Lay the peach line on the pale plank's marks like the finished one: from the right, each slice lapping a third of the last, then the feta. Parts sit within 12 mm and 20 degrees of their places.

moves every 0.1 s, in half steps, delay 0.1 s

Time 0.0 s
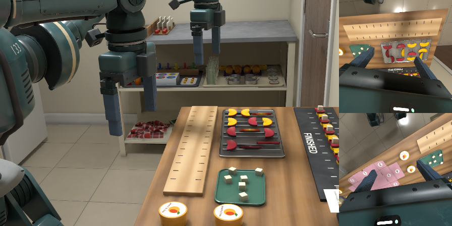C521 R478569427500600500545500589110e424512375 L520568526500600500544500590110e461523571

hold
B501503494
B504510479
B508518461
B511522451
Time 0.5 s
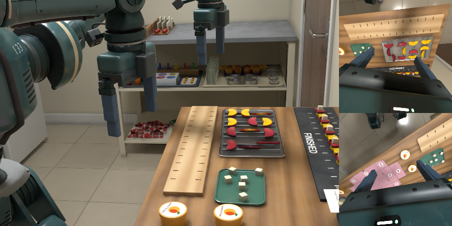C521 R478569425500600500548500588110e423512376 L524568522500600500548500588110e464523570

B510521454
B507515468
hold
hold
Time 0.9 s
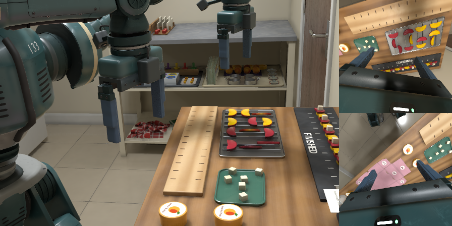C521 R480569419500600500558500581110e418512377 L537569511499600500558500582110e484523565

hold
hold
hold
hold
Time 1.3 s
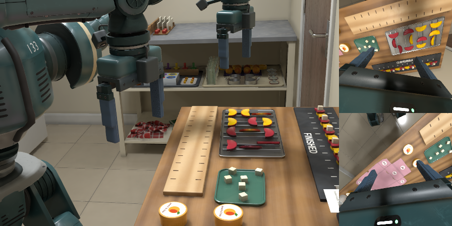C521 R480569419500600500558500582110e418512377 L536568511500600500557500582110e484523564

hold
L501512516500512500460
L504524533500524500460
L506538551500532500460
L506546562500536500460
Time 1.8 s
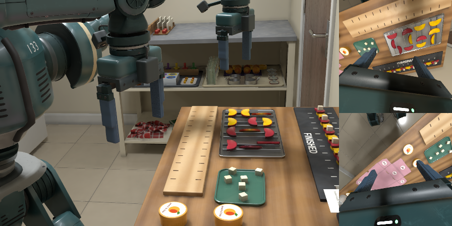C521 R480569419500600500558500582110e418512377 L537571514500600500564500577095e484526567

L506550568500536500460
L507550566500534500463
Re500500500 L506548557503530500500e507642504
L504540547503524500500e499586499
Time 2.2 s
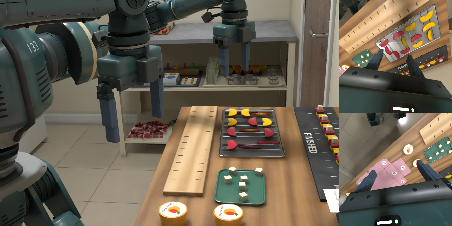C521 R480569419500600500558500582110e418512377 L538581528500600499582501558059e484550574

L503534545503520500500e483546509
L503530542500520500500e482530510
L504538552500524500500e479532510
L507550566501532501500e473534513
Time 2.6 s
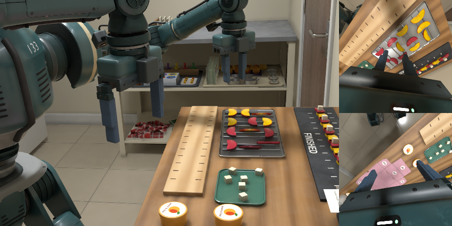C521 R480569419500600500558500582110e418512377 L539588537500600499590500543040e482564574

L506558576501536501500e466528517
L507560581501540499500e462516521
L509558579501540499500e465512519
L509558576501540499500e472518511
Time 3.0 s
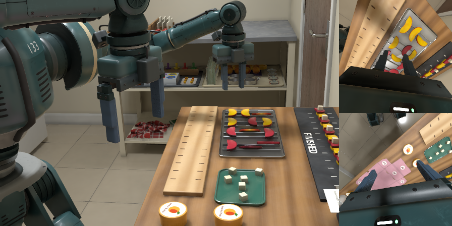C521 R480569419500600500558500582110e418512377 L540600552499600500598501520040e475570578

L506554565500536500500e479518507
L504548552500532500500
L504538535501524499500
L503532520501516499500
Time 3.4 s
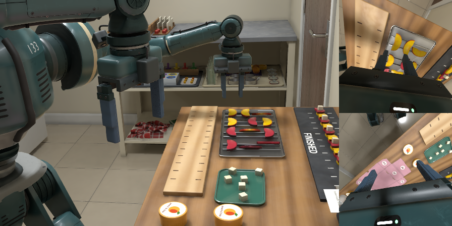C521 R480569419500600500558500582110e418512377 L542611566500600500600500494040e470573580

L500526508500508500500
L500520503500504500500
L500514500
L500508500
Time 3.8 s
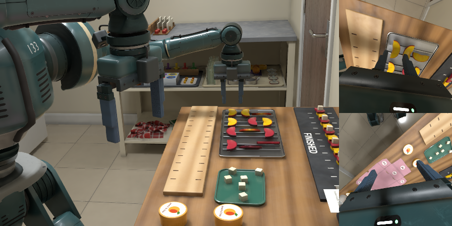C521 R480569419500600500558500582110e418512377 L542617569500600500599500485040e469575580

hold
hold
L500500500
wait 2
L503512523500500500491
L504524541
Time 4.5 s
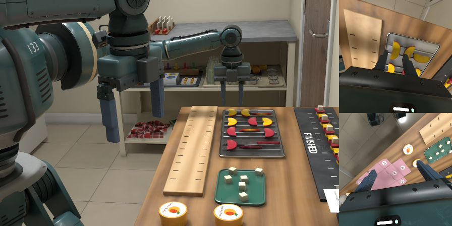C521 R480569419500600500558500582110e418512377 L542618569500600500599500485040e469575580

L503530537
L500528517500498500500
L500522506
L500516500
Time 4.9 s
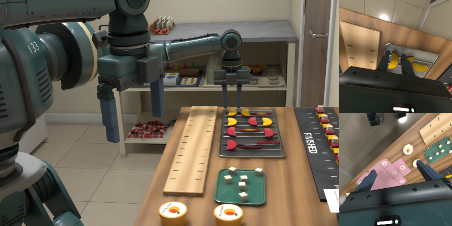C521 R480569419500600500558500582110e418512377 L543623576500600500599500486031e468576580

L500508492
L497504480
L497500475
L496500473
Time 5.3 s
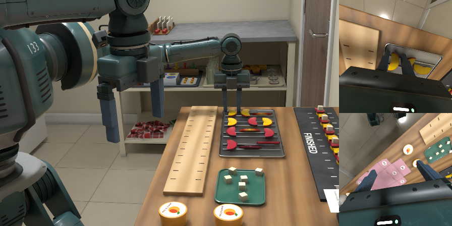C521 R480569419500600500558500582110e418512377 L543625574500600500599500486031e468577580

L497500477
L499500482
L500500489
L499500496
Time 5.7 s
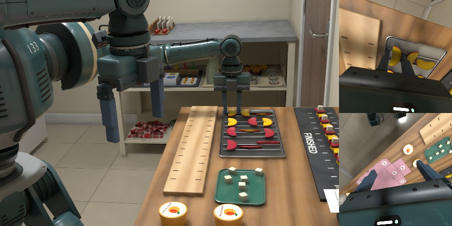C521 R480569419500600500558500582110e418512377 L542625569500600500599500486031e468577580

hold
L500500500500500500494
hold
hold
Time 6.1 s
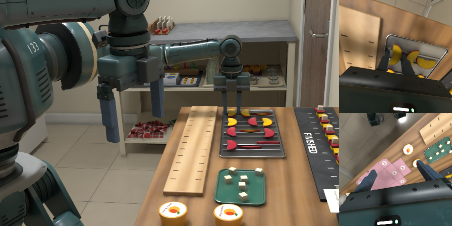C521 R480569419500600500558500582110e418512377 L542625569500600500599500486030e468577580

hold
L500496500
L500484500
L499470496
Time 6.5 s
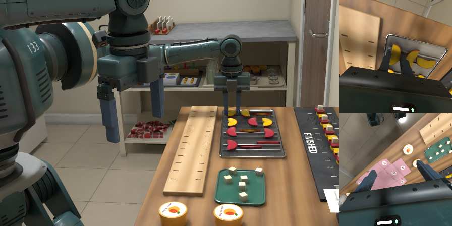C521 R480569419500600500558500582110e418512377 L542625569500600500599500486026e468577580

L489464475e497494503
L479468448e494498503
L469476424e492502503
L463486407500502500500
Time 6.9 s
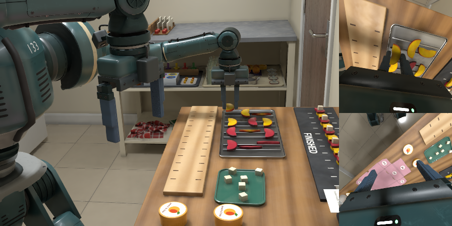C521 R480569419500600500558500582110e418512377 L539618561500600500599500486026e468576580

L460492401
L459494397
L459496397
L459498397
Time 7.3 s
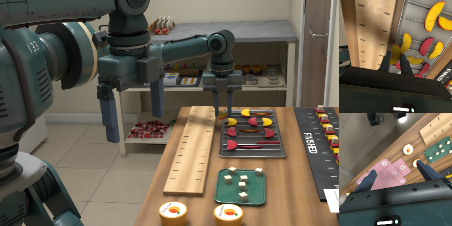C521 R480569419500600500558500582110e418512377 L530616540500600500599500485026e468577580

L461500397
L461500397500502500500e544446490
L460500396
L459502394
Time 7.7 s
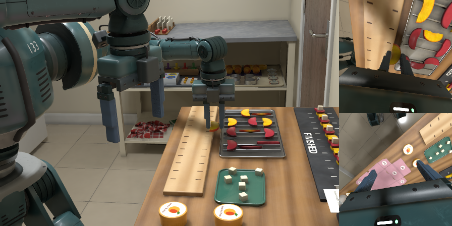C521 R480569419500600500558500582110e418512377 L522616519500600501599500484026e475570578

L461502397497500500500
L461502397e570356432
L461502397e567376409
L459504394e563400394
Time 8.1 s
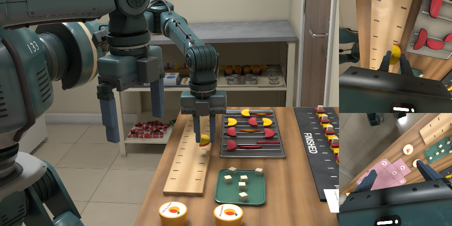C521 R480569419500600500558500582110e418512377 L513617498500600501599500485026e489544569

L459504394497502500500e555428388
L461504400e546450391
L469504415
L476504431
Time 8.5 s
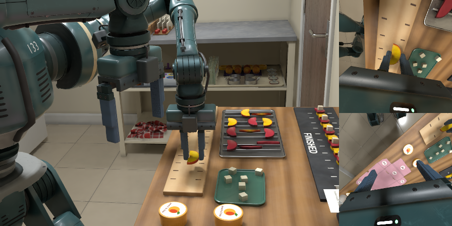C521 R480569419500600500558500582110e418512377 L505617477500600501599500484026e501528546

L484502453
L490500473
L496500487
hold
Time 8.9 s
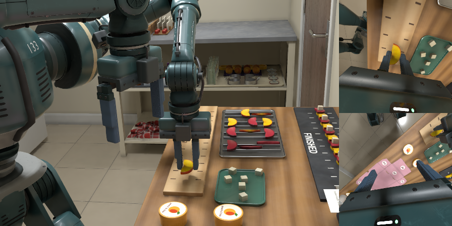C521 R480569419500600500558500582110e418512377 L501618469500600501599500484026e504524533

hold
hold
L497520503499500501500
L492538506
L494536506
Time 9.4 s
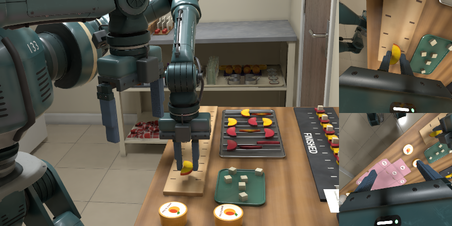C521 R480569419500600500558500582110e418512377 L501619468500600500599500484026e505525533

L499522501500502500511
L500510500
hold
hold
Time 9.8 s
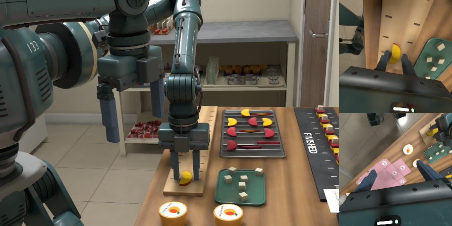C521 R480569419500600500558500582110e418512377 L500625469499600500599500483037e506527531

L500498500
L500484500
L504470504
L521464521
L543466539500498500504
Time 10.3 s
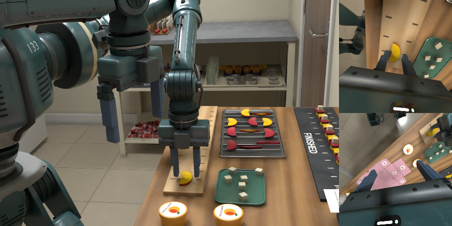C521 R480569419500600500558500582110e418512377 L501622469500600500599500483037e505526533

L564474558
L577480568
L581488575e475536571
L581492575e476538561
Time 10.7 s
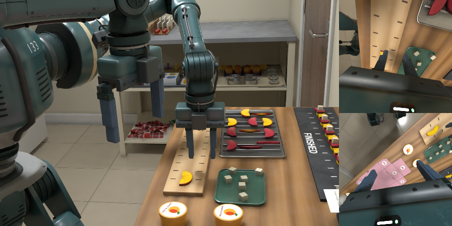C521 R480569419500600500558500582110e418512377 L513616480500600499599500484041e500528547

L581496575e479536550
L581498575
L582498573
L582500573501498499500
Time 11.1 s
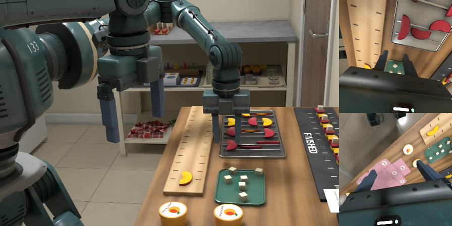C521 R480569419500600500558500582110e418512377 L530615496499600499599500484041e495536559

L584500575
L581500572
L580500570
L574502568
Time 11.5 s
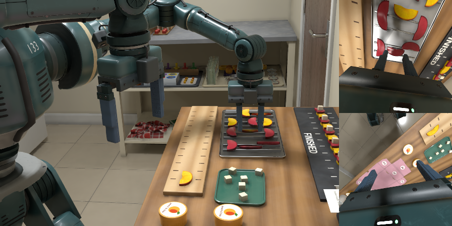C521 R480569419500600500558500582110e418512377 L547615511500600499599500485041e494538561

L562504556
L548510542
L531516525
L517520514500498500500
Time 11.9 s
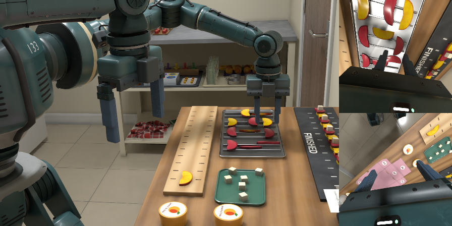C521 R480569419500600500558500582110e418512377 L560616524500600499599500485041e497539558

L506518506
L501516501
L501510499
hold
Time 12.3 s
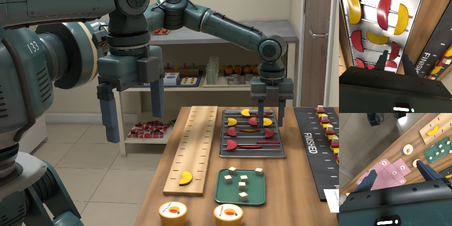C521 R480569419500600500558500582110e418512377 L563620526500600499599500485041e498540556

hold
hold
L499504499500500500494
L497510497
L497518497503500500500
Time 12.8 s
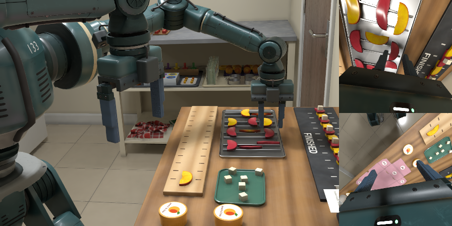C521 R480569419500600500558500582110e418512377 L563620525500600499599500485036e499540556

L499524499
L499522499
L500516500e506498491
L500508500e503496494
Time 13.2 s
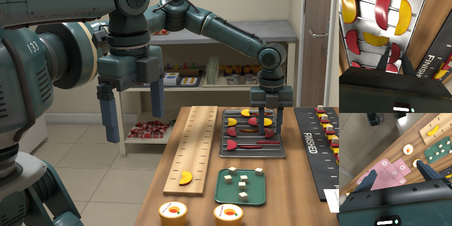C521 R480569419500600500558500582110e418512377 L562625525500600501599500485035e500540554

Le501494496
hold
L501500499500498500490
hold
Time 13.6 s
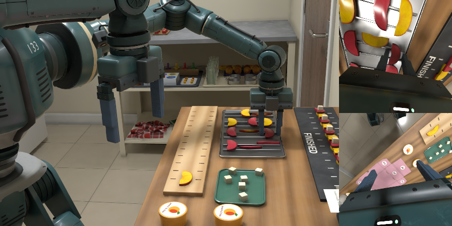C521 R480569419500600500558500582110e418512377 L562626525500600501599500485035e500539553

hold
hold
hold
hold
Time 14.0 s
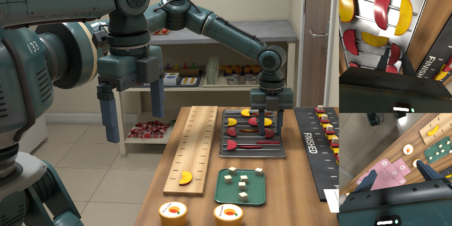C521 R480569419500600500558500582110e418512377 L562626525500600501599500486032e500539553

L500498500
L500484500
L496470499
L482460487497502500500
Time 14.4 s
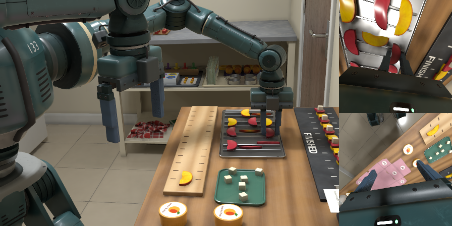C521 R480569419500600500558500582110e418512377 L562625525500600501599500486025e500539553

L465460473496502501500
L443468458
L429480447497500503500
L422488442496500504500
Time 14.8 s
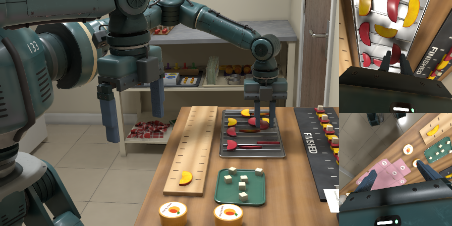C521 R480569419500600500558500582110e418512377 L555617520499600499599500485025e496537559

L422494442493500504500
L419496440493502504500
L419500440
L422502440496502504500
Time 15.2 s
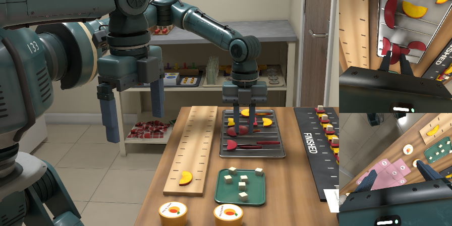C521 R480569419500600500558500582110e418512377 L538615507497600494599502485025e492538564

L421502438496500504500
L422502440494500503500
L421504441494502503500
L423506441493502504500
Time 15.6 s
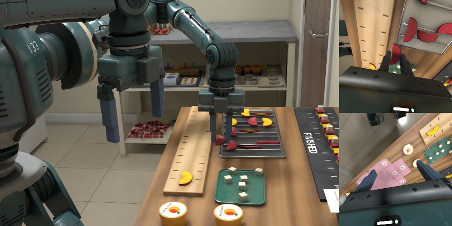C521 R480569419500600500558500582110e418512377 L522615494495600492599504484025e493536562

L426506444493500504500e515486473
L438504452494500503500e515488470
L450504462496502504500
L466504475
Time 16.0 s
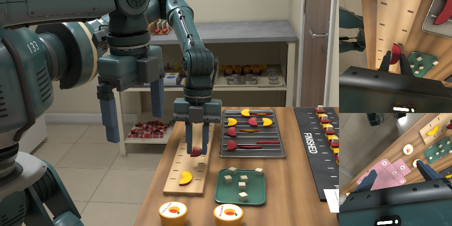C521 R480569419500600500558500582110e418512377 L506616483493599488599505484025e496532557

L482502485
L491500494497500500500
hold
hold
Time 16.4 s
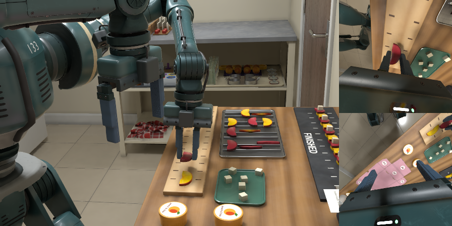C521 R480569419500600500558500582110e418512377 L501617479492599487598506483025e497530554

hold
L503520500
L504538501500498500500
L504538501
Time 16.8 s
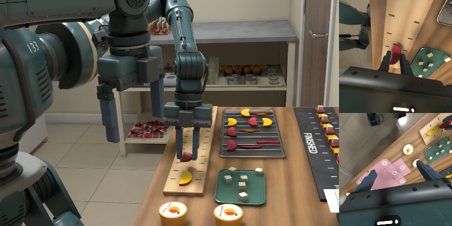C521 R480569419500600500558500582110e418512377 L501618479492599486598506483025e497531554

L501524499500500500512
L500510500
hold
hold
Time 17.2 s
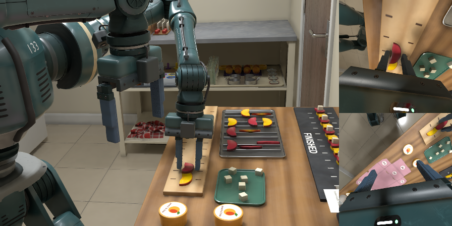C521 R480569419500600500558500582110e418512377 L502624479492599486598506483037e499532551

L500498500
L500484500
L503470506
L513466527501498499500
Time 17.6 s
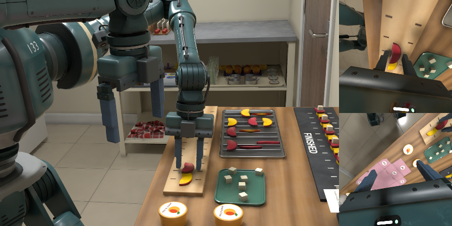C521 R480569419500600500558500582110e418512377 L502623479492599486598506483037e499532552

L526470551504498499500
L539478572506500497500
L547484586506500497500
L550492592506500497500
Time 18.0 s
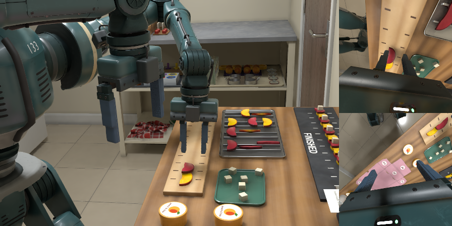C521 R480569419500600500558500582110e418512377 L507616488493599488599505484037e492537563

L548496590506500497500e445650555
L547498592507498499500
L549500596508498497500
L550500595508498497500
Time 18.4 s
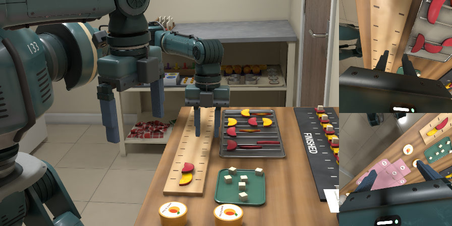C521 R480569419500600500558500582110e418513377 L517615507495599491599504484037e480565575

L549502596508498497500
L550502595507500496500
L549500593507500496500
L549502593507498496500
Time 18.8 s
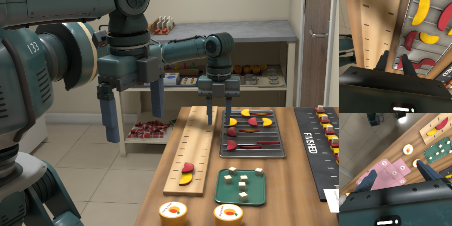C521 R480569419500600500558500582110e418512377 L527615526497600495599502485037e474576577

L547502589507498496500
L540506573506500497500
L530508555506500497500
L521514535e500490503
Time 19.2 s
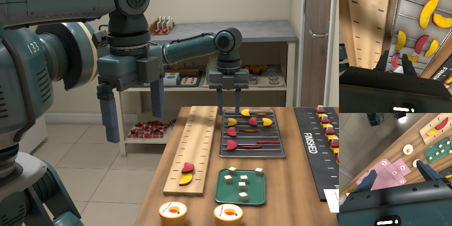C521 R480569419500600500558500582110e418512377 L536615544499600498599501485037e472577578

L511518520
L506520508503500500500
L501518501
hold
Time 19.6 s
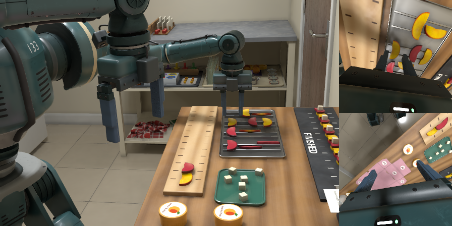C521 R480569419500600500558500582110e418512377 L539619549499600500599501486037e472576578

hold
hold
L500514500499500499500
L500528500
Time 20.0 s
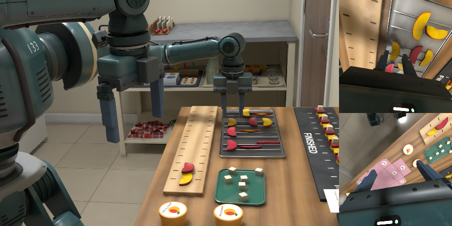C521 R480569419500600500558500582110e418512377 L539620548500600500599500486037e472576578

L499530501
L500520500
L500510500
hold
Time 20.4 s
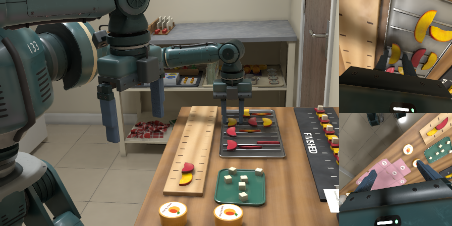C521 R480569419500600500558500582110e418512377 L539625549500600500599500486037e471578578

hold
L500500500500500500488
hold
hold
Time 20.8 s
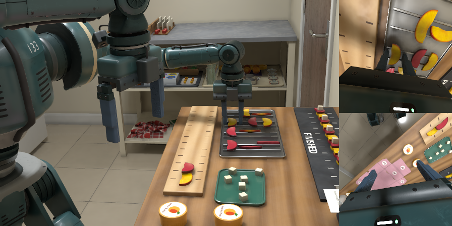C521 R480569419500600500558500582110e418512377 L539625549500600500599500486031e471578578

hold
L500496500
L500484500
L499470496
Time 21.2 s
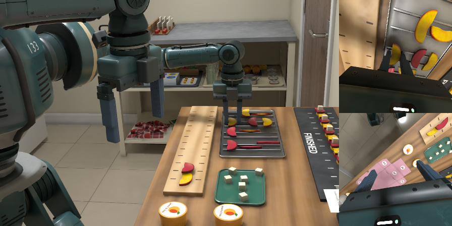C521 R480569419500600500558500582110e418512377 L539625549500600500599500486026e471578578

L487460479
L476458459496500501500
L462468437494500503500
L452480421494500503500e503488503
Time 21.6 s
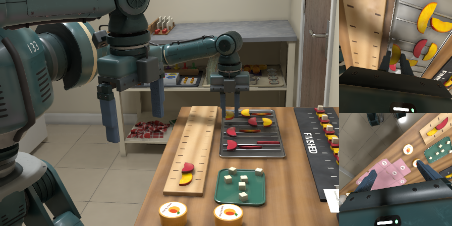C521 R480569419500600500558500582110e418512377 L536617543500600498599500486026e471578578

L444490411494500503500e506474506
L444494408493502504500
L444500408493502504500
L447502408493500504500
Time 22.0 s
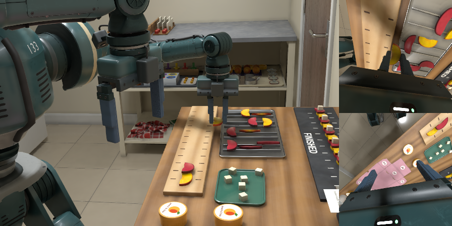C521 R480569419500600500558500582110e418512377 L524615524497600494599502485026e472574578

L446504410493500504500
L447502408493502504500
L447504408493502504500
L450506414494500503500
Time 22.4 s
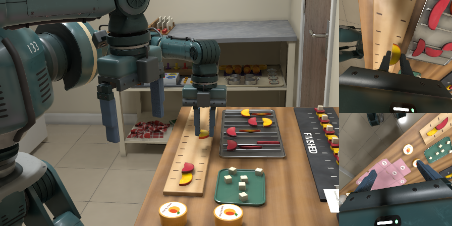C521 R480569419500600500558500582110e418512377 L513615505495599490599504484026e478567576

L454506427494500503500
L463506441494500503500e537408463
L477504461494500503500e524458470
L487502476e514480483
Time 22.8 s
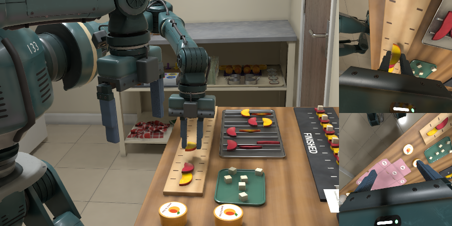C521 R480569419500600500558500582110e418512377 L504617491493599488599505484026e488545569

Le506490491
L499500496
hold
hold
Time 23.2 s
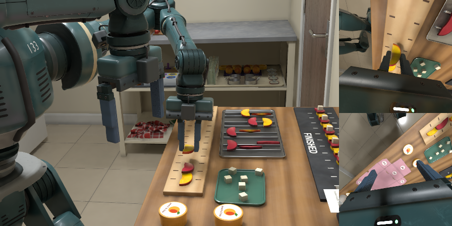C521 R480569419500600500558500582110e418512377 L503617489492599486599505484026e490541567

L503520500499502501500
L506540500
L504538499
L501522499500500500511
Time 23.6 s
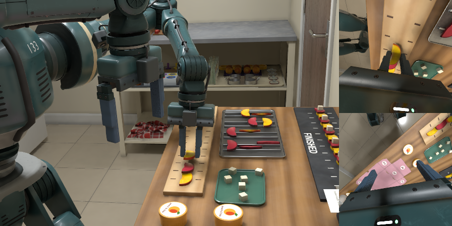C521 R480569419500600500558500582110e418512377 L504622489491599486598506483026e491541565

L500510500
hold
hold
L500496500
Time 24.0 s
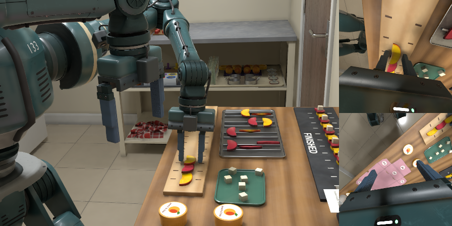C521 R480569419500600500558500582110e418512377 L504624489492599486598506483037e492540564

L500484500
L506470503500496500500
L526462511500476503500
L551462522501450504496
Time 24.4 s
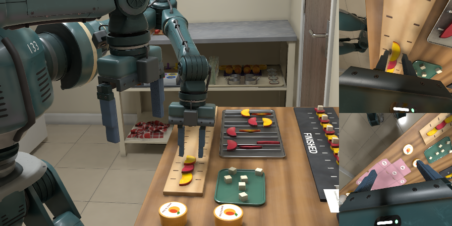C521 R480569419500600500558500582110e418512377 L505620489492599486599506486037e491541565

L575470535501432507500
L591482542501422510500
L598490546501420510500
L601494546503418511500
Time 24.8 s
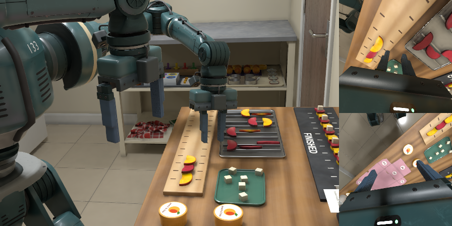C521 R480569419500600500558500582110e418512377 L521614497494598483593512535033e488545570

L599496545501418510500
L599500545500420511500
L596502542500420511500e523480472
L592502541500422511500e525480466
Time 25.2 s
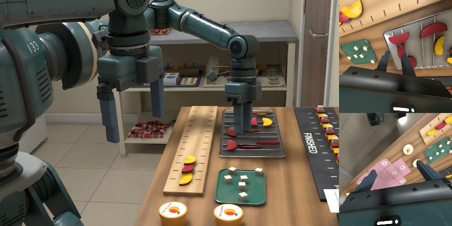C521 R480569419500600500558500582110e418512377 L542614507496598481556518581033e490541567

L577504534499430510500
L558508527499442507500
L537514517499464504500
L520520508500482503500
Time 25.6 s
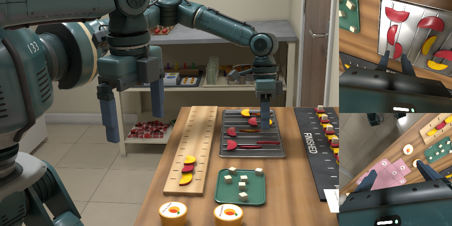C521 R480569419500600500558500582110e418512377 L557615513498598479511521597033e495538560

L508520503
L501516501
L500510500
L500506500
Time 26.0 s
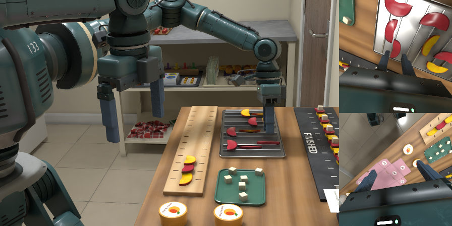C521 R480569419500600500558500582110e418512377 L558619514499598479507521598033e497538558

L500504500
hold
hold
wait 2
L496510499
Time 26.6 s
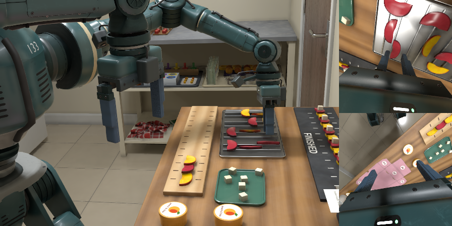C521 R480569419500600500558500582110e418512377 L558620514499598479507521598033e497538558

L494522497
L494526497
L499522496
L499518496
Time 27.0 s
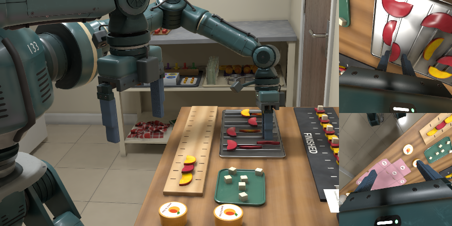C521 R480569419500600500558500582110e418512377 L558624513499598479507521598033e497539557

L501512496
L500508497
hold
L500502500
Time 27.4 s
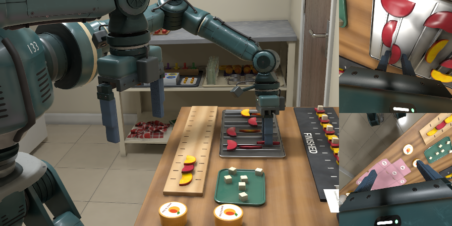C521 R480569419500600500558500582110e418512377 L557626513499598479507521598033e498540556

L500500500501500499492
hold
hold
hold
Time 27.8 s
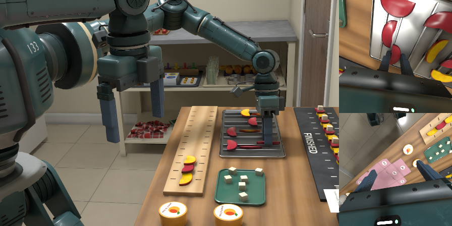C521 R480569419500600500558500582110e418512377 L557626513499598480507520598026e498540556

hold
L500492500
L500484500
L500476500
L500472500
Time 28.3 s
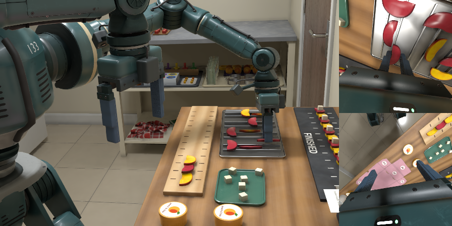C521 R480569419500600500558500582110e418512377 L557624513499598480507520598026e498539557

L500476500
L499484501
hold
hold
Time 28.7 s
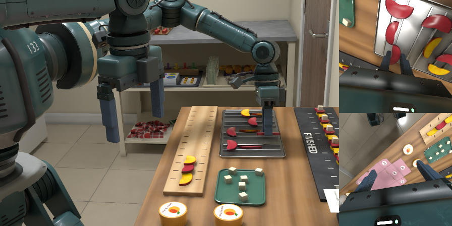C521 R480569419500600500558500582110e418512377 L557619513499598480507520598026e497538558

hold
L483498494500522494500
L462498490501548490500
L438496486503566486500
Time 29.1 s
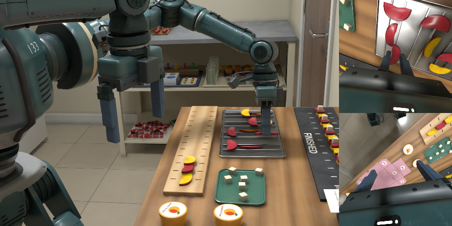C521 R480569419500600500558500582110e418512377 L555619512499598480518520596026e496538559

L424496481503574483500
L411496476503578483500
L404496475503578483500
L401494472503578483500
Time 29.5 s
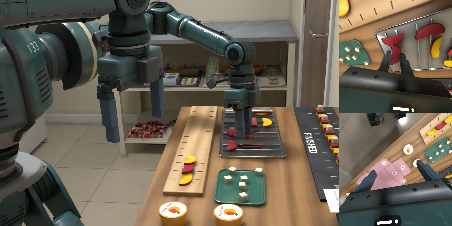C521 R480569419500600500558500582110e418512377 L538618508501598482567513573026e488545569

L402494474504578484500e461596526
L402496476507580484500e468568516
L407496478506576486500e473544510
L421496481504568487500
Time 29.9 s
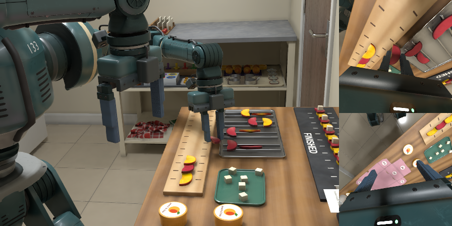C521 R480569419500600500558500582110e418512377 L518617502503599484597501524026e479565576

L439496485504556490500
L459500487503536494500
L476500493501516499500
L489500497501506501500
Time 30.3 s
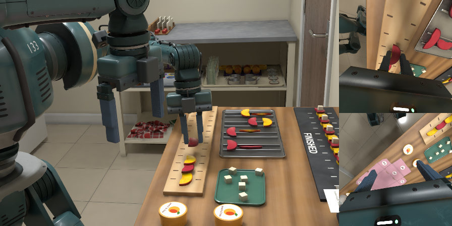C521 R480569419500600500558500582110e418512377 L506616499504599484599494490026e476570577

L497500500
hold
hold
L500520497499504499500
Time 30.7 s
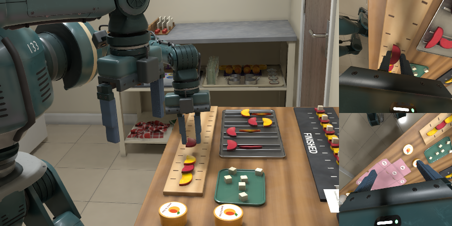C521 R480569419500600500558500582110e418512377 L505616499503599485599495488026e477569577

L500538497497508497500
L499536499
L500524500500502500511
hold
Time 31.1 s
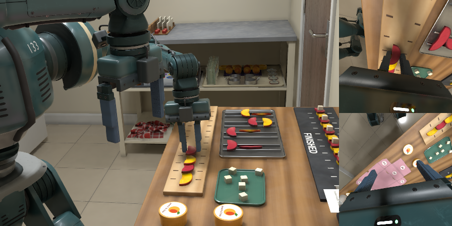C521 R480569419500600500558500582110e418512377 L505622498504599484599493485027e475571577

hold
hold
L500498500
L500484500
L503470503499496501500
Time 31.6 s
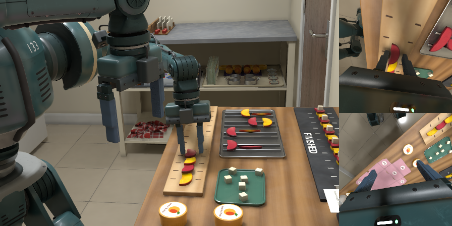C521 R480569419500600500558500582110e418512377 L505623499504599484599494485037e476571577

L521464518497476506500
L543466534496454510496
L562474551496436513500
L572484560496426516500
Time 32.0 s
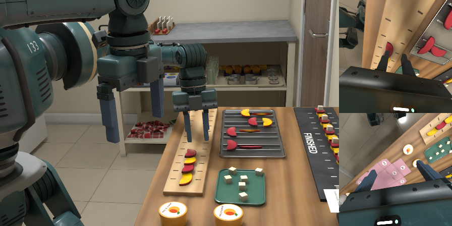C521 R480569419500600500558500582110e418512377 L511616503503598482600498507033e474574577

L578490566496422518500
L579494565496424518500e506492500
L581498566497424517500e511482500
L581500566499424518500
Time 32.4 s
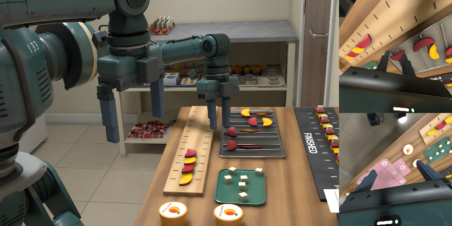C521 R480569419500600500558500582110e418512377 L528614517500598480580512559033e473576577

L578500563499424518500
L575502560499424518500
L562506551499434516500
L548508539500444514500
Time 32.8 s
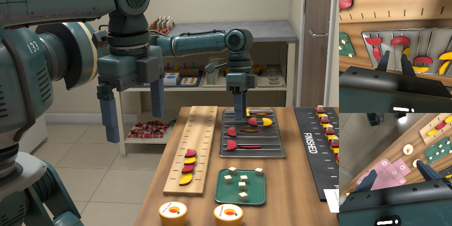C521 R480569419500600500558500582110e418512377 L544614530498598478535521591033e478569576

L530514524500464508500
L516518513500484503500
L507522504500496500500
L503518500
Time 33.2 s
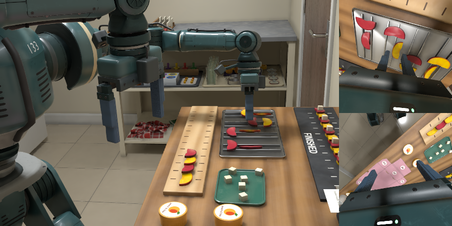C521 R480569419500600500558500582110e418512377 L549617535497597478513523597033e481563575

L500512500
hold
L500504500
hold
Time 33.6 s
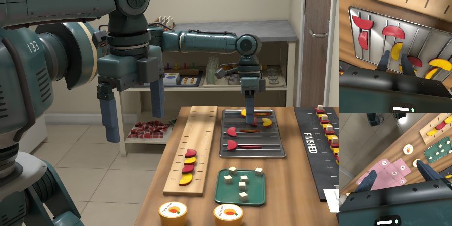C521 R480569419500600500558500582110e418512377 L550619535497597478513523597033e481563575

L500500500
hold
hold
hold
L496508499501500501500
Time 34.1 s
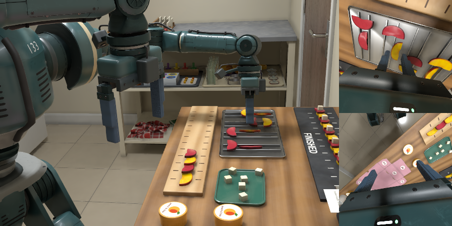C521 R480569419500600500558500582110e418512377 L550620535497597478513523597033e481563575

L492516497e499498501
L493522496503500500500
L497522494
L499520496
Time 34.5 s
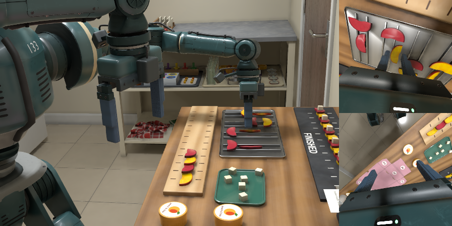C521 R480569419500600500558500582110e418512377 L548623534497598479513521597033e481563575

L500514497
L501508499
L501504499500500500492
hold
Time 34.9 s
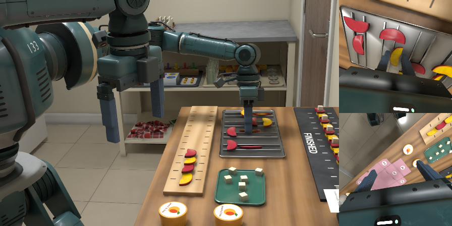C521 R480569419500600500558500582110e418512377 L548626534497598479513521597033e482561575

hold
hold
hold
L500492500
L500482500
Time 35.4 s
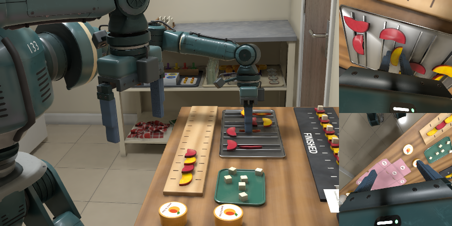C521 R480569419500600500558500582110e418512377 L548626534497598479513521597025e482561575

L500472500
L496466499500496503500
L477462486503474508500
L455462472506448517500
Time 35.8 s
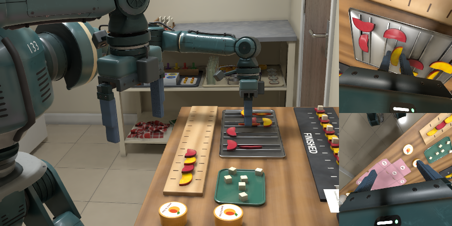C521 R480569419500600500558500582110e418512377 L548620533496598479510521597025e481562575

L431474456510426524500
L416486448513416527500
L408496442514410528500e486518506
L406502441516408527500
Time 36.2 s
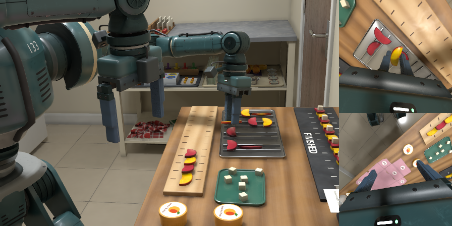C521 R480569419500600500558500582110e418512377 L533615524490598483456511589025e478569576

L411506442517410525500
L413508445518412524500
L426508452517420523500
L442506462514434517500
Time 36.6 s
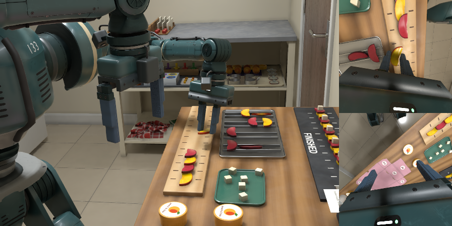C521 R480569419500600500558500582110e418512377 L514616512483598488411490545025e477570577

L462504476510458510500
L477504486506480506500
L490502493500492503500
L497500497499498501500
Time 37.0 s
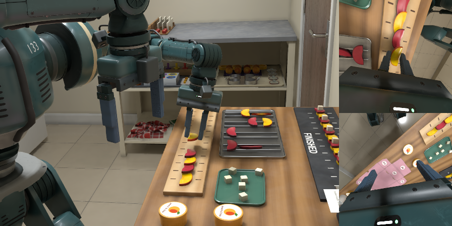C521 R480569419500600500558500582110e418512377 L507617507479597489404481519025e478568576

hold
hold
L503518500
L503534500
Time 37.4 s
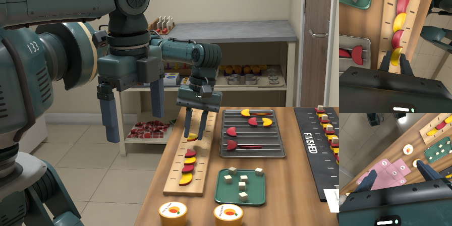C521 R480569419500600500558500582110e418512377 L507617507479597488404481519025e478569576

L501534501500498500500e499496501
L501522501501498499512
L501512501
hold
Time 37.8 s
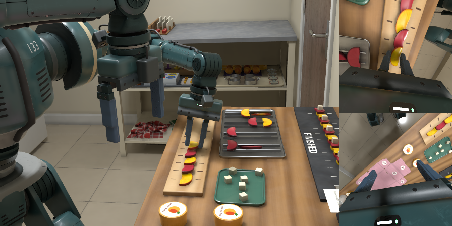C521 R480569419500600500558500582110e418512377 L507623507479597489403481518030e478568577

L500500500
L500496500
L500484500
L507470499
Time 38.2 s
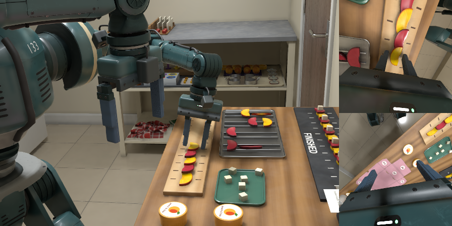C521 R480569419500600500558500582110e418512377 L507623507479597489403482518037e478568577

L530462498501500496500
L558462498504500490477
L585472497507500487500
L605484497508498486500e555364453
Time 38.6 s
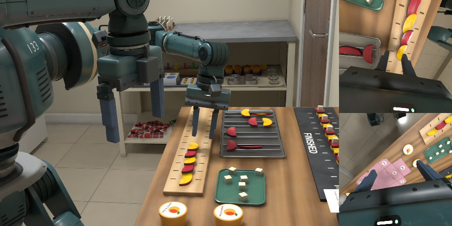C521 R480569419500600500558500582110e418512377 L515615507484598490403486517030e481562575

L610494497510498484500
L606500495510498484500
L588504497507498484500
L568510497504498487500
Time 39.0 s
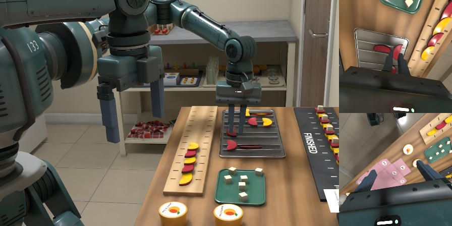C521 R480569419500600500558500582110e418512377 L538614506494600498401495515014e492537563

L541516498503500492500
L523520500503500494500
L510520501
L503516500
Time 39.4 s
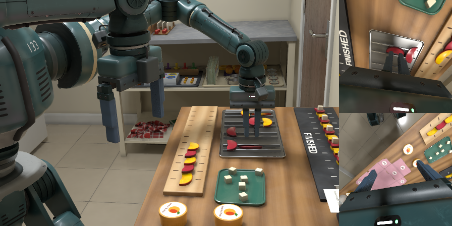C521 R480569419500600500558500582110e418512377 L546618506500600500401500515014e497533556

L500512500
hold
L499504501
hold
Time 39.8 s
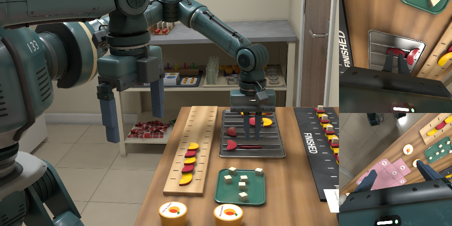C521 R480569419500600500558500582110e418512377 L546620506500600500401500515014e498534555

hold
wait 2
L497510500500498500500
L496520501
L496520501
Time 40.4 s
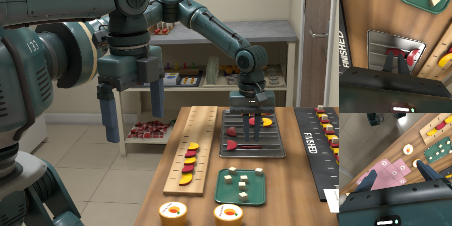C521 R480569419500600500558500582110e418512377 L545621506500600500401500514014e498534555

L497512500
L499506496
L500504494
L500502492
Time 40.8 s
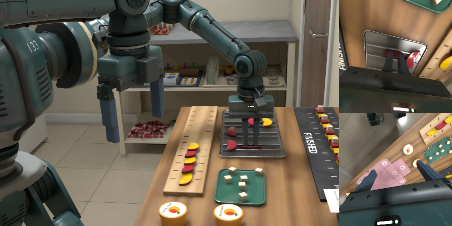C521 R480569419500600500558500582110e418512377 L545624506500600500401500514014e498535555

L500502492
L500502492
L499502493
L497502492
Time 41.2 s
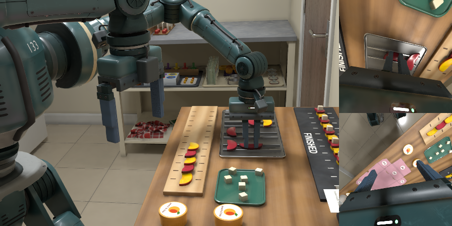C521 R480569419500600500558500582110e418512377 L545624504500600500401500514014e499534553

L499502490
hold
L501502496
L500502497
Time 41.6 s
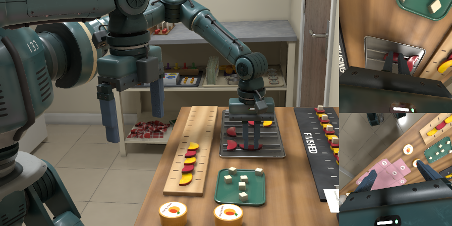C521 R480569419500600500558500582110e418512377 L544624503500600500401500514015e500534552

hold
hold
L500502497
L499502496
L499504493
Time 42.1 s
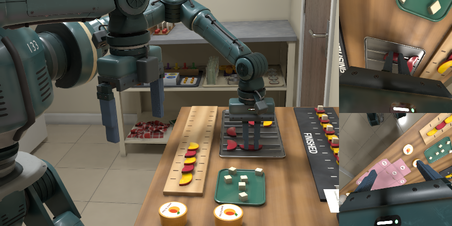C521 R480569419500600500558500582110e418512377 L544624502500600500401500514014e500534552

hold
L499502496
hold
L500500497
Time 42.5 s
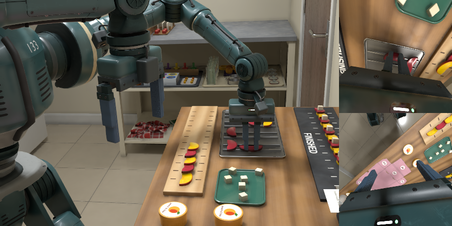C521 R480569419500600500558500582110e418512377 L544624502500600500401500514014e500534551

L501496499
L500490500
L500484500499506499523
L499488501500530500500
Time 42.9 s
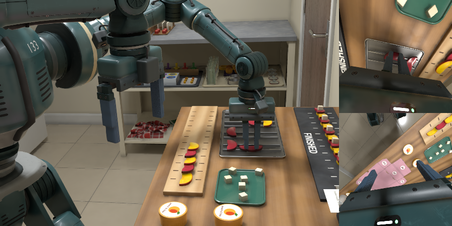C521 R480569419500600500558500582110e418512377 L544623501500600500401500514015e500533551

L501494501500556500500
L500498503500578500500
L501498504500588500500
L501498504500594500500
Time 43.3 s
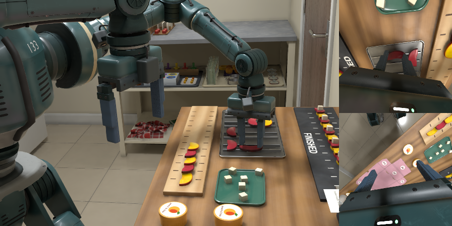C521 R480569419500600500558500582110e418512377 L544622502500600499417500555037e499534553

L501496504501594499500
L499496504501594499500
L500496503500594500500e497512508
L500498503501584501500
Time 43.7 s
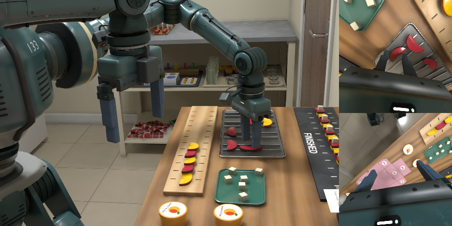C521 R480569419500600500558500582110e418512377 L544621502500600500470501596037e499535554

L500500503501568501500
L501498501500544500500
L500498500500522500500
L500500500
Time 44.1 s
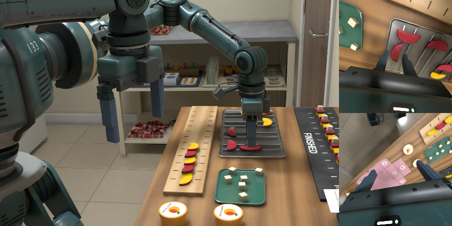C521 R480569419500600500558500582110e418512377 L544620503500600500513500599037e498537555

hold
hold
hold
L500514500
L500526500500498500500
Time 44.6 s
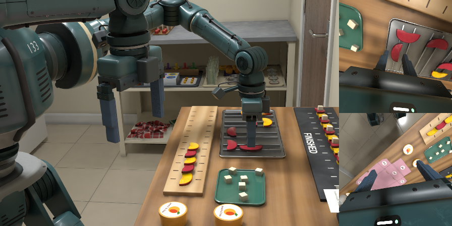C521 R480569419500600500558500582110e418512377 L544621503500600500514500599037e498537555

L500528500
L500520500501498499487
hold
L500502500500500500500
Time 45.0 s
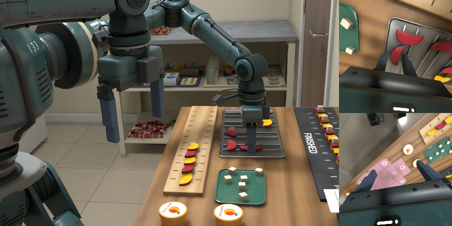C521 R480569419500600500558500582110e418512377 L544625503500600500513500599033e499537553

hold
L500498500
L500486500
L497470500499496499500
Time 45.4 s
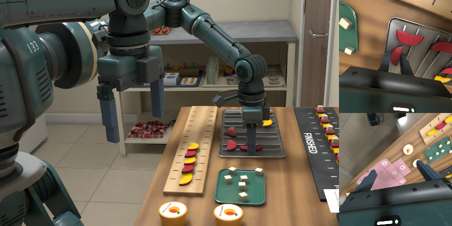C521 R480569419500600500558500582110e418512377 L544626503500600500513500599025e500537553

L484458507496472501500
L466456517496444504500
L444466526494424506500e454538570
L428478533494412509500e442574581
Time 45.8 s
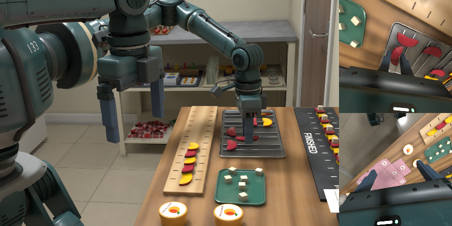C521 R480569419500600500558500582110e418512377 L541618504499600498493502600025e495538559

L420492536494406511500
L420500536494406511500
L421506534496408513500
L424508534497408514500
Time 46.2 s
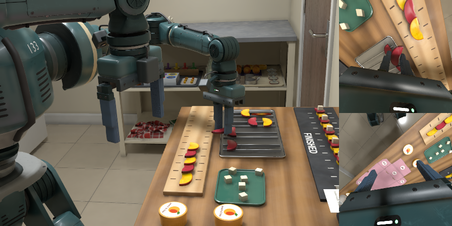C521 R480569419500600500558500582110e418512377 L525615511496600492434503575025e482559575

L435508531500418514500e434584516
L446508526500432514500e445552510
L466506517500456508500e463524509
L482504510501480504500e479508507
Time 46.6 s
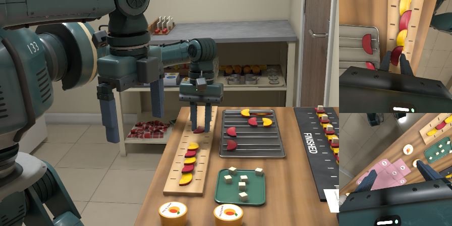C521 R480569419500600500558500582110e418512377 L511616517493599487403496525025e467580579

L490502504e493498504
Le499498501
L500500500500500500500
hold
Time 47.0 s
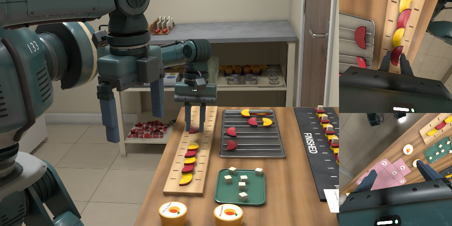C521 R480569419500600500558500582110e418512377 L509617518492599487402494516025e464581580

L500504500
L501522499499502501500
L500538497
L501536499
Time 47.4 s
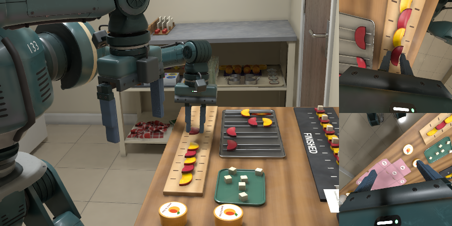C521 R480569419500600500558500582110e418512377 L509618518492599486402494517025e464581580

L500524500500500500512
hold
hold
hold
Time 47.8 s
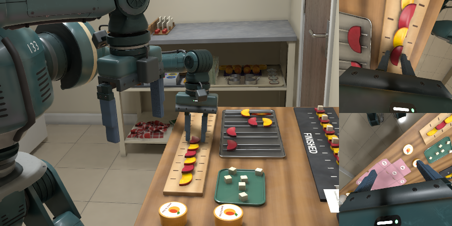C521 R480569419500600500558500582110e418512377 L509624518491599486402494517036e463582580

L500498500
L501484501
L506470503
L527464513501500499500
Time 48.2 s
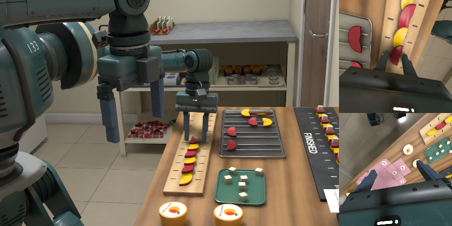C521 R480569419500600500558500582110e418512377 L509623518491599486402494517037e463582580

L554468525503500497503
L578476538506498497500e541456496
L594482545507498496500
L599490548507498496500
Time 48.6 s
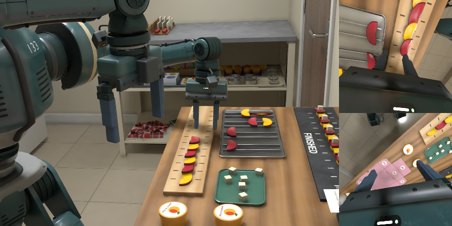C521 R480569419500600500558500582110e418512377 L519616523493599488401495516040e469577579

L601494549507500496500
L599498548507500496500
L599500548507498496500
L596502548507498496500
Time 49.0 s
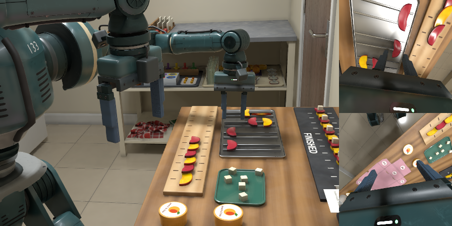C521 R480569419500600500558500582110e418512377 L540615533495600493401496516040e479564577

L594502548508498494500
L579506539506500494500e546428450
L560510528504500496500e538464456
L537518517504500496500
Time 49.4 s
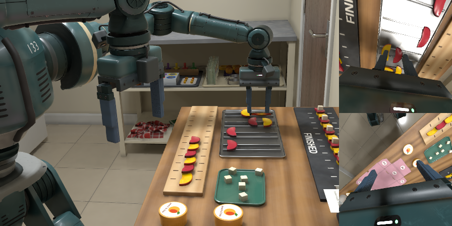C521 R480569419500600500558500582110e418512377 L559615543498600498401498514040e490545568

L521520507
L508520503
L501516501
L499510501
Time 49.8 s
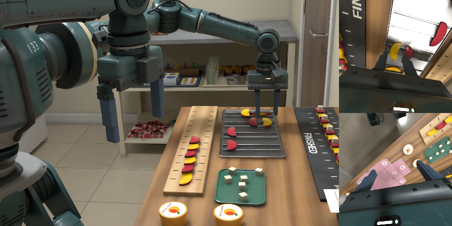C521 R480569419500600500558500582110e418512377 L564619545500600500401500514040e494543563

hold
L500502500
hold
L500500500500500500496
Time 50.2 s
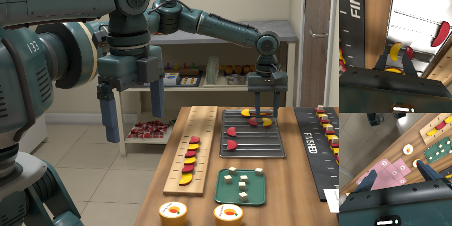C521 R480569419500600500558500582110e418512377 L564620545500600500401500514040e494543563

L503502500
L504508499
L504516499500498500500
L504522499
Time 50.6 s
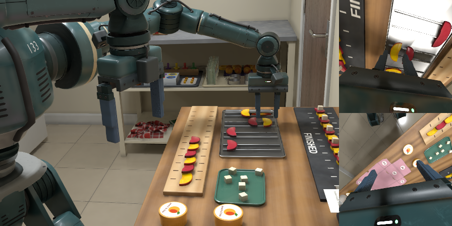C521 R480569419500600500558500582110e418512377 L564621545500600500401500514040e495543562

L503522500
L500516500
L500508500
hold
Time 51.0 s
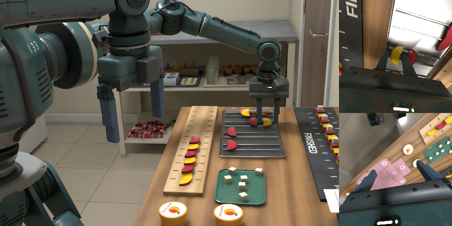C521 R480569419500600500558500582110e418512377 L565625545500600500401500513036e496544560

hold
L500500500500500500489
hold
hold
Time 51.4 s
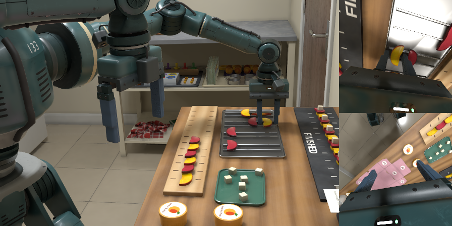C521 R480569419500600500558500582110e418512377 L565625545500600500401500513032e496544560

hold
L500498500
L500484500
L496470499
L477460494
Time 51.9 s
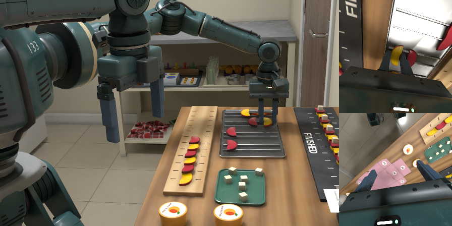C521 R480569419500600500558500582110e418512377 L565624545500600500401500513026e496544560

L456458487497502503500
L429468481494502506500
L409482472493502504500
L399494468493502504500
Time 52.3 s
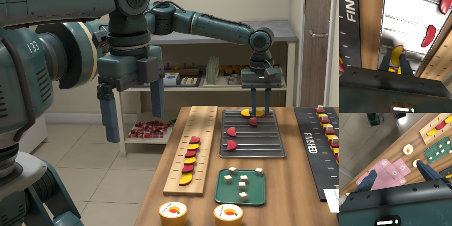C521 R480569419500600500558500582110e418512377 L557616543498600498401499514026e488547570

L401498469493500504500e439618530
L401502472494500506500
L398504472494500506500
L401506472494502506500e443550514
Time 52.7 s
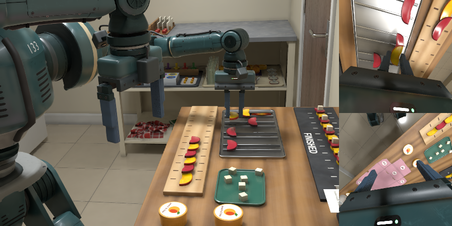C521 R480569419500600500558500582110e418512377 L536615536496600492401497515026e474572578

L405508474494502506500e444522520
L419508476494502506500e451504521
L435506480494502506500e463504514
L456504487
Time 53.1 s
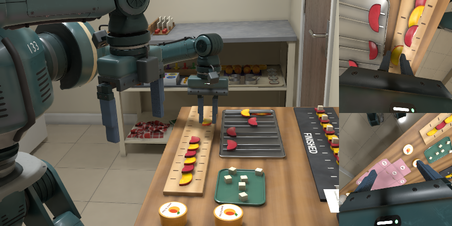C521 R480569419500600500558500582110e418512377 L517616530494599488401496516026e463579581

L476504493497500503500
L490502496
hold
hold
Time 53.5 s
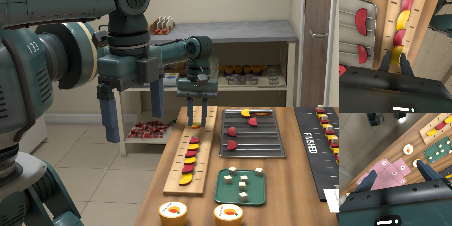C521 R480569419500600500558500582110e418512377 L511617528492599486402495517026e459581582

hold
L500520500
L500540500
L500538500
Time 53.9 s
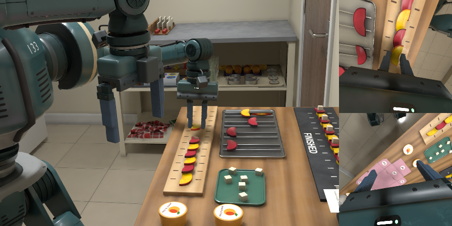C521 R480569419500600500558500582110e418512377 L511620528492599486402494517026e459581582

L501522501500500500511
L500510500
hold
L500500500
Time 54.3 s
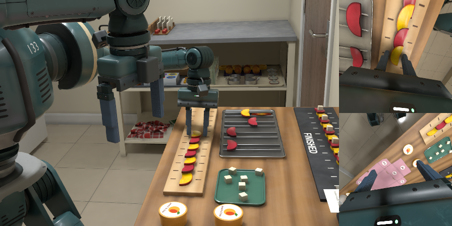C521 R480569419500600500558500582110e418512377 L511624528492599486402494517037e458582582

L501496501
L500484500
L503470497
L515464487503500500500
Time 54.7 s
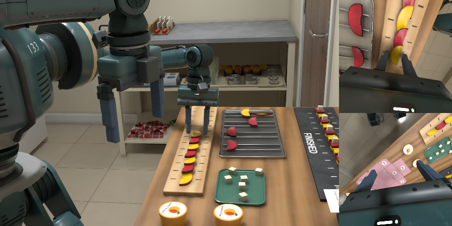C521 R480569419500600500558500582110e418512377 L511622528492599486402494517037e458582582

L532464473506500497500
L549474459510498496500
L561484450511498494500
L563492447510498493500
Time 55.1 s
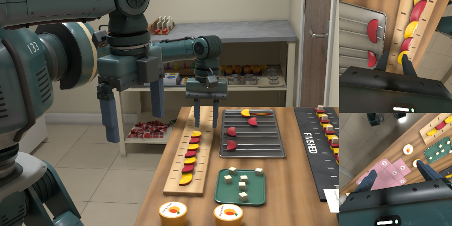C521 R480569419500600500558500582110e418512377 L518616522494599491401495516037e468575580

L563498447510498493500
L552504456508498494500
L542508466506500494500
L524516479503500497500
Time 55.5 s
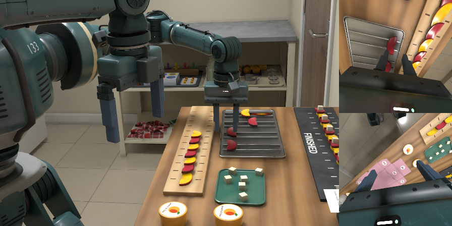C521 R480569419500600500558500582110e418512377 L530615512498600499401498514037e485553573

L511520489503500497500
L506520494
L501518499
hold
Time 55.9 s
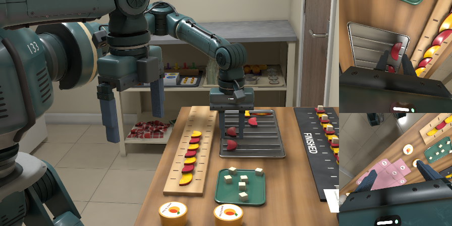C521 R480569419500600500558500582110e418512377 L533619509500600501401500514037e490546568

hold
L500500500
hold
L500502500
L501514499
L501526499499498499500
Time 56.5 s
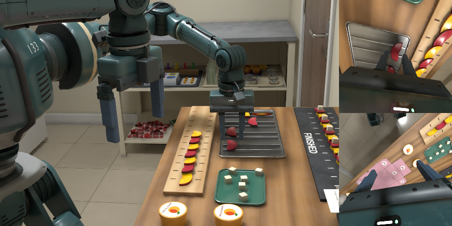C521 R480569419500600500558500582110e418512377 L533620510500600500401500514037e490546568

L500526500
L499520499
hold
L500504500
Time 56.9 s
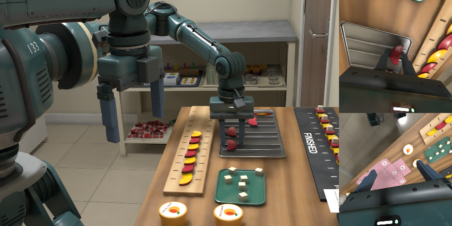C521 R480569419500600500558500582110e418512377 L533625509500600500401500514037e491546567

hold
L500500500500500500488
hold
hold
hold
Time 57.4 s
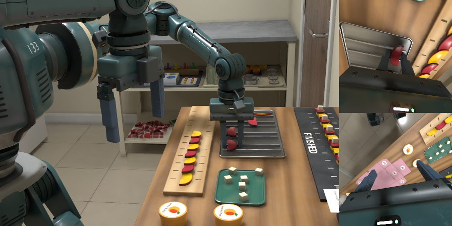C521 R480569419500600500558500582110e418512377 L533626509500600500401500514027e491546567

L500492500
L499476501
L493462510499500501500
L482456527496502504500
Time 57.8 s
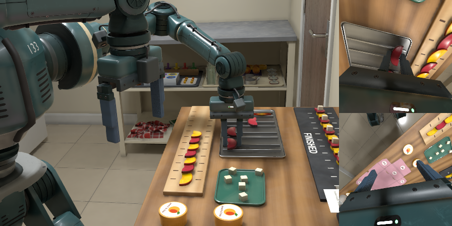C521 R480569419500600500558500582110e418512377 L533623509500600500401500514025e490546567

L465462550492502506500e437598555
L451476570492502506500e415628554
L441490582492500506500e403628541
L440502584490502507500e403608527
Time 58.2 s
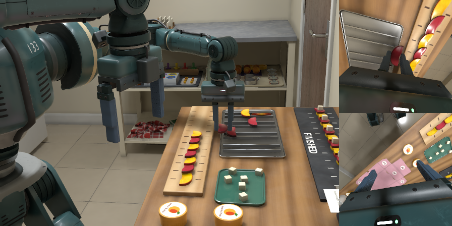C521 R480569419500600500558500582110e418512377 L526616518497600495401498515025e478564577

L445508575490502507500e412568520
L455510562493502507500e429532517
L468506544496500504500e451512513
L480504528497500503500
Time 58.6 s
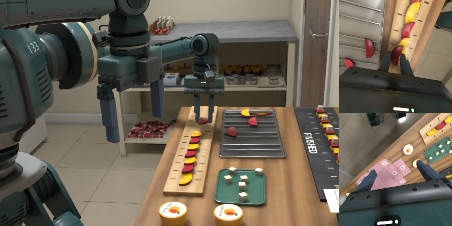C521 R480569419500600500558500582110e418512377 L515616534493599487401495516025e459580582

L489504514
L497502506
hold
hold
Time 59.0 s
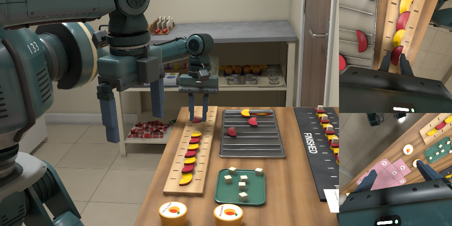C521 R480569419500600500558500582110e418512377 L512617538492599486401494516025e455582583

hold
L500520500501502501500
L501538501
L501536501
L500522500500500500512
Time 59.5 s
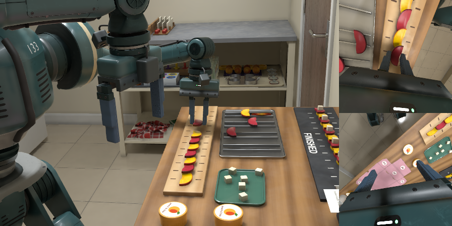C521 R480569419500600500558500582110e418512377 L513621538491599486402494517025e455582583

L500510500
L500504500
hold
L500498500
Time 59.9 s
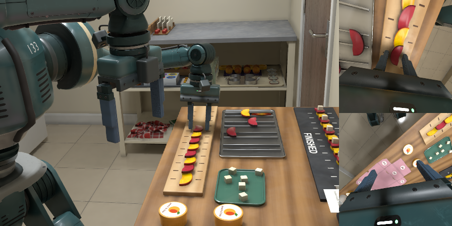C521 R480569419500600500558500582110e418512377 L513624538491599486402494517037e454583583

L500484500
L504470501
L524462513501500499500
L548464525503498497477
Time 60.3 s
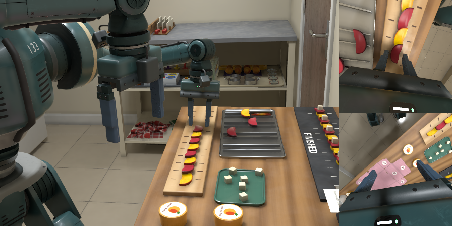C521 R480569419500600500558500582110e418512377 L513620538491599486402494517037e455582583

L571472536506498497500
L584482543507500496500
L591490548507500496500e557450491
L592496549507498496500e557444488
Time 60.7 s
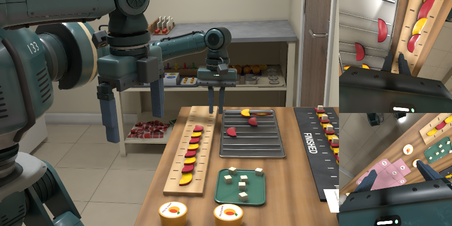C521 R480569419500600500558500582110e418512377 L529614546494599490401495516014e464576582

L592498549507498496500
L594500548508500494500
L592502546508500494500
L585502545507500496500
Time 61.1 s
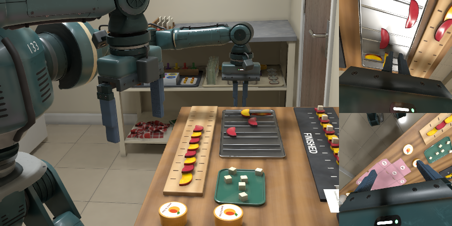C521 R480569419500600500558500582110e418512377 L548614556496600495401497515014e476564578

L572506538506500494500
L555510529506498494500
L534516517
L518520510503500497500
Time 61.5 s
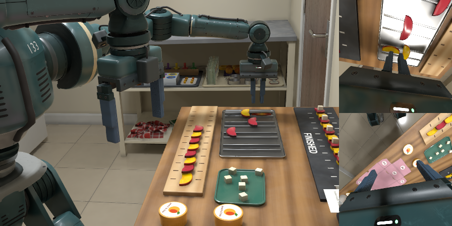C521 R480569419500600500558500582110e418512377 L562615564499600499401499514014e487550571

L509520506
L501518501
L500512500
L500508500
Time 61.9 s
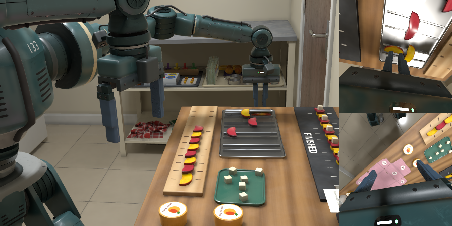C521 R480569419500600500558500582110e418512377 L563619565500600500401500515014e490549568

hold
hold
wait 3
L503508494
L507516490
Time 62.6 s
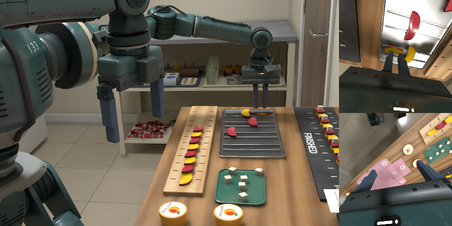C521 R480569419500600500558500582110e418512377 L563620565500600500401500515014e490549568

L506516491e515488484
L501512496e510488490
L500506497e504494496
L499504496
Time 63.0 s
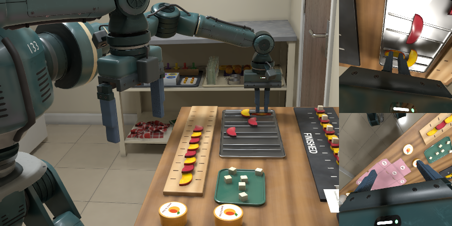C521 R480569419500600500558500582110e418512377 L564623563500600500401500514014e492547565

L499502493
L499502493
L500504494
L500504494
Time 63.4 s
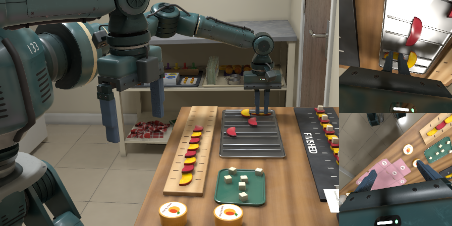C521 R480569419500600500558500582110e418512377 L564624562500600500401500515014e492547566

L500504494
L499502493
L499502493
L499502493
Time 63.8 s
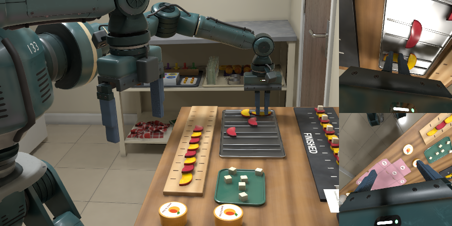C521 R480569419500600500558500582110e418512377 L564624560500600500401500515014e492547565

hold
L500502497
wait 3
L500502497
L499502496499498501500
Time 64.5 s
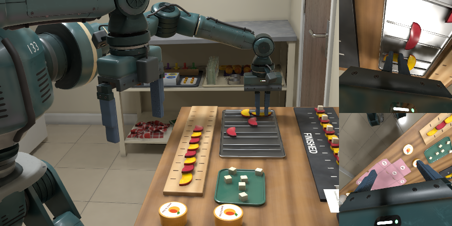C521 R480569419500600500558500582110e418512377 L564624560500600500401500515014e492547565

L499500496
hold
L500498503
L501500507
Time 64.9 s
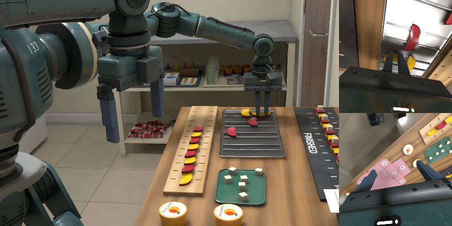C521 R480569419500600500558500582110e418512377 L564624559499600500401499514014e492546565

hold
L501502501
hold
L500502497
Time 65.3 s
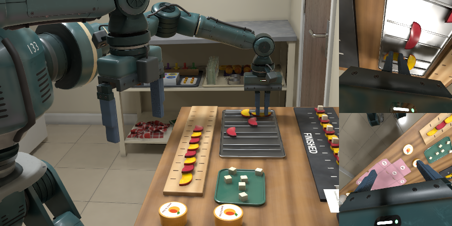C521 R480569419500600500558500582110e418512377 L564624560499600500401499514014e493546565

hold
L500502497
hold
hold
hold
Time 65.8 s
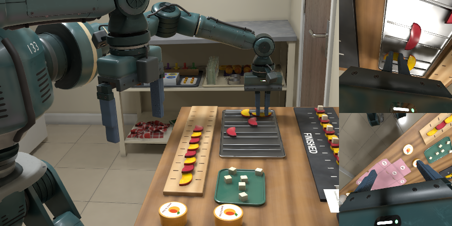C521 R480569419500600500558500582110e418512377 L564624559500600500401500514014e493546565

L499502499500502500500
hold
L499498499
L500494500
L500488500501500499500
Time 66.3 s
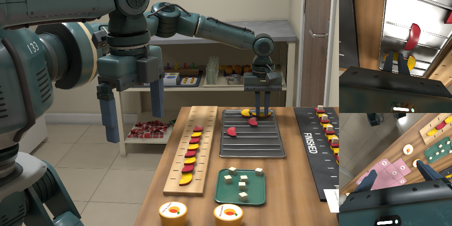C521 R480569419500600500558500582110e418512377 L564624559500600500401500515014e492546565

L500486500501504499523
L500490500500528500500
L501496501500558500500
L500498503500580500500
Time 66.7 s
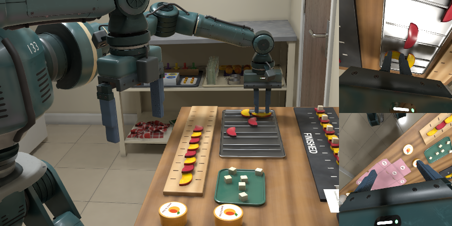C521 R480569419500600500558500582110e418512377 L564622559500600500402500522025e492546566

L499498504500590500500
L500496503500592500500
L500496503500594500500
L500496503500596500500
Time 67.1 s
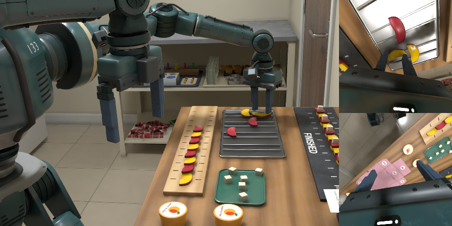C521 R480569419500600500558500582110e418512377 L564621560500600500434500575037e491547567

L500496503500594500500
L500496503500582500500
L500498503500568500500
L500498503500544500500
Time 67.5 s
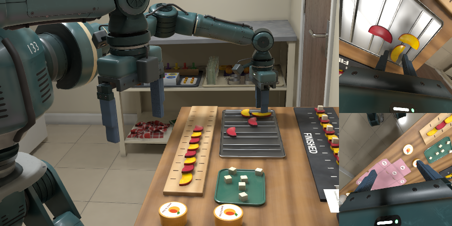C521 R480569419500600500558500582110e418512377 L564620560500600500493500600037e491547567

L499500501500522500500
L500500500
L500500500500502500500
hold
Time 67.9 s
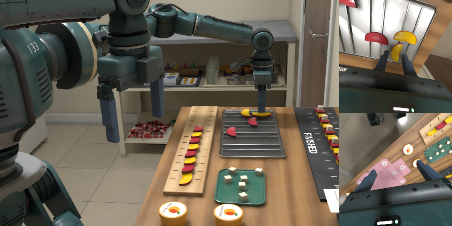C521 R480569419500600500558500582110e418512377 L563620561500600500515500599037e491547567

hold
L503514500
L503528500501498501500
L503528500
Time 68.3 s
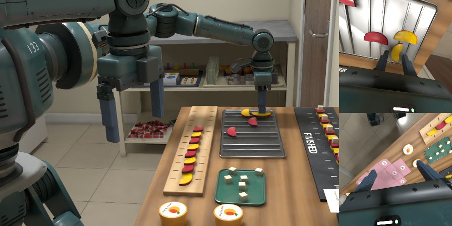C521 R480569419500600500558500582110e418512377 L564622561500600500515500599037e491547567

L501518499500500500488
L500510500
hold
hold
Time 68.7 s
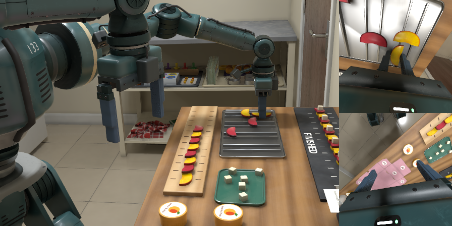C521 R480569419500600500558500582110e418512377 L564625561500600500514500599027e493547565

L500498500
L500484500
L494468500500494500500
L472458494499472501500
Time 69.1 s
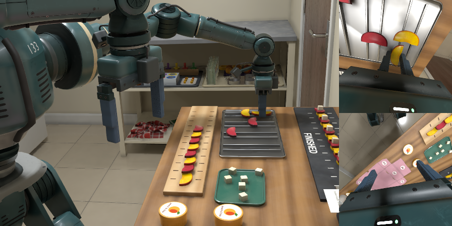C521 R480569419500600500558500582110e418512377 L564623561500600500514500599026e492547565

L445460488496444504500
L421470478494426506500
L405482474494416509500e425632541
L395492475496408510500e424616526
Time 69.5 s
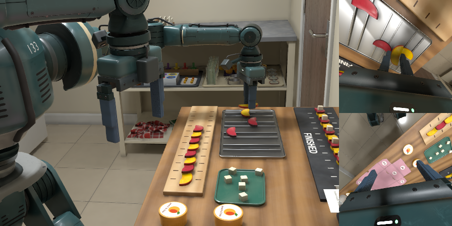C521 R480569419500600500558500582110e418512377 L551616557498600496473503596026e482560575

L388498476496406513500e425580522
L390504475496406513500e421544526
L392508475496406516500e422520527
L407508478497416517500e434520519
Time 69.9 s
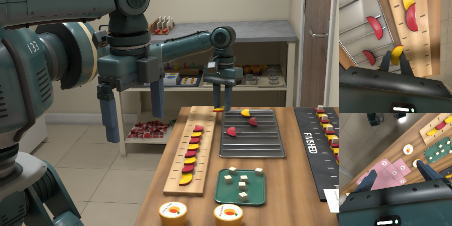C521 R480569419500600500558500582110e418512377 L529615551495599490419502558026e465578580

L425506482499430516500e448526507
L450506487499454510500e465522502
L470504493500478506500
L486502497500492503500
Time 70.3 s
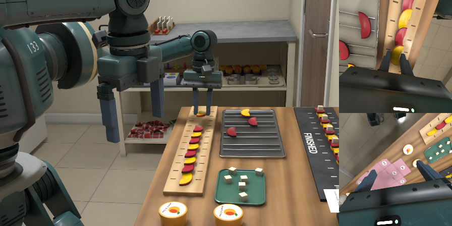C521 R480569419500600500558500582110e418512377 L515617548492599486402495518026e454583583

hold
L500500500499500501500
hold
L500502500
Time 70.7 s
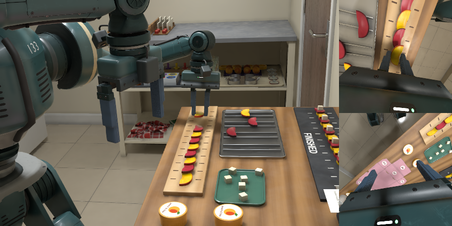C521 R480569419500600500558500582110e418512377 L514617548491599486402494516026e452584583

L499520499
L500538497
L501536499
L501522501500500497511
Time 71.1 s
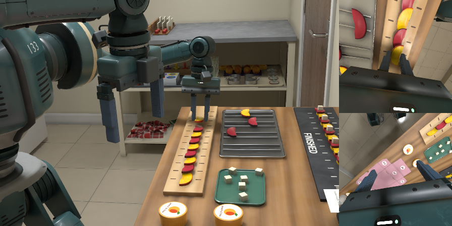C521 R480569419500600500558500582110e418512377 L514622548491599486402493516026e452584583

L500512500
hold
hold
L500498500
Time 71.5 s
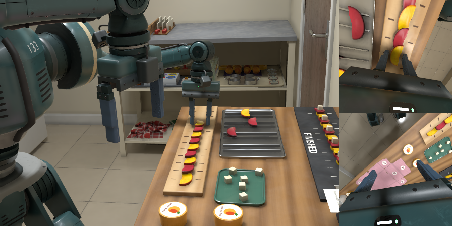C521 R480569419500600500558500582110e418512377 L514624548492599486402495516037e451585582

L500484500
L501470499
L514462489503500500500
L530464479507498499500
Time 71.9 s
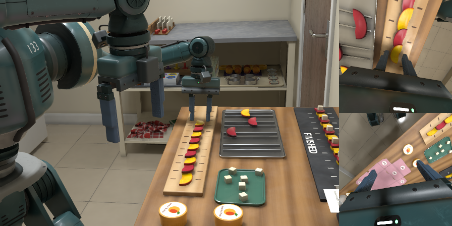C521 R480569419500600500558500582110e418512377 L515620547492599486401495516037e451585582

L545472466510494496500
L556484457508494494500e565452494
L562492452510494493500
L562498452511494494500
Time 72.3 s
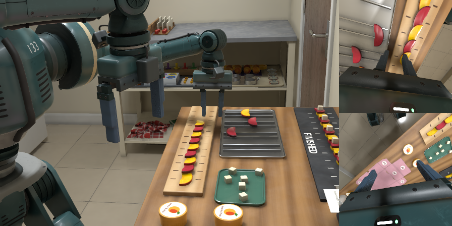C521 R480569419500600500558500582110e418512377 L525615540495600492401496513037e462578582

L552502459508494494500
L539508469507496496500
L524514482504496496500
L513518490503498497500
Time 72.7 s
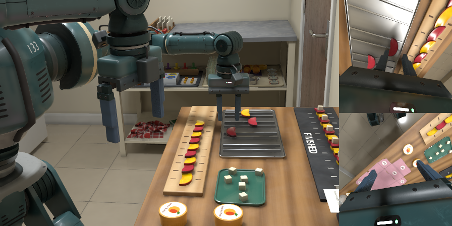C521 R480569419500600500558500582110e418512377 L535616532499600499400499509037e475566579

L504520496
L503518497
L501512499
L500504500
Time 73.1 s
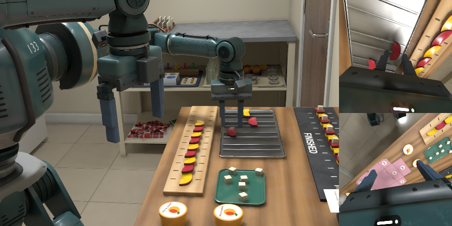C521 R480569419500600500558500582110e418512377 L536620531499600500400499508037e477564578

hold
hold
L499514501
L496526501500500497500
L496528501
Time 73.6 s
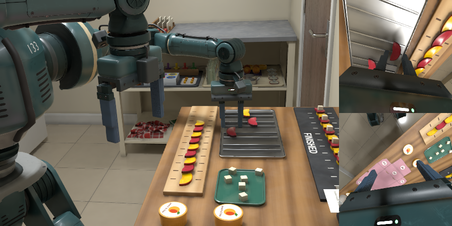C521 R480569419500600500558500582110e418512377 L536621531500600500400500508037e477564578

L499520501500498500488
L500510500
L500502500500500500500
L500500500
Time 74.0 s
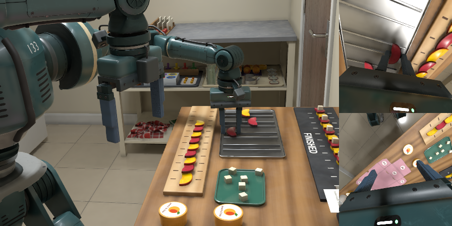C521 R480569419500600500558500582110e418512377 L535625531500600500400500507028e476565578

L500498500
L500486500
L500470500500506500500
L497466503499532501500
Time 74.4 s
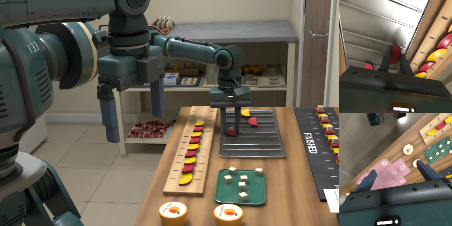C521 R480569419500600500558500582110e418512377 L535624531500600500400500508026e476565578

L492472509499562501500
L487478518496584501500e480516509
L483480526494596500500e476516510
L480484528494604500500e472520511
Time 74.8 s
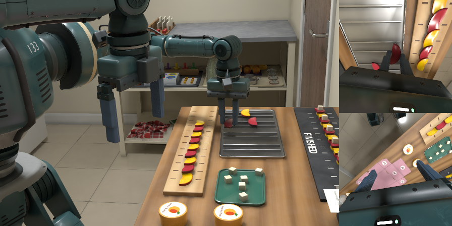C521 R480569419500600500558500582110e418512377 L534618533500600498411501545025e474568579

L476490530494606500500
L476494530494604500500
L476496533494604497500
L476498533493604496500
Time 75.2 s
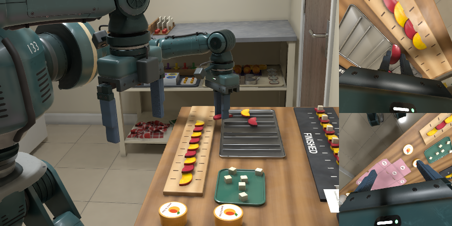C521 R480569419500600500558500582110e418512377 L529615539497600494465504594025e468573581

L476500533493604496500e469514509
L478502531491606494500e472506509
L478502531491606494500
L476504533491604494500
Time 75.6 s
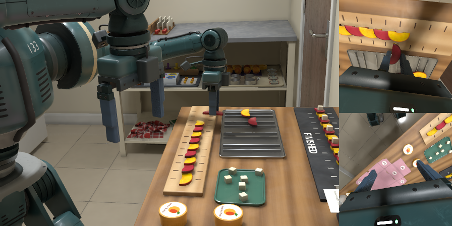C521 R480569419500600500558500582110e418512377 L524615546495600491539510592025e461576583

L476504533490604493500
L478504531489604492500
L479504530490602490500e473502507
L482504524490590490500e476498507
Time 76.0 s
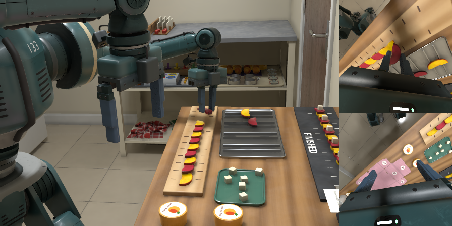C521 R480569419500600500558500582110e418512377 L519616553493599488591511540025e455579584

L486504520491574492500
L490502513496548496500
L494502509499524499500
hold
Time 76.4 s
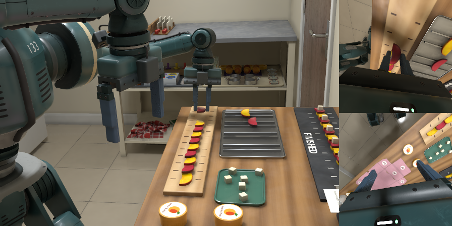C521 R480569419500600500558500582110e418512377 L516617557491599486599507487025e451579585

L500500500500502500500
L500500500
hold
L500504500
L501520499499500499500
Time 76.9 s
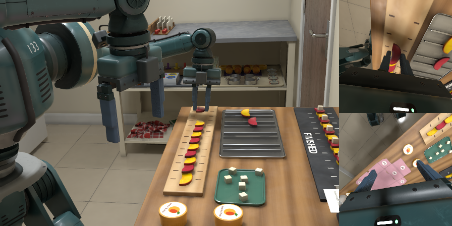C521 R480569419500600500558500582110e418512377 L516617558491599486598507484025e451579585

L501538499499502499500
L501536499
L499524499500500500512
L500510500
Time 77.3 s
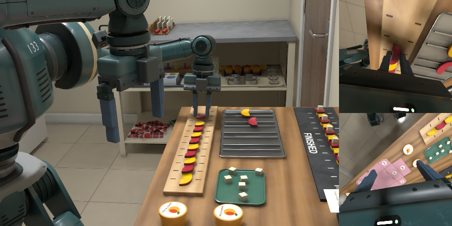C521 R480569419500600500558500582110e418512377 L516622557491599486598506483025e450580585

hold
hold
L500498500
L500484500
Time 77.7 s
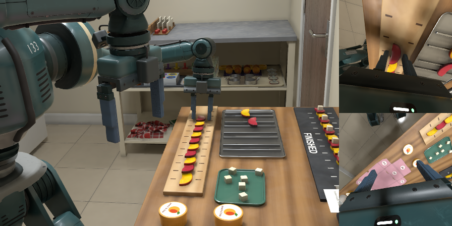C521 R480569419500600500558500582110e418512377 L516624557492599486598506483037e449581585

L504470501501500499500
L527462507503500497500
L552462512506500497500
L581472518508500494500
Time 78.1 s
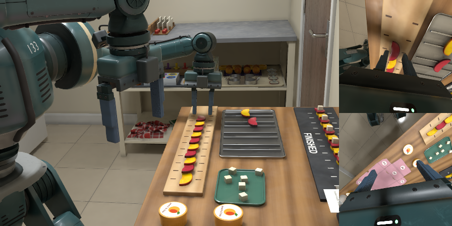C521 R480569419500600500558500582110e418512377 L518619558493599487598505483037e452579585

L598486524511500494500
L601494526511500494500
L599500525510500493500
L584506521510498493500
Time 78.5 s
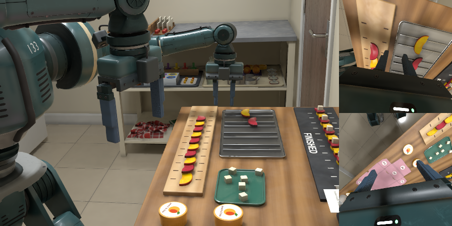C521 R480569419500600500558500582110e418512377 L537615563496600494599503483037e467570582

L565510517508498494500
L540516511506500494500
L520520506
L507520504501500499500
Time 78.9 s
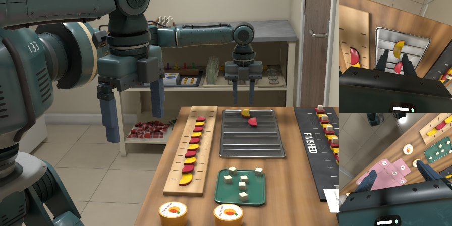C521 R480569419500600500558500582110e418512377 L551617566499600499599500484037e477562578

L503518503
hold
hold
hold
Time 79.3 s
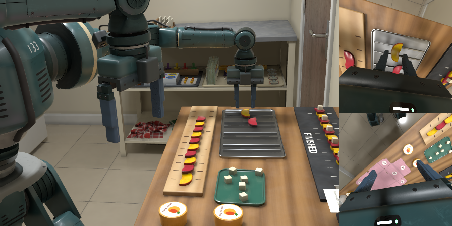C521 R480569419500600500558500582110e418512377 L552620567500600500599500484037e478561578

L500514497500498500500
L501526499
L500528500501498499500
L500518500501498499487
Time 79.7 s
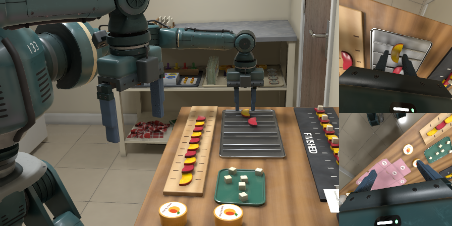C521 R480569419500600500558500582110e418512377 L552623566500600500599500485037e478561578

L500510500
hold
hold
L500498500
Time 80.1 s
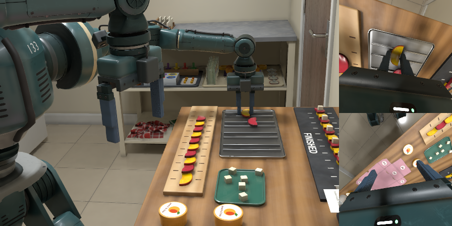C521 R480569419500600500558500582110e418512377 L552625566501600500599499486026e478561578

L500486500
L499472499499496501500
L493466499499470501500
L487470501499440501500
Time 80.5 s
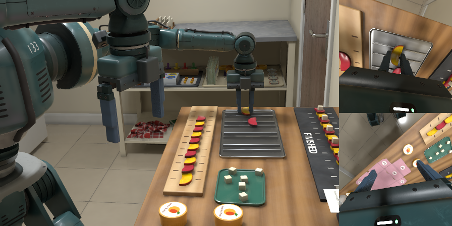C521 R480569419500600500558500582110e418512377 L552622566500600500599500487025e478561578

L476476502497418503500
L469480500497406506500
L463486500496402507500
L460490500497400506500e472524511
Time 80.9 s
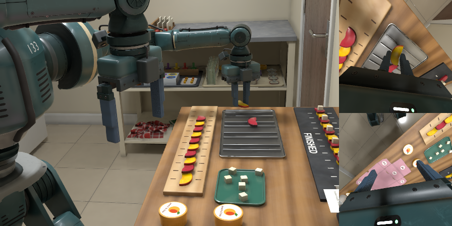C521 R480569419500600500558500582110e418512377 L547617566499600498592502540025e474566579

L459496502499400507500
L459496502499400510500
L459498502499400510500
L460500500499400510500
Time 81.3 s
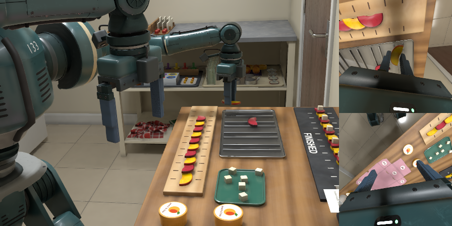C521 R480569419500600500558500582110e418512377 L539615567496600495542506591025e468572581

L459502502500400511500e470528504
L460502500500398511500e469526503
L458504500501400513500e466512509
L459504502501400513500e466510509
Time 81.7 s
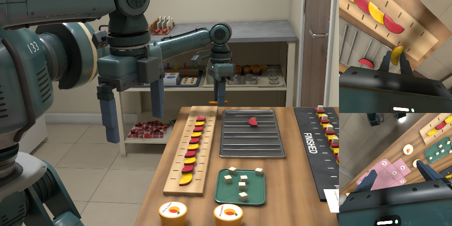C521 R480569419500600500558500582110e418512377 L530615567494599491471507595025e461578582

L459506502503400514500e467516504
L463504500503400514500e470520502
L467504499501412513500e472504506
L475504500501428513500e476498507
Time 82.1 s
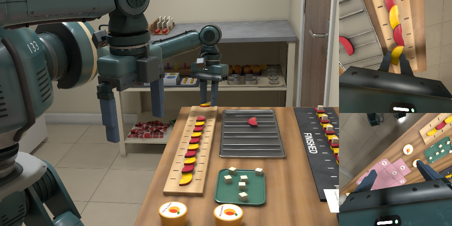C521 R480569419500600500558500582110e418512377 L522616567493599488415500552025e454581583

L483502500500454508500
L492502500501478504500
L497500500501492501500
hold
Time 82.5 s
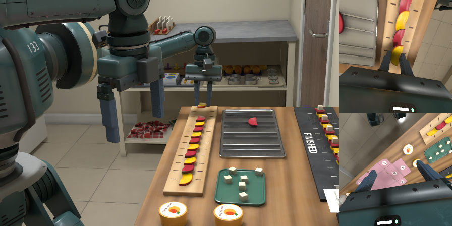C521 R480569419500600500558500582110e418512377 L518617567492599486402494518025e451582584

L499500501
hold
L500504500
L500520500
L500538503499498499500
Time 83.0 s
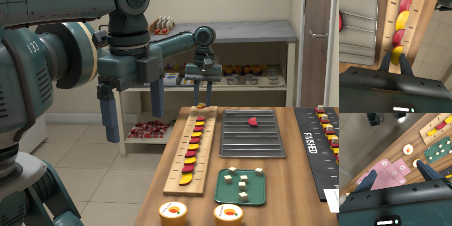C521 R480569419500600500558500582110e418512377 L518617567491599486402494517025e451582584

L499536504
L499522501500500500512
L500510500500500500500
hold
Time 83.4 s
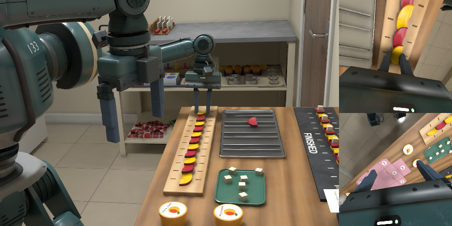C521 R480569419500600500558500582110e418512377 L518623568492599486402494516029e449584584

hold
L500496500
L500484500
L506470497
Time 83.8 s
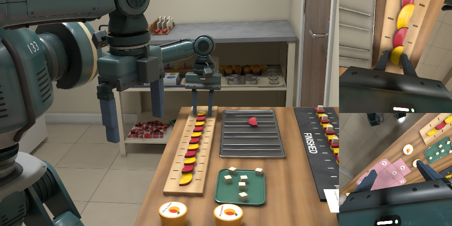C521 R480569419500600500558500582110e418512377 L518624568492599486401494516037e449584584

L521464487503500497500
L539464477506500497500
L561474467507500496500e559462497
L576484460507498496500
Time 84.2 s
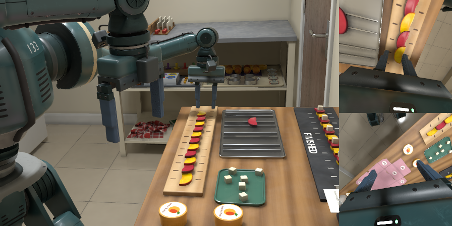C521 R480569419500600500558500582110e418512377 L522617565493599488401495516037e454581583

L582492454507498496500
L582494454508498494500
L580498456508498494500
L578500459508498494500
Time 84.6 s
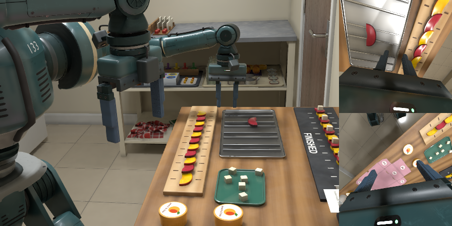C521 R480569419500600500558500582110e418512377 L538615556496600493401497515037e469571581

L563504467507498496500
L548510474506500494500
L531516483
L517520491503500497500
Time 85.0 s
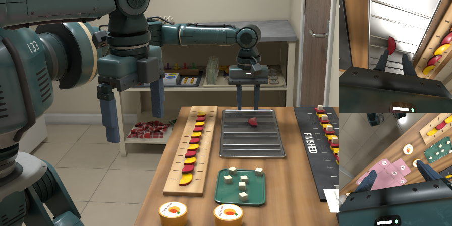C521 R480569419500600500558500582110e418512377 L552616549499600499401499514037e482557575

L507520496
L501518499
hold
hold
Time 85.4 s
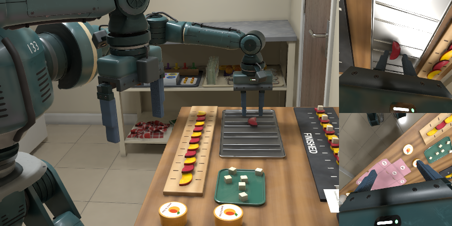C521 R480569419500600500558500582110e418512377 L554620548500600500401500514037e484555573

L500500500
hold
L500502500
L500514500499498501500
L500526500
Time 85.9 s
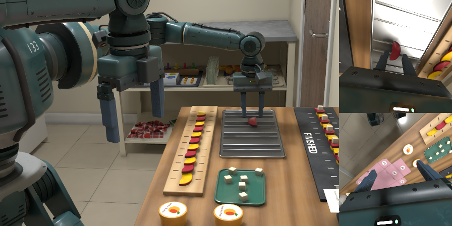C521 R480569419500600500558500582110e418512377 L554620548500600500401500514037e484555574

L500528500
L499520499500500500488
L499510499
hold
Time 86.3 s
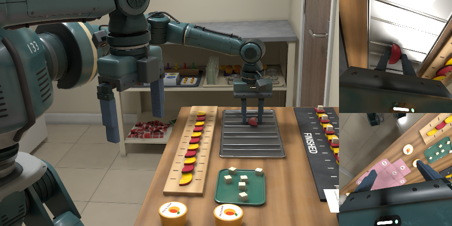C521 R480569419500600500558500582110e418512377 L554625548500600499401500513030e485554573

hold
L500498500
L500486500
L499470501500504500500
L493464507499530499500
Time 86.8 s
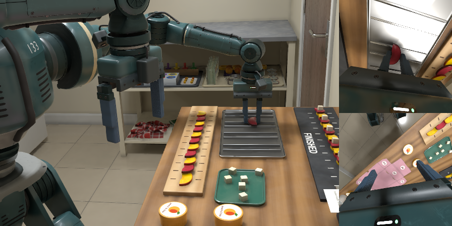C521 R480569419500600500558500582110e418512377 L554624548500600499401500513026e485554573

L485468513497560500500
L475474523496584501500
L466480528496596501500
L461486534496602501500e465540519
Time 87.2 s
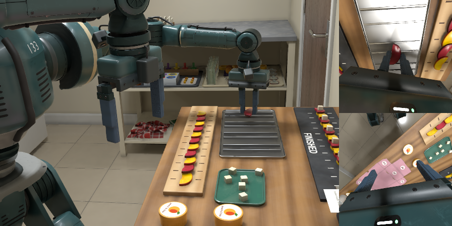C521 R480569419500600500558500582110e418512377 L551617550499600497413501549026e480560576

L459490536494604500500e463536517
L459494536493602499500e462534516
L461498534494600497500e465532513
L461500534494602497500e463528511
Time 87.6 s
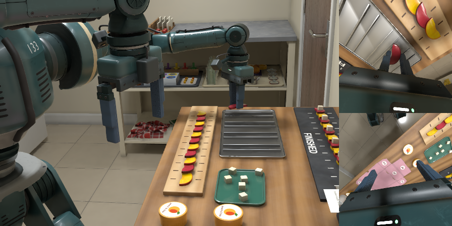C521 R480569419500600500558500582110e418512377 L542615558497600494468504595026e472569580

L459502536493602496500e463524511
L459502536490604496500
L459504536491602494500
L461504534491602494500
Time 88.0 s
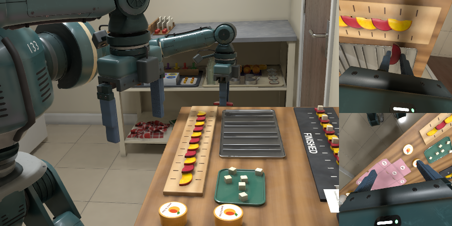C521 R480569419500600500558500582110e418512377 L534615565495600492540510591026e464574582

L461504534490602493500
L461504534489602492500e462508510
L462506533490598490500e463502511
L468506527491588492500
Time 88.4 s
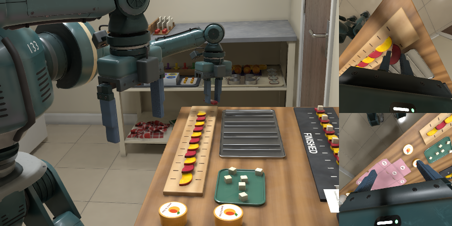C521 R480569419500600500558500582110e418512377 L525616572493599488591511539026e456578584

L476504521493574493500
L485502513496548496500
L490502507497522497500
L496500504499508499500
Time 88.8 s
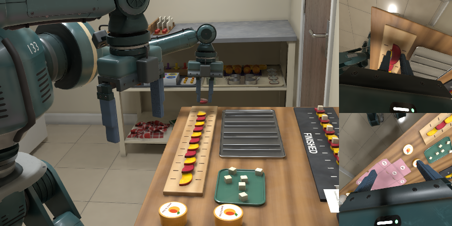C521 R480569419500600500558500582110e418512377 L520617577492599487599506487026e451578585

L499500501
hold
hold
L501520499499500501500
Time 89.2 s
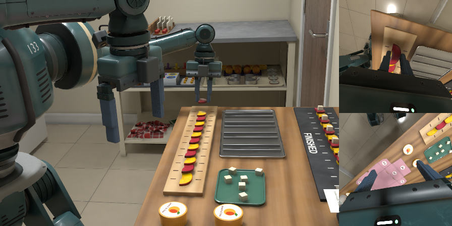C521 R480569419500600500558500582110e418512377 L519617577492599487599506484026e450578585

L504538499499502501500
L504538499
L501522499500500500511
L500510500
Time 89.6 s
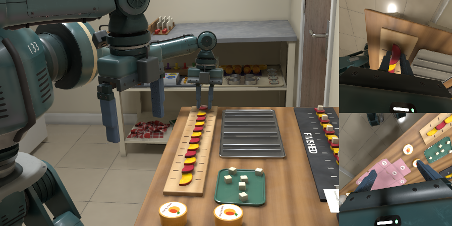C521 R480569419500600500558500582110e418512377 L520623577491599486598506483026e451579585

hold
hold
L500498500
L499484499
L499470493
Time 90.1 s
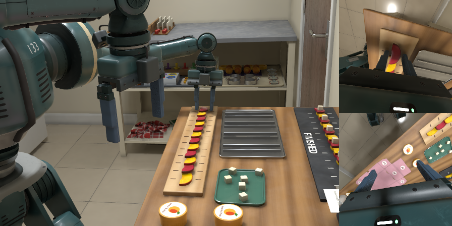C521 R480569419500600500558500582110e418512377 L520624577491599486598506483037e450580585

L503464469501500499500
L508468441503500500488
L511474415504500499500e521488498
L511482398503498497500e528486497
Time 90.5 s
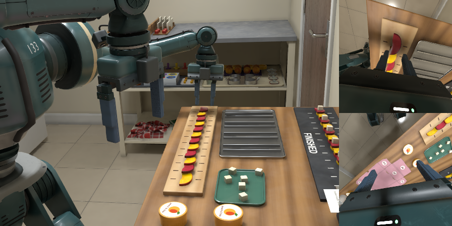C521 R480569419500600500558500582110e418512377 L521617571492599487598506483033e452579585

L509488391503498497500
L511490390501498499500
L512492388501498499500
L512494388503498497500
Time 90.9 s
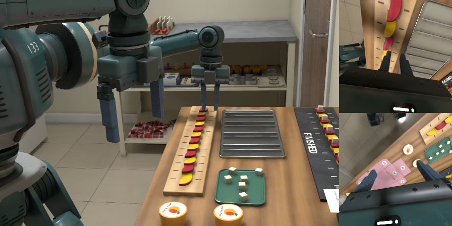C521 R480569419500600500558500582110e418512377 L523614549493599490599505484025e459576584

L512496391503498497500
L512496388501498499500
L512498388501498499500
L512498388503498497500
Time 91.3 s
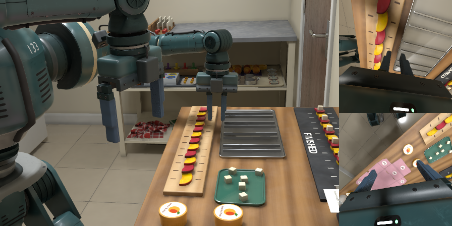C521 R480569419500600500558500582110e418512377 L525613526495600492599504486025e473567580

L512498388503498497500
L512498388503498497500
L514500390
L514500390501500499500e566414399
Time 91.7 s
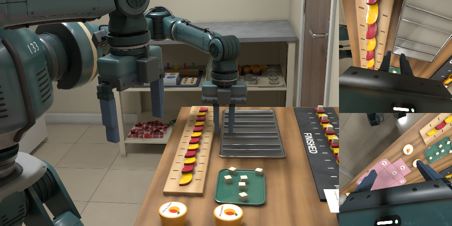C521 R480569419500600500558500582110e418512377 L527613503496600495599503488025e490547568

L514500387503498497500e559422387
L514500387e549432377
L512500388500498497500e538446377
L511500395501500496500
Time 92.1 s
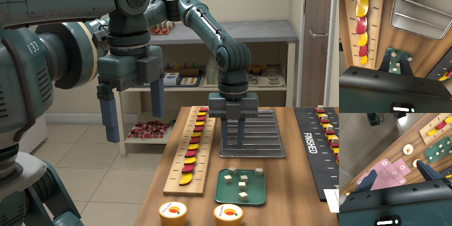C521 R480569419500600500558500582110e418512377 L530613480497600498599502489025e502531545

L510504414503500497500
L508508435501498499500
L507514459
L503518477
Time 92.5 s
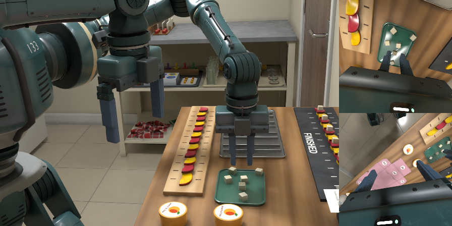C521 R480569419500600500558500582110e418512377 L532614461499600500599501490025e507527524

L500520492
L500516497
L501510501
hold
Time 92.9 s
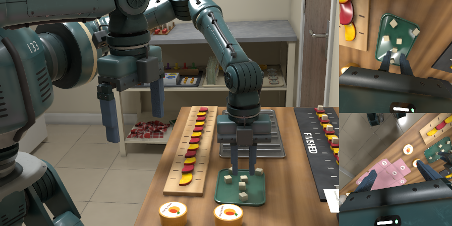C521 R480569419500600500558500582110e418512377 L532618458499600500600501490025e508528521

hold
hold
L497522500501500499500
L496540501501502499500
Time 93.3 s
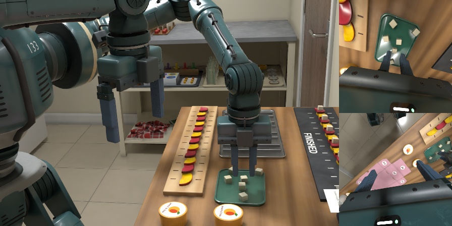C521 R480569419500600500558500582110e418512377 L532618458499600500600501490025e508528521

L496540501
L500524500
hold
hold
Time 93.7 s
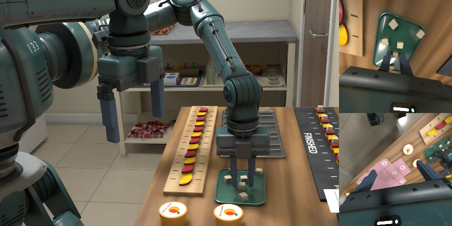C521 R480569419500600500558500582110e418512377 L531625459500600500599500489025e509531519

L499500499
L500500500500500500489
L500500500
hold
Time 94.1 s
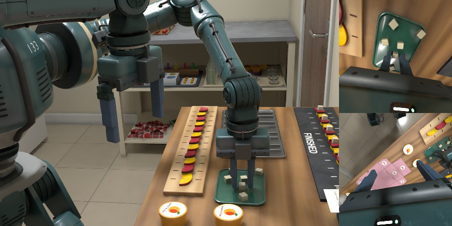C521 R480569419500600500558500582110e418512377 L531626459500600500599500489019e509531519

hold
L500492500
L500476500
L492458506497500500500
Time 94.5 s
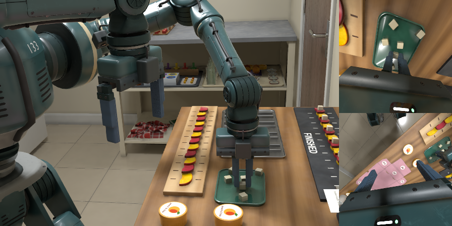C521 R480569419500600500558500582110e418512377 L531625459500600500599500489015e509531519

L477446514494502503500
L458446528493504504500
L435458543492504506500
L421478554492504506500
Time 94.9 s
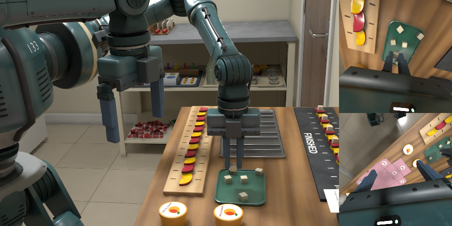C521 R480569419500600500558500582110e418512377 L525614463498600496599501487015e506526527

L415494557490504507500
L421504551490504507500
L435508543492504506500
L452508531494504503500
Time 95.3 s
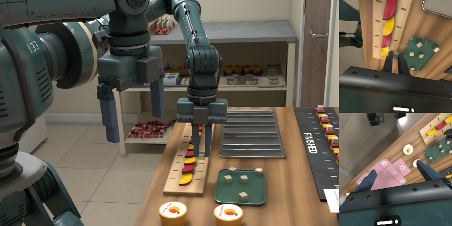C521 R480569419500600500558500582110e418512377 L508613474494599489599504484015e500528546

L470506519497502503500
L484504510
hold
hold
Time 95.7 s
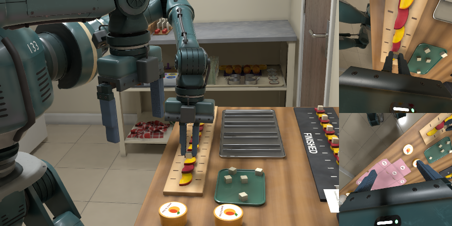C521 R480569419500600500558500582110e418512377 L503614477492599487598505483015e497531554

hold
L497508503499500501500
L493518504
L493526504
L496528501
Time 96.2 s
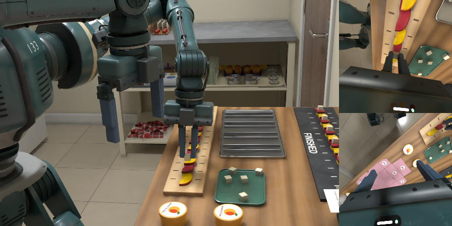C521 R480569419500600500558500582110e418512377 L502616478491599486598506483015e497532554

L499524501
L500516500500500500510
L500508500
hold
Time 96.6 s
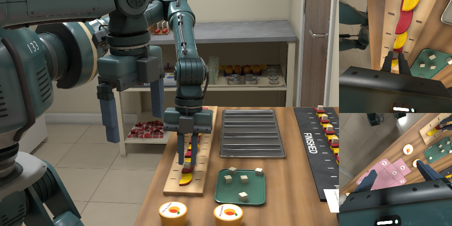C521 R480569419500600500558500582110e418512377 L501620478491599486598506483022e498533553

hold
L500498500
L500484500
L504470496500498500500
L520466480503490500500e504486484
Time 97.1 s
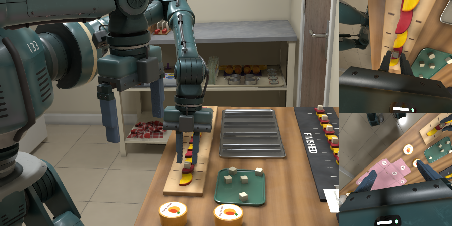C521 R480569419500600500558500582110e418512377 L501618478491599486598506483025e498533553

L537472463506482500500
L549482447508474500500
L556488438510470499500
L562494432508468497500
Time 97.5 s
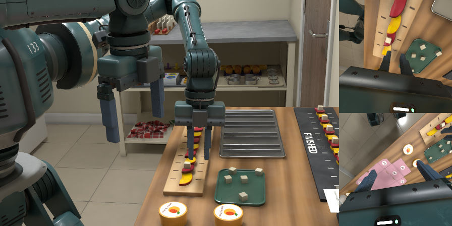C521 R480569419500600500558500582110e418512377 L510613470494599490600506498025e501528545

L565498432508468497500
L563500436508468497500
L561502439508470497500
L549506447507472496500
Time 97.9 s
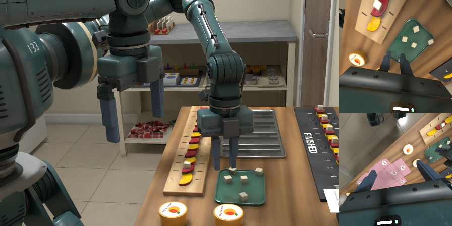C521 R480569419500600500558500582110e418512377 L523613456497600496598504522025e506524525

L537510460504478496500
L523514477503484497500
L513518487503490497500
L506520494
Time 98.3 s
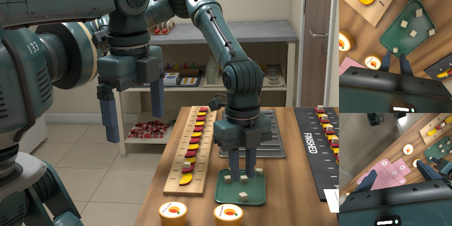C521 R480569419500600500558500582110e418512377 L530615448499600499593501536025e507525512

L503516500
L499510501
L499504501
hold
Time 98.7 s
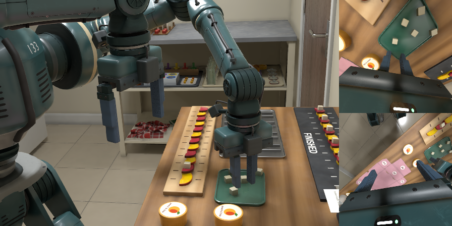C521 R480569419500600500558500582110e418512377 L530618448500600500593500537025e508527510

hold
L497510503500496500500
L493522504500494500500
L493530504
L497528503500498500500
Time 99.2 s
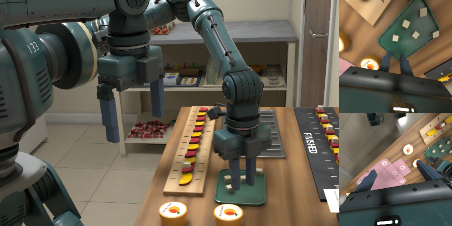C521 R480569419500600500558500582110e418512377 L530621449500600500592500539025e508527510

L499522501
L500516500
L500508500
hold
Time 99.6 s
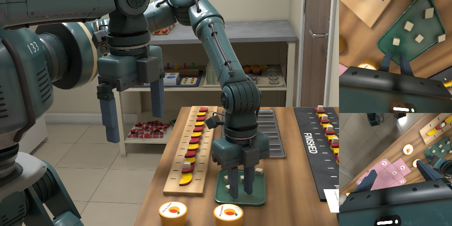C521 R480569419500600500558500582110e418512377 L529625449500600500592500540025e509529509

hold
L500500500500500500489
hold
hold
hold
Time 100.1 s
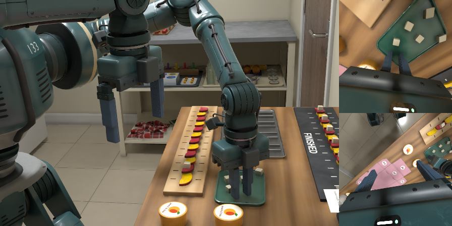C521 R480569419500600500558500582110e418512377 L529626449500600500592500540014e509530509

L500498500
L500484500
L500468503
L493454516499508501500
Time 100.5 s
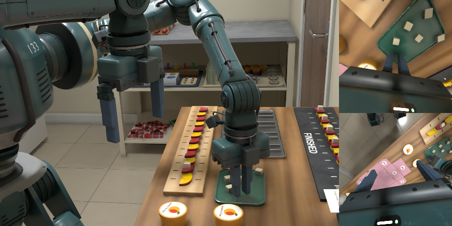C521 R480569419500600500558500582110e418512377 L529624449500600500592500540014e509529509

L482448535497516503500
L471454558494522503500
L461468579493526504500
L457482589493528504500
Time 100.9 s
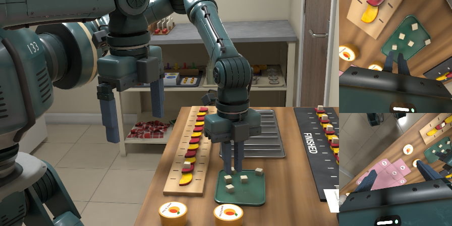C521 R480569419500600500558500582110e418512377 L525614458498600497596503528014e506524521

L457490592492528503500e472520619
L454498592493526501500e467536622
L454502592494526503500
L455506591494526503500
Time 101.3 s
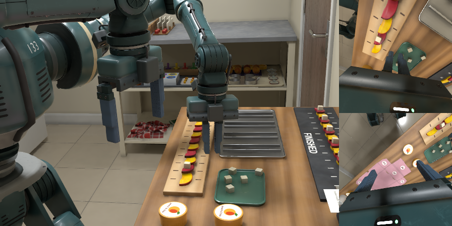C521 R480569419500600500558500582110e418512377 L515612477496600491600505508014e500527546

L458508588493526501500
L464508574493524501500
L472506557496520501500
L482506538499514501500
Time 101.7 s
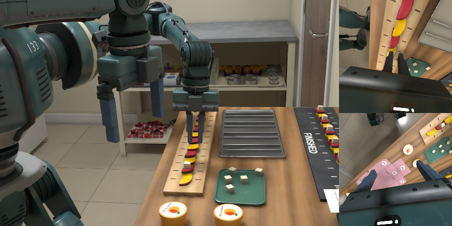C521 R480569419500600500558500582110e418512377 L506613493493599486599506489014e488546570

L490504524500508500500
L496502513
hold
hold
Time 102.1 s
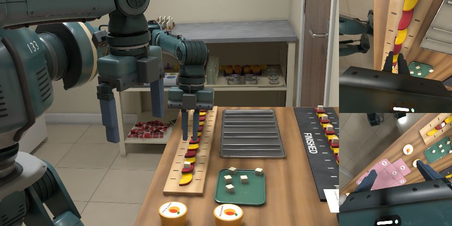C521 R480569419500600500558500582110e418512377 L504613498492599485599506484014e481561575

hold
L510498482504490501511
L521498462507480501500e554388455
L532496439510472499500e568362421
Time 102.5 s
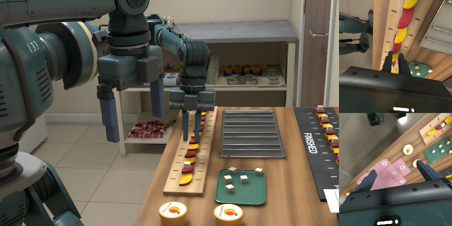C521 R480569420500600500558500582110e418512377 L506613495492599487599506489021e483556574

L539496421510470499500e570376392
L545494406508468497500e564398372
L548494401507468499500
L549494399508466497500
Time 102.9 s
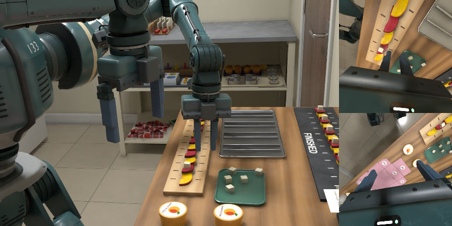C521 R480569419500600500558500582110e418512377 L514613479495600494599505511025e498530553

L546496405507468496500
L538500419506470494500e525494407
L528504440504476496500
L518510465503482497500
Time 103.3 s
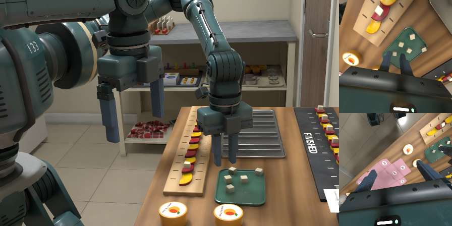C521 R480569419500600500558500582110e418512377 L523613460499600499594502533025e505523527

L510516482501490499500
L504518493
L501518499500498500500
L501510501
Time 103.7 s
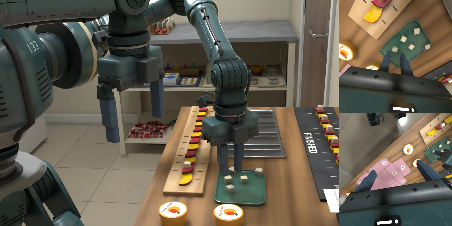C521 R480569419500600500558500582110e418512377 L525616457499600500592501539025e507525520

L500506500
hold
L500502500
hold
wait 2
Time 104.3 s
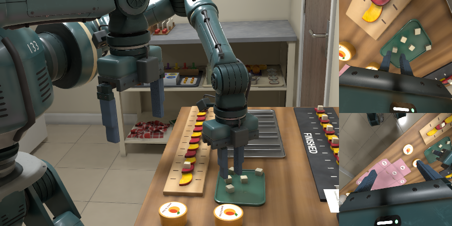C521 R480569419500600500558500582110e418512377 L525617457499600500592501540025e507525520

L499516501500498500500
L497530500499496499500
L497536500499496499500
L499532499500496500500
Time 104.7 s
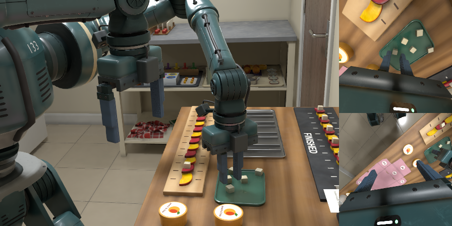C521 R480569419500600500558500582110e418512377 L524621457500600500591500541025e508526519

L499526499
L500516500
L500508500
hold
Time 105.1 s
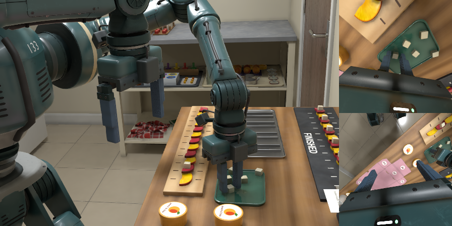C521 R480569419500600500558500582110e418512377 L524626457499600500590501543025e509529517

hold
L500500500499500499489
hold
hold
hold
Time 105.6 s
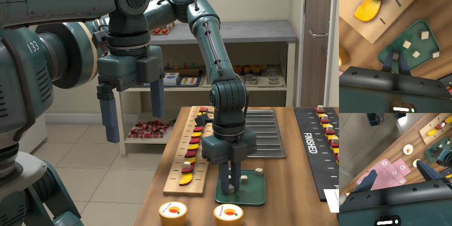C521 R480569419500600500558500582110e418512377 L524626457500600499590500543015e509529517

L500496500
L500484500
L499468501500502500500
L493452516499510501500
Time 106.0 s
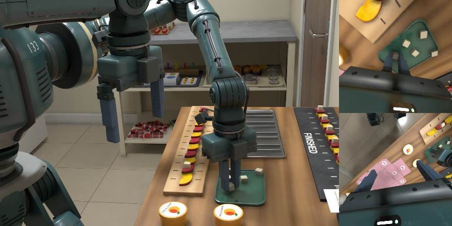C521 R480569419500600500558500582110e418512377 L524624457500600499591500543015e508528518

L483442534497520503500
L472450562494530503500
L462466584492534503500
L457482595490534504500
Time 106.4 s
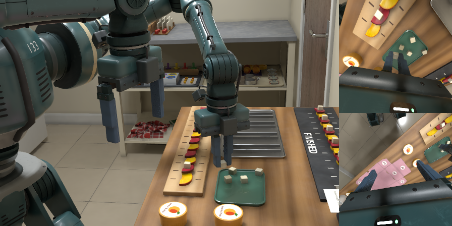C521 R480569419500600500558500582110e418512377 L520613466498600496596503527015e505524530

L455494596493534504500
L454502598492536503500
L455506594492536503500
L462510578493530501500
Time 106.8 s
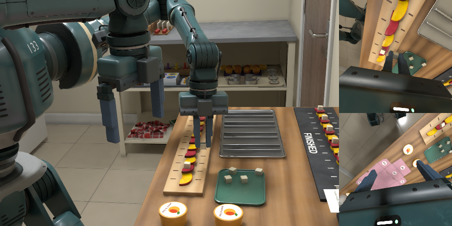C521 R480569419500600500558500582110e418512377 L510612486494599489600506502015e495533558

L472510562494524500500
L480508543497518500500
L489506526499512501500
L496502513
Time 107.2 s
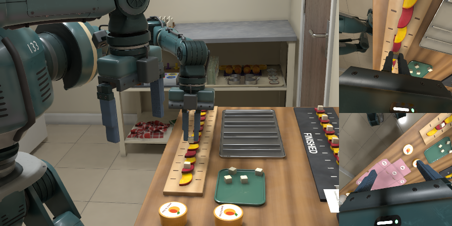C521 R480569419500600500558500582110e418512377 L505613497492599486599505485015e482558575

hold
hold
hold
L501522501503500500500
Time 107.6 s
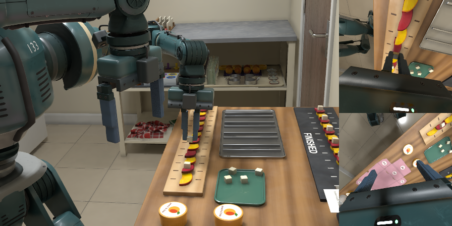C521 R480569419500600500558500582110e418512377 L504613498492599486598506483015e481561575

L503540500
L503538500
L501522499499500499510
L501510499
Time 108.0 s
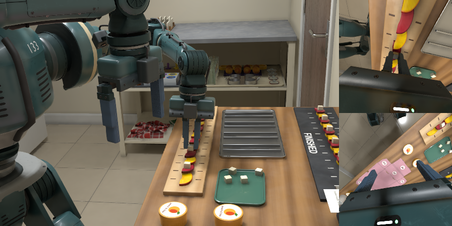C521 R480569419500600500558500582110e418512377 L505620498492599487598506483015e482559575

hold
hold
L500498500
L500484500
L503470494
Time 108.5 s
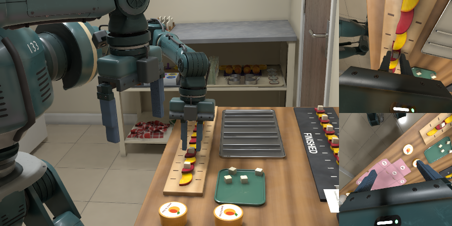C521 R480569419500600500558500582110e418512377 L505621498492599486598505483025e482559575

L514466474503492500500e537426472
L531470452508482500504e563366436
L545480432511476497500
L551488418511474497500
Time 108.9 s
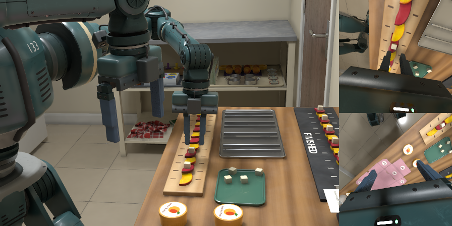C521 R480569419500600500558500582110e418512377 L508614493493599489599506490028e488545569

L553494412510472496500
L553500415510472496500
L546504428507474496500
L535508445507478496500
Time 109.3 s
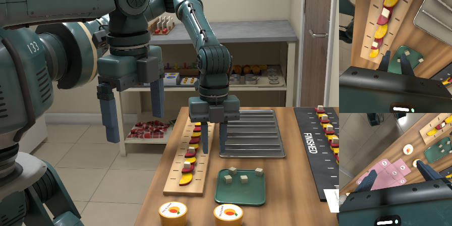C521 R480569419500600500558500582110e418512377 L519613476497600497599503510029e501525543

L521514465504484496500
L513520482503490497500
L507520493
L501516499
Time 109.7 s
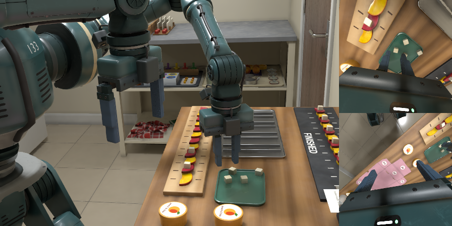C521 R480569419500600500558500582110e418512377 L524616467499600501598500522029e505524529

L500510500
hold
hold
hold
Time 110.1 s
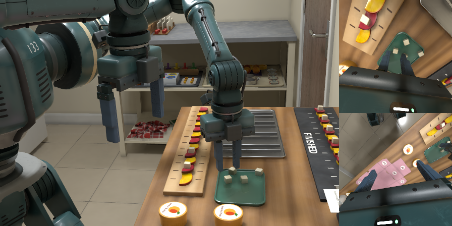C521 R480569419500600500558500582110e418512377 L524619467500600501598500522029e505525528

L500512500499498499495
L500524500
L499530501
L499528501
L500522500
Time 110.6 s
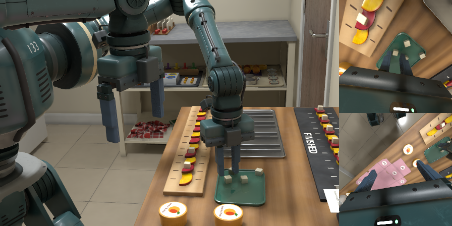C521 R480569419500600500558500582110e418512377 L524622467500600500597500523024e506526527

L500516500
L501510499
hold
L500500500
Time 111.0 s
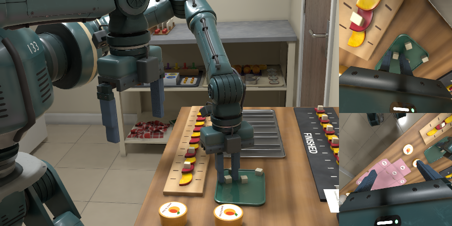C521 R480569419500600500558500582110e418512377 L524626467500600500597500523024e507528526

L500498500500500500490
hold
L500500500
hold
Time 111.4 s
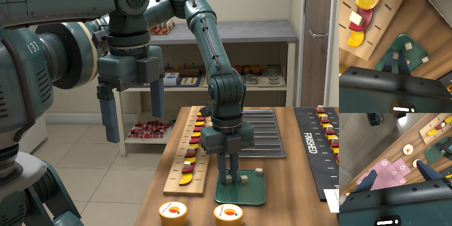C521 R480569419500600500558500582110e418512377 L524626467500600500597500523015e507528526

L500498500
L500484500
L497468503
L493454516497504500500
L489448534496512501500
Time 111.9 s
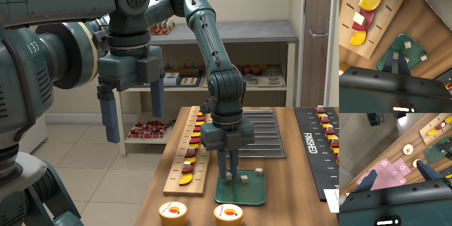C521 R480569419500600500558500582110e418512377 L524623467500600500597500523015e506526527

L482452561494516503500
L476464581494518506500
L472480593493518504500
L471490595494518503500e445568626
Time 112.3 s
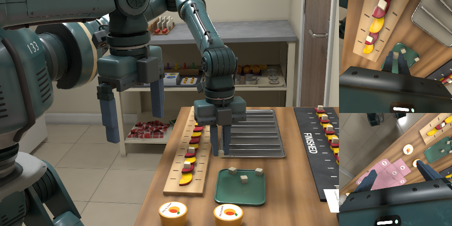C521 R480569419500600500558500582110e418512377 L521613478498600496599502513015e500526545

L472498588494518503500
L476502575497516503500
L479504569497514503500
L478506568496514501500e431668555
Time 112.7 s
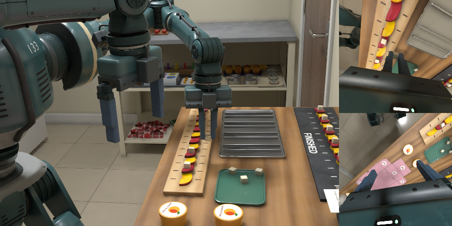C521 R480569419500600500558500582110e418512377 L515612496496600491600504500015e488544569

L478508571494514503500e425654533
L479508572497514503500e427612520
L480506565497514503500e435574514
L485506550499510501500e451538513
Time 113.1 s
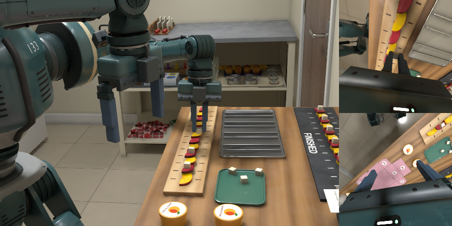C521 R480569419500600500558500582110e418512377 L511613510493599487599505489015e473575578

L489506534499506501500e469510511
L494502517
L499500507
hold
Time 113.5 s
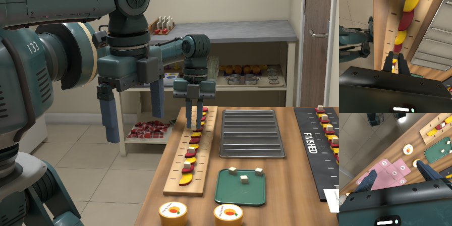C521 R480569419500600500558500582110e418512377 L508613518492599485599506484015e465580580

hold
L500504500
L503522497501502499500
L504538496
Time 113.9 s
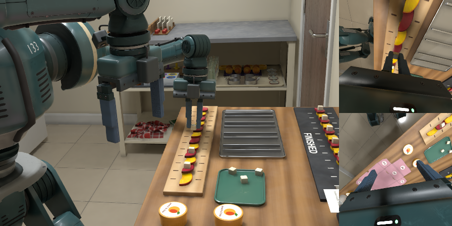C521 R480569419500600500558500582110e418512377 L508614518492599486599506484015e465580580

L503536497
L501524499500500500510
L500510500
hold
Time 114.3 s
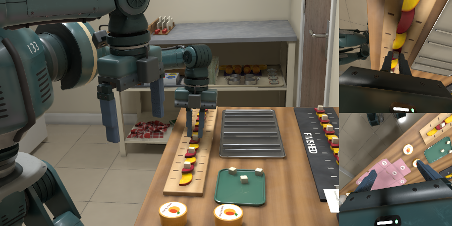C521 R480569419500600500558500582110e418512377 L509621517492599486598506483023e464581580

hold
L500496500
L501484499
L503472494500502500500
L513468473503510497500
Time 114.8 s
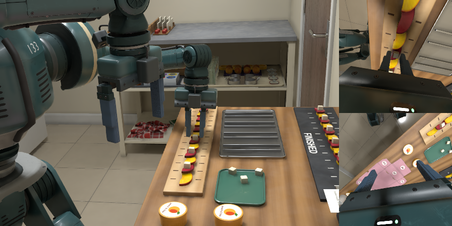C521 R480569419500600500558500582110e418512377 L509619517492599486598505483025e465581580

L522472449504520496500
L532480433504526493500
L535488428504526493500
L534494429504526493500
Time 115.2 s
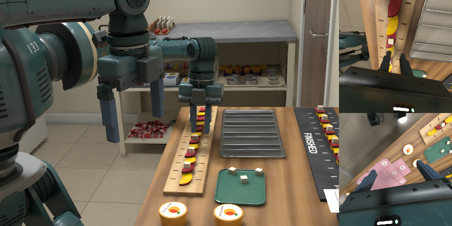C521 R480569419500600500558500582110e418512377 L513614508494599490596503471025e477568577

L534496435503524494500
L532498436504524496500
L535500428506526494500
L538502419504530493500
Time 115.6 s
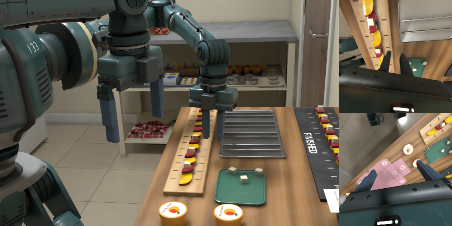C521 R480569419500600500558500582110e418512377 L520613494496600495589501455025e492537563

L535506425504530496500
L528508438504528496500
L518514459503520497500
L510518479501512496500
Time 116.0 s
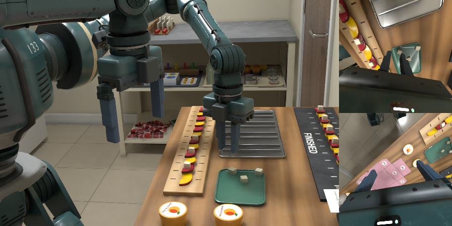C521 R480569419500600500558500582110e418512377 L527614479499600499578500437025e501526543

L504520490500506497500
L501518496
L501512499
hold
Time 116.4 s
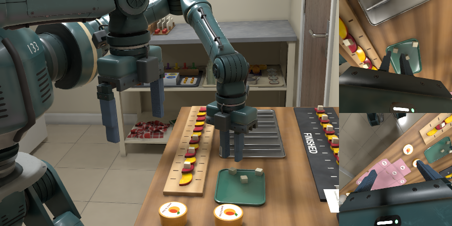C521 R480569419500600500558500582110e418512377 L528618476501600500574500433025e504527538

hold
L500522500
L500542500500502503500
L500542500
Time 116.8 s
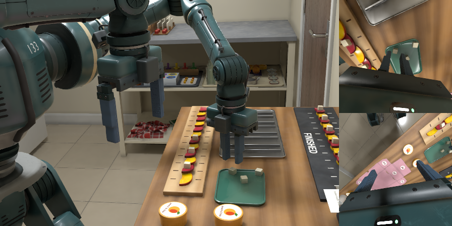C521 R480569419500600500558500582110e418512377 L528620476501600500574499433025e504528537

L500524500500500500500
L500510500
hold
hold
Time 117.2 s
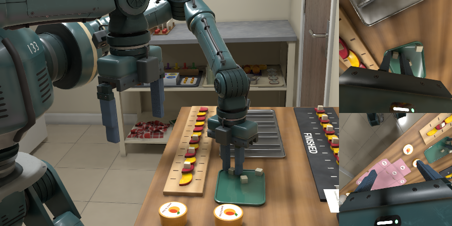C521 R480569419500600500558500582110e418512377 L528626476500600500574500432025e506530535

L500500500500500500488
hold
hold
hold
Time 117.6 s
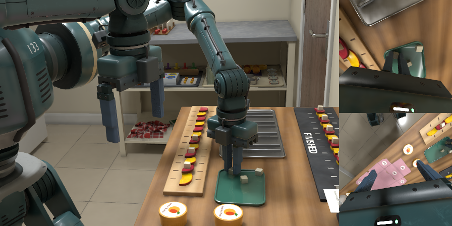C521 R480569419500600500558500582110e418512377 L528626476500600500574500432015e506530535

L500492500
L499478501
L496462510499496501500
L493450524497490503500
L487450550497482503500
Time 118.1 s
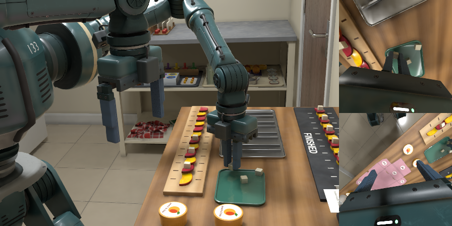C521 R480569419500600500558500582110e418512377 L528622477500600500574500433015e504529538

L482460572494478503500
L476472589496476504500
L475484596496476504500
L476492592496478504500
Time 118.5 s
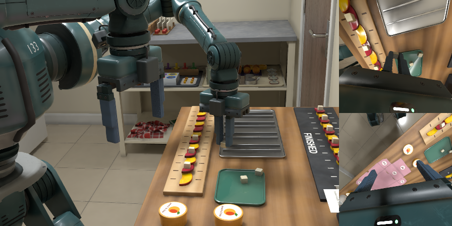C521 R480569419500600500558500582110e418512377 L524613491498600496583500445015e496532556

L478498579497482506500
L478502571497484506500e437670555
L478504579497480506500e427664534
L476506595500476506500e417630524
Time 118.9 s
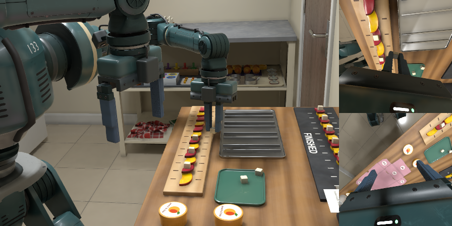C521 R480569419500600500558500582110e418512377 L520611507495600491590500456015e482561575

L474506598500476506500e418578523
L474506595499476507500e417536530
L478506585499478507500e431508527
L483506568499482504500e446506517
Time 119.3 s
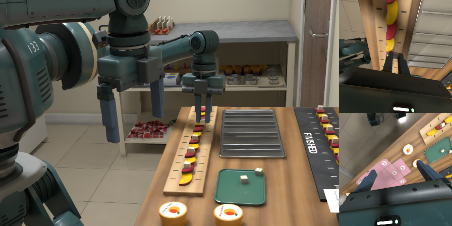C521 R480569419500600500558500582110e418512377 L514613526493599488596503473015e464581580

L490504547500488503500
L494502528500492503500
L497502514
L499500504501498501500
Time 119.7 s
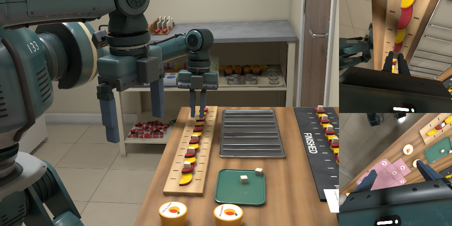C521 R480569419500600500558500582110e418512377 L512613536492599486598506482015e456582582

hold
hold
L501522499
L504540499
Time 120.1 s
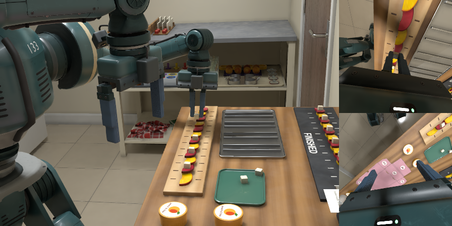C521 R480569419500600500558500582110e418512377 L512613537491599486598506483015e456582582

L504538499
L501522499499500499510
L500510500
hold
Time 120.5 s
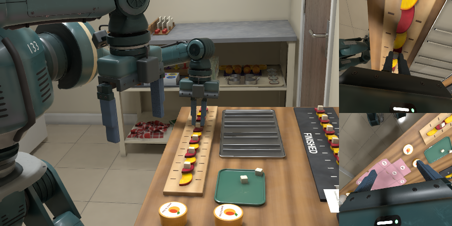C521 R480569419500600500558500582110e418512377 L512620537491599486598506483015e455583582

hold
L500498500
L500484497
L503470492
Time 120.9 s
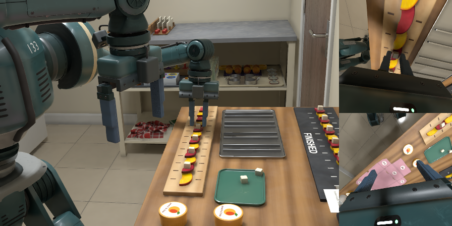C521 R480569419500600500558500582110e418512377 L512620537492599486598506483025e454584582

L510468467503496500500
L518476439504494499500
L526482414506494497500
L532488399506492497500
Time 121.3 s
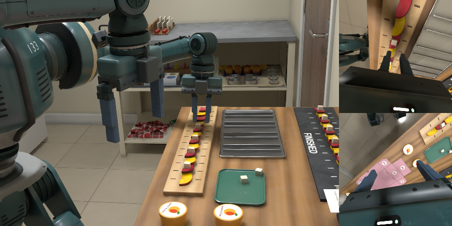C521 R480569419500600500558500582110e418512377 L515614528493599488599505486025e461580582

L532492394506492497500
L532494394506490497500
L533496392506490497500e600348430
L533498392504490496500
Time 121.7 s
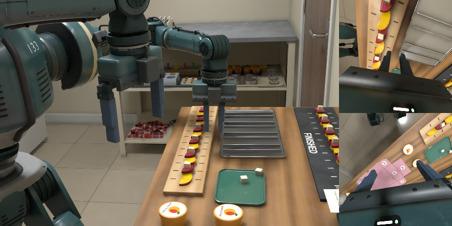C521 R480569419500600500558500582110e418512377 L521613506495600493600504492025e482558575

L531502390503492497500
L532500391503492497500
L532500394504492496500
L529502397504492496500
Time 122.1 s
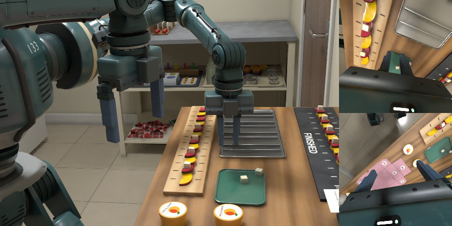C521 R480569419500600500558500582110e418512377 L528613484497600497600503499025e499534553

L524506414503492497500e529468397
L520510435501494499500e518478416
L513514459500496497500e511492446
L507520479e508506472
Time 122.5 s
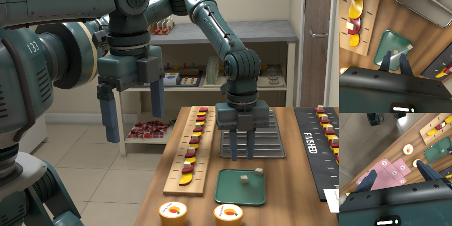C521 R480569419500600500558500582110e418512377 L533615468499600500600501504025e506526531

L503518492e506508489
L501516499500500500500e504508493
L500510500e503504497
Le501502499
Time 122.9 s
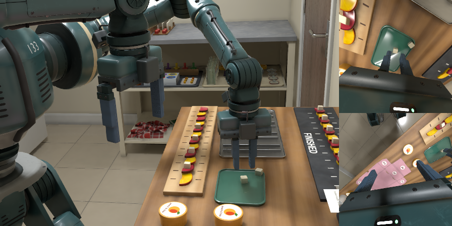C521 R480569419500600500558500582110e418512377 L534618466500600500600500505025e507527527

hold
hold
L500524500500496500500
L500544497500492500500
L501542499
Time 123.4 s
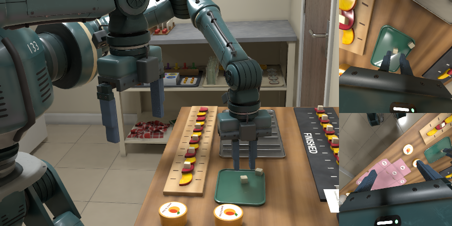C521 R480569419500600500558500582110e418512377 L533620466500600500600500506025e507528526

L501524499
L500510500
hold
hold
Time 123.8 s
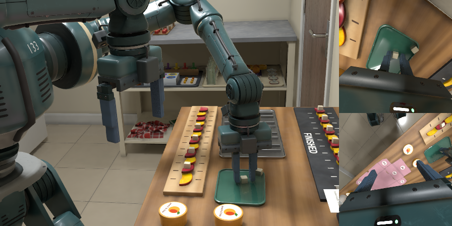C521 R480569419500600500558500582110e418512377 L534626466500600500600500508025e508531524

L500500500500500500489
hold
hold
hold
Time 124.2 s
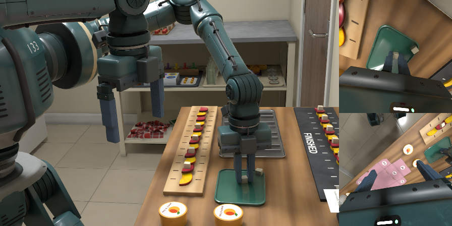C521 R480569419500600500558500582110e418512377 L534626466500600500600500508015e508531524

L500496500
L500484500
L499468504
L494456523500502500500
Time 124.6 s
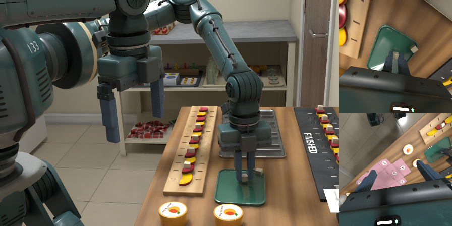C521 R480569419500600500558500582110e418512377 L534624466500600500600500508015e508530525

L492450545499504501500
L486458574497506503500
L482468595497508503500
L479480603496508501500
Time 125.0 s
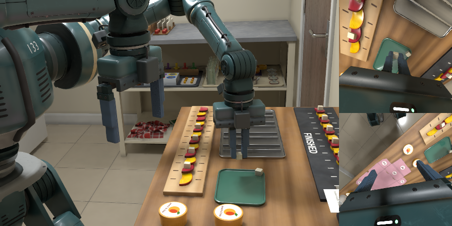C521 R480569419500600500558500582110e418512377 L531615477499600498600501505015e504527537

L479486603494508503500
L479492606496508504500
L479496609497508503500
L478500602497508503500
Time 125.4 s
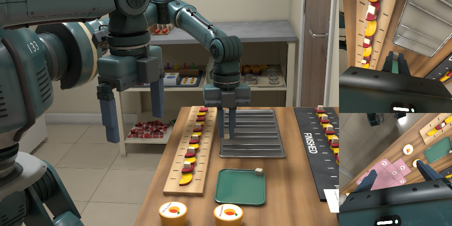C521 R480569419500600500558500582110e418512377 L527612499497600494600503499015e493537562

L481502596497508503500e423662567
L481504599497506503500
L478504610500506503500
L478504610499506501500e422572522
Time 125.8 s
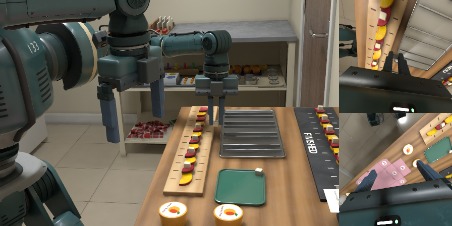C521 R480569419500600500558500582110e418512377 L523612519495599490600504493015e476569577

L476506612497506503500e422530527
L479506609497508503500e429516523
L481506605497508503500e438520514
L483504591499506501500
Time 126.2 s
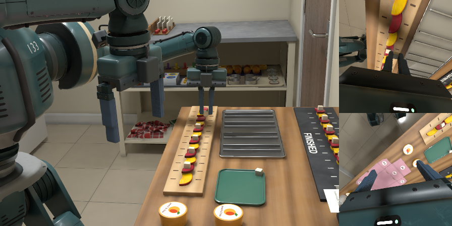C521 R480569419500600500558500582110e418512377 L518613542494599487599505487015e460580582

L486504574499506501500
L490502552
L494502531500502503500
L499500516
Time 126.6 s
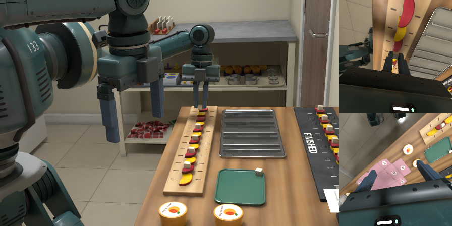C521 R480569419500600500558500582110e418512377 L515613555492599486599505484015e452583583

L500500506
hold
hold
L503520500501502499500
L504540499
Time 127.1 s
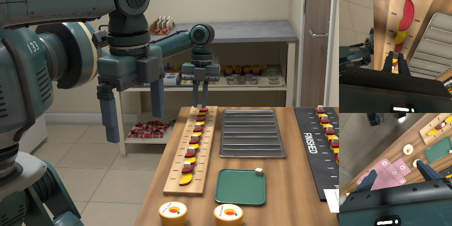C521 R480569419500600500558500582110e418512377 L515613557492599486598506484015e451583583

L504538499
L501522499499500499510
L500510500
L500504500500500500500
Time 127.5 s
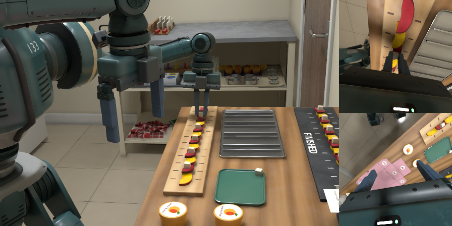C521 R480569419500600500558500582110e418512377 L516620556492599487598505483018e450585583

hold
L500496500
L499484499
L503472492
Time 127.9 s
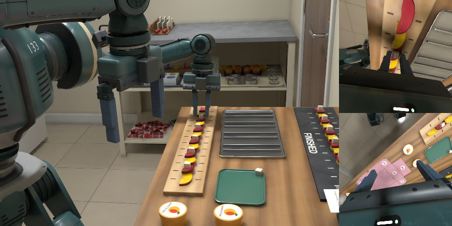C521 R480569419500600500558500582110e418512377 L516620556492599487598506483025e450585583

L511470466501504499500
L522474438503508497500
L529484414504512496500
L535490399503514494500e569454493
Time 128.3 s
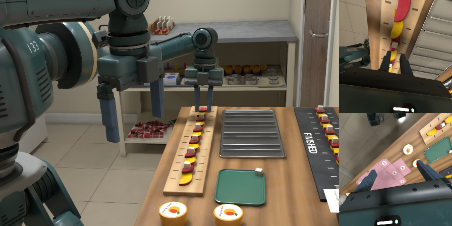C521 R480569419500600500558500582110e418512377 L518615550493599488598505480025e455582583

L536492392503514494500
L535494391504514496500
L536496390503516494500
L536498392501516496500
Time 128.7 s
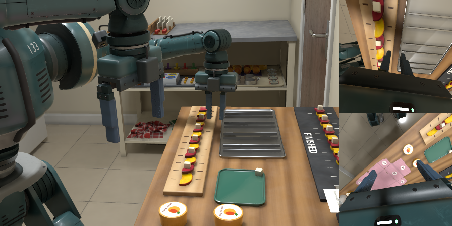C521 R480569419500600500558500582110e418512377 L525613528495600492595502470025e471570580

L536498392501514496500
L538498391504514496500
L538500391504514496500e579394401
L538500391501514496500e567426395
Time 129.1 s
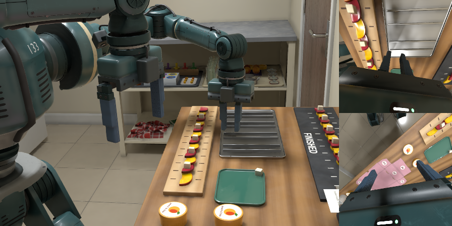C521 R480569419500600500558500582110e418512377 L533613505497600495592501460025e490545567

L535502391501516496500e557442388
L532502397503516497500e548450384
L528506412503514497500
L521508433501510496500
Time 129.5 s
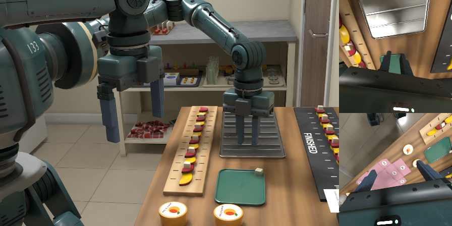C521 R480569419500600500558500582110e418512377 L540613484499600499587501450025e503531543

L514516460500506497500
L508518477500504497500
L504520490
L503516497500502500500
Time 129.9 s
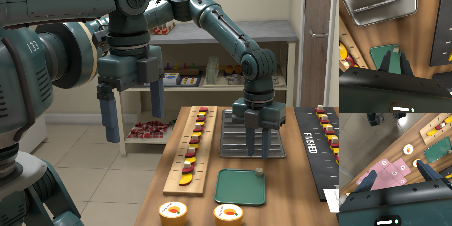C521 R480569419500600500558500582110e418512377 L543616474500600500584500446025e507530532

L501510501
hold
hold
hold
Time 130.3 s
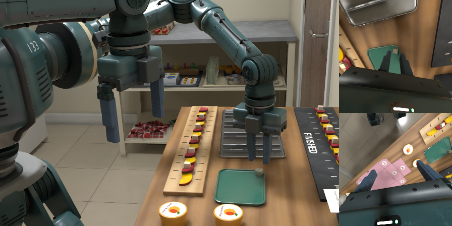C521 R480569419500600500558500582110e418512377 L544619473500600500583500445025e507531531

L499522501500496500500
L499544501500494500500e506510486
L499544501e504504482
L500524500e503500486
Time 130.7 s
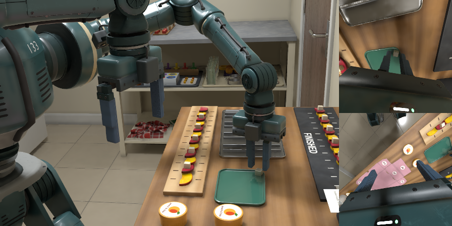C521 R480569419500600500558500582110e418512377 L543624473500600500585500447025e508533530

L501508499e500496494
hold
hold
L500500500500500500489
hold
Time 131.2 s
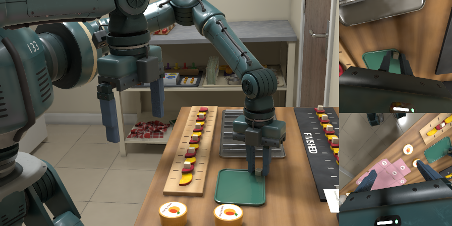C521 R480569419500600500558500582110e418512377 L543626473500600500585500447025e508532528

hold
hold
L500498500
L500484500
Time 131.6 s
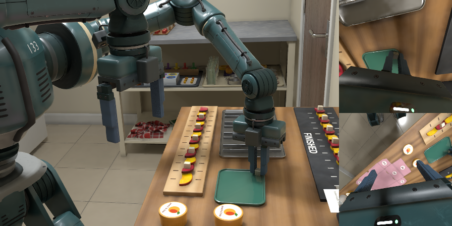C521 R480569419500600500558500582110e418512377 L543626474500600500585500447015e508532528

L499468504
L494456523499496501500
L487452547497492503500
L483458576497490503500
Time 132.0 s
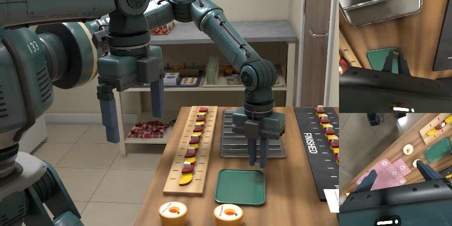C521 R480569419500600500558500582110e418512377 L543621475500600500585500448015e507530531

L479470595497490503500
L476480603497490503500
L475486608497488503500
L475492608497488503500
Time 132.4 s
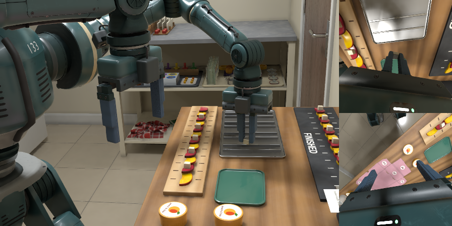C521 R480569419500600500558500582110e418512377 L539613494499600497589500454015e498531552

L475494608497488503500
L475498596497490503500
L478502588499492504500e437660550
L478504591499492504500e438634526
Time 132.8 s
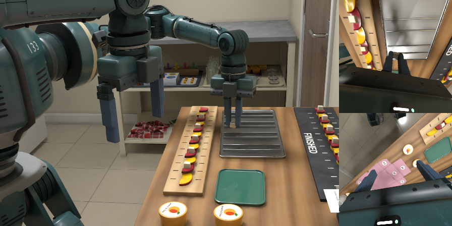C521 R480569419500600500558500582110e418512377 L534611515498600493592500462015e484554574

L475502605500488506500e434594522
L472502610499488504500e432556523
L474504612499488504500e432522529
L475504613499488504500e435512526
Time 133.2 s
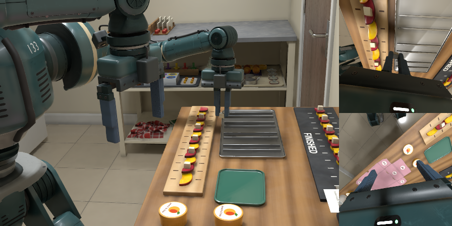C521 R480569419500600500558500582110e418512377 L529612534495599490595501468015e470577579

L476502612499488504500e444516517
L475504608499490504500e452516512
L475506605499490504500e453498516
L478504596499490504500e463490514
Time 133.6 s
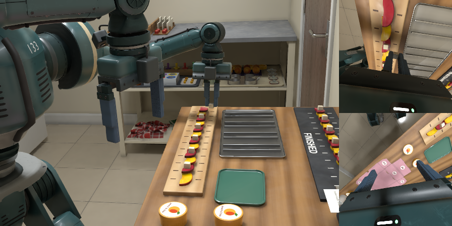C521 R480569419500600500558500582110e418512377 L523613557494599488597503476015e458580583

L482502581500490503500
L488502558500492503500
L493502535
L496500518501498501500
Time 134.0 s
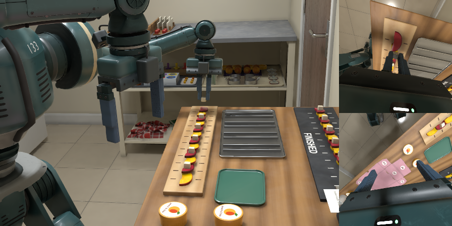C521 R480569419500600500558500582110e418512377 L519613574493599486598505483015e451580585

hold
hold
hold
L503522500
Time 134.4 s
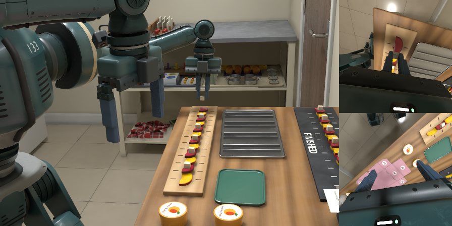C521 R480569419500600500558500582110e418512377 L519613576492599486598506484015e451580585

L503540500
L501538501
L500522500500500500510
L500510500
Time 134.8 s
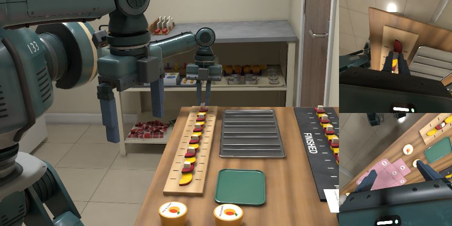C521 R480569419500600500558500582110e418512377 L519620576492599486598506484015e450581584

hold
hold
L500498500
L500484500
L500468500
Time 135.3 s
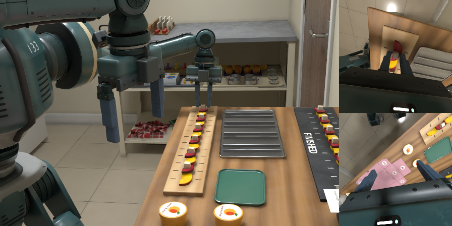C521 R480569419500600500558500582110e418512377 L519620576492599486598506484025e450581584

L500446500504500499500
L497428503508500494535
L496412510513500493500e503472508
L490408521513500493500e494448517
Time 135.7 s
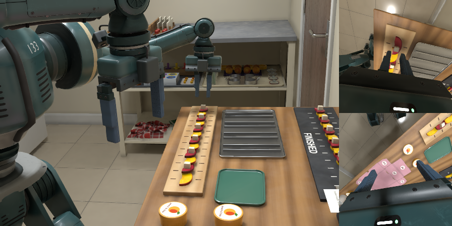C521 R480569419500600500558500582110e418512377 L519610577494599489599504484026e451579585

L485420538513500493500e483442520
L479446552511500494500e473458516
L479476552e475480509
L482496544504500499500
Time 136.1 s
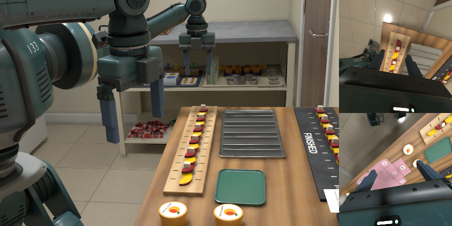C521 R480569419500600500558500582110e418512377 L516594584499600498599501484060e448570588

L489502526
hold
hold
hold
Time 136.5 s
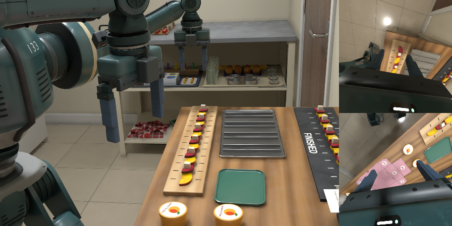C521 R480569419500600500558500582110e418512377 L514593590500600500599500484060e445569589

hold
hold
hold
hold
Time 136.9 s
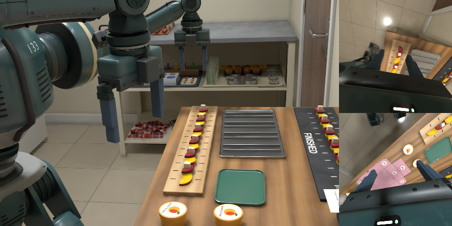C521 R480569419500600500558500582110e418512377 L514593590500600500599500484060e445569589

hold
hold
hold
hold
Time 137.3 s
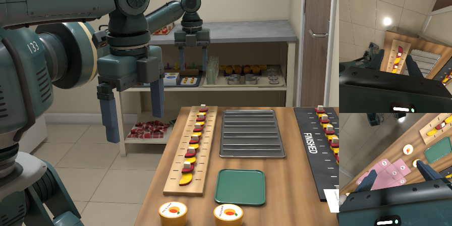C521 R480569419500600500558500582110e418512377 L514593590500600500599500484060e445569589

done
